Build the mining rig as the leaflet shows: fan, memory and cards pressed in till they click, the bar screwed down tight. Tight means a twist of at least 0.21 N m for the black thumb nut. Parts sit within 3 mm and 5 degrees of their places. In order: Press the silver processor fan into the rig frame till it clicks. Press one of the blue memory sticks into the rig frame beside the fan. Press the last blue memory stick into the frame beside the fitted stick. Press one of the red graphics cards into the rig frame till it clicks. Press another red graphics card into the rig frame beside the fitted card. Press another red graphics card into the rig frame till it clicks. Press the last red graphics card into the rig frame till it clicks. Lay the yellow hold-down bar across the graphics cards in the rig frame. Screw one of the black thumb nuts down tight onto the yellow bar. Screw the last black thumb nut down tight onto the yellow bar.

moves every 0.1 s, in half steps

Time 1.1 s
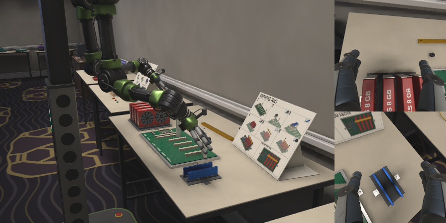C515 R538620545559577478484485402126t500425646i512574647m488574647e438561597 L495609757562577514528495404126t500575645i512426647m488426647e394561706

R498498500t500501500i500499500m500499500 L498498500t500499500i500501500m500501500
R497490509502498500500t500509500i500491500m500491500 Lt500491500i500509500m500509500
R498476523506494497500t500512500i500488500m500488500 Lt500488500i500512500m500512500
R497468541507492495500t500511500i500489500m500489500 Lt500489500i500511500m500511500
R499468553509488494500t500510499i500490499m500490499 Lt500489500i500511500m500511500
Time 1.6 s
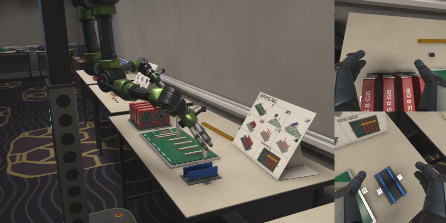C515 R538617550561577482487487402107t500437646i512561647m488561647e437561598 L495609757562577514528495404108t500563646i512438647m488438647e394561706

R497476553509490494500t500511500i500489500m500489500 Lt500489500i500511500m500511500
R499482545510492496500t500511500i500489500m500489500 Lt500489500i500511500m500511500
R497490529506494497500t500512500i500488500m500488500 Lt500489500i500511500m500511500
R498494514t500511500i500489500m500489500 Lt500495500i500504500m500504500
Rt500511500i500489500m500489500 Lt500481499i500515500m500515500
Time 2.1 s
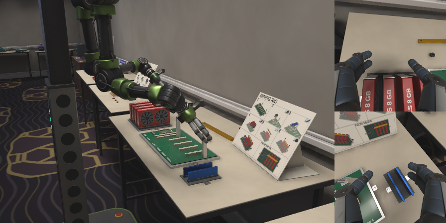C515 R538614557564576489492492401074t500454646i512545647m488545647e434561600 L495609757562577514528495404080t500549646i512452647m488452647e394561706

Rt500511500i500488500m500488500 Lt500498500i500502500m500502500
Rt500511500i500488500m500488500 Lt500483498i500514499m500514499
Rt500512500i500488500m500488500 Lt500506500i500496500m500496500
Rt500512500i500488500m500488500 Lt500506500
Rt500513500i500488500m500488500 Li500493500m500493500
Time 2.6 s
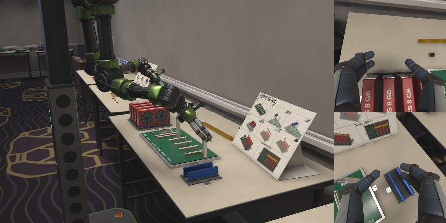C515 R538614557564576489492492401040t500471646i512528647m488528647e434561600 L495609757562577514528495404071t500544646i512456647m488456647e394561706

R496498501t500513500i500487500m500487500
Rt500506498i500495499m500495499 L496498499
Rt500518493i500485495m500485495
Rt500505499i500496499m500496499
Rt500515494i500488496m500488496
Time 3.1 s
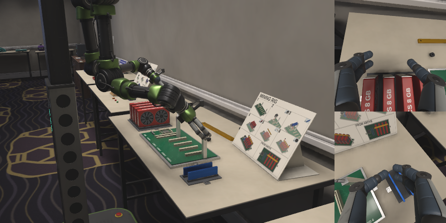C515 R537614557564576489492492401009t500487643i512514645m488514645e434561600 L495609757562577514528495404076t500547646i512454647m488454647e394561706

Rt500495503i500503502m500503502
Rt500504499i500496499m500496499
Rt500491504i500505503m500505503 B500499500
Ri500504502m500504502 B501493500
B504483499
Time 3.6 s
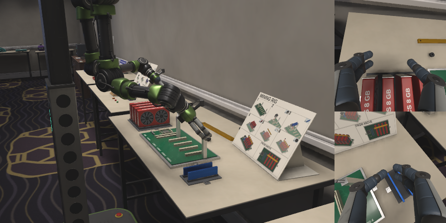C515 R538614557564576489492492401014t500484645i512515646m488515646e434561600 L495609756562577514528494404076t500547646i512454647m488454647e394561705

B507470498
B509459497
B511450496
B512443495
R499500496 B513438495
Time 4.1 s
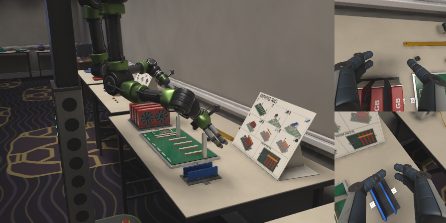C515 R550614537564576488491492401017t500482645i512516647m488516647e447561581 L510609737562577513527495404076t500547646i512454647m488454647e408561687

B514436496
B514437496
B513439496
B512444496
B511451496
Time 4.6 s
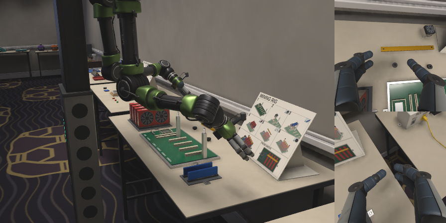C515 R569614505563576487489492401017t500482645i512516647m488516647e465561554 L532609706562577512525495403076t500547646i512454647m488454647e428561660

B509460497
B507470498
B504482499
hold
hold
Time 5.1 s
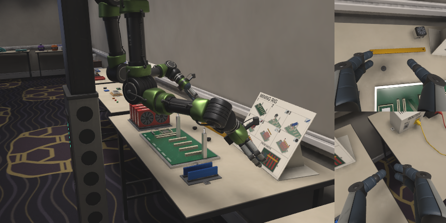C515 R575614495563576487489492401017t500482645i512516647m488516647e472561542 L539609696562577512525495403076t500547646i512454647m488454647e436561649

hold
hold
hold
hold
hold
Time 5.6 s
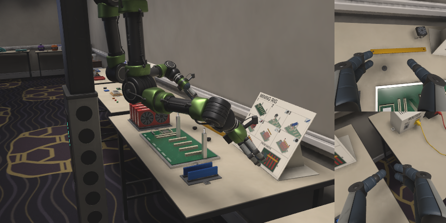C515 R575614496563576487489492401017t500482645i512516647m488516647e473561542 L539609697562577512525495403076t500547646i512454647m488454647e436561649

hold
hold
hold
R498500500
R498510500e500510500 L498510500e500510500
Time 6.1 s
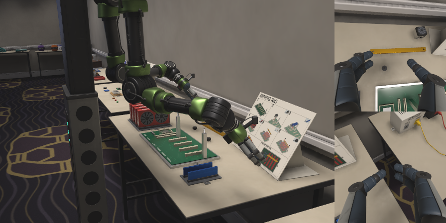C515 R575614496563576487489492401017t500482645i512516647m488516647e473561542 L539609697562577512525495403076t500547646i512454647m488454647e436561649

R500526498e500526500 L500526498e500526500
R498544500e500542500 L500544498e500542500
R498558500e502550500 L498558500e500550502
R498560500e502552500 L498560500e500552502
R498556500e502552500 L498556500e500552500
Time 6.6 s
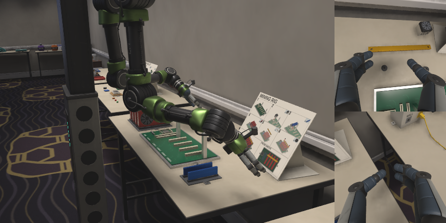C515 R575624496563576487489492401017t500482645i512516647m488516647e473569542 L539620697562577512525495403076t500547646i512454647m488454647e436569649

R498552500e500552500 L498552500e500552500
R498548500e500552500 L498550500e500552500
R498550500e500552500 L498550500e500552500
R498548498e500552500 L498550500e500552500
R498548498e500552500 L498546500e500552500
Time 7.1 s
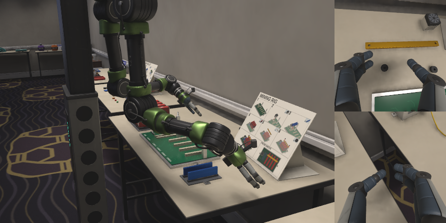C515 R575635496563576487489492401017t500482645i512516647m488516647e473580542 L539631697562577512525495403076t500547646i512454647m488454647e436580649

R498538498e500552500 L498538500e500552500
R498522500e500536500 Le500536500
hold
L498500498
hold
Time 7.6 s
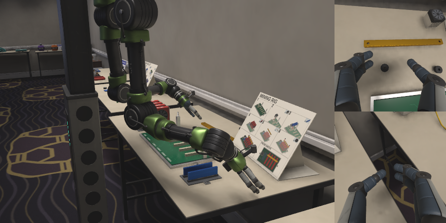C515 R575639496563576487489492401017t500482645i512516647m488516647e473587542 L539634697562577512525495403076t500547646i512454647m488454647e436587649

hold
hold
L522498488500498500500
L551496475502494500500
L582496458502490500500
L600498446504486499500
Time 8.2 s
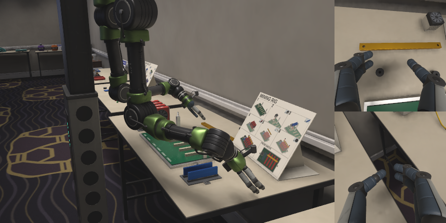C515 R575639496563576487489492401017t500482645i512516647m488516647e473587542 L544634695562577513527495404076t500547646i512454647m488454647e438586650

L613498438504482499500
L619500433504478499500
L622498433504478499500
L623496435504482499500
L623494437504486499500
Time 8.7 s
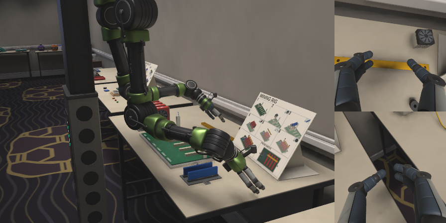C515 R575639496563576487489492401017t500482645i512516647m488516647e473587542 L571634681558577525541499409076t500547646i512454647m488454647e450585652

L623492439502490500500
L623490439502492500500
L618490441500494500500
L605492448500494498500
L584498457
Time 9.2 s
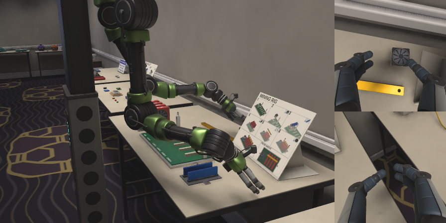C515 R575639496563576487489492401017t500482645i512516647m488516647e473587542 L594633670556577530546500411076t500547646i512454647m488454647e472577652

L554510473
L526520485500498500500
L508518497
L498510500500500500500
hold
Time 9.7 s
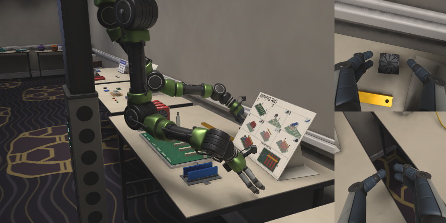C515 R575639496563576487489492401017t500482645i512516647m488516647e473587542 L604636665556577531548500412076t500547646i512454647m488454647e481573652

hold
hold
L498514500
L498530500
L498544500
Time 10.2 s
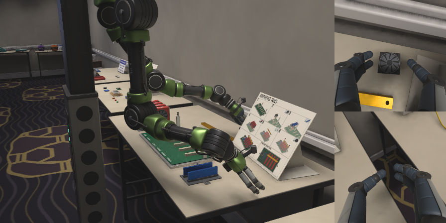C515 R575639496563576487489492401017t500482645i512516647m488516647e473587542 L604639665556577531548500412076t500547646i512454647m488454647e481572652

L498546500
L496542501
L496536501
L496522501
hold
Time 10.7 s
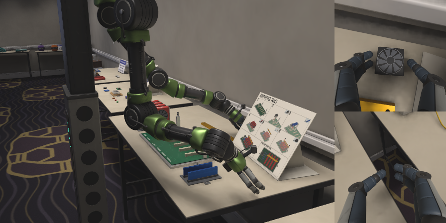C515 R575639496563576487489492401017t500482645i512516647m488516647e473587542 L604647665556577531548500412076t500547646i512454647m488454647e485570652

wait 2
Lt500496500i500504500m500504500
Lt500488500i500512500m500512500
hold
Lt500488500i500512500m500512500
Lt500496499i500503499m500503499
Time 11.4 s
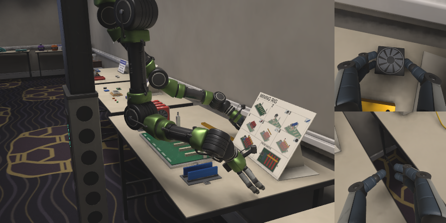C515 R575639496563576487489492401017t500482645i512516647m488516647e473587542 L604647665556577531548500412054t500536646i512465647m488465647e485570652

Lt500483496i500513498m500513498
Lt500469489i500524494m500524494
Lt500461483i500532490m500532490
L498494500
L496480501t500462484i500533489m500534489
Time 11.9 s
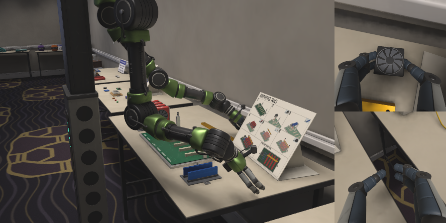C515 R575639496563576487489492401017t500482645i512516647m488516647e473587542 L604647665556577531548500412049t500532644i512466646m488466646e485570652

L490466504i500534489
L472460513502502500500
L449462523
L423464535500504500500
L404464545
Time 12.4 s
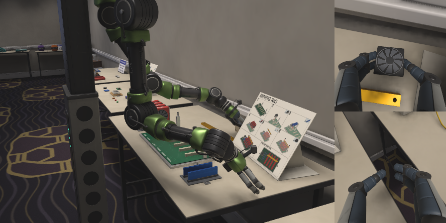C515 R575639496563576487489492401017t500482645i512516647m488516647e473587542 L597641668557577530547501412049t500532644i512466646m488466646e474576652

L391466551500506498500
L385468554500506500500
L384472556500510500500
L388474556500512500500
L397478552500512500500
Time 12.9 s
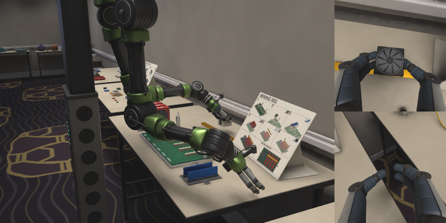C515 R575639496563576487489492401017t500482645i512516647m488516647e473587542 L574634679558577527542500409049t500532644i512466646m488466646e452584652

L410478544
L433482534500506500500
L451486524
L472492515
hold
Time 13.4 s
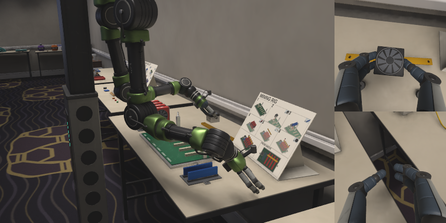C515 R575639496563576487489492401017t500482645i512516647m488516647e473587542 L561631685560577524537500407049t500532644i512466646m488466646e443586650

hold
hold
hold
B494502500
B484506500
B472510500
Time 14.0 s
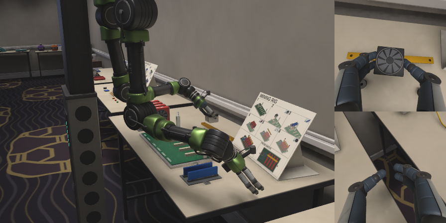C515 R574640496563576487489492401017t500482645i512516647m488516647e470587542 L559632686559577524537500407049t500532644i512466646m488466646e440586650

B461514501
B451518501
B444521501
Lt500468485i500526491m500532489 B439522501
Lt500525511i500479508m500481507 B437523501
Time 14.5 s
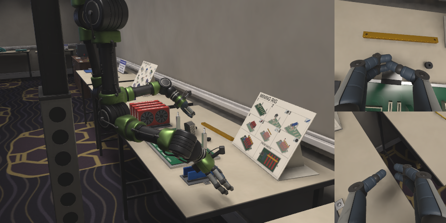C515 R545639495563576487489492401017t500482645i512516647m488516647e443587542 L529631685560577524538500407000t500500632i512495638m488495638e412586649

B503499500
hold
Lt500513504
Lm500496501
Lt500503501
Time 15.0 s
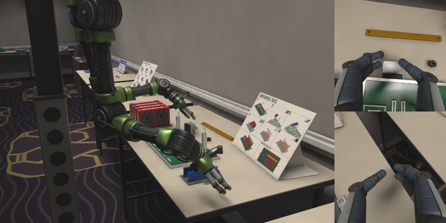C515 R551641497562577486489491401017t500482645i512516647m488516647e446587540 L535634687558578524538500407038t500528645i512472647m488473646e416586651

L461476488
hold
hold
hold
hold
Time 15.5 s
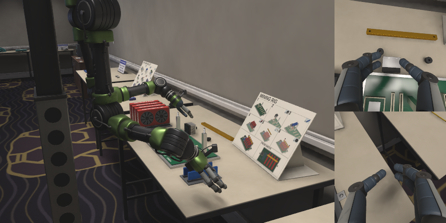C515 R542637495564575487489492401017t500482645i512516647m488516647e443587542 L526630685560576524538499407040t500529645i512472647m488472647e412586649

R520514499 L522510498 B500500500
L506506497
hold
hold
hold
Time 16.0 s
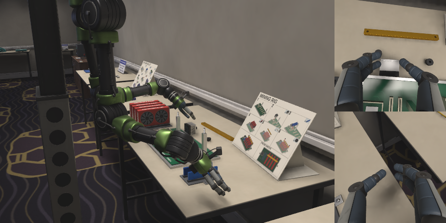C515 R545639495563576487489492401017t500482645i512516647m488516647e443587542 L529631685559577524538500407040t500529645i512472647m488472647e412586648

L496504501503500493500t500502500i500498500m500498500
L497508496506498487500t500510500i500490500m500490500
L490514491508498478500t500518500i500482500m500482500
L484512489509498472500
L478514490513498469500t500510500
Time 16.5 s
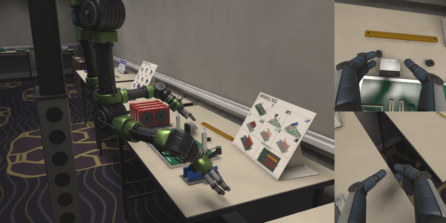C515 R545639495563576487489492401017t500482645i512516647m488516647e443587542 L528633684567569527539500408068t500543645i512458647m488458647e407587646

L478516492513498469500
R498498500 L480518491513498469500
L483520493513498469500
L485530492512498474500
L487542494508498478500
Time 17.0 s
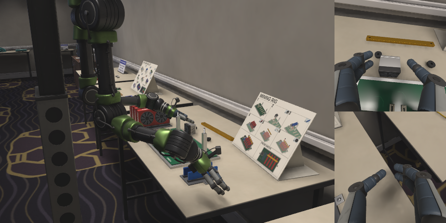C515 R545639495563576487489492401017t500482645i512516647m488516647e443587541 L525636682579551534540500408075t500547645i512454647m488454647e399587642

L491548495
L494550499503500493500
L498546500
L498540500
L498526500
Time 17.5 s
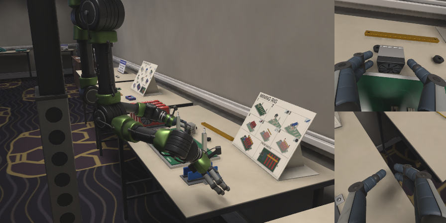C515 R545639495563576487489492401017t500482645i512516647m488516647e443587541 L524645682582545536540500408075t500547645i512454647m488454647e401587643

hold
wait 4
L500498500
hold
L500498500
hold
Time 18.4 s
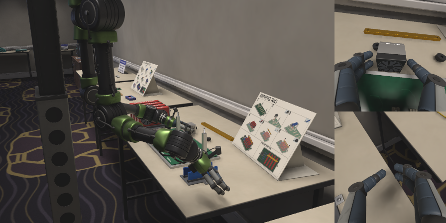C515 R545639495563576487489492401017t500482645i512516647m488516647e443587541 L524648682582545536540500408075t500547645i512454647m488454647e401587643

hold
L502498500t500491500i500508500m500508500
L504496501t500488500i500512500m500512500
Lt500488500i500512500m500512500
L502498500t500489500i500512500m500512500
Lt500495499i500504499m500504499
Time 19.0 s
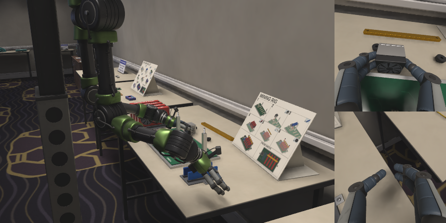C515 R545639495563576487489492401017t500482645i512516647m488516647e443587541 L525648682582545536540500408052t500535646i512466647m488466647e402587643

Lt500481495i500514497m500514497
Lt500467487i500525493m500525493
L498496500t500461483i500530490m500531490
L496478501498498500500t500463484i500531490
L496458503494496503500t500462484i500533489m500534489
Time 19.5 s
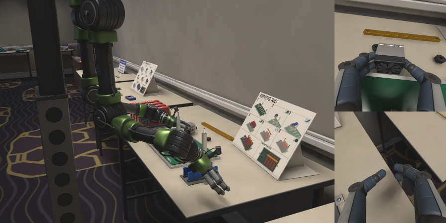C515 R545639495563576487489492401017t500482645i512516647m488516647e443587541 L525646682582546536540499409049t500532644i512466646m488466646e402587643

L490444504487488506500
L485440507477482510500
L477444508469476511500
L473448511464474512500
L471456511462472515500
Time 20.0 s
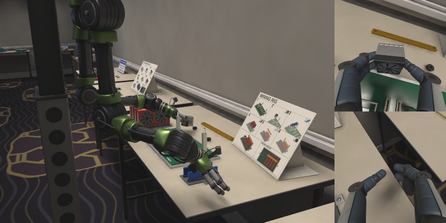C515 R545639495563576487489492401017t500482645i512516647m488516647e443587542 L521635684572559537553486417049t500532644i512466646m488466646e396587640

L471460509462472515500
L471464509464472514500
L471468507464472514500
L472470505462472515500
L472472503462472515500
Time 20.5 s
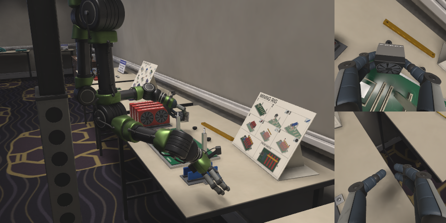C515 R545639495563576487489492401017t500482645i512516647m488516647e443587541 L515629685558575531571473435049t500532644i512466646m488466646e394586639

L474476502462472515500
L474478502462472517500
L474482500464472516500
L474484500464472514500
L475488498466474514500
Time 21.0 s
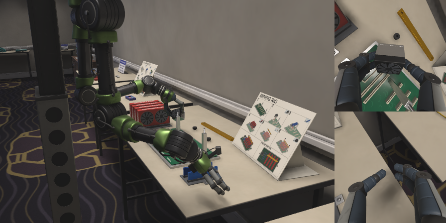C515 R545639495563576487489492401017t500482645i512516647m488516647e443587541 L510626685545587521584467456049t500532644i512466646m488466646e395586639

L478490500468474514500
L477492498470476513500
L477492498470476513500
L477494498469478511500
L479496497469478511500
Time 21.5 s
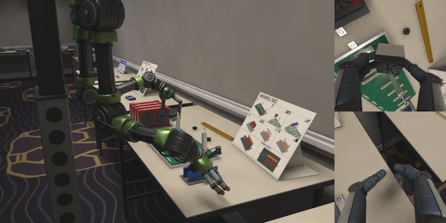C515 R545639495563576487489492401017t500482645i512516647m488516647e443587541 L505624684533594505593469482049t500532644i512466646m488466646e397587640

L479500497469478511500
L477502498470478513500
L477504498470476513500
L475506496468476514500
L475510496466474514500
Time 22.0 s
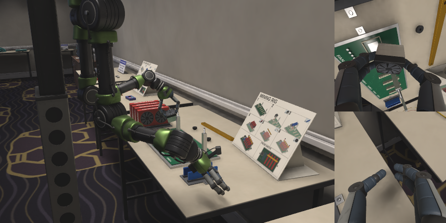C515 R545639495563576487489492401017t500482645i512516647m488516647e443587541 L501625683524596488597476505049t500532644i512466646m488466646e399587641

L473512494466474514500
L471516497464474516500
L471520497464474516500
L473524498464474514500
L475524498468474514500
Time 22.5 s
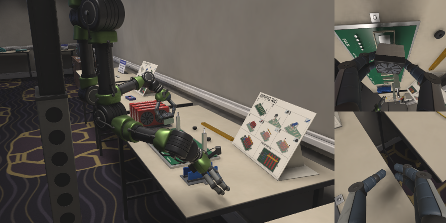C515 R545639495563576487489492401017t500482645i512516647m488516647e443587541 L495630682518593467596491528049t500532644i512466646m488466646e400587642

L479522497473478511500
L486520498479484510500
L492526499
L496530501494496503500
L498524500
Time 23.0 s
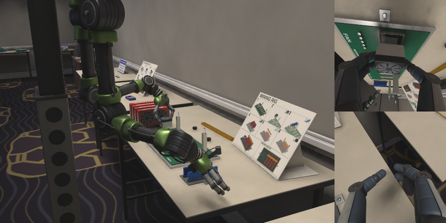C515 R545639495563576487489492401017t500482645i512516647m488516647e443587541 L493635681517589458593500537049t500532644i512466646m488466646e401587643

L498512500
hold
hold
L499508504498500502500
L497516507499502504500
L497524509t500463485
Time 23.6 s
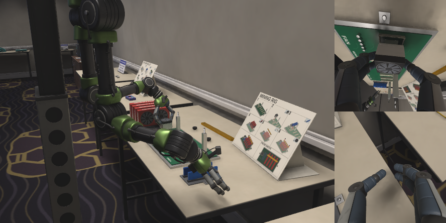C515 R545639495563576487489492401017t500482645i512516647m488516647e443587541 L493637682516589458593501537049t500532644i512466646m488466646e402587643

L499524504498502502500
L498520502
L498516500
L498518500
L498522498
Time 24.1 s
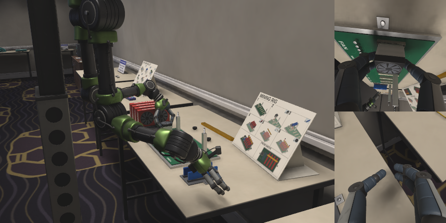C515 R545639495563576487489492401017t500482645i512516647m488516647e443587541 L493642683515589457593502536049t500532644i512466646m488466646e403587644

L498524498
L498530498
L498532498t500462484i500532490m500533490
hold
hold
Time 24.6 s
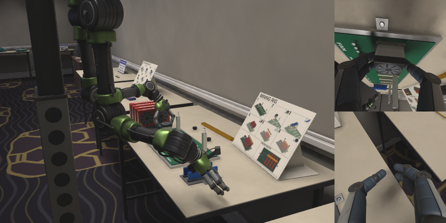C515 R545639495564576487489492401017t500482645i512516647m488516647e443587541 L493643683515589457593502536049t500531644i512465646m488465646e404587645

hold
hold
L496518499t500468488i500530493m500530492
L496508499t500471490i500527494m500527493
L496500499t500474492i500525495m500525494
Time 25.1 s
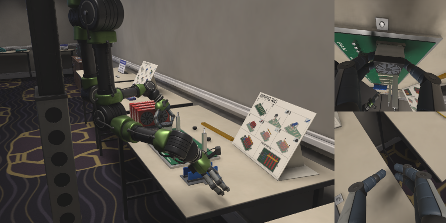C515 R545639495563576487489492401017t500482645i512516647m488516647e443587541 L493643683515589456593502536049t500531644i512465646m488465646e404587645

L498494498t500475493i500523495m500523495
L498494498t500477493i500522495m500522495
L498494498t500477494i500521496m500521496
Lt500478494i500520496
Lm500520496
Lt500478494i500519496
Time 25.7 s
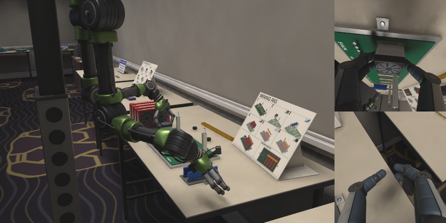C515 R545639495563576487489492401017t500482645i512516647m488516647e443587542 L493643683515589457593502536050t500532644i512465646m488465647e403587644

Lm500519496
L498498498
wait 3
Lt500487497i500511498m500512498
Lt500498500i500502500m500502500
Lt500501500i500499500m500499500
Lt500502500i500498500m500497500
Lt500503500i500497500m500497500
Lt500507500i500494500m500494500
Lt500508501i500494500m500496500
Li500497500m500497500
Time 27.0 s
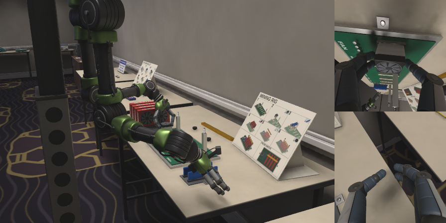C515 R545639495563576487489492401017t500482645i512516647m488516647e443587541 L493642682515589457593502536063t500540645i512459646m488459647e403587644

Li500499500
hold
L500492500
L500474500
L498458502
L497448505504502497500
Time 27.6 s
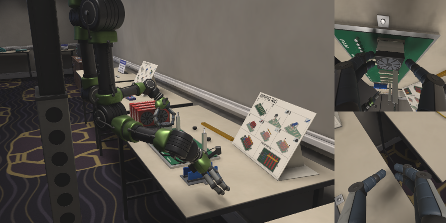C515 R545639495563576487489492401017t500482645i512516647m488516647e443587541 L493640682515589457593502536067t500543645i512458646m488459647e403587644

L496444515510508496500
L496442535517514495500
L496438558524520496500
L495436578532524495500
L494436586535528492500
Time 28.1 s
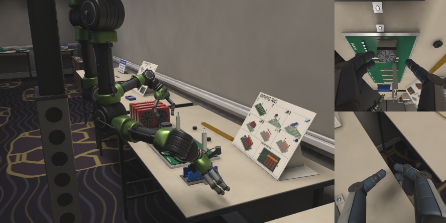C515 R545639495563576487489492401017t500482645i512516647m488516647e443587541 L493627691514593467596495527068t500543645i512458646m488459647e405587646

L492442585537530492500
L493450578537532492500
L494458570539532491500
L493464566539532491500
L492472560539530491500
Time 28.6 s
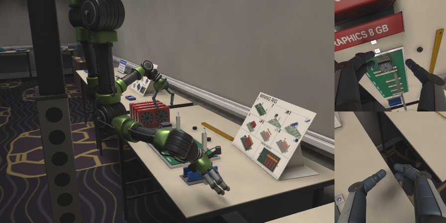C515 R545639495563576487489492401017t500482645i512516647m488516647e443587542 L492617708515598491599485501068t500543645i512458646m488459647e409586651

L492476558539530491500
L493482556539530491500
L491486556537530492500
L491490556537530492500
L492492558537530492500
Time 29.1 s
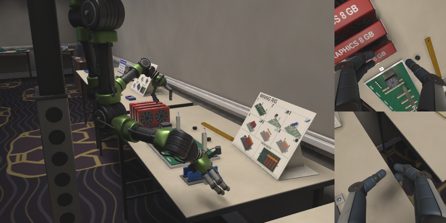C515 R545639495563576487489492401017t500482645i512516647m488516647e443587542 L490613721521597514595483475068t500543645i512458646m488459647e409586653

L490494561539532491500
L491494564539532491500
L489494569539532491500
L489492577539530491500
L488492585539530491500
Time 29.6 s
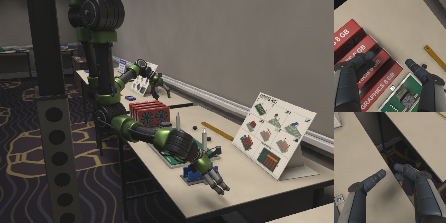C515 R545639495563576487489492401017t500482645i512516647m488516647e443587541 L489612733531589532587487452068t500543645i512458646m488459647e410586655

L487490589537528492500
L488488587535526492500
L488488575530524495500
L493490552524518496500
L493492532516512497500
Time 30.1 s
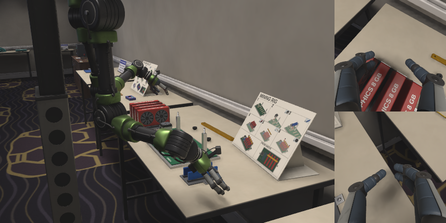C515 R545639495563576487489492401017t500482645i512516647m488516647e443587541 L487610752544577546574498433068t500543645i512458646m488459647e412584662

L496496513
hold
hold
hold
R498496500 L498496498
R498484500e500486500 L498484498e500486500
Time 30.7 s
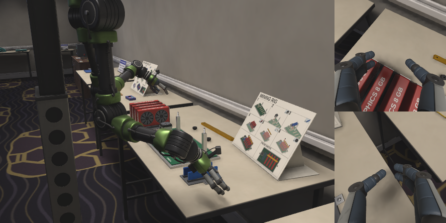C515 R545639495563576487489492401017t500482645i512516647m488516647e443587542 L487609754546575548572500431068t500543645i512458646m488459647e412584663

R498466500e500468500 L498466498e500468500
R500448498e500452500 L498448500e500452502
R498440498e500446500 L498438498e500446502
R498440498e500446500 L498438498e500446502
R498448498e500446500 L500448498e500446500
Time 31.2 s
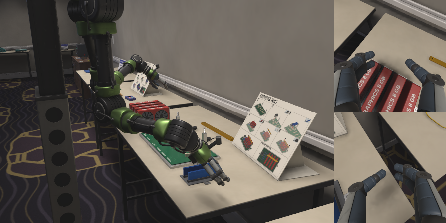C515 R545629495563576487489492401017t500482645i512516647m488516647e443578542 L487600754546575548572500431068t500543645i512458646m488459647e412576663

R498466498e502458500 L500466500e500458500
hold
R500496500 L498496498
hold
hold
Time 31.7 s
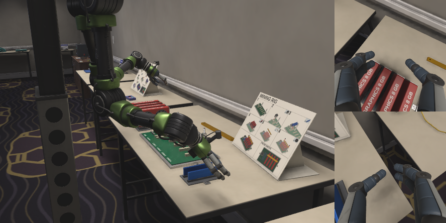C515 R545625495563576487489492401017t500482645i512516647m488516647e443573542 L487596754546575548572500431068t500543645i512458646m488459647e412570663

R498498498
hold
B498501500
B490507500
B478516500
B465525500
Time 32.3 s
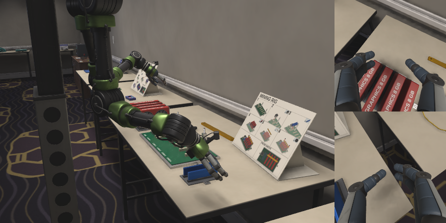C515 R542627496563577487489492401017t500482645i512516647m488516647e438573543 L484596755546575548572500431068t500543645i512458646m488459647e407570664

B458530500
B456530500
B463526499
B474518499
hold
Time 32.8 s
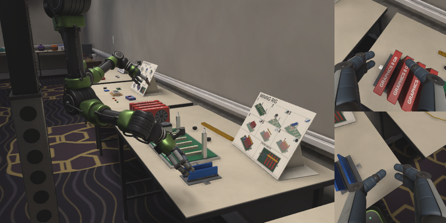C515 R515624502564576487489492401017t500482645i512516647m488516647e415573548 L457595761547574548572499431068t500543645i512458646m488458647e384570670

hold
hold
hold
hold
hold
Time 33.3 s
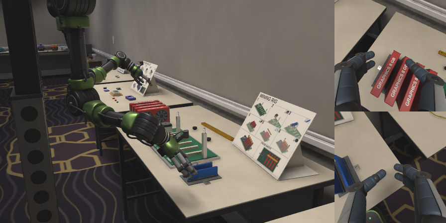C515 R519626501563577487489492401017t500482645i512516647m488516647e415573548 L461596760546575548572500431068t500543645i512458646m488458647e384570669

hold
hold
hold
hold
hold
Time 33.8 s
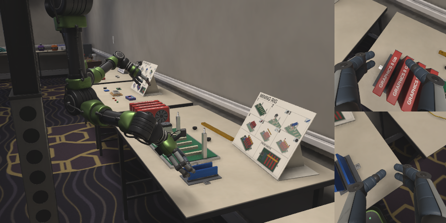C515 R517625501563576487489492401017t500482645i512516647m488516647e415573548 L459596760546575548572500431068t500543645i512458646m488458647e384570670

hold
hold
R504500524502490500500 Lt500492500i500508500m500508500
R517502550504480499500 Lt500488500i500512500m500512500
R529504586504468501500 Lt500488500i500512500m500512500
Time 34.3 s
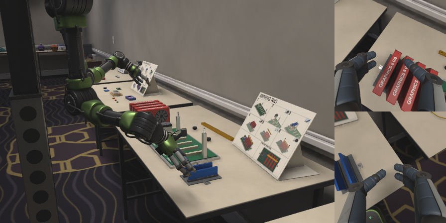C515 R517625503564576489491492401017t500482645i512516647m488516647e415573548 L459596760546575548572500431061t500540646i512461647m488461647e384570670

R534506608506460501500 Lt500494499i500505499m500504499
R537510624506456501500 Lt500498500i500502500m500503500
R537518626508454501500 Lt500495499i500504499m500505499
R534532618508456501500 Lt500488497i500509498m500510498
R530544603508460501500 Lt500498500i500501500m500502500
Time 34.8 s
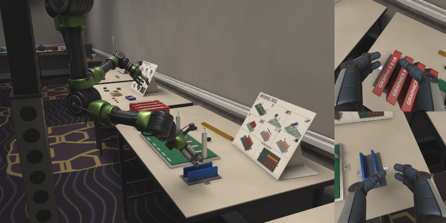C515 R526629530563577513523497403017t500482645i512516647m488516647e419573545 L459596760546575548572500431037t500527644i512472646m488473646e384570670

R519552576506470501500 Lt500503501i500499501m500498501
R512554547504480501500
R506554521
R501554508
R498548502 Lm500499500
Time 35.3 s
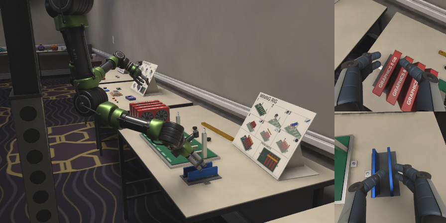C515 R529640540559577524537500407017t500482645i512516647m488516647e426572543 L459596760546575548572500431041t500530645i512471646m488472647e384570669

R498540498
R498526498
hold
hold
hold
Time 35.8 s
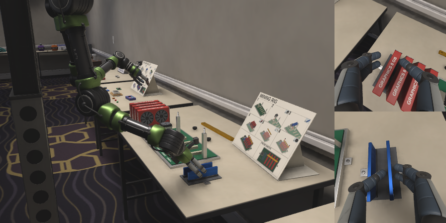C515 R529646540559577524537500407017t500482645i512516647m488516647e428572542 L459596760546575548572500431041t500530645i512471646m488471647e384570669

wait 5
Rt500504500i500495500m500495500
hold
Rt500504500i500495500m500495500
Rt500504501i500494500m500494500
Rt500504500i500495500m500495500
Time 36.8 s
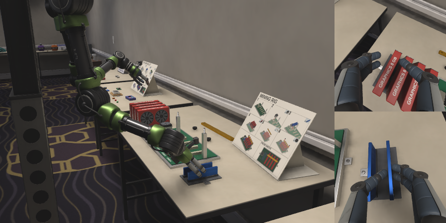C515 R529646540559577524537500407008t500486645i512511647m488511647e428572542 L459596760546575548572500431041t500530645i512471646m488471647e384570670

Rt500505500i500494500m500494500
Rt500503499i500498499m500498499
Rt500507497i500494497m500494497
R498500500t500512494i500491495m500491495
Rt500513493i500490495m500490495
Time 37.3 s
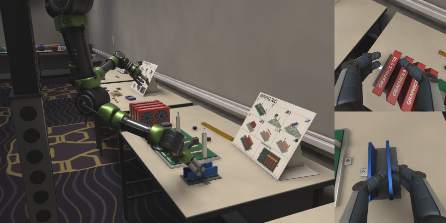C515 R529646540559577524537500407003t500488645i512509647m488509647e428572542 L459596760546575548572500431041t500530645i512471646m488471647e384570669

R498488500t500513494i500489495m500489495
R498468498
R495450507
R492440522
R482436548502500498500
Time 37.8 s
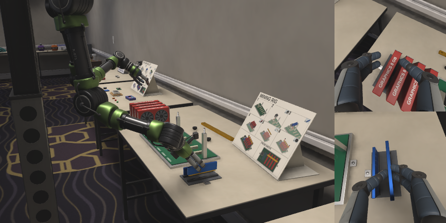C515 R528640542559577524537500407003t500489645i512509646m488509646e425572544 L459596760546575548572500431041t500530645i512471646m488471647e384570669

R472432574
R459434596
R450438610
R443446617
R437454618502500498500
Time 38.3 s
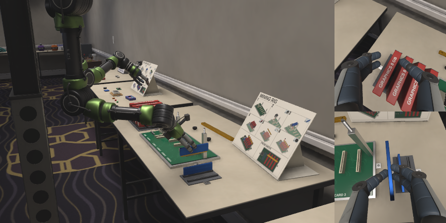C515 R520626561560577523537500407003t500489645i512509647m488509646e409573549 L459596760546575548572500431041t500530645i512471646m488471647e384570669

R435460619
R431468619 L497498496
R429474620502500498500
R429480620
R427486620
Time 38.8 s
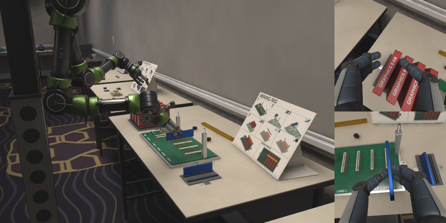C515 R506620587561576523536499407003t500489645i512509647m488509646e394570544 L459596760546575548572500431041t500530645i512471646m488471647e384570669

R429490620502500498500
R429498622
R431502621
R434510625504498497500
R438514626
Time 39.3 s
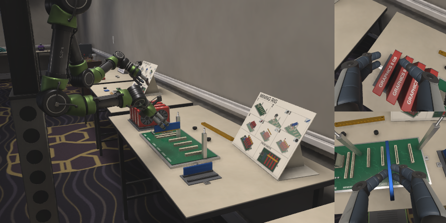C515 R492619612562575523536499407003t500489645i512509647m488509646e395569532 L459596760546575548572500431041t500530645i512471646m488471647e384570669

R445522629
R453526630502500498500
R465532632502500498500
R478536634
R498540630
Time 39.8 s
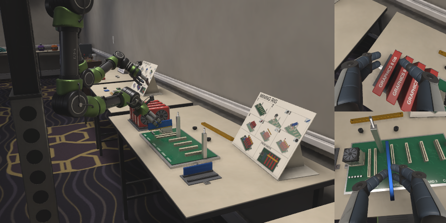C515 R483626640563574523535499407003t500489645i512509646m488509646e410572537 L459596760546575548572500431041t500530645i512471646m488471647e384570669

R517542625502500498500
R533542608
R539538587
R534536557502500500500
R521536529
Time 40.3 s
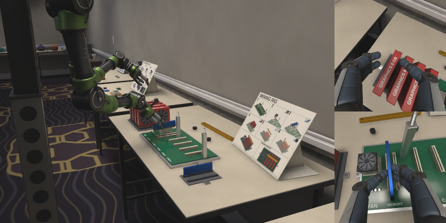C515 R489634662564573523535499406003t500489645i512509646m488509646e421572558 L459596760546575548572500431041t500530645i512471646m488471647e384570669

R508530509
R500518498
hold
hold
hold
hold
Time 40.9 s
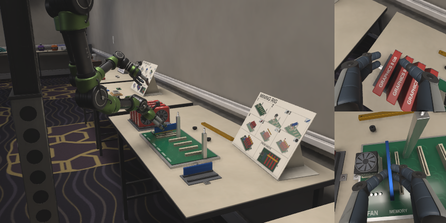C515 R490639664564573524535500406003t500489645i512509646m488509646e422572560 L459596760546575548572499431041t500530645i512471646m488471647e383570669

L500498498
hold
R499498496
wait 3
R500506500
R502512500502502500500
R502516500
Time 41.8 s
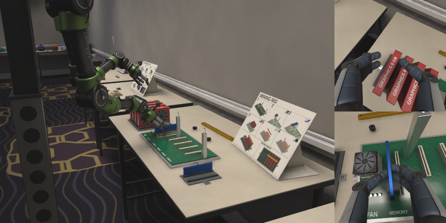C515 R490640664564573524535500406003t500489645i512509646m488509646e423572561 L459596760546575548572499431041t500530645i512471646m488471647e384570669

R500516498
R495512497
R491508495
R491506495
R493508495498500502500
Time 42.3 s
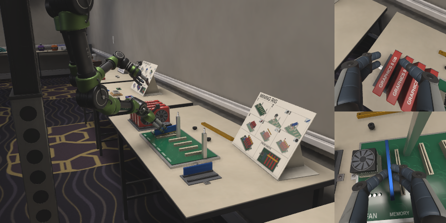C515 R490642664565572524534501406003t500489645i512509646m488509646e423572561 L459596760546575548572499431041t500530645i512471646m488471647e384570669

R495510495
Rt500511495
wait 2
R497516494499500504500t500520490i500482491m500482491
R497524494497500507500t500531481i500473485m500473485
R497532494t500534478i500471483m500471483
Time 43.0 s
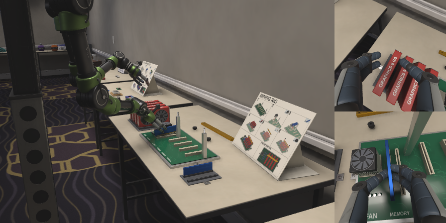C515 R490642664564573524534501406002t500490644i512508646m488509646e423571562 L459596760546575548572499431041t500530645i512471646m488471647e384570669

R497538494495500509500t500533478i500471483m500471483
R497538492t500534477i500471484
hold
hold
hold
R497520492t500531479i500473485m500473485
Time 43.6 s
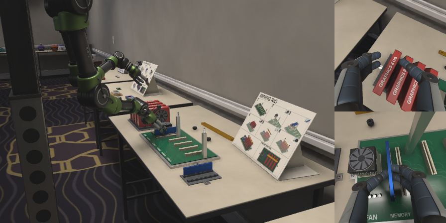C515 R490644664562575523534501406001t500491643i512508646m488509646e424571564 L459596760546575548572499431041t500530645i512471646m488471647e384570669

R497510494t500527484i500477488m500477488
R499500496t500522489i500481492m500481492
R500494498t500519491i500484493m500483493
R500494498t500517492i500485494m500485494
Rt500516493i500486494m500486494
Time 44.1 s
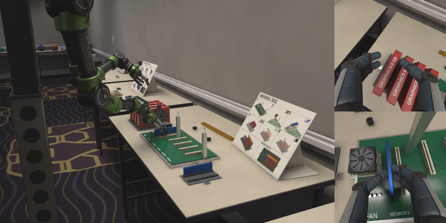C515 R490643664561576522534500406002t500490644i512509646m488509646e424571563 L459596761546575548572500431041t500530645i512471646m488471647e384570669

Rt500515494i500487495m500487495
Rt500514494i500488495
Rm500488495
Rt500513494i500489495
Rt500507497i500494498m500494498
R500498498t500501500i500499500m500499500
Rt500499500i500501500m500501500
Rt500497500i500503500m500503500
Rt500496500i500504500m500504500
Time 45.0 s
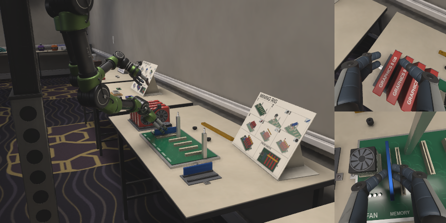C515 R490643664561576522534500406008t500487645i512511647m488512647e424571563 L459596760546575548572499431041t500530645i512471646m488471647e384570669

Rt500495500i500506500m500506500
Rt500497500
Rt500498500
hold
hold
R500490498
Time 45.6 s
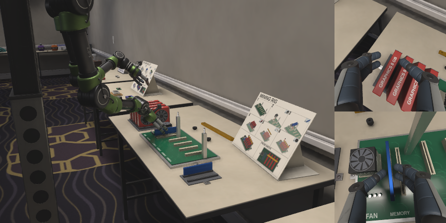C515 R490643664561576522534500406017t500483645i512516647m488517647e424571563 L459596760546575548572499431041t500530645i512471646m488471647e384570669

R500472498
R501454494
R502444488
R509450470499500504500
R519466442497500507500
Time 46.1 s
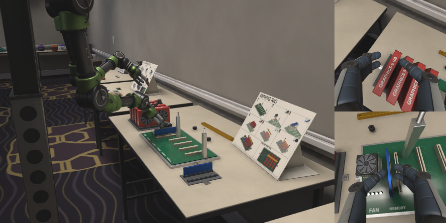C515 R491635663560577522534500406017t500483645i512516647m488517647e422572560 L459596760546575548572499431041t500530645i512471646m488471647e384570669

R530482412495500509500
R538492386496500511500
R543496373496500513500
R544498367494500513500
R546498364494500515500
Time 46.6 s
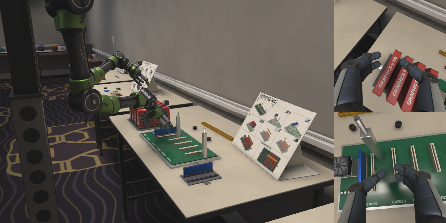C515 R498633641554582520535500406017t500483645i512516647m488517647e417573549 L459596760546575548572499431041t500530645i512471646m488471647e384570669

R546500364493500517500
R548500364492500522500
R548500366488498526500
R548500366487498531500
R550498366484498537500
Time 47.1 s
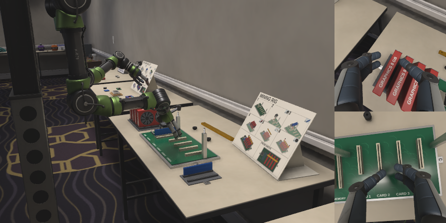C515 R508633613539591515536500407017t500483645i512516647m488517647e416573548 L459596760546575548572499431041t500530645i512471646m488471647e384570669

R548500364482500540500
R550498364484500537500
R548496364485500533500
R548496364489500528500
R546496364490500524500
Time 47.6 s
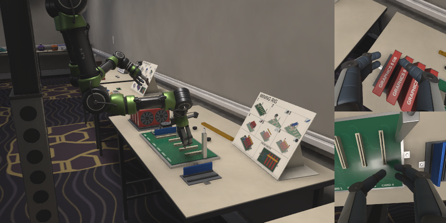C515 R518633584515599507537501407017t500483645i512516647m488517647e431572550 L459596760546575548572500431041t500530645i512471646m488471647e384570669

R546498364491500520500
R545498369491500516500
R542500377492500514500
R534506399494500511500
R524516427495498509500
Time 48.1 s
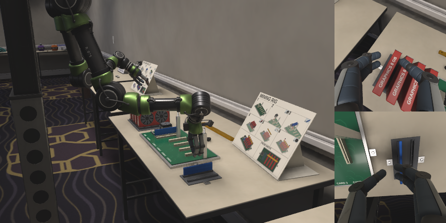C515 R527633558503600502537501407017t500483645i512516647m488517647e446568545 L459596760546575548572500431041t500530645i512471646m488471647e383570669

R513528455495498507500
R505540479
R501546492
R498544498
R498532500
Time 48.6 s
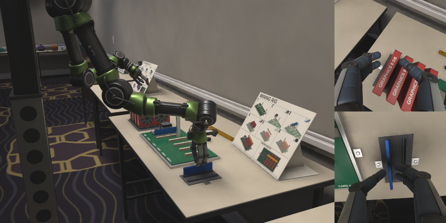C515 R529641552500600500538500407017t500483645i512516647m488517647e452566544 L459596760546575548572500431041t500530645i512471646m488471647e383570669

R498518500
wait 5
R498498500
hold
hold
Rt500504500i500494499m500494499
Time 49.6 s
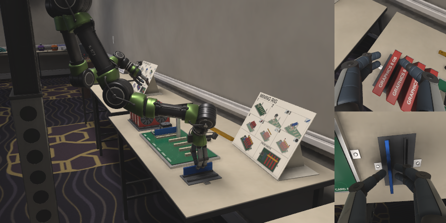C515 R529644552500600500538500407017t500483645i512516647m488517647e452565544 L459596760546575548572500431041t500530645i512471646m488471647e383570669

hold
Rt500504501i500494500m500494500
Rt500504500i500495500m500495500
Rt500505500i500496500m500495500
Rt500503500i500497500m500495500
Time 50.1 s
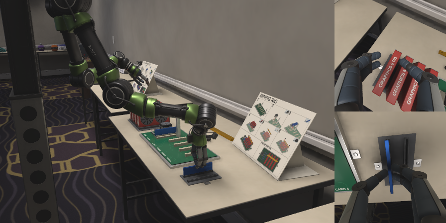C515 R529644552500600500538500407006t500487646i512510647m488510647e452565544 L459596760546575548572500431041t500530645i512471646m488471647e383570669

Rt500503499i500497499m500498499
R498500500t500508496i500494497m500495497
Rt500513493i500490495m500491495
Rm500490495
R498488500i500490496
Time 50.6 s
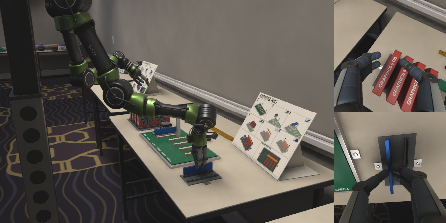C515 R529644552500600500538500407003t500489645i512509646m488509646e452566544 L459596760546575548572500431041t500530645i512471646m488471647e383570669

R498468498m500490496
R493456509t500512495i500490496
R487454529
R474462559
R462466586502502500500
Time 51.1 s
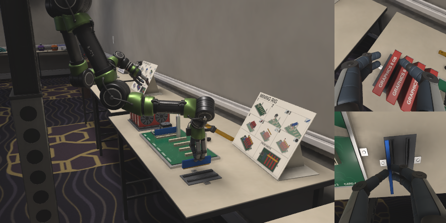C515 R527637556500600500538500407003t500489645i512509646m488509646e448567545 L459596760546575548572500431041t500530645i512471646m488471647e383570669

R451468606
R442470615502500498500
R439472620
R437476620
R435476621
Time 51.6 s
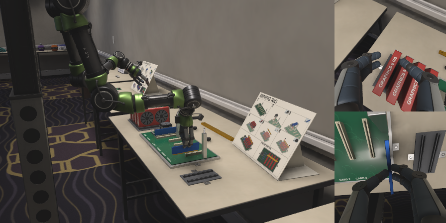C515 R516631580501600500538499407003t500489645i512509646m488509646e436571551 L459596760546575548572500431041t500530645i512471646m488471647e383570669

R435478619
R433480619502502500500
R433482619
R433484621502500498500
R433484621
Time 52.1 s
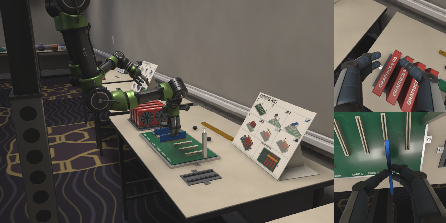C515 R504627603502600500537499407003t500489645i512509646m488509646e429572554 L459596760546575548572500431041t500530645i512471646m488471647e383570669

R435488621
R437488620
R439492622504502497500
R444496625
R455502627
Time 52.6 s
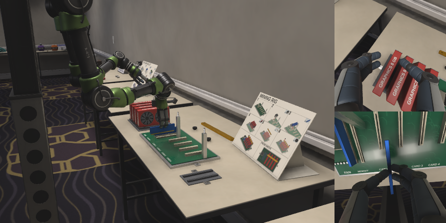C515 R489625632503600500537499407003t500489645i512509646m488509646e428571559 L459596760546575548572500431041t500530645i512471646m488471647e384570669

R471508629
R496516618502500498500
R527524601
R551530575504500497500
R561532549504500497500
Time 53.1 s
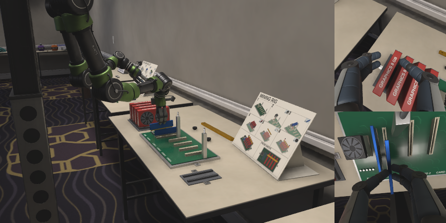C515 R490629656505600500537499407003t500489645i512509646m488509646e438567573 L459596761546575548572500431041t500530645i512471646m488471647e384570669

R553534524
R532536507
R512530500
hold
R500506498
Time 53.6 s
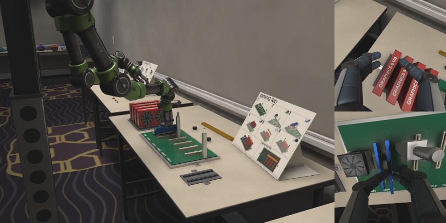C515 R497636660505600501536499407003t500489645i512509646m488509646e443563579 L459596760546575548572500431041t500530645i512471646m488471647e383570669

hold
hold
hold
hold
Rt500511496i500489495
R497498496
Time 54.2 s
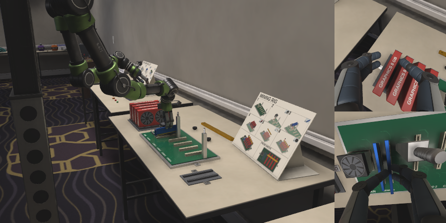C515 R497636660505600502536500407003t500489645i512509646m488509646e444563579 L459596760546575548572500431041t500530645i512471646m488471647e383570669

hold
R499498496
R499498496
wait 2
R499504496
R499510496
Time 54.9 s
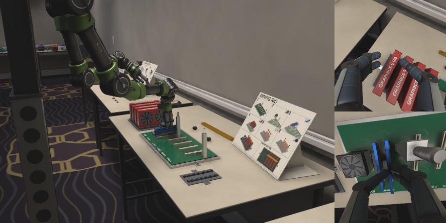C515 R497637659505600502536499407003t500489645i512509646m488509646e443563579 L459596760546575548572499431041t500530645i512471646m488471647e383570669

R501516496
R499516496
R495510495
R489506494500500502500
R489506494
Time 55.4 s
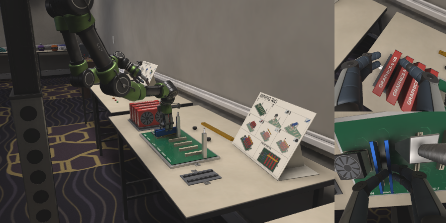C515 R496639659505600502536500407003t500489645i512509646m488509646e443563579 L459596760546575548572499431041t500530645i512471646m488471647e383570669

R491508495499500504500
R495510495
hold
hold
hold
R495516495498500502500t500515493i500487494m500487494
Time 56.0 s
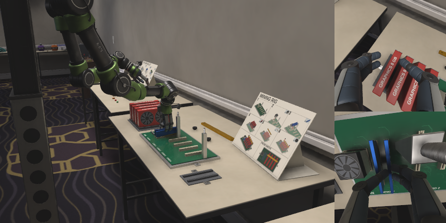C515 R496640659504600501536500407003t500489645i512509646m488509646e444563579 L459596760546575548572499431041t500530645i512471646m488471647e383570669

R495524495497500505500t500526485i500478489m500478488
R495532495497500507500t500533477i500471483m500471483
R493536493497500507500t500533478
R492534491t500533477i500472484m500472484
hold
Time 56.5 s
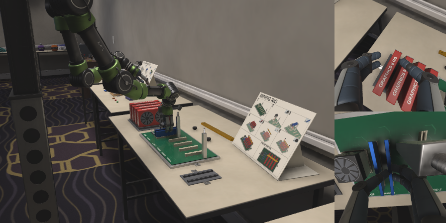C515 R496642659502600501536500407001t500491644i512509645m488509645e447561581 L459596760546575548572499431041t500530645i512471646m488471647e384570669

hold
hold
R492518491t500531480i500473486m500474486
R495506495t500526484i500478489m500478489
R497498496t500521489i500482492m500482492
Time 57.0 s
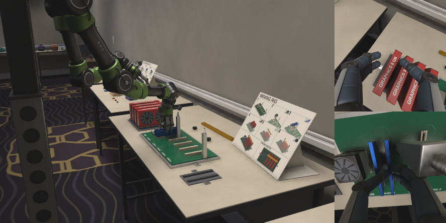C515 R496642659501600500536500407001t500491643i512509645m488509645e447561582 L459596760546575548572499431041t500530645i512471646m488471647e384570669

R497492496t500519491i500484493m500484493
R497492496t500517493i500486495m500486495
R497492496t500516493i500487495m500487495
Rt500515493i500488495m500488495
Rt500514493
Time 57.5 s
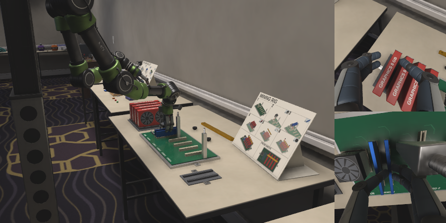C515 R496641659501600500536499407003t500489645i512509646m488509646e446561581 L459596760546575548572500431041t500530645i512471646m488471647e383571669

Rt500514494i500489495m500489495
Rt500513494
R498496498t500507497i500495498m500495498 L495506497500504500500
Rt500500499i500499500m500499500 L491520497500512502500
R499494496t500499500i500501500m500501500 L489536498498522502500
R499490494t500498500i500503500m500503500 L489550498499530504500
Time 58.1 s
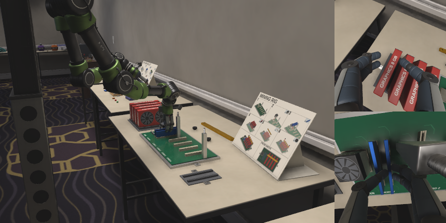C515 R496641659500600500536500407006t500487645i512510647m488510647e446561581 L458599760548575545568500427041t500530645i512471646m488471647e383570670

R501480494t500498500 L493556497497538505500
R501466496 L497560494497542507500
R504452489 L501560492497540505500
R508442478501502496500i500502500m500502500 L505560491497538505500
R515434459501504494500 L505556491497530505500
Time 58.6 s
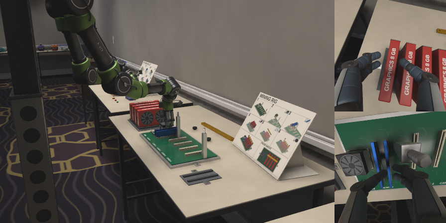C515 R497635658501600500536500407010t500486645i512512647m488513647e445563579 L458610760556577530548500412041t500530645i512471646m488471647e386568679

R524424439502506489500t500499500i500502500 L503554493499520504500
R533412421502506488500 L501550494
R538404412502506486500 L499548496
R541402406502508486500 L499544496
R541402406502508486500 L497538496500500500500
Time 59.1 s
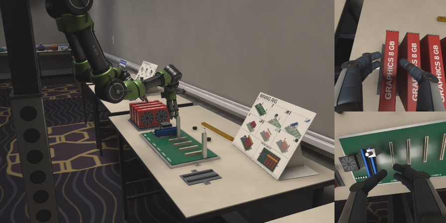C515 R504616643510599502532498405012t500485645i512514647m488514647e439567568 L459623759557579523537500407041t500530645i512471646m488471647e388566683

R541402406501510484500 L498528498
R541402408503510481500
R541402406503512479500 L500504498
R539402406502512477500
R539400406504514475500 L499498496
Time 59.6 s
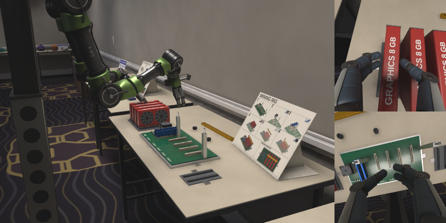C515 R513597626522598503525497403013t500485645i512514647m488514647e436570561 L459627759557579523537500407041t500530645i512471646m488471647e388566684

R539400406504516473500
R539402406503516471500
R541402408503516469500
R539402408503516469500
R541402408505516471500
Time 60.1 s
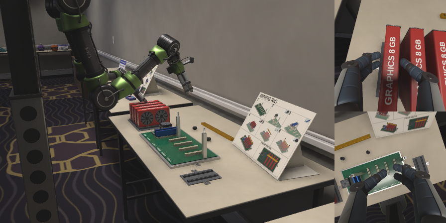C515 R523574605544590502513496401013t500485645i512514647m488514647e434571556 L459627759557579523537500407041t500530645i512471646m488471647e388566684

R541402406504516473500
R541402406504514475500 Lt500501500
R541402406502512477500
R541402408503510479500
R540408410503510481500
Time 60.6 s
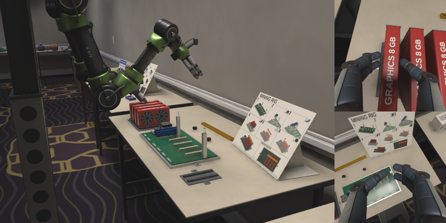C515 R532553585559581500503498400013t500485645i512514647m488514647e440569553 L459627759557579523537500407041t500530645i512471646m488471647e388566684

R537416417504510485500
R531432430502508488500
R522448448500506490500
R513466467501504492500
R505482483
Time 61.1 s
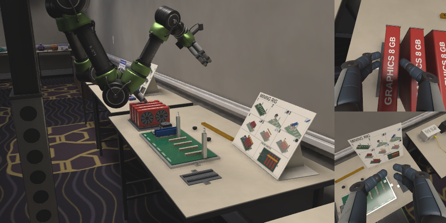C515 R538540572566575498497500400013t500485645i512514647m488514647e449567550 L459627758557579523537500407041t500530645i512471646m488471647e388566684

hold
Lt500502501
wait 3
Lt500501500
R498502498
hold
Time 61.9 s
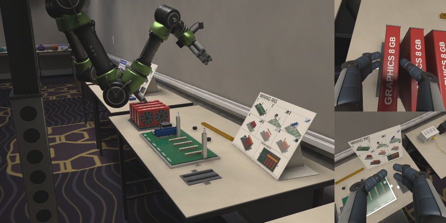C515 R539539571567574498497500400013t500485645i512514647m488514647e450566550 L459627759557579523537500407042t500530646i512471646m488471647e388566684

hold
hold
Lt500496500i500504500m500505500
Lt500492500i500507500m500508500
Lt500489497i500507498m500508498
Lt500477491i500517495m500517495
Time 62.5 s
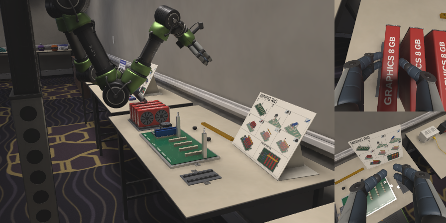C515 R539539571567574498497500400013t500485645i512514647m488514647e449567550 L459627758557579523537500407033t500526646i512476646m488476647e388566684

Lt500465482i500526490m500527489
Lt500464480i500529488m500530487
L498494498i500531487m500531487
L498474498t500466482
L498450498
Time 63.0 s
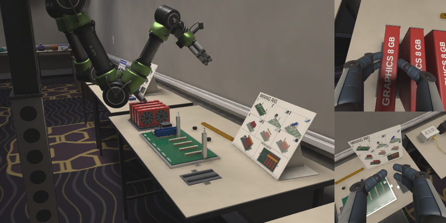C515 R539539571567574498497500400013t500485645i512514647m488514647e449567550 L459626758557579523538500407029t500522644i512476646m488476646e388566683

L498414500
L498388498
L500368498
L503360491
L510364476
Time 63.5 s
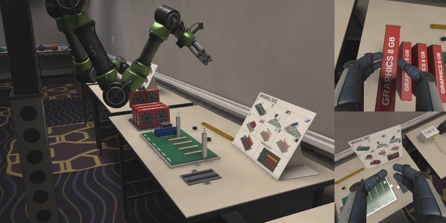C515 R539539571567574498497500400013t500485645i512514647m488514647e449567550 L459605759557579523538500407029t500522644i512476646m488476646e387566682

L521374454
L532396426500500502500
L541414404
L547434384
L550448376
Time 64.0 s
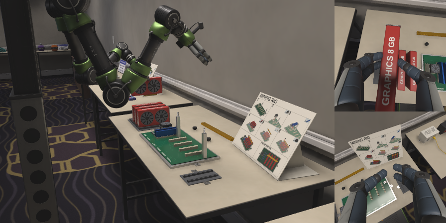C515 R539539572567574498497500400013t500485645i512514647m488514647e449567550 L466584744556579524538501407029t500522644i512476646m488476646e388568676

L549462372
L549470372500500500500
L549478372
L551480370t500467483m500532486
L549486368
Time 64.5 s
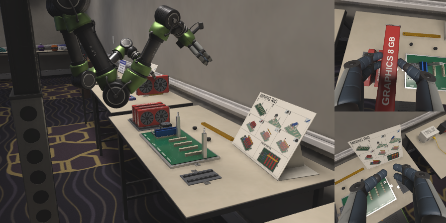C515 R539539571567574498497500400013t500485645i512514647m488514647e449567550 L477578718555580524538502408029t500522644i512476646m488476646e386571663

L549488368
L549492368
L549496368500500500500
L547498368
L547502370
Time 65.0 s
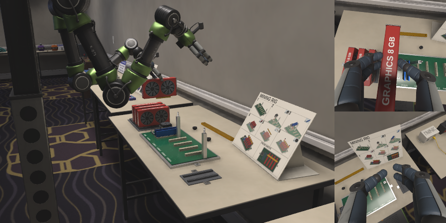C515 R539539571567574498497500400013t500485645i512514647m488514647e449567550 L488578690555580525539502408029t500522644i512476646m488476646e383572655

L547502370
L547506370498500500500
L547510368
L547514368
L547516370
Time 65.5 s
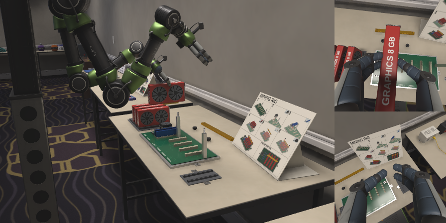C515 R539539571567574498497500400013t500485645i512514647m488514647e449567550 L498580665554580525539502408029t500522644i512476646m488476646e385572652

L545520371
L545522373
L543526373
L544530375500500500500
L544536375
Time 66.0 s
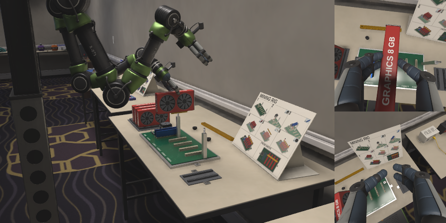C515 R539539571567574498497500400013t500485645i512514647m488514647e449567550 L509586636554580525539502408029t500522644i512476646m488476646e391571648

L542542375
L540546378
L539554382
L538560388
L535572395498500502500
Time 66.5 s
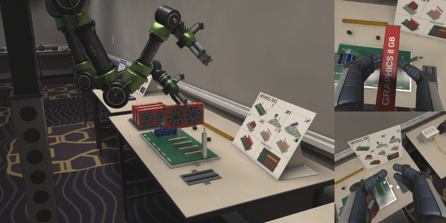C515 R539539571567575498497500400013t500485645i512514647m488514647e449567550 L519597610554580525539503408029t500522644i512476646m488476646e401568640

L531578406
L522578427
L514572451
L506560475t500467484i500531486m500532485
L500546490
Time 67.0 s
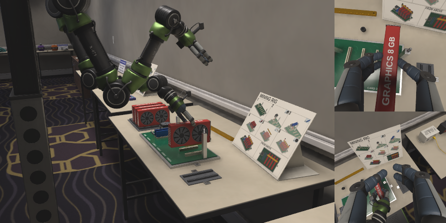C515 R539539571567575498497500400013t500485645i512514647m488514647e449567550 L524614595553581525539503408029t500522644i512476646m488476646e409565634

L496526501
hold
hold
hold
hold
hold
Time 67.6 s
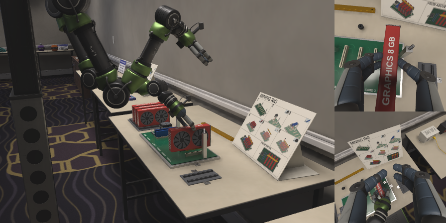C515 R539539571567575498497500400013t500485645i512514647m488514647e449567550 L524618595553581525539502408029t500522644i512476646m488476646e409565633

hold
L496494503
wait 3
L498506498504500499500
L498516498508502497500
L498524498
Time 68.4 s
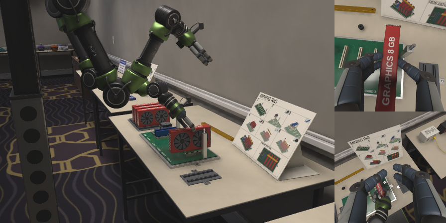C515 R539539571567575498497500400013t500485645i512514647m488514647e449567550 L524620595554580527539504408029t500522644i512476646m488476646e409565633

L498522500
L496520501
L496520501
L496522501t500468485i500532486
L496522501
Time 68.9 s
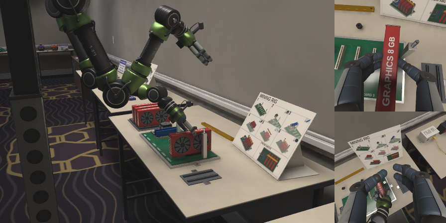C515 R539539571567574498497500400013t500485645i512514647m488514647e449567550 L525624595555579527539505408029t500522644i512476646m488476646e410564633

L494532501
L494538503
L495538505t500465481i500530488m500530488
hold
hold
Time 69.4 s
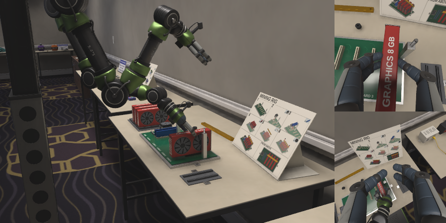C515 R538539571567574498497500400013t500485645i512514647m488514647e449566550 L525624594556578527538504408029t500522643i512476645m488476645e411563632

L493536507
hold
hold
L493522505t500471486i500527491m500527491
L493508505t500474489i500525492m500525492
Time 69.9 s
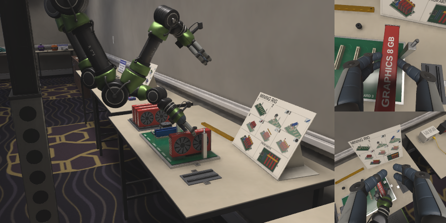C515 R538539571567574498497500400013t500485645i512514647m488514647e449567550 L525624594556578527539504408029t500521643i512475645m488475646e411564632

L495498505t500476490i500523493m500523493
L495492505t500478492i500521494m500521494
L494492503500500502500t500479492i500520494m500520494
L494492503t500479492i500519495m500519494
Lt500480492i500518495m500518494
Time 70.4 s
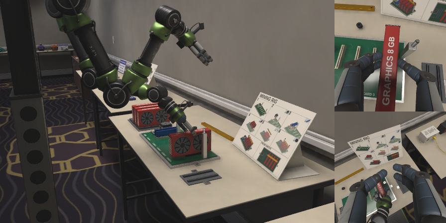C515 R539539571567575498497500400013t500485645i512514647m488514647e450567550 L525624595554579527539505408030t500523644i512475646m488476646e410564632

hold
Li500517495
Lt500480493m500517495
Rt500491501i500509500m500509500 L496498503t500490497i500509498m500509498
Rt500485501i500515500m500515500 Lt500500499i500501500m500501500
Lt500501500i500499500m500498500
Rt500492500 Lt500502500i500497500m500497500
Ri500503500 Lt500501500i500497500m500497500
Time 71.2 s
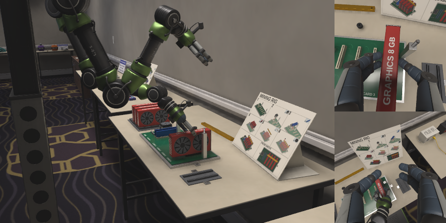C515 R539539571567574498497500400040t500471646i512528647m488528647e449567550 L524623595555579527539505408034t500526644i512474646m488474647e410564633

hold
hold
hold
L496490501
L496472501
L493458509
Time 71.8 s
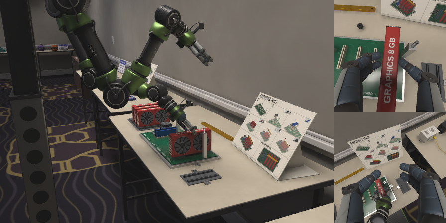C515 R539539571567575498497500400042t500470646i512529647m488529647e449567550 L524621595554579527539505408037t500527644i512472646m488472647e410564633

L490454522
L478462548t500501500m500499500
L465474579t500502501i500499500
L453484605t500503501
L446490623
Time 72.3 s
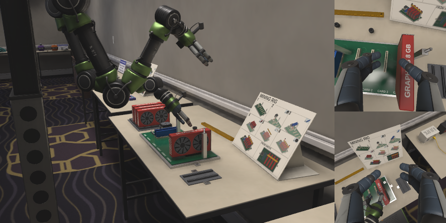C515 R539539571567575498497500400042t500470646i512529647m488529647e449567550 L520615606554579527539505408039t500528645i512472646m488471647e402568639

L443492629500500498500
L443492631t500501500
L441494634
L443496633500500500500
L441498634
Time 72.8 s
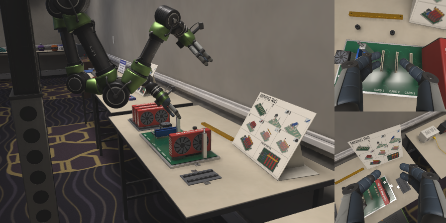C515 R539539571567574498497500400042t500470646i512529647m488529647e449567550 L507614636555579526538504408041t500530645i512471646m488471647e385572648

L441498634498500500500
L441500634
L443502633500500498500
L445506633500500498500
L445508633
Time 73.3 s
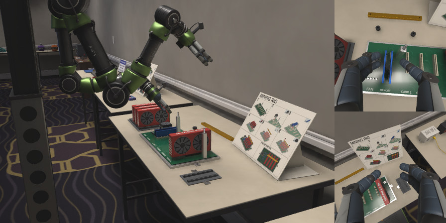C515 R539539571567574498497500400042t500470646i512529647m488529647e449567550 L495614664556579525538502407041t500530645i512471646m488471647e373573650

L448508635500500498500
L448508635
L448506635498500498500
L448502635
L448500635
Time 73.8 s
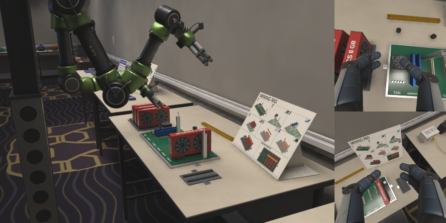C515 R539539571567574498497500400042t500470646i512529647m488529647e449567550 L486616690557579523537500407041t500530645i512471646m488471647e373573649

L448500635
L448500635
L446500635
L446500635
L446498635500500500500
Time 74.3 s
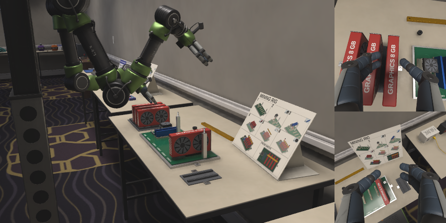C515 R539539571567574498497500400042t500470646i512529647m488529647e449567550 L474616721557579523537500407041t500530645i512471646m488471647e380573656

L449500630
L452500622
L459506602
L468514574
L479526544
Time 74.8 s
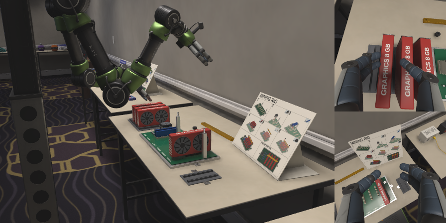C515 R539539571567574498497500400042t500470646i512529647m488529647e449567550 L465618743557579522537499407041t500530645i512471646m488471647e385570670

L489538520
L495544505
L498544500
L500532498
L500518500
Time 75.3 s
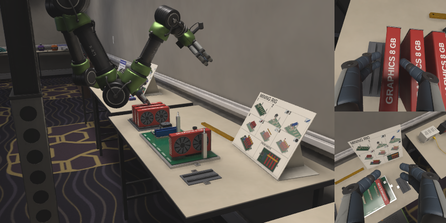C515 R539539571567574498497500400042t500470646i512529647m488529647e449567550 L464626745557579523537500407041t500530645i512471646m488471647e386569673

hold
L498500498
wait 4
L500498498
hold
L499500496
hold
L500498498
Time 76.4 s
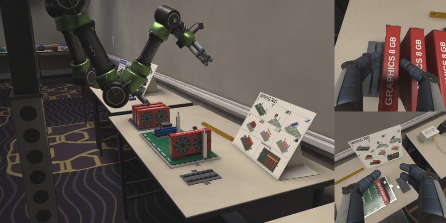C515 R539539571567574498497500400042t500470646i512529647m488529647e449567550 L464627745557579523537500407041t500530645i512471646m488471647e386569673

L500498498
hold
Lt500492500i500508500m500509500
Lt500497500i500503500m500503500
Lt500484495i500512497m500513496
Lt500473488i500520493m500521492
Lt500464481i500528489m500528488
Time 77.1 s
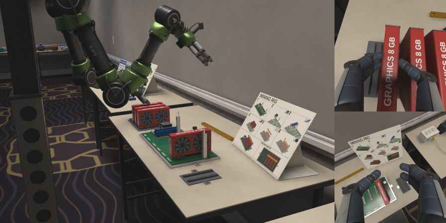C515 R539539571567574498497500400042t500470646i512529647m488529647e449567550 L465627745557579523537500407030t500524644i512476646m488477646e386569673

R498498498 Lt500466482i500527489
L498484498t500466482i500530488m500530487
L498464498t500467483
L498430500
L498398500
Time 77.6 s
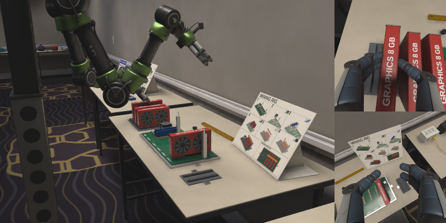C515 R539539572567574498497500400042t500470646i512529647m488529647e450567550 L465621745557579523537500407029t500523643i512477646m488477646e386570672

L498372498
L501360496
L511358482
L524366461
L538382435502500500500
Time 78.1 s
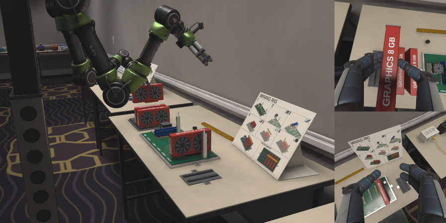C515 R539539572567574498497500400042t500470646i512529647m488529647e449567550 L467593742557579523537500407029t500523643i512476646m488477646e387569672

L548402411
L555424393502498502500
L559442380
L558456375
L558466373
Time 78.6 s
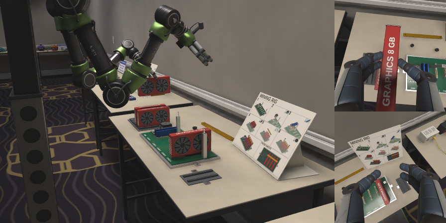C515 R539539571567574498497500400042t500470646i512529647m488529647e449567550 L478580722556579525538502408029t500523643i512476646m488477646e388571665

L557474371
L557482369
L557488369
L555494367500500500500
L553498367
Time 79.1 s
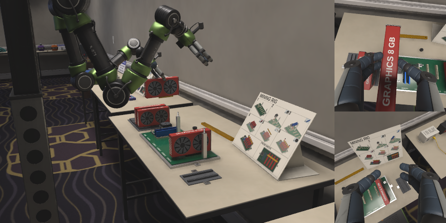C515 R539539571567574498497500400042t500470646i512529647m488529647e449567550 L492578692555579525539502408029t500523643i512476646m488477646e387572657

L553502367
L551506368
L551512368500502500500
L548518366
L547522368502500500500
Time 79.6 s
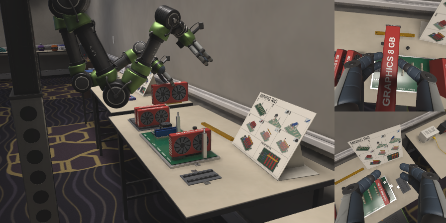C515 R539539571567574498497500400042t500470646i512529647m488529647e449567550 L502580667555580526539503408029t500523643i512476646m488477646e388572653

L545528369
L541534369
L539540370
L537546372
L534554377
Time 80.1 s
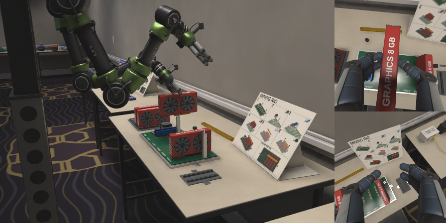C515 R539539571567574498497500400042t500470646i512529647m488529647e449567550 L512588639555579527539504408029t500523643i512477646m488477646e393571648

L530562379500500500500
L525572386
L520582393t500467485i500530487
L511590411
L503590433500500502500
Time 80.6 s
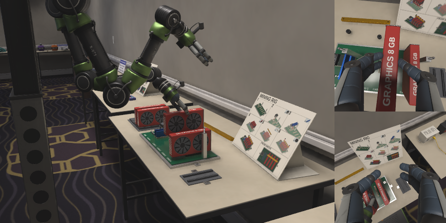C515 R539539571567575498497500400042t500470646i512529647m488529647e449567550 L518605616555579527539505408029t500523644i512477646m488477646e398569642

L499578458
L497562480
L495542495
hold
hold
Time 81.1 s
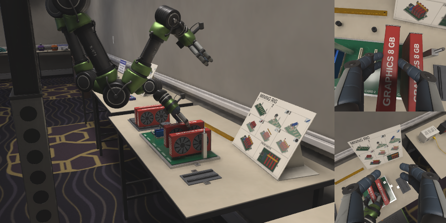C515 R539539571567575498497500400042t500470646i512529647m488529647e449567550 L518618610554579528540505408029t500523644i512477646m488477646e400569640

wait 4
L496496503
hold
L496494503
L496494503
hold
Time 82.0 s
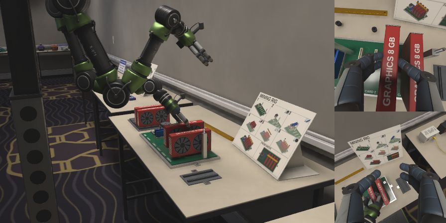C515 R539539571567575498497500400042t500470646i512529647m488529647e449567550 L518618610554580528539505408029t500523644i512477646m488477646e400569640

hold
hold
L496504501498502498500
L494512503497504496500
L494520503
L494522503498502498500
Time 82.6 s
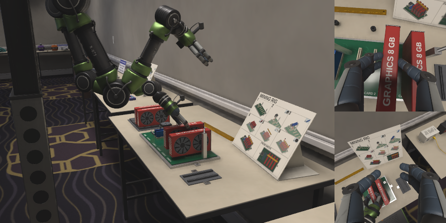C515 R539539571567575498497500400042t500470646i512529647m488529647e449567550 L518620611555579526538504408029t500523644i512477646m488477646e399569641

L496522501
L498522500
L498524500
L496526501
L494534501
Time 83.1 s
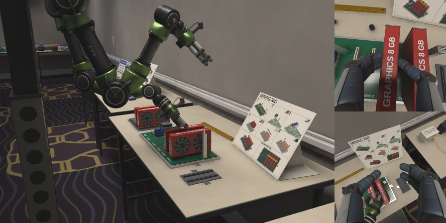C515 R538539571567574498497500400042t500470646i512529647m488529647e449566550 L518624610557578525538503408029t500523644i512477646m488477646e399569641

L494540503
L494542503t500466482i500529489m500529488
hold
hold
hold
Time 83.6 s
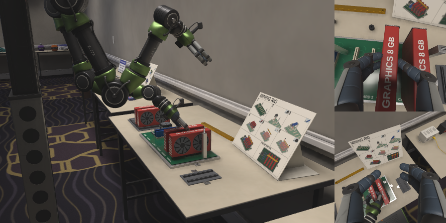C515 R538539571567574498497500400042t500470646i512529647m488529647e449566550 L519624610558578526538502408029t500521643i512475645m488476645e400569641

hold
L492524503t500470485i500528490m500529490
L492510503t500473489i500525492m500526492
L494500503t500476490i500523493m500523493
L494492503t500478492i500521494m500521494
L494492503t500479492i500519494m500520494
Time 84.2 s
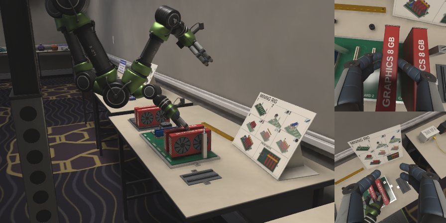C515 R539539571567575498497500400042t500470646i512529647m488529647e450567550 L518624610556579526538503408030t500522643i512475646m488476646e399569641

Lt500480492m500519494
Lt500480493i500517495m500518495
Lm500517495
Lt500481493i500516495
hold
L496498501t500490497i500508498m500508498
Lt500499500i500500501m500500501
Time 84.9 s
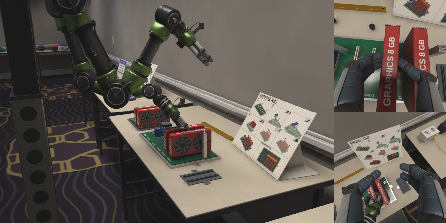C515 R539539571567575498497500400042t500470646i512529647m488529647e450567550 L518624611555579525538503408030t500524644i512476646m488476646e399569641

Lt500501500i500498500m500498500
Lt500502500i500497500m500497500
L498500502t500502499
Lt500501500
Lt500501500
hold
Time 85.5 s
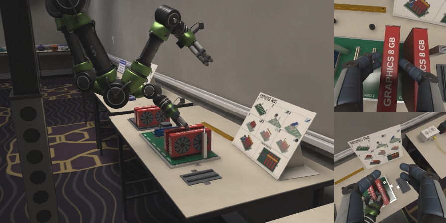C515 R539539571567575498497500400042t500470646i512529647m488529647e450567550 L518624611556579525538503408037t500527644i512473646m488473647e399569641

L496490501
L496472501t500501501i500499500m500498500
L493460507
L489456518t500502501
L479464542i500499500
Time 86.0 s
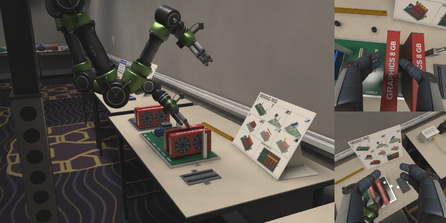C515 R539539571567574498497500400042t500470646i512529647m488529647e450567550 L517618612556579525538503407040t500529645i512472646m488471647e398570642

L467474570
L456486597t500501500
L448492614
L446494623
L444494627
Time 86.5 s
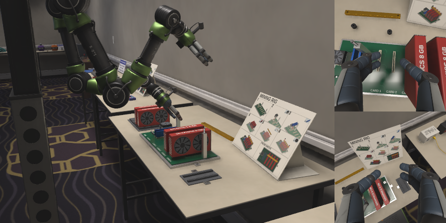C515 R539539571567574498497500400042t500470646i512529647m488529647e450567550 L508615633556579525538503407041t500530645i512471646m488471647e386572648

L444496627
L444496627
L444498627
L445498629
L445500629500500498500
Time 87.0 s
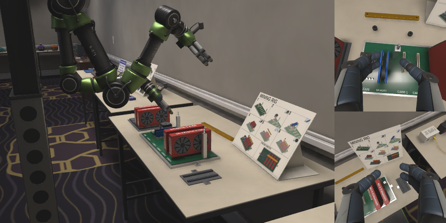C515 R539539571567574498497500400042t500470646i512529647m488529647e450567550 L497614660556579525537502407041t500530645i512471646m488471647e374573650

L447500629
L451500630
L455502631
L455504631498500500500
L455502631
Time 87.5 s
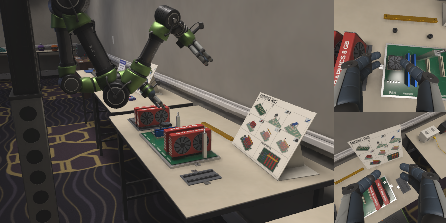C515 R539539571567574498497500400042t500470646i512529647m488529647e450567550 L487615688557579523537501407042t500530645i512471646m488471647e373573649

L453502630
L451500630
L447502629500498500500
L447500629
L448502622
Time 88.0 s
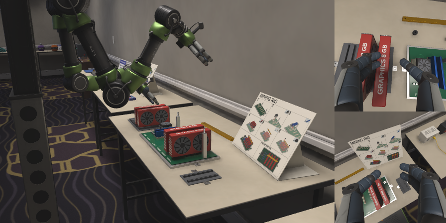C515 R539539571567574498497500400042t500470646i512529647m488529647e450567550 L477615715557579523537500407042t500530645i512471646m488471647e379573654

L450502614
L459508592500500500500
L470518564
L484530535
L492542514
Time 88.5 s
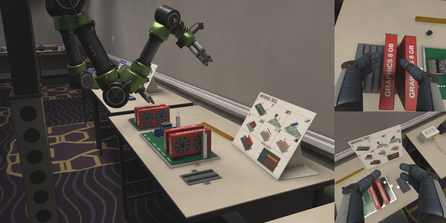C515 R539539571567574498497500400042t500470646i512529647m488529647e450567550 L470619731557579522537499407042t500530645i512471646m488471647e383572663

L496546503
L498542498
L498530498
L498516498
hold
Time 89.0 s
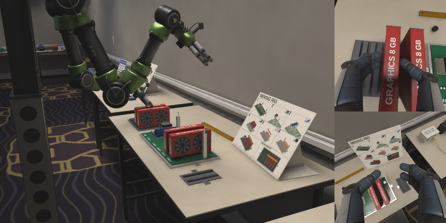C515 R539539571567574498497500400042t500470646i512529647m488529647e450567550 L470626731557579523537500407042t500530645i512471646m488471647e383571664

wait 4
L500500498
hold
hold
hold
Lt500496500i500504500m500505500
Lt500489500i500511500m500511500
Lt500491498i500507499m500508498
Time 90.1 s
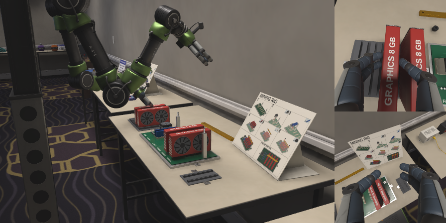C515 R539539571567574498497500400042t500470646i512529647m488529647e450567550 L470627731557579523537500407033t500526646i512476647m488476647e383571664

Lt500479492i500515495m500516494
Lt500467483i500524490m500525489
Lt500465481i500527488m500528488
L498494498t500464481i500530488m500530487
L498474498t500465482
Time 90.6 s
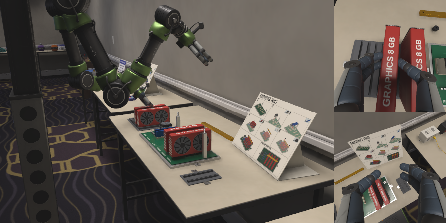C515 R539539571567574498497500400042t500470646i512529647m488529647e450567550 L470627731557579523537500407029t500523644i512476646m488477646e383571664

L498452498t500466482i500530487m500531487
L497428505
L491412508
L489396508502500500500
L492380501
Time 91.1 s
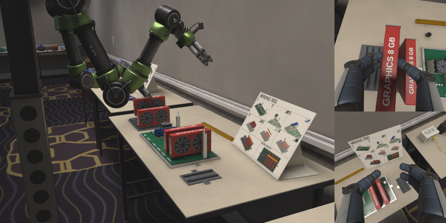C515 R539539571567574498497500400042t500470646i512529647m488529647e450567550 L469611732557579523537500407029t500523644i512476646m488476646e383572663

L504374477
L516376449
L531390418
L538406398
L545422385500500500500
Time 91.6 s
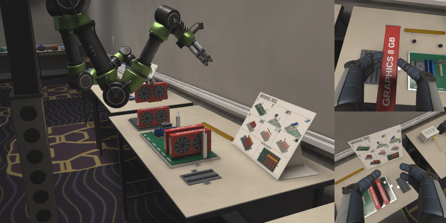C515 R539539571567574498497500400042t500470646i512529647m488529647e449567550 L474588719557579524537501407029t500523644i512476646m488476646e383572661

L548434378
L550446374500500500500
L551456372500500500500
L551464370
L553472367500500500500
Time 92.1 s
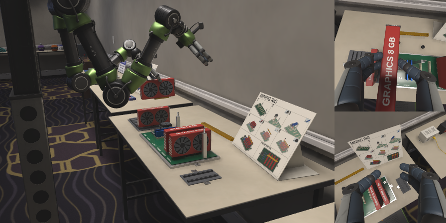C515 R539539571567574498497500400042t500470646i512529647m488529647e449567550 L486579693556579524538502408029t500523644i512476646m488476646e382572655

L552480365
L552486365
L552496365
L552504365
L551514368500500500500
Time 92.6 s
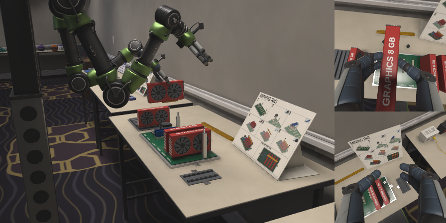C515 R539539571567574498497500400042t500470646i512529647m488529647e450567550 L498578665556579525538502408029t500523644i512476646m488476646e384572652

L549524368
L547534372
L546546375
L541564383
L537580394500502500500
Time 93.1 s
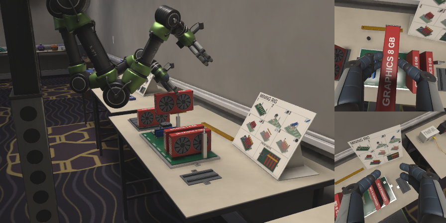C515 R539539571567575498497500400042t500470646i512529647m488529647e450567550 L507586641555579525539503408029t500523644i512476646m488477646e389572649

L530598412
L521612430
L510616454500500500500
L502610475
L499588492
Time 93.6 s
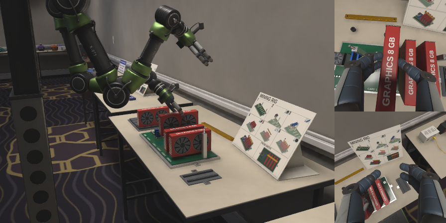C515 R539539571567575498497500400042t500470646i512529647m488529647e449567550 L512611626555579526538503408029t500523644i512476646m488477646e390571646

L496564501
L496534503t500467483i500531486m500531486
hold
hold
hold
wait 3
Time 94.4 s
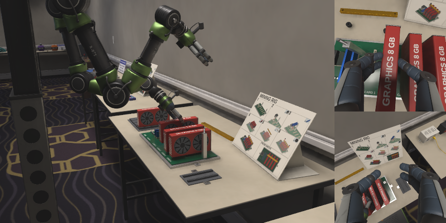C515 R539539571567575498497500400042t500470646i512529647m488529647e449567550 L512618626555579526538503408029t500523644i512476646m488477646e390572646

L496494501
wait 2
L494496501
hold
L496496501
hold
L498500500
L496510503502498502500
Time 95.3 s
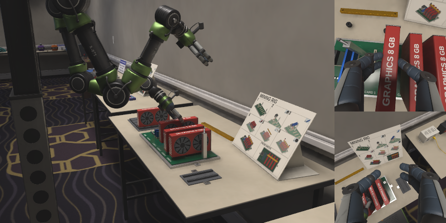C515 R539539571567575498497500400042t500470646i512529647m488529647e449567550 L512618626555579526538503408029t500523644i512476646m488477646e390572646

L496518503503498504500
L496520501
L496520501
L496520501
L496522501
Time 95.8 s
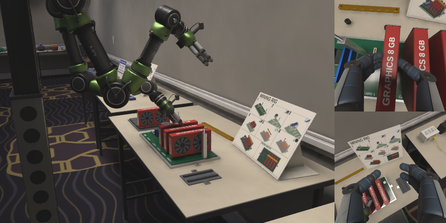C515 R539539571567575498497500400042t500470646i512529647m488529647e449567550 L512623627554580527539505408029t500523644i512476646m488477646e391571646

L496522501
L494530501
L494538503
L496540503t500466481i500529488m500530487
L495540505
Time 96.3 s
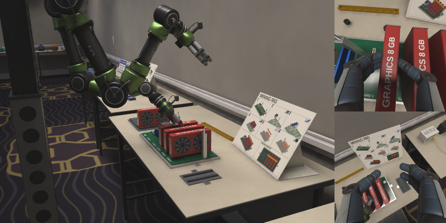C515 R538539571567574498497500400042t500470646i512529647m488529647e449566550 L512624626556578527539504408029t500522643i512476645m488476646e391571646

L495538505
hold
hold
hold
L492522503t500471487i500527490m500528490
L492508503t500475489i500524492m500525492
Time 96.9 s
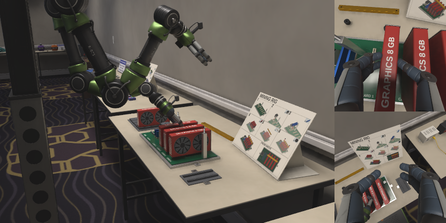C515 R538539571567574498497500400042t500470646i512529647m488529647e449567550 L512624626555579528539505408029t500521642i512475645m488475646e391571646

L492500503t500477491i500522493m500523493
L494492503t500478492i500521494m500521494
L494492503t500479492i500520494m500520494
L494492503t500479493i500518495m500519494
Lt500480492m500518494
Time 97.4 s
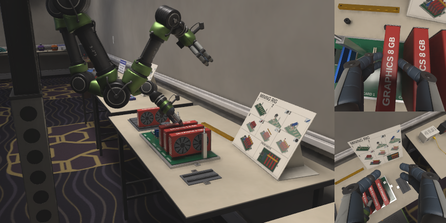C515 R539539571567575498497500400042t500470646i512529647m488529647e450567550 L512624626554580527539505408030t500523644i512476646m488476646e391572646

Lt500480493i500517496
Li500516496m500517495
hold
L496498501t500489497i500508498m500508498
Lt500499500i500500499m500500499
Lt500501500i500498500m500498500
Lt500502500i500497500m500497500
Lt500502500m500498500
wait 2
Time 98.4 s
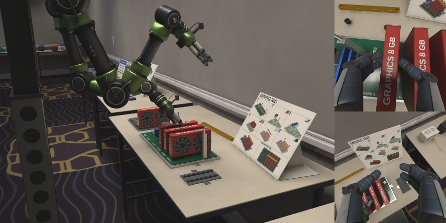C515 R539539571567574498497500400042t500470646i512529647m488529647e450567550 L512623627554580527539505408037t500527645i512473646m488473647e391571646

hold
L498490500
L498472500
L495458507
L489454520i500499500m500499500
L477464544t500502500i500498500m500498500
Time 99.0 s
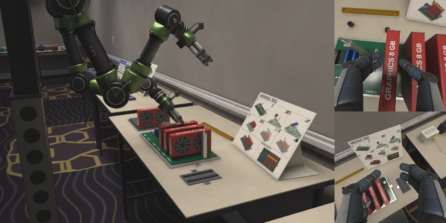C515 R539539571567574498497500400042t500470646i512529647m488529647e450567550 L512618627554580527539505408037t500527645i512473646m488473647e390572646

L465474571t500502501
L452484597500500498500t500502501
L444486615t500502501
L440490626
L439490628500500498500
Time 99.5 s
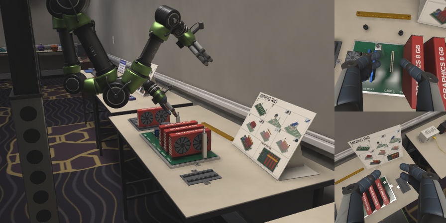C515 R539539571567574498497500400042t500470646i512529647m488529647e450567550 L502614647554580526539504408041t500530646i512471646m488471647e379573650

L440494628498500498500
L443498629
L445504631498502498500
L450508634
L452510634499502496500
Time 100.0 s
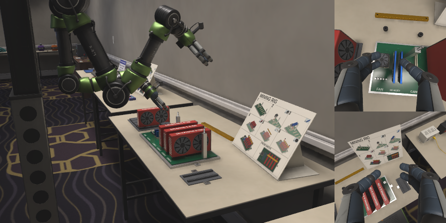C515 R539539571567574498497500400042t500470646i512529647m488529647e450567550 L491614674556579524537502407042t500530646i512471646m488471647e371573649

L454508634500500498500
L451506632
L449504632500500500500
L451504628
L454504621
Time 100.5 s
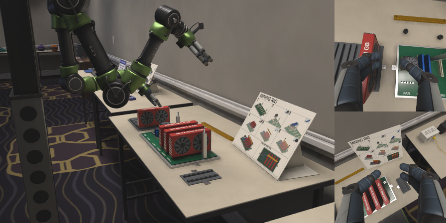C515 R539539571567574498497500400042t500470646i512529647m488529647e450567550 L481616702557579523537500407042t500530646i512471646m488471647e376573651

L460510600500498500500
L471518570
L483528541
L491540518
L495544505
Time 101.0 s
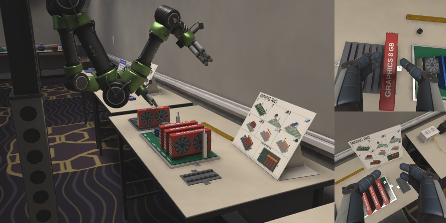C515 R539539571567574498497500400042t500470646i512529647m488529647e450567550 L475620717557579523537500407042t500530646i512471646m488471647e380573656

L498544500
L498532500
L498518500
hold
L498500498
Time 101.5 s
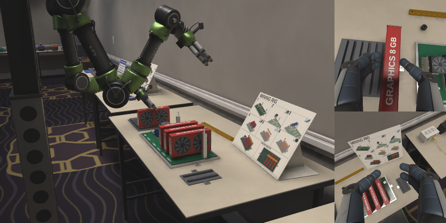C515 R539539571567574498497500400042t500470646i512529647m488529647e450567550 L475627717557579523537500407042t500530646i512471646m488471647e380573656

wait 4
L500500498
hold
hold
hold
Lt500495500i500504500m500504500
Lt500489500i500511500m500511500
Lt500490497i500507498m500508498
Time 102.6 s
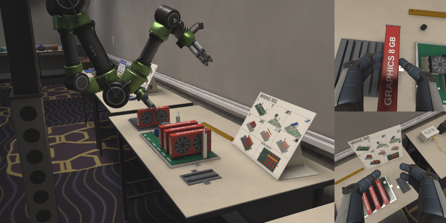C515 R539539571567574498497500400042t500470646i512529647m488529647e450567550 L475627717557579523537500407033t500526646i512476647m488476647e380573656

Lt500479491i500515495m500516495
Lt500467482i500524489m500524489
Lt500465481i500527489m500527488
L498494498t500465482i500530488m500530488
L498476498m500530487
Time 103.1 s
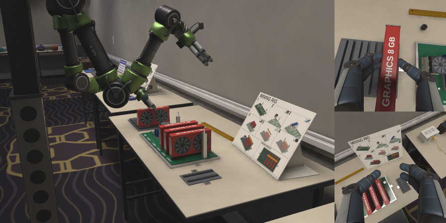C515 R539539571567574498497500400042t500470646i512529647m488529647e450567550 L475627717557579523538500407029t500522644i512476646m488476646e380573656

L498456498
L501438492
L501430480
L505426457
L509422436
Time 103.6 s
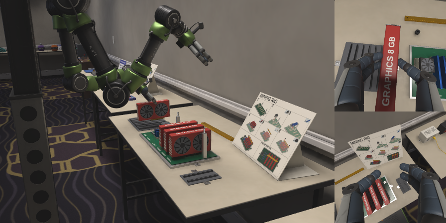C515 R539539571567574498497500400042t500470646i512529647m488529647e450567550 L476615713557579523538500407029t500522644i512476646m488476646e378573654

L516420412
L519418399502500500500
L524420390
L528422390
L532426387500500500500
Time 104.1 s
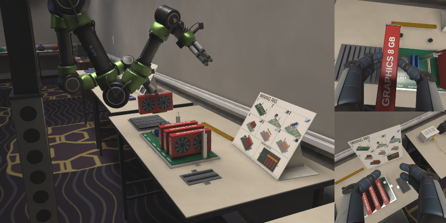C515 R539539571567574498497500400042t500470646i512529647m488529647e450567550 L481599692557579524538502407029t500522644i512476646m488476646e373573649

L533430385
L537436382500500502500
L539440382
L543444381
L545452381500500500500
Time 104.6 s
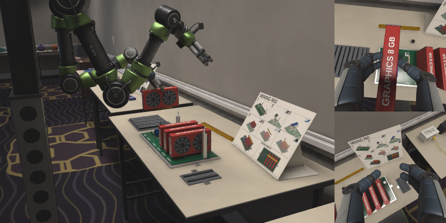C515 R539539571567574498497500400042t500470646i512529647m488529647e450567550 L489588670555579525538503408029t500522644i512476646m488476646e374573650

L551460380t500467483i500531487
L553472381500500500500
L553494394500500500500
L548518411
L538552437502500502500
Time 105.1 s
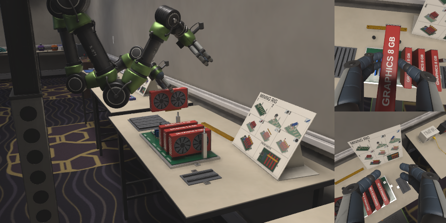C515 R539539571567575498497500400042t500470646i512529647m488529647e450567550 L502585645555579526539504408029t500522644i512476646m488476646e383572650

L530580460
L519608483
L510620496500500500500
L502618502
L496606503
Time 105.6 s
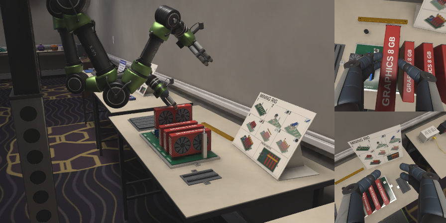C515 R539539571567575498497500400042t500470646i512529647m488529647e449567550 L506608641554580527539505408029t500522644i512476646m488476646e383572649

L496582503
L494556503
L496528501
L496510501
Lt500467484m500531486
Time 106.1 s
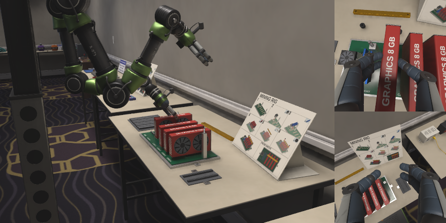C515 R539539571567575498497500400042t500470646i512529647m488529647e449567550 L506618642554580527539505408029t500522644i512476646m488476646e382573649

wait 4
L496496501
hold
hold
L496504501
L496512503500498502500
L496520503
L496520503
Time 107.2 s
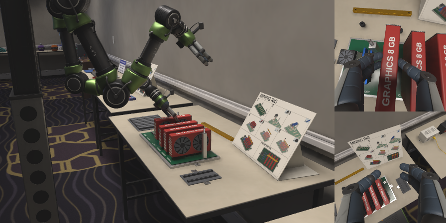C515 R539539571567574498497500400042t500470646i512529647m488529647e449567550 L506621642553580528540505408029t500523644i512476646m488476646e382573649

L496520501
L496522499
L496526499
L498524500
L494532501
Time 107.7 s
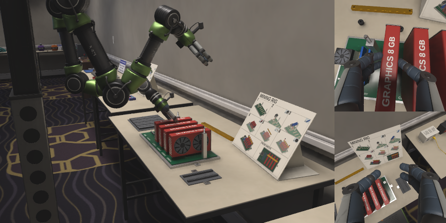C515 R539539571567574498497500400042t500470646i512529647m488529647e449566550 L506624642554579528540505408029t500522644i512476646m488476646e383572649

L494538503
L494540503t500466482i500529489m500529488
hold
hold
hold
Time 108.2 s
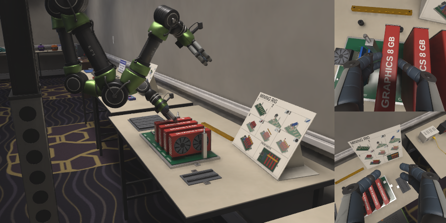C515 R538539571567574498497500400042t500470646i512529647m488529647e449566550 L506624642555578528540505409029t500521643i512475645m488476646e383572649

hold
L494522503t500471487i500526491m500527491
L494508503t500474489i500524492m500524492
L494498503t500477490i500522493m500522493
L494492503t500478492i500520494m500521494
L494492503t500479492i500519494m500519494
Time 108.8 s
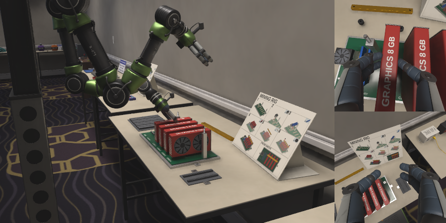C515 R539539571567575498497500400042t500470646i512529647m488529647e450567550 L506624642553580528540505408030t500522643i512475646m488476646e383573649

Lt500479493i500518495
Lt500480492i500517495m500517494
Lt500480493m500517495
L496494501i500516496m500516495
hold
L496498501t500490497i500508498m500508498
Lt500500499i500500499m500500499
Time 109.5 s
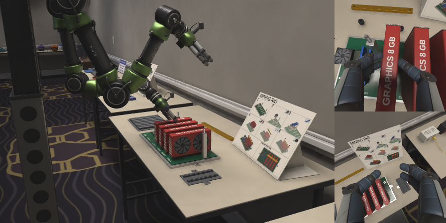C515 R539539571567575498497500400042t500470646i512529647m488529647e450567550 L506624642553580528540505408031t500524644i512476646m488476647e383573649

Lt500501500i500498500m500498500
Lt500502500i500497500m500497500
Li500498500m500498500
Li500499500
L498492500
L498476500
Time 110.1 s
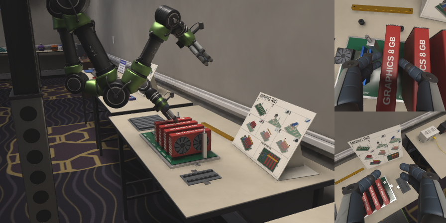C515 R539539571567574498497500400042t500470646i512529647m488529647e450567550 L505623642553580528540505408036t500527644i512473646m488473646e382573649

L498456502
L500442502500498498500
L505428503500492498500t500501500m500499500
L513414506499484496500t500502501i500499500
L521398507501476494500
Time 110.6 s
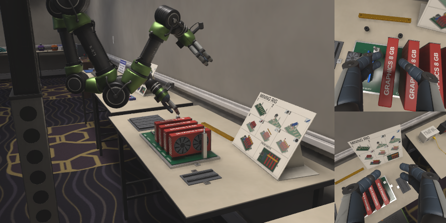C515 R539539571567574498497500400042t500470646i512529647m488529647e450567550 L507609643553579530545504411038t500528645i512473646m488472646e383572649

L528386509501468492500t500502501m500499500
L530380509500464490500
L534376510500462490500t500501500
L532382511503466491500
L530394511503472493500
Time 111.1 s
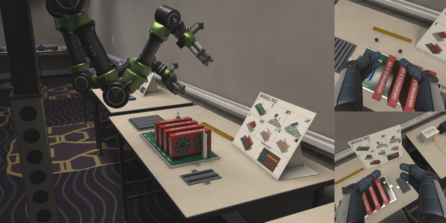C515 R539539571567574498497500400042t500470646i512529647m488529647e450567550 L514585645549576544565502424040t500529645i512472646m488472646e393571647

L524414508501480494500i500499500
L517436507501484496500
L509458507
hold
hold
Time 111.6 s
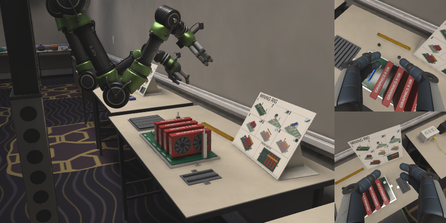C515 R539539571567574498497500400042t500470646i512529647m488529647e449567550 L517574647546575548572501430041t500529645i512471646m488472646e402569645

L498498500
hold
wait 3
B501505500
B502513500
B503523500
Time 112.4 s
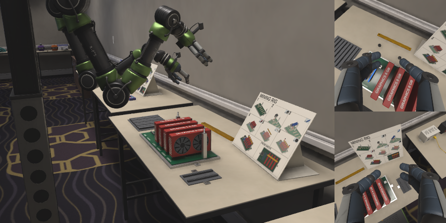C515 R539539572567575498497501400042t500470646i512529647m488529647e449567552 L517574648546574549572501430041t500529645i512471646m488472646e401569647

B505532500
B506541500
B508549500
B508556500
B509562501
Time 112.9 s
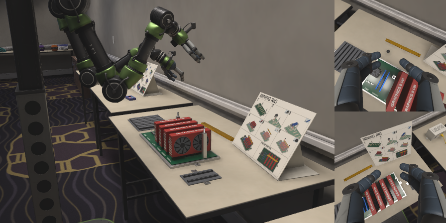C515 R533539598567574498497500400042t500470646i512529647m488529647e444567574 L511574673546574548572501430041t500529645i512471646m488472646e396569669

B510566501
B511569500
B511571500
B510572500
B510572501
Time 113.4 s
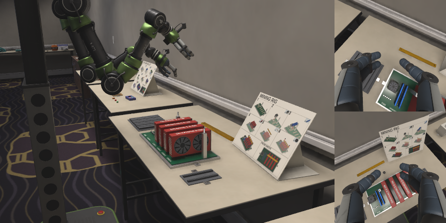C515 R525539630567575498497500400042t500470646i512529647m488529647e435567609 L503574706546574548572501431041t500529645i512471646m488472646e387569704

B510570500
B510566500
B510561500
B509556501
B508549501
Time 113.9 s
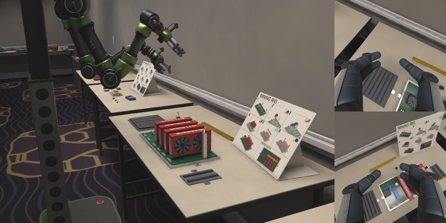C515 R516539666567574498497500400042t500470646i512529647m488529647e427567642 L494574742546575548572500431041t500529645i512471646m488472646e379569737

B506541500
B505533500
B503524500
B502515500
hold
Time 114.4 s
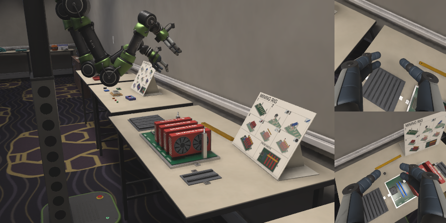C515 R512539680567574498497500400042t500470646i512529647m488529647e424567658 L491574755546575548572500431041t500529645i512471646m488472646e375569752

hold
hold
hold
hold
hold
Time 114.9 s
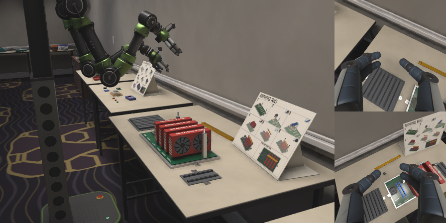C515 R513539678567575498497500400042t500470646i512529647m488529647e424567658 L492574754546574549572501431041t500529645i512471646m488472646e376569752

hold
hold
hold
hold
hold
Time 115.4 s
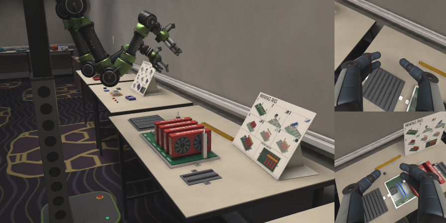C515 R513539679567574498497500400042t500470646i512529647m488529647e424567658 L491574754546574548572501431041t500529645i512471646m488472646e375569752

R496504501e502506500 L498504500e502506500
R496514503e502516500 L496514503e502516500
R496526503e502528500 L496526503e502528500
R498536502e502538502 L496538501e502538500
R498548500e500546500 L498548500e500546500
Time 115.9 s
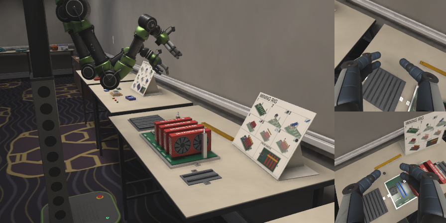C515 R513544679567574498497500400042t500470646i512529647m488529647e423570658 L491579754546574548572501431041t500529645i512471646m488472646e375572753

R498558500e494554499 L498558500e498552500
R496562501e492556499 L498562500e498554500
R496560501e494556499 L496562501e498554500
R496556501e498554500 L496556501e500554500
R496552501e500554500 L496554501e500554500
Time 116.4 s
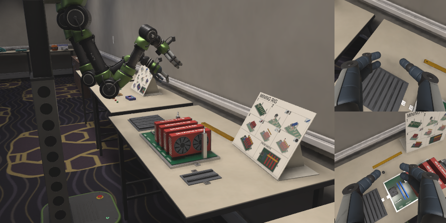C515 R513557679567574498497500400042t500470646i512529647m488529647e422582658 L491592754546574548572501431041t500529645i512471646m488472646e375584753

R496552501e500554500 L498552500e502554500
R496550501e502552502 L498550500e502552500
R498552500e500552500 L498552500e502552500
R498550500e502552500 L496550501e502552500
R498548500e504552501 L496550501e502552500
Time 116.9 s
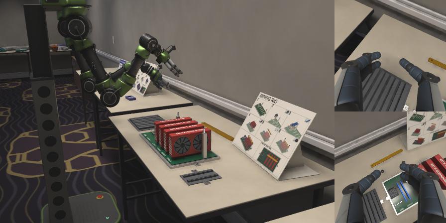C515 R513568679567574498497500400042t500470646i512529647m488529647e422593658 L491603754546574548572501431041t500529645i512471646m488472646e375595753

R496550501e502552502 L496550501e502552500
R496548501e502552502 L498550502e502552500
R496552501e500552500 L498552502e502552500
R498550500e502552502 L498550500e502552500
R498550500e502552500 L498550500e502552500
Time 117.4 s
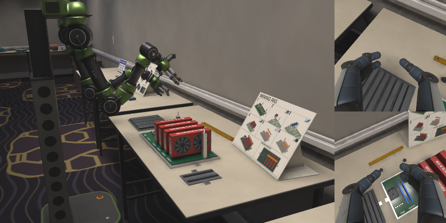C515 R513579679567574498497500400042t500470646i512529647m488529647e422604658 L491614754546574548572501431041t500529645i512471646m488472646e375606753

R498550500e502552500 L498550500e502552500
R496550501e502552500 L498550500e502552500
R496552503e500554500 L498552500e502552500
R496552503e500554500 L496552501e500554500
R498550502e502552502 L496552501e502554500
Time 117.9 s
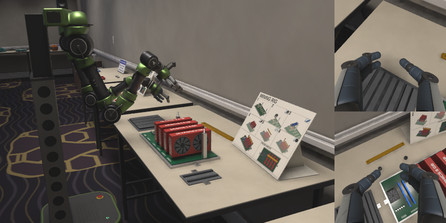C515 R513590679567574498497500400042t500470646i512529647m488529647e422615658 L491625754546574548572501431041t500529645i512471646m488472646e375617753

R498550500e502552500 L496552501e502554500
R498550500e502552500 L498552500e502552500
R498548500e504552499 L498548500e504552499
R498540500e512550502 L498538500e508552499
R496528501e512538502 L498526500e508540499
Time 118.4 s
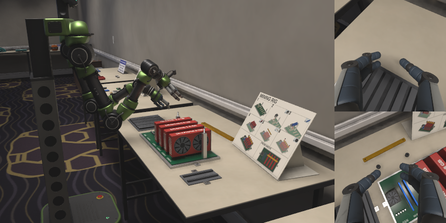C515 R513600679567575498497500400042t500470646i512529647m488529647e423626658 L491635754546574548572501431041t500529645i512471646m488472646e375628753

R496514501 L498514500
hold
hold
R512510502503508504500
R531520505506516509500
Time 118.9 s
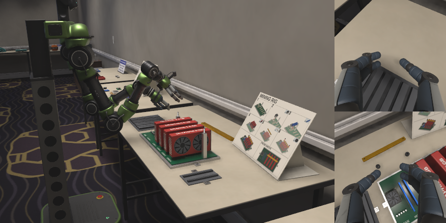C515 R514602679566575497495501400042t500470646i512529647m488529647e424629658 L491636754546574548572501431041t500529645i512471646m488472646e376631752

R556536509511526516500
R571544512514532520500
R575550512516538522500
R571548510516540522500
R562544508516540522500
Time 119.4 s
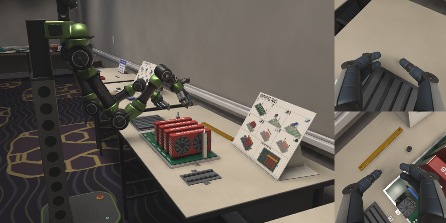C515 R527611681554584491473507404042t500470646i512529647m488529647e431626660 L491636754546574548572501431041t500529645i512471646m488472646e376631752

R556540509516540522500
R550536508516540522500
R548534506516540522500
R545534504516540522500
R548534506516540522500
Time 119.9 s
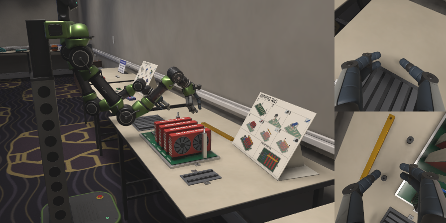C515 R539620682533594489442511419042t500470646i512529647m488529647e440621663 L491636754546574548572501431041t500529645i512471646m488472646e375631752

R550536508516540522500
R556540509516540524500
R562546510516540524500
R571550510516540522500
R581558513516540522500
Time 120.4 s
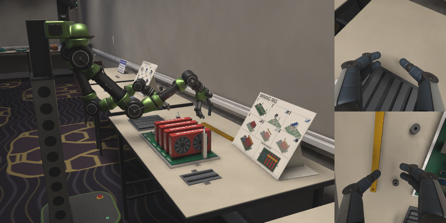C515 R550629684515599492422507438042t500470646i512529647m488529647e451612665 L491636754546574548572501431041t500529645i512471646m488472646e375631752

R588562516514538520500
R584560514513534518500
R569554513511528514500
R542544507508518509500
R519536503505510503500
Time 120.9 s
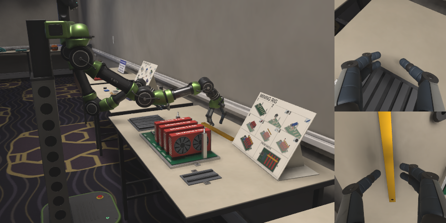C515 R566642687500600499409500459042t500470646i512529647m488529647e465597667 L491636754546574548572501431041t500529645i512471646m488472646e375631752

R504524501
R498512500
hold
L498500502
hold
hold
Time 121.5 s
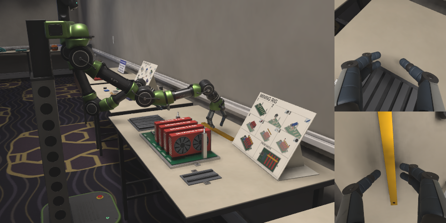C515 R567645687500600500408500460042t500470646i512529647m488529647e465596666 L491636754546574548572501431041t500529645i512471646m488472646e375631752

hold
hold
R496494503
R497494505
hold
hold
R496498501
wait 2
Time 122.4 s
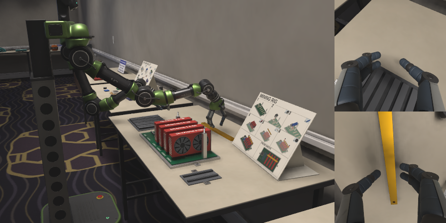C515 R567645687500600500408500460042t500470646i512529647m488529647e465597667 L491636754546574548572501431041t500529645i512471646m488472646e375631752

R498508498
R497518496
R497528496
R498532498
R498528500
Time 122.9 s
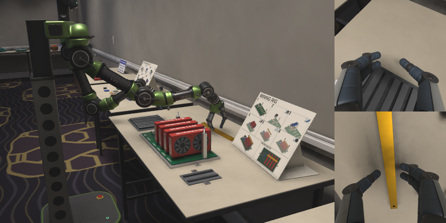C515 R567649686500600500408500460042t500470646i512529647m488529647e465597666 L491636754546574548572501431041t500529645i512471646m488472646e375631752

R496524501
hold
hold
hold
hold
Rt500509500i500491500m500492500
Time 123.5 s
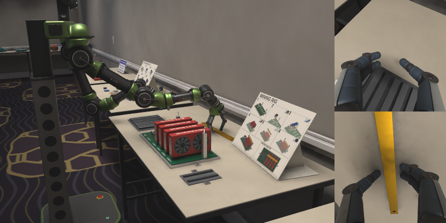C515 R567652686500600500408500460042t500470646i512529647m488529647e465597666 L491636754546574548572501431041t500529645i512471646m488472646e375631752

Rt500513500i500488500m500488500
Ri500488500m500488500
Rt500506498i500495499m500496499
Rt500515493i500489495m500490496
Rt500524487i500482491m500483492
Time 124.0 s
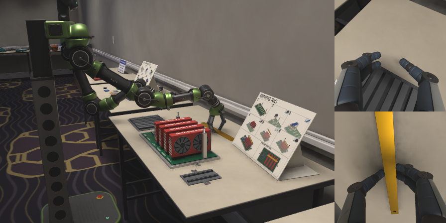C515 R567652686500600500408500460021t500481645i512519646m488519646e465597666 L491637754546574548572501431041t500529645i512471646m488472646e375631752

R498488500t500526487i500480491m500481492
R498472500t500529484i500475489m500476490
R490456500t500531482i500472487m500473487
R475448498t500532481i500470486m500471487
R453448496
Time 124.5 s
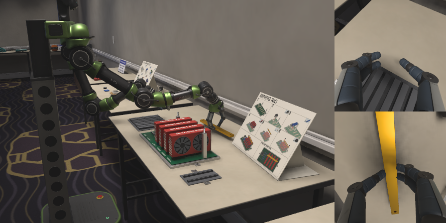C515 R565646686500600500408500460019t500483643i512519646m488519646e464599666 L491637754546574548572501431041t500529645i512471646m488472646e375631753

R428454492
R413464490
R411476489
R421488491
R440494492498500502500
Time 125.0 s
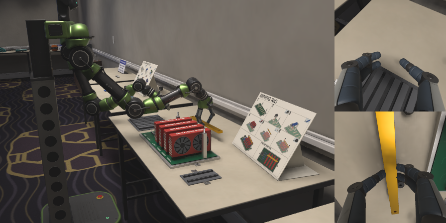C515 R549641684501600500408501460019t500483643i512519646m488520646e452611664 L491636754546574548572501431041t500529645i512471646m488472646e375631752

R459496497
hold
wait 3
Rt500531482m500470486
R498494500
R498486500e502490500 L498488500e502490500
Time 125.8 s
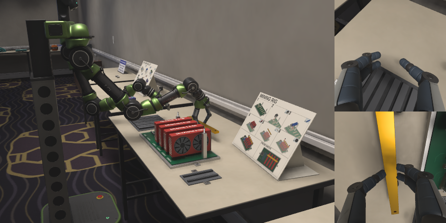C515 R545641684500600500408500460019t500483643i512519646m488519646e449614664 L491637754546574548572501431041t500529645i512471646m488472646e375631753

R498470500e502474500 L498472500e502474500
R498450500e502456500 L498452500e504458499
R496436501e504446501 L496438501e506448499
R496432501e504444501 L496436501e506446499
R496438501e504444501 L496440501e506446499
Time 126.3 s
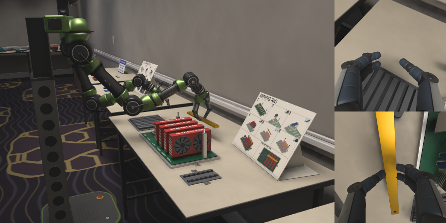C515 R545633684500600500408500460019t500483643i512519646m488519646e449606664 L491629754546574548572501431041t500529645i512471646m488472646e376624752

R498442500e502444502 L498446500e504446499
R498454500e500446500 L498454500e498446500
R498468500e498458500 L498470500e496458501
hold
Rt500531483i500469485
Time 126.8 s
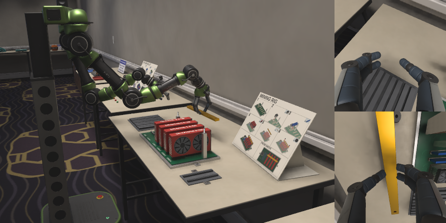C515 R545624683500600500408500460019t500483643i512519646m488519646e449597664 L491619754546574548572501431041t500529645i512471646m488472646e375614752

hold
hold
hold
hold
B501498500
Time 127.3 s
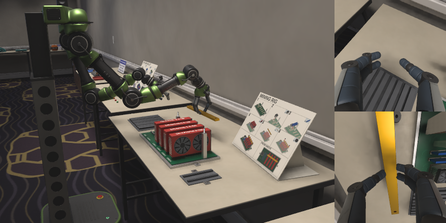C515 R545624683500600500408500460019t500483643i512519646m488519646e449597664 L491619754546574548572501431041t500529645i512471646m488472646e375614752

B503488500
B507474500
B511459499
B513450499
B514445499
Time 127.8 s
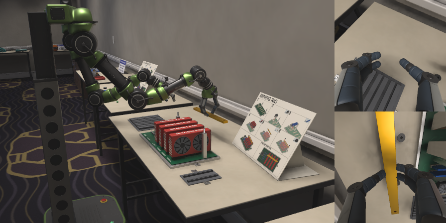C515 R557624669500600500408500460019t500483643i512519646m488519646e458597652 L503619740546574548572501430041t500529645i512471646m488472646e385614740

B514447499
B512454499
B509467499
B505483500
hold
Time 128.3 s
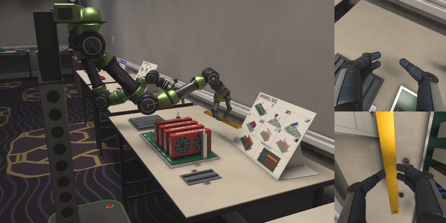C515 R568624653500600500408500461019t500483643i512519646m488519646e470597635 L514619724546574549572501430041t500529645i512471646m488472646e397614723

Rt500530484m500470485
L495498505
hold
hold
hold
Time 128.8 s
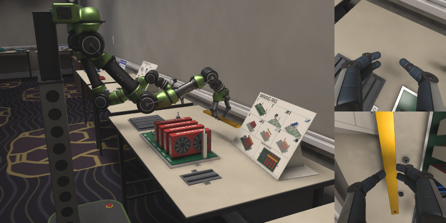C515 R567624654500600500408500461019t500483644i512519646m488519646e470597635 L514619725546574548572501430041t500529645i512471646m488472646e397614724

hold
hold
hold
hold
hold
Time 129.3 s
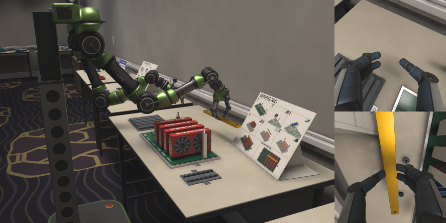C515 R567624654500600500408500461019t500483644i512519646m488519646e470597635 L513619725546574548572501430041t500529645i512471646m488472646e398614723

R495494497
R477486486
R457476473
R431462455
R415452441500502500500
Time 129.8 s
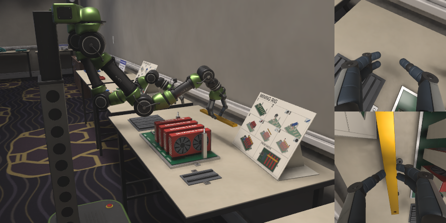C515 R560620649500600500408500461019t500483644i512519646m488519646e467600633 L514619725546574548572501430041t500529645i512471646m488472646e398614723

R405444433
R401444430500502500500
R397448428500502500500
R394454427
R394462427
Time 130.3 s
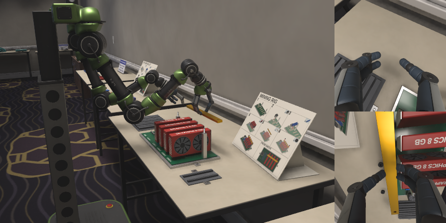C515 R542611635501600500407501462019t500483644i512519646m488519646e456607627 L514619725546574548572501430041t500529645i512471646m488472646e398614723

R399470430
R413482442
R431492453
R457508473500502502500
R477520486
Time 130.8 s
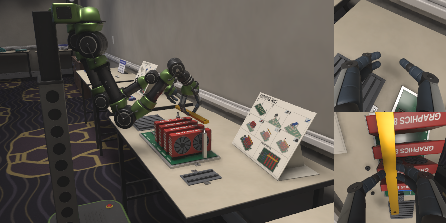C515 R525608623501600500407501463019t500483644i512519646m488519646e446611622 L513619725546574548572501430041t500529645i512471646m488472646e398614723

R491520497
Rt500530485i500469484m500469484
hold
hold
hold
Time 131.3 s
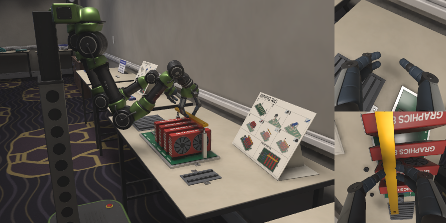C515 R525610622500600500407500463019t500482644i512518645m488518645e444612622 L514619725546574548572501430041t500529645i512471646m488472646e398614723

R498504502498500502500
R498512502t500531484i500470485m500471485
R498512502499500504500
R498506502498500502500
R498498500
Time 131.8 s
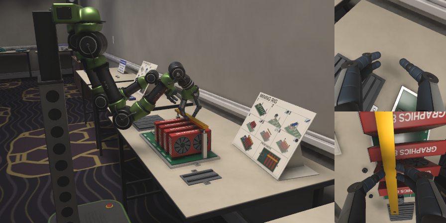C515 R525613623498600500407498463019t500482644i512518645m488518645e444612623 L514619725546574548572501430041t500529645i512471646m488472646e398614723

hold
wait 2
R498500502
R498504502
R496508503
R496510501
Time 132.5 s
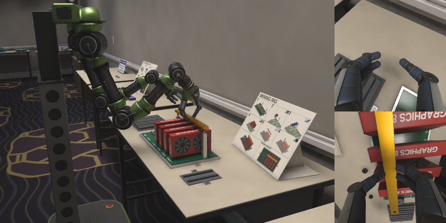C515 R525613623498600499407498463019t500482644i512518645m488518645e443613623 L514619725546574548572501430041t500529645i512471646m488472646e398614723

R496510501502500498500
R496510501
R498510500
R498510500500500498500
R498510500500500498500
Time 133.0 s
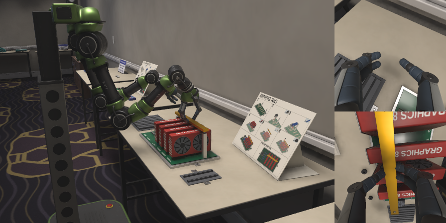C515 R525616623499600500407499463019t500482644i512518645m488518645e441613623 L514619725546574548572501430041t500529645i512471646m488472646e398614723

R496510501
R496508501502500498500
R496508501
hold
R498500500500500498500
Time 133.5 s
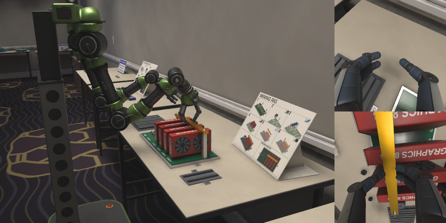C515 R525619622500600501407500463019t500482644i512518645m488518645e439614623 L514619725546574548572501430041t500529645i512471646m488472646e398614723

hold
hold
R496498503
hold
Rt500517494i500484494m500485494 L503500493496502503500i500501500
Rt500501500i500499500m500500501 L517504479491502510500
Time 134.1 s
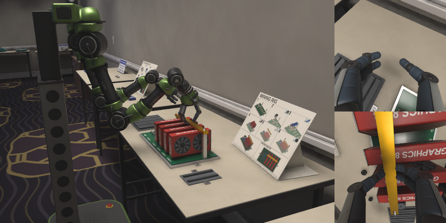C515 R525619623501600500407501463020t500481645i512518646m488518645e438614623 L514619724546575547571501430041t500529645i512472646m488472646e398614723

R498488500t500499500i500501500m500501500 L534512460483504519500
R498472500t500498499i500503500m500503500 L551520441476506526500
R501454496498496498500t500497499i500503499m500503499 L561524431471510531500
R504442487497492494500t500493500i500506500m500507500 L563528428469510534500
R508436478494484491500i500506501 L558532433468510536500
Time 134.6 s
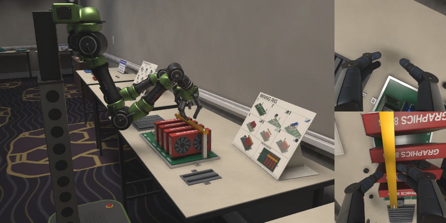C515 R526612621502600499408502461031t500475645i512523646m488524645e442613622 L525625711531590531567502426040t500529645i512472646m488472646e414607721

R510432474492476487500t500495501i500505501m500505501 L553536440468510536500
R508434478489472486500t500497501i500503501 L548542449468510536500
R504444489487474486500 L544550458467510534500
R498458502489476486500 L535556466469510532500
R494468511490480488500i500501500m500501500 L526556475472508527500
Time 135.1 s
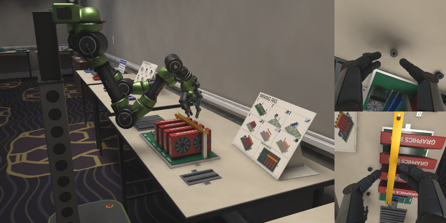C515 R528601618512599494416507446038t500471646i512527647m488527646e448611620 L534634701510599510562502422040t500529645i512472646m488472646e433594720

R491476516492480489500 L518552485479506520500
R489484518492482489500 L507544493488504512500
R489490520492482489500 L501534496493502505500
R488496522494482489500
R486504525492480489500
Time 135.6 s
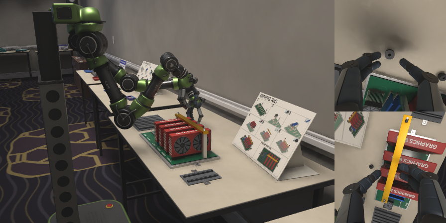C515 R526598621521597490425510434039t500471646i512528647m488528646e446612622 L536643699500600500560500420040t500529645i512472646m488472646e439587721

R484512527492478489500
R484522525492478487500
R485534521491476485500
R486542515492478487500
R489542508492482489500
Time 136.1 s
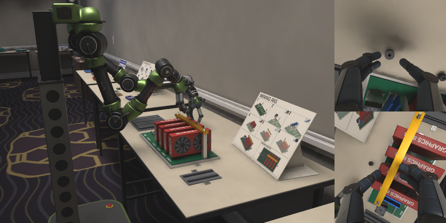C515 R524604626533594488439512421039t500471646i512528647m488528646e435615624 L536643699500600500560500420040t500529645i512472646m488472646e439587721

R492532503495488493500
hold
hold
hold
hold
L496510503
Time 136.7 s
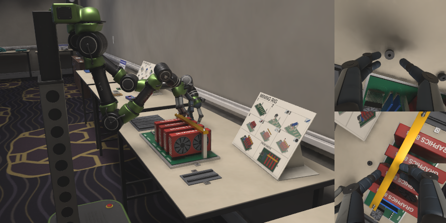C515 R523608626535593488443512419039t500471646i512528647m488528646e430616624 L536644699500600500560500420040t500529645i512472646m488472646e439587721

L496522503
L498534502
L498536502
L500532502
L498526502
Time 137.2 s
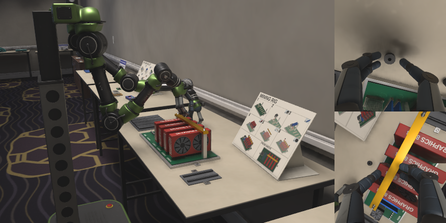C515 R523608626535593488443512419039t500471646i512528647m488528646e430616624 L537650699500600500560500420040t500529645i512472646m488472646e440587721

L498516500
hold
hold
L498498500502500500500
hold
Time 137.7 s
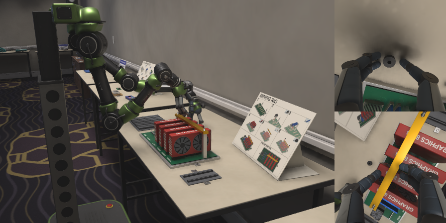C515 R523608626535593488443512419039t500471646i512528647m488528646e430616624 L537652699500600500560500420040t500529645i512472646m488472646e440586721

hold
hold
Lt500492500i500508500m500508500
Lt500489500i500511500m500512500
Lt500489500i500511500m500512500
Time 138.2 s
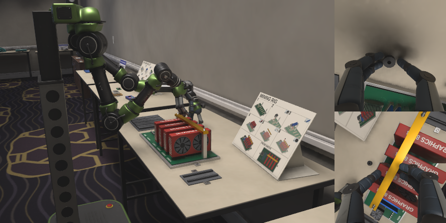C515 R523608626535593488443512419039t500471646i512528647m488528646e430616624 L537652699500600501560501420026t500522645i512479646m488479647e440586721

Lt500498500i500502500m500502500
Lt500494498i500504499m500504499
Lt500490496i500507497m500507497
R507498507500496502500 L496486503500500498500t500488496i500509497m500510497
R526500520499490506500 L496466501501498496500t500489496i500509497m500510496
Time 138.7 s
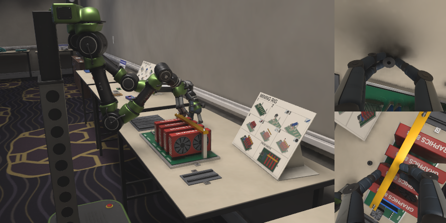C515 R524608626535593488443511419039t500471646i512528647m488528646e430616624 L537652699500600501560501420019t500518644i512482646m488481646e440586721

R551504536500482512500 L496444501509496490500m500510497
R571512551501478516500 L496426499517494481500t500494498i500505499m500507498
R583526561501474520500 L494420499524492474500
R585542569502470524500 L493416497529492467500t500493498i500506499m500508498
R579558570502468526500 L493420497530490464500t500492497i500507497m500509497
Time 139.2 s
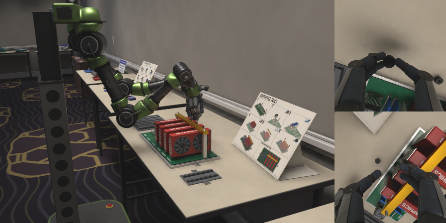C515 R540613638523597494457504410039t500471646i512528647m488528646e447611625 L537636699516598515564501423019t500518644i512483646m488481646e433594719

R568574568502466526500 L493420497532490462500t500490497i500508497m500510497
R557588561504466526500 L493420497532490462500i500508497
R544600553504466524500 L493414497532490464500
R529602542504470522500 L495412497531490466500
R518596532501474518500 L495410497529490469500
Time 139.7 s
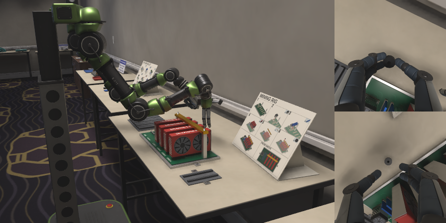C515 R550633650505600499480500402039t500471646i512528647m488528646e461604628 L537618699538584538569501428018t500518645i512483646m488482646e424599713

R507580519502482514500 L495422497524492474500t500494498i500505499m500507498
R502560510 L494440499519494479500
R499538504 L496462499512496486500
R498518502500498500500
hold
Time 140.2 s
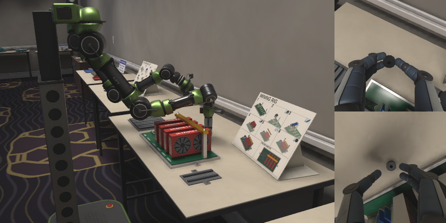C515 R551644652500600500486500401039t500471646i512528647m488528646e463603629 L536609698546574548572500431019t500518645i512483646m488481646e422600710

hold
hold
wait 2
R496508499
R496520499
R498532498 L496498503
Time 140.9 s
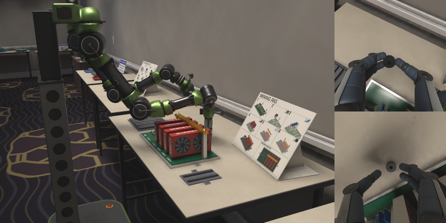C515 R551645651500600500486500401039t500471646i512528647m488528646e463603629 L536609698546574548572500431019t500518645i512483646m488481646e422600710

R498536500
R498532500
R498526500
hold
R498506500
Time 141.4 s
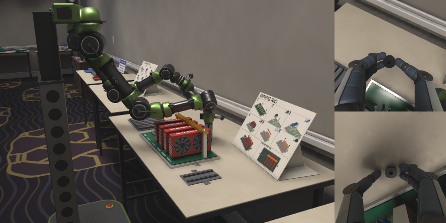C515 R551651651500600500486500401039t500471646i512528647m488528646e462603629 L536609699546574548572500431019t500518645i512483646m488481646e422600710

hold
hold
hold
Rt500505500i500496500m500496500
Rt500512500i500488500m500489500
Rm500489500
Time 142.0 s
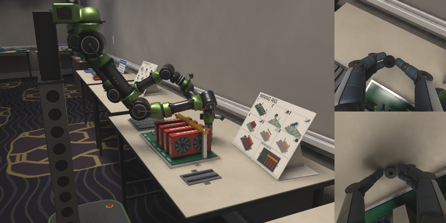C515 R551652651500600500486500401032t500476646i512524647m488525646e462603629 L536609699546574548572500431019t500518645i512483646m488481646e422600710

Rt500503499i500498499m500499500
Rt500507498i500495499m500495499
Rt500511495i500492497m500492497
R496494501t500513495i500489497m500489497
R496474501500500498500
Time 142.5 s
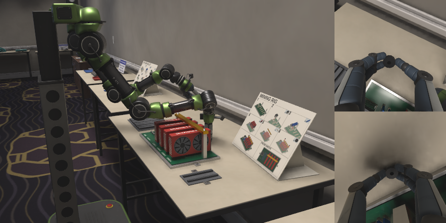C515 R551652651500600500486500401018t500484644i512518646m488519646e462603629 L536609699546574548572500431019t500518645i512483646m488481646e422600710

R496448501499500496500
R498414500498500488500t500510497
R496388501499498482500
R494368501497496472500
R494358501496494466500
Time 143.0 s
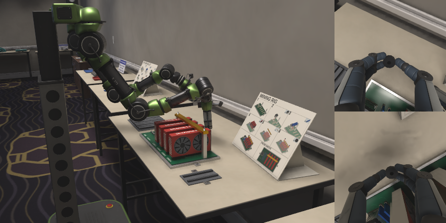C515 R551635651510600499487501401017t500484644i512518646m488518646e460604629 L536609699546574548572500431019t500518645i512483646m488481646e422600710

R494354501496494464500
R494356501497496468500
R494364503498496474500 L498498500
R496378503499498480500
R496404503500498486500
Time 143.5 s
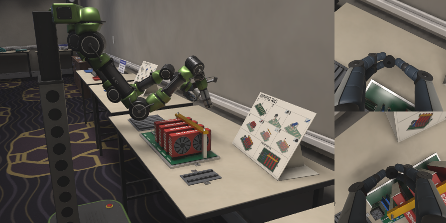C515 R551603651533594498491501400017t500484645i512518646m488518646e462604630 L536609699546574548572500431019t500518645i512483646m488481646e422600710

R498432500498498490500
R496462501
hold
hold
hold
hold
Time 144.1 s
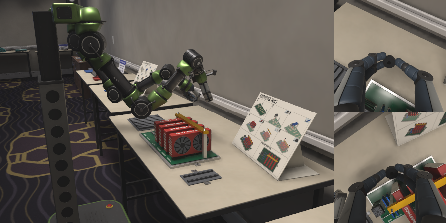C515 R551597651535593498491501400017t500484645i512518646m488518646e465602630 L536609698546574548572500431019t500518645i512483646m488481646e422600710

B498496500
B494489500
B488481500
B484473500
B479466500
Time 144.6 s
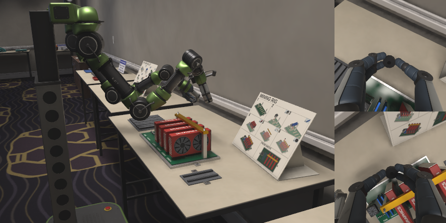C515 R550597644535593497491500400017t500484645i512518646m488518646e463602622 L535609691546575548572500431019t500518645i512483646m488481646e421600702

B476459500
B472454500
B469449500
B466445500
B465441500
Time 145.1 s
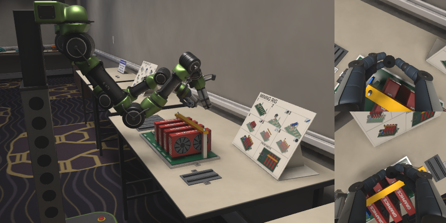C515 R544597612535593498491501400017t500484645i512518646m488518646e459602594 L530609659546574548572500431019t500518645i512483646m488481646e416600674

B464438499
B462437499
B462437500
B463438500
B464440500
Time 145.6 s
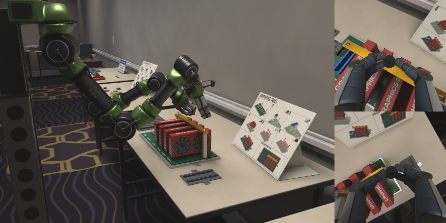C515 R539597574535593498491501400017t500484645i512518646m488518646e453602557 L524608621547574548572500431019t500518645i512483646m488481646e411600637

B465443500
B468447500
B471451499
B474457499
B477463500
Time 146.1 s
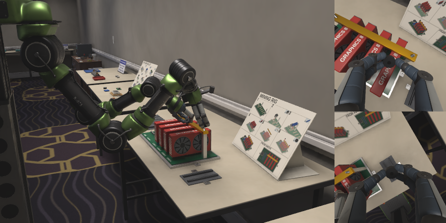C515 R534597544535594498491501400017t500484645i512518646m488518646e448602526 L520609591546574548572500431019t500518645i512483646m488481646e406600606

B482470500
R497496505 B486477500
Li500506497m500508497 B491485500
B496493500
hold
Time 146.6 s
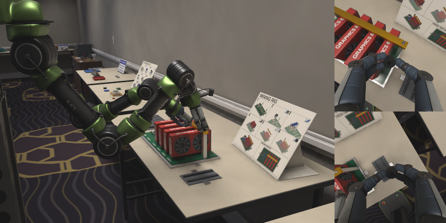C515 R532597534535593498491501400017t500484645i512518646m488518646e446602513 L518608581547574548572500431019t500519645i512483645m488482646e404600594

hold
hold
hold
hold
R499500520499492504500 L495496519494494503500
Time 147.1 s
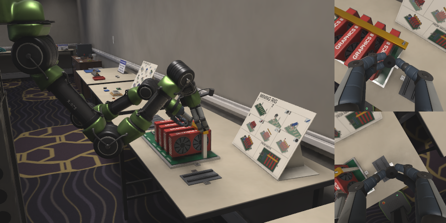C515 R532597534535594498491501400017t500484645i512518646m488518646e446602513 L518608581547574548572500430019t500519645i512484645m488482646e404600593

R504502550498484511500 L496494545489488504500
R511502587497476517500 L493488580479478508500
R515500611495470521500 L491482605475474510500
R517498627496466523500 L491476617471470511500
R516498631496462525500 L490474619472468513500
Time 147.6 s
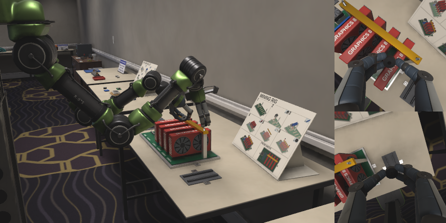C515 R535598554523597500511498401017t500484645i512518646m488518646e454595521 L517606600534584542582495444019t500519645i512484645m488482646e407600600

R516504633496462525500 L489472615470468513500
R514510633496462525500 L490472611470468513500
R512520630496464523500 L490474609469468511500
R508530620495466521500 L492478609470468513500
R503536599497472517500 L490484611472468513500i500505499m500507498
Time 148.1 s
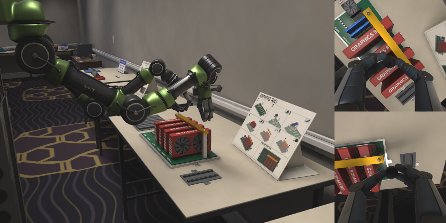C515 R538601578506600501535499406017t500484645i512518646m488518646e465579535 L515602620519594530593493463019t500519645i512484645m488482646e414595611

R500538573498480512500 L491488613472468513500
R499540543499488508500 L487496616471468511500
R497538519 L487504618469468511500
R497526505 L486514618471470511500
L486520612473472511500
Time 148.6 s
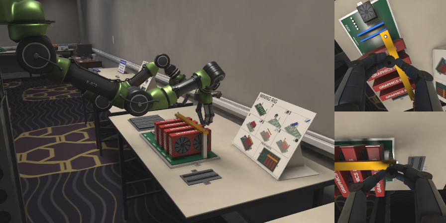C515 R538610588499600500544500410017t500484645i512518646m488518646e468572540 L513602647504599510599497489019t500519645i512483646m488482646e418590625

L487526591479476510500
L489528567485482507500
L492530536490490504500
L494530515
L498522502
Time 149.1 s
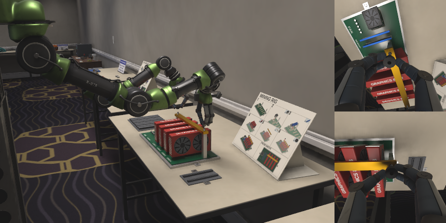C515 R538610588500600500543500410017t500484645i512518646m488518646e467573540 L511609657500600500600500499019t500519645i512483646m488482646e418588633

hold
R498498498
hold
hold
Ri500490496
R498498498500500498500 L498500498
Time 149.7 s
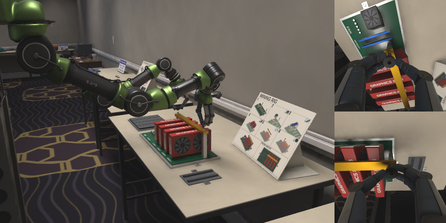C515 R538610588500600500543500410017t500484645i512517646m488518646e468573540 L511610657500600500600500499019t500519645i512483646m488482646e418588633

R498504500497500496500 L498508500498500502500
R498512500493500495500 L498516502499500504500
R498516502 L498518502
R498516500495500497500 L498516502
R498516500 L498516500
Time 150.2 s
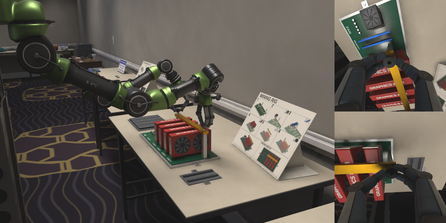C515 R539613588502600497543496410017t500483645i512517646m488518646e467573541 L511613658498600500600502499019t500519645i512483646m488482646e418588633

R496514499500506498500 L498514498500506500500
R498510498500534500500 L497510496500538500500
R500506498500570500500 L498504498500578500500
R500500498500596500500 L498502498500608500500
R500500498500608498500 L497500496500620500500t500491497i500506498m500508497
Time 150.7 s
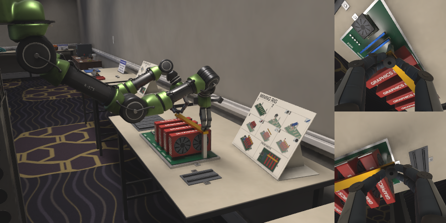C515 R539614588500600496506496400017t500483645i512517646m488518646e463579540 L511615658497600501591503458019t500519645i512484646m488482646e419586636

R500500498500610498500 L497500496500622500500t500490497i500507498m500509497
R500500498500612498500 L497500496498624500500t500489497
R499500496502612498500 L495500497498624500500
R497500496502606498500 L495500497498618500500
R498500498500574498500 L495500497498584500500
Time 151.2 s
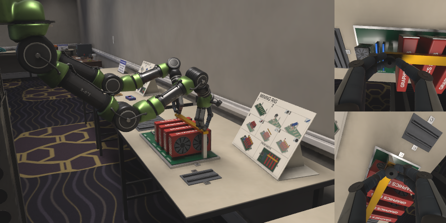C515 R539614588498600497433496426017t500483645i512517646m488518646e456587540 L511615657499600503526503403018t500519645i512484646m488483646e426574641

R498498498500540500500
L496500499
hold
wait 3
R496498499502500498500t500505498i500496499m500496499 L496498501498500498500t500495499i500504499m500505499
R493496497505500495500t500501500i500499500m500499500 L494494501t500499500i500501500m500501500
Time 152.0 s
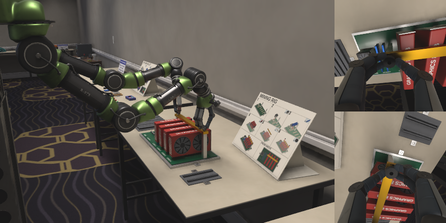C515 R539614588498600497426497433017t500483645i512517646m488518646e455588541 L511615657499600502513502401019t500519645i512484646m488482646e429569642

R493496497505496495500t500499500i500502500m500502500 L494494501498496498500t500501500i500499500m500499500
R492496499504490497500t500498500i500503500m500503500 L498496500498490498500t500502500i500497500m500497500
R477496508502480498500t500497500i500504500m500505500 L512496510498478500500t500503500i500496500m500496500
R459498511500470500500i500504500m500503500 L526496524500468500500
R449498498500466500500t500499499i500502500 L523496541500466500500
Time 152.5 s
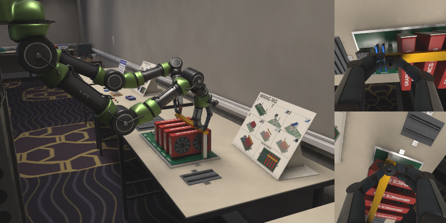C515 R536614589500600500432500426026t500478646i512521646m488522646e452591540 L513614659500600500523500403026t500523646i512480646m488479646e429568643

R452498480500466500500 L506498548500466500500i500498500
R480498477500468500500t500498500i500501500m500501500 L490498526500468498500i500498500
R510498486500470500500 L481500495502470498500t500501500i500498500m500499500
R534498494500470500500 L475500472502470498500
R543498491500470502500i500501500 L468500465500470500500
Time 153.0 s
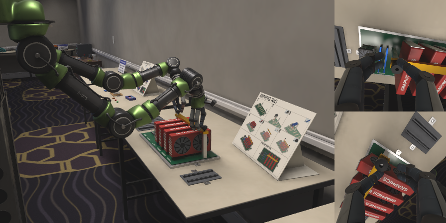C515 R533614587500600500451500413029t500477645i512522646m488523646e452592537 L513614663501600500545500411029t500524646i512477646m488477646e426573644

R543500480500470500500t500499500 L456500469500470502500t500501500
R541498467500472500500 L447500476500472502500
R532498460500472500500 L445500489500472502500t500495499
R519498458500472500500t500505499 L450500502500472500500t500493498
R505498461500470500500t500507499 L460500515500470500500t500492498
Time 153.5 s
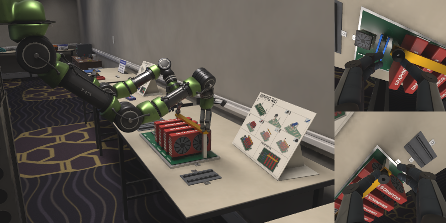C515 R541614583500600500469500405036t500470646i512523646m488523646e459586535 L505614658500600500562500421036t500530647i512477646m488477646e417586640

R490500467500470500500t500508499 L472500525500470500500t500491498
R478500475500470500500t500508499 L487498533500470500500t500492498
R465500488500470500500t500507499 L502498536500470500500t500493499
R462502500500470500500 L518498533500468500500
R463502510500470502500t500499500 L527500526500468500500t500500501
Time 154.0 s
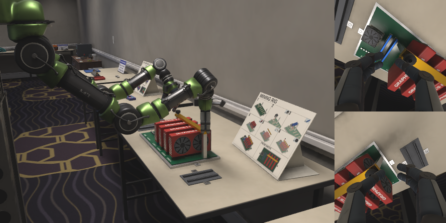C515 R538614577501600500492500400025t500481645i512523646m488523646e459587532 L502614664500600500578500438025t500519644i512477646m488477646e414588641

R471500521500470502500 L533500513500470500500t500502501
R478500528500470502500t500496501 L530500499500470500500t500504501
R491500532500470500500t500494501 L526498485502470500500t500506501
R506500534500470500500t500493501 L520498474502470500500
R523498529500470500500t500494501 L510498462500472500500t500504501
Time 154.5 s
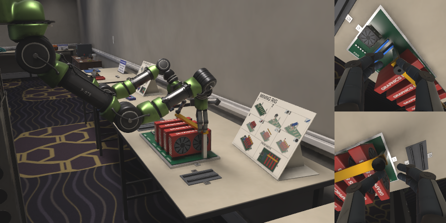C515 R534614582500600500514500401027t500478645i512523646m488523646e460585535 L508614664500600500590500457028t500523645i512477646m488477646e417586640

R535498525500470500500 L498498454500472500500
R545498515500470500500t500496501 L485500450500472500500t500503500
R547498504500470498500 L473500448500470500500
R543496491500472498500t500501500 L464500457500470500500t500497499
R535496480500472498500t500503500 L458500471500470500500t500494499
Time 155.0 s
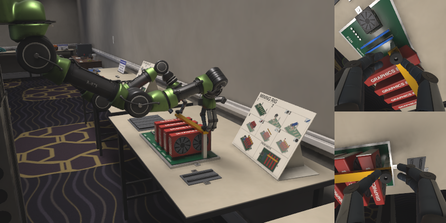C515 R543615586500600500536500407035t500471646i512523646m488523646e469571539 L507614655500600500597500478036t500531646i512477646m488477646e413592633

R522496472500478500500 L460498489500472500500t500493499
R508498466500482500500t500505499 L462500502500470500500t500492499
R492498463t500506499 L471500519500470502500t500491498
R474500464t500507498 L479500532500470502500
R455500471t500506498 L489498544t500495499
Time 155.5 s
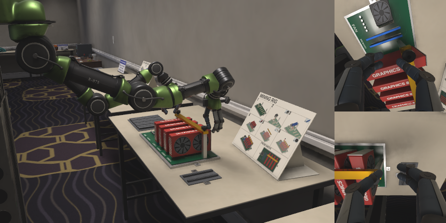C515 R546614579500600500546500411029t500477645i512523646m488523646e472568536 L501614655500600500600500498025t500520644i512477646m488477646e409597631

R447500487 L502500548500488500500t500501501
R450502504t500498501 L517502542t500503501
R458502517 L528502532t500504501
R472502527t500495502 L534500510t500505501
R486502535t500493502 L534498494t500505501
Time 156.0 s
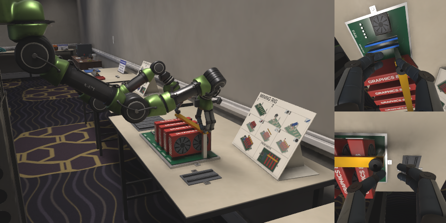C515 R537614580500600500547500412024t500482644i512523646m488523646e466578535 L504615663500600500600500503027t500521645i512477646m488477646e412593634

R502500538t500492502 L526498475
R515500538t500492502 L521498466t500504501
R516498534 L523498468t500503501
R505498528 L524498476
R494498515t500501500
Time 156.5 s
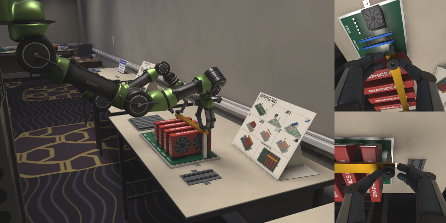C515 R539615587500600499547500412033t500473646i512523646m488523646e468573540 L510615658500600500600500504032t500526646i512477646m488477646e415590633

Rt500502499 L505496495t500498500
Rt500503499
hold
Li500499500
hold
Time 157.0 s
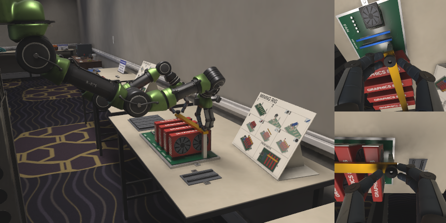C515 R538615588500600500547500412031t500475645i512523646m488523646e467573540 L511615658500600500600500503030t500525646i512477646m488477646e416590632

hold
hold
hold
hold
R482498477 L486498523
R470498454 L473498543
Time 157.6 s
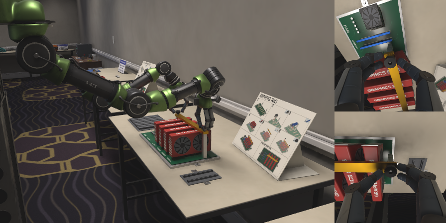C515 R537615587500600500547500412030t500475645i512523646m488523646e467574540 L510615659500600500600500503031t500525646i512476646m488477646e416590633

R481498434 L448498543
R507498434 L434498517
R539498453 L436498482
R553498477 L454498457
R530498495 L485500472
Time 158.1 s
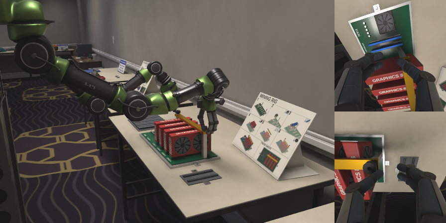C515 R541614576500600500547500412029t500477645i512523646m488523646e468575534 L499614660501600500600499503030t500524646i512476646m488477646e409596633

R493498507 L509500503
R466500516 L526500524
R461500523t500498501 L533500527t500503500
R471500531t500496501 L537500512t500505500
R486502537 L536500496t500506501
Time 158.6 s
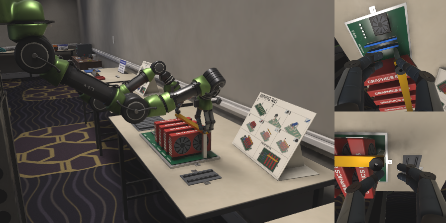C515 R537615580500600500547500412028t500478645i512523646m488523646e466578535 L505615663500600500600500503029t500523645i512476646m488477646e412593634

R504500538t500494501 L528500475t500505501
R520498535 L520498462t500504501
R537498524t500496501 L504498455
R545498513 L494500450t500499500
R542498495t500502500 L477500457t500496499
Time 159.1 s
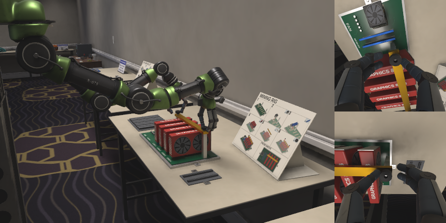C515 R542615586499600499547500412036t500470646i512523646m488523646e470570539 L508615656500600500600500504038t500531647i512476646m488477646e414592631

R535496482t500504500 L466500467t500494499
R521496470t500506499 L459498485t500492499
R508496462t500506499 L458500503t500491498
R489498461t500507499 L464498524t500491498
R471498462t500507499 L474500539t500492498
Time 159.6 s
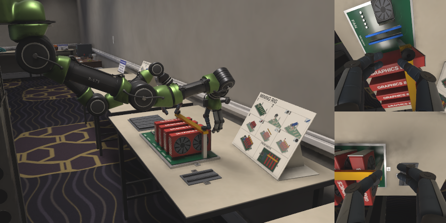C515 R547614580500600500546500411029t500476646i512523646m488523646e473566537 L501615653500600500600500502029t500522645i512476646m488477646e409597629

R455500473 L488498551
R449500486 L503500552
R452502504t500498500 L518500544t500502501
R458502517t500496500 L528502532t500504502
R472500527t500495500 L533500513t500505501
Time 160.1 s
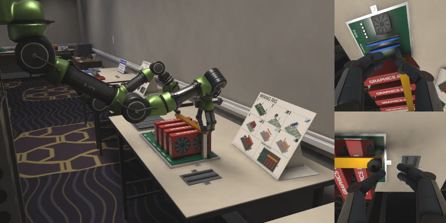C515 R538615579500600500547500412025t500481644i512523646m488523646e466577535 L503615662500600500600500503027t500521645i512476646m488477646e411594634

R486500535t500493501 L534498494t500505501
R504498538t500493502 L527498477
R520498535t500494502 L520498462t500504501
R537498526t500495501 L506500452
R545500513t500499500 L493500446
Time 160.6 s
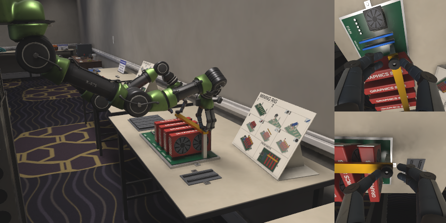C515 R540615586499600499547500412035t500471646i512523646m488523646e468573539 L508615658500600500600500504036t500530646i512476646m488477646e414591633

R544498495 L476500451
R535496480t500503500 L464500466t500494499
R519496468t500504500 L457498485t500493499
R506496463t500506499 L456500505t500491498
R487498462t500507499 L464498524t500491498
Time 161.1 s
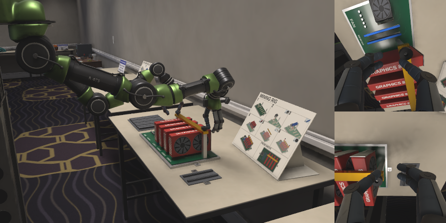C515 R547615582500600500546500411034t500472646i512523646m488523646e473565538 L502615652500600500600500503033t500526646i512476646m488477646e410596629

R472498464t500507498 L474500539t500492498
R455500473t500505499 L488498551
R449500486 L502500550
R450502504t500498501 L517502542t500503501
R458502517t500497501 L527502530t500505502
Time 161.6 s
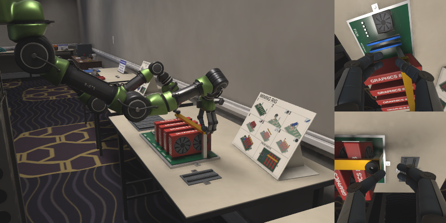C515 R539615578500600500547500411025t500481644i512523646m488523646e467576535 L502615661500600500600500503025t500519644i512476646m488477646e410595633

R472502527t500495501 L532500511t500505501
R486500535t500493501 L534498494t500506502
R504498538t500493501 L527498477
R517498538500496500500t500493501 L523498466
R516498534502478500500t500495501 L521498468500496500500t500503500
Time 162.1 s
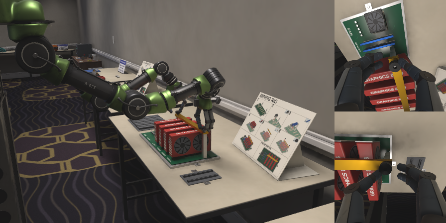C515 R538615585500600499548500412033t500473646i512523646m488523646e467575538 L508615660500600500600500504033t500527646i512476646m488477646e414591633

R505498528502460500500 L522498476500494500500
R492496515502460500500 L516496487
Rt500502500 L507496495t500499499
R492496501t500503500 Lt500499500
Lt500499500
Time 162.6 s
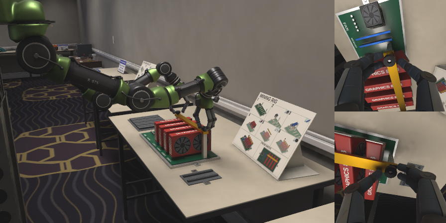C515 R538615588500600500564500423032t500474646i512523646m488523646e470569541 L511615658500600500600500506032t500525645i512476646m488477646e416590632

hold
hold
hold
R498498498500524500500 L488498480500504500500
R502498500500542500500 L477498461500506500500
R518498501500542500500 L462500454500506500500
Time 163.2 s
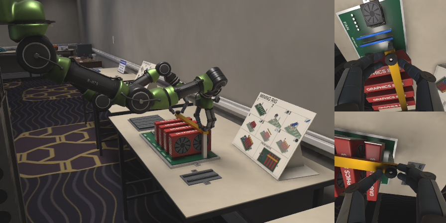C515 R538615588500600500556500417031t500475646i512523646m488523646e469571540 L510615655500600500600500505031t500525645i512476646m488477646e415591631

R538498498 L451498464
R548498484 L445500489
R541498469 L451500512
R524498459 L465498532
R505498457 L481498542
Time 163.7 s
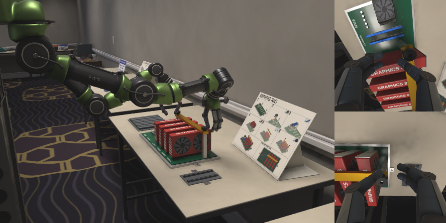C515 R547615584499600500547500412031t500475646i512523646m488523646e473563539 L501615653500600500600500503031t500525645i512476646m488477646e408597629

R485498460 L496498549
R470498465t500501500 L509498551
R455500475498500500500 L521500543
R449502486 L530500531t500506502
R450502504t500496501 L535500512t500507502
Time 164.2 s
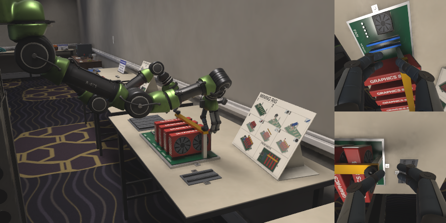C515 R542615577500600500546500411026t500480645i512523646m488523646e469574535 L502615662500600500600500503027t500521644i512476646m488477646e410594634

R456502518t500494501 L535500494t500507502
R470502529t500493501 L530500475t500505501
R484502537 L523498468
R503500540t500493501 L521498470500496498500
R515498538500496500500 L521498480500494500500t500499499
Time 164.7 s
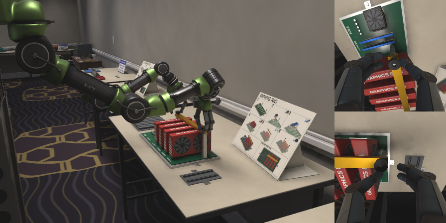C515 R537615582500600500547500412031t500475645i512523646m488523646e466577537 L508615659500600500600500504035t500529647i512476646m488477646e414591633

R516496534500478500500 L517498491500494500500t500498499
R503496530500458500500 Lt500497499
R493496519500460500500t500502500 Lt500497500
Rt500503500 L498498500
Rt500504500
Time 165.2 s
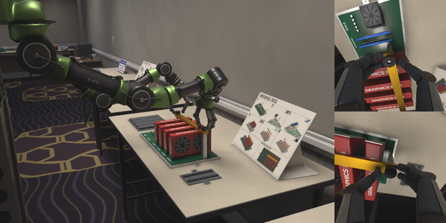C515 R539615588500600499563500422034t500472646i512523646m488523646e470568541 L511615658500600500600500507032t500526646i512476646m488477646e416590632

hold
R498498498
hold
hold
hold
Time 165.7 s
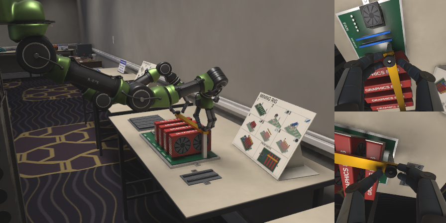C515 R538615588500600500564500423031t500475646i512523646m488523646e470568541 L511615658500600500600500507031t500525646i512476646m488477646e416590632

Rt500505500i500497501m500497501 Lt500495500i500504500m500504500
Rt500506500i500491501m500496501 Lt500494500i500510500m500505500
R496498499500502500500i500496500m500496500 L498498498500502500500t500494500i500504500
R498498498500506500500t500506500i500494500m500494500 Lt500494500i500505500m500505500
R498498500500520500500t500502499i500498499m500499499 L498498500500506500500t500499499i500501500m500505500
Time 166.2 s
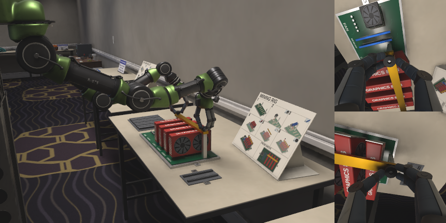C515 R538615588500600499563500423022t500480646i512519647m488519647e470568541 L511615658500600500600500506021t500520646i512482647m488481647e416590632

R498498500500536500500t500511495i500490496m500492497 L498498500500510500500t500493497i500505498m500505498
R498500500502548498500t500521490i500482493m500484494 L498498498500526498500t500481491i500515494m500514494
R498498498502556498500t500526487i500479491m500479492 L498498498500540498500t500477489i500517493m500516493
R498498498500558498500t500527486i500478491m500478491 L498498498500552498500t500477490i500516494m500517494
R498496498500558500500t500527486i500478490 L498496498500556500500t500476489i500517493m500518493
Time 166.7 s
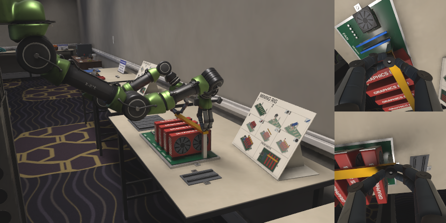C515 R538615588500600499531500405016t500483644i512516646m488516646e465576539 L511615658500600500598500482016t500517644i512485645m488483646e416589634

R498496498500558500500t500528485i500477490m500478490 L498496498500558500500t500474487i500519492m500520491
R498496498502558500500 L498496498500560500500t500471485i500521491m500523490
R498496498502558500500t500529484i500476489m500477489 L496496499500560500500t500470483i500523490m500524489
R498496498500558500500 L496496499500558500500
R498496498500558500500 L496496499500558500500i500522490
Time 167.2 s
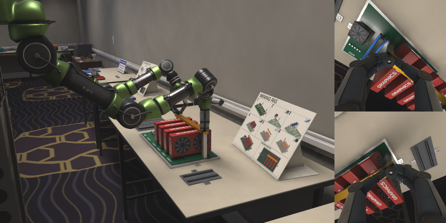C515 R539615588499600500489500401016t500483644i512515646m488516646e460583538 L511615657500600500582500443015t500517644i512485645m488483646e419585637

R498496498500560498500 L496496499500558498500t500470484
R498496498500560498500 L496496499500558498500
R498496498500558498500 L496496499500558500500
R498496498500558500500 L496496499500558500500
R498496498500558500500 L496496501500558500500
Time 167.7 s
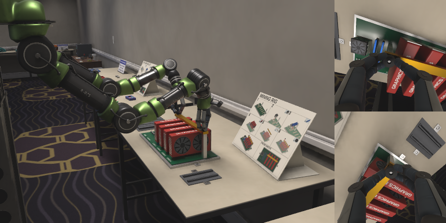C515 R539615588499600500449500414015t500483644i512515646m488516646e456588538 L511615657500600501551500414015t500517644i512485645m488483646e423579640

R497496496500560498500 L496496501500558500500
R496496499500556498500 L496496499498556500500
R496496499500540498500 L496496501500546500500
R496496499500522500500 L496496501500534500500
L496496501500524500500
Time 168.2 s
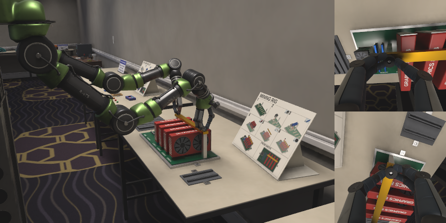C515 R539615588500600500426500433015t500483644i512514646m488516646e453590540 L511615657500600500520500402015t500517644i512485645m488483646e427572642

L496496501500520500500
L496496501500520500500
R496498499500500500500 L496498499500494500500
L496498499500488500500
hold
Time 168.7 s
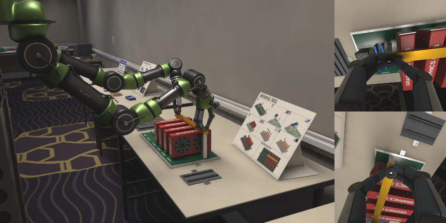C515 R539615588500600500426500433015t500483644i512514646m488516646e453590540 L511615657500600500516500401015t500517644i512485645m488483646e428571642

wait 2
L496496501t500483493i500513495m500514495
Lt500498500i500501500m500502500
L496496501500498500500t500501500i500499500m500499500
L496496499500494500500t500502500i500497500m500497500
L496498499500476500500t500502499i500497499m500496499
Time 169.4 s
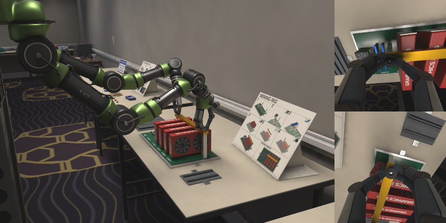C515 R539615588500600500426500432015t500483644i512514646m488516646e453590540 L511615657500600500518500402020t500520645i512483646m488482646e428571642

L496498499500452498500t500502499i500497500m500497500
L496498501500416498500t500502499i500497500m500497500
L496496501500386498500m500499500
L498496500500366500500
L498498498500358500500
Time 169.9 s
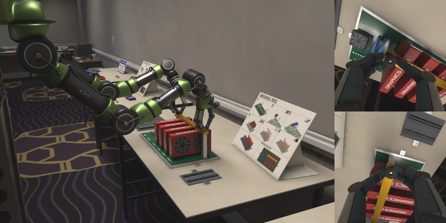C515 R539615588500600500426500432015t500483644i512514646m488516646e453590540 L511615658499600500578501437026t500522644i512480646m488478646e421582639

L498498498500356498500t500501501i500498500m500499500
L498498498500364498500
L498496498499402496500i500498501
Lt500501501
Li500499501m500499501
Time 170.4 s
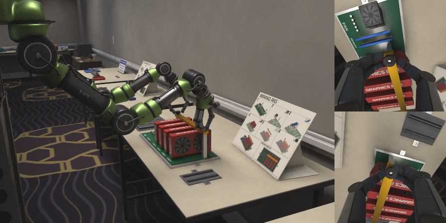C515 R539615588500600500426500432015t500483644i512514646m488516646e453590540 L511615658501600500600499507029t500524645i512477647m488478646e416590632

Li500499500
hold
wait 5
Lt500495500i500505500m500506500
hold
Rt500529485m500476489 Lt500495500m500506500
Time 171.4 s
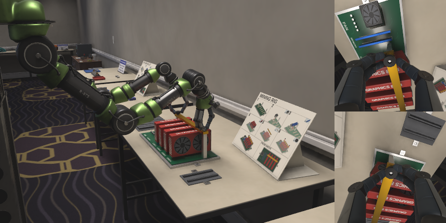C515 R539615588500600500426500432015t500483644i512514646m488516646e453590540 L511615658500600500600500507024t500521646i512479646m488480647e416590632

L498498498500504500500t500495500i500505500m500506500
L498498498500518500500t500499500i500505500m500501500
L498498498500532500500t500499499i500500501m500502499
L496498499500546500500t500487495i500508497m500511496
L498498498500552500500t500478490i500514494m500518493
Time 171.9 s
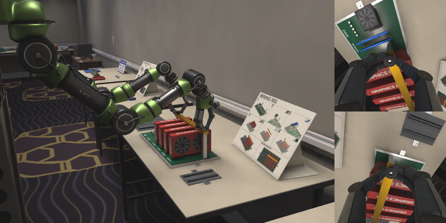C515 R539615588500600500426500432015t500483644i512514646m488516646e453590540 L511615657500600500599500488018t500518645i512484646m488483647e416590633

L498498498500554500500
L498496498500554500500t500477490i500515494m500518493
L496496499500554500500t500476488i500517492m500520491
L496496499500554500500t500473486i500519491m500522490
L496496499500554498500
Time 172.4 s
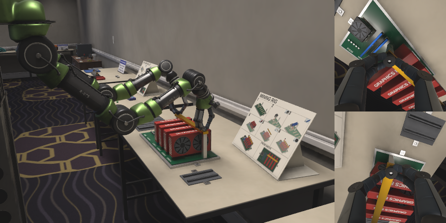C515 R539615588500600500426500432015t500483644i512514646m488516646e453590540 L511615657500600500587500451016t500517644i512485646m488484646e418586636

L496496499500554498500
L496496499500554498500t500473486i500520491m500523490
L496496499500552500500
L496496499500544500500
L496496499500532500500
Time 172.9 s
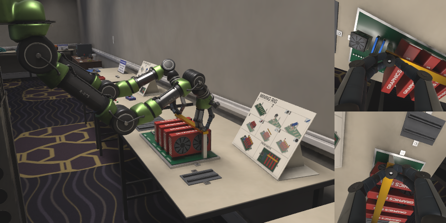C515 R539615588500600500426500432015t500483644i512514646m488516646e453590540 L511615657500600500565500424016t500517644i512484646m488484646e421582639

L496496499500524500500
L498496498500520500500
R496498499500500500500 L496498499500500500500
hold
hold
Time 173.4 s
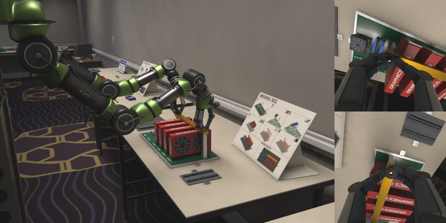C515 R539615588500600500427500432015t500483644i512514646m488516646e453590540 L511615657500600500561500421016t500517644i512484646m488484646e422581640

hold
hold
R496496499500500500500t500527486i500479490m500477489 L496496499500500500500t500474487i500519492m500522491
R496494499500492500500t500513495i500489496m500488496 L498496500500494500500t500487495i500510497m500511496
R496490501500486500500t500499500i500500501m500500501 L498492500500488498500t500501500i500500501m500500501
R496482501502486500500t500499500i500502500m500502500 L498482500500488498500t500502500i500498500m500499500
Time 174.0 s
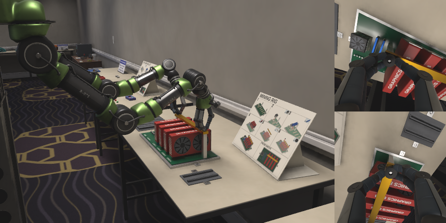C515 R539615588500600499430499429017t500482645i512515646m488517646e454590539 L511615657500600500564500423017t500518645i512484646m488483647e421581639

R496470499502492498500t500498500i500503500m500503500 L496468499t500503500i500497500m500498500
R491450495501494496500t500498499i500503499m500504499 L490448500503500495500t500503500i500497499m500497499
R486438490501492492500t500491500i500510499m500509500 L479432497507508491500t500508500i500491500m500490499
R477436482502482486500t500488501i500514500m500512500 L461428496511516482500t500512500i500487500m500487499
R467440473504474477500t500489501 L446428495514522475500m500489500
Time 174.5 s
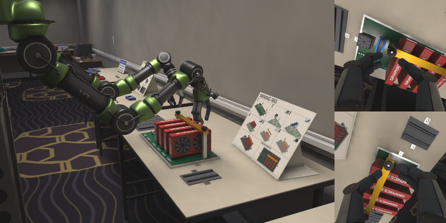C515 R537605586506600501437504422038t500472645i512527646m488527646e454589539 L508604657507600504562499422038t500528645i512473646m488473646e420583639

R460442466506470473500 L434432495515526471500t500507500
R457444465505468471500m500503500 L432432495517526469500
R457446465503468471500 L435438497517524471500
R460448466504468473500 L443444498516522473500m500499500
R464452468504470475500 L455456497513518480500
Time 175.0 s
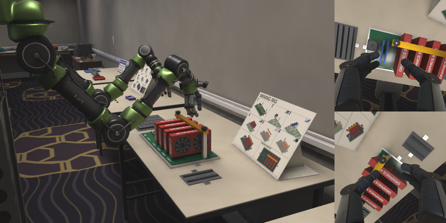C515 R529593579526596508459518411047t500467645i512531646m488531646e447597533 L495591657530595513547497412047t500533645i512468646m488469646e410593638

R467458471504472477500 L467468497508514486500
R474468478503478481500 L481482497505508493500
R481474483502484488500
R488484490
L498498500
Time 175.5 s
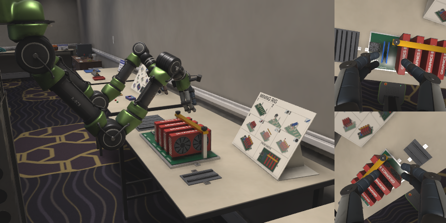C515 R525587576535593514473524407047t500467645i512531646m488531646e444601529 L492588656535593514543498410047t500533645i512468646m488468646e408595638

hold
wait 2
R498498498500500498500
hold
L500498500
hold
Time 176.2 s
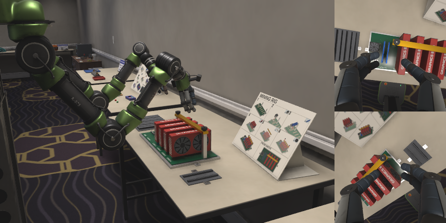C515 R525587575535593514474524406047t500467645i512531646m488531646e444601529 L492587656535593514543498410047t500533645i512468646m488468646e408595638

hold
hold
L498498498
hold
hold
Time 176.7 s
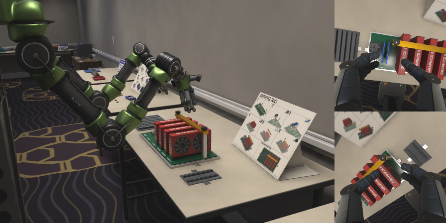C515 R525587575535593514474524406047t500467645i512531646m488531646e444601529 L492587657535593514543498410047t500533645i512468646m488468646e408595638

hold
hold
hold
hold
hold
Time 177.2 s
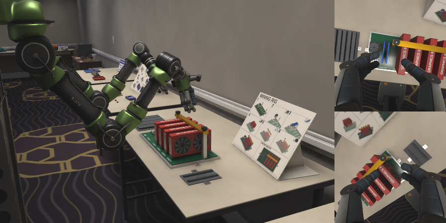C515 R525587575535593514474524406047t500467645i512531646m488531646e444601529 L492587656535593514543498410047t500533645i512468646m488468646e408595638

done
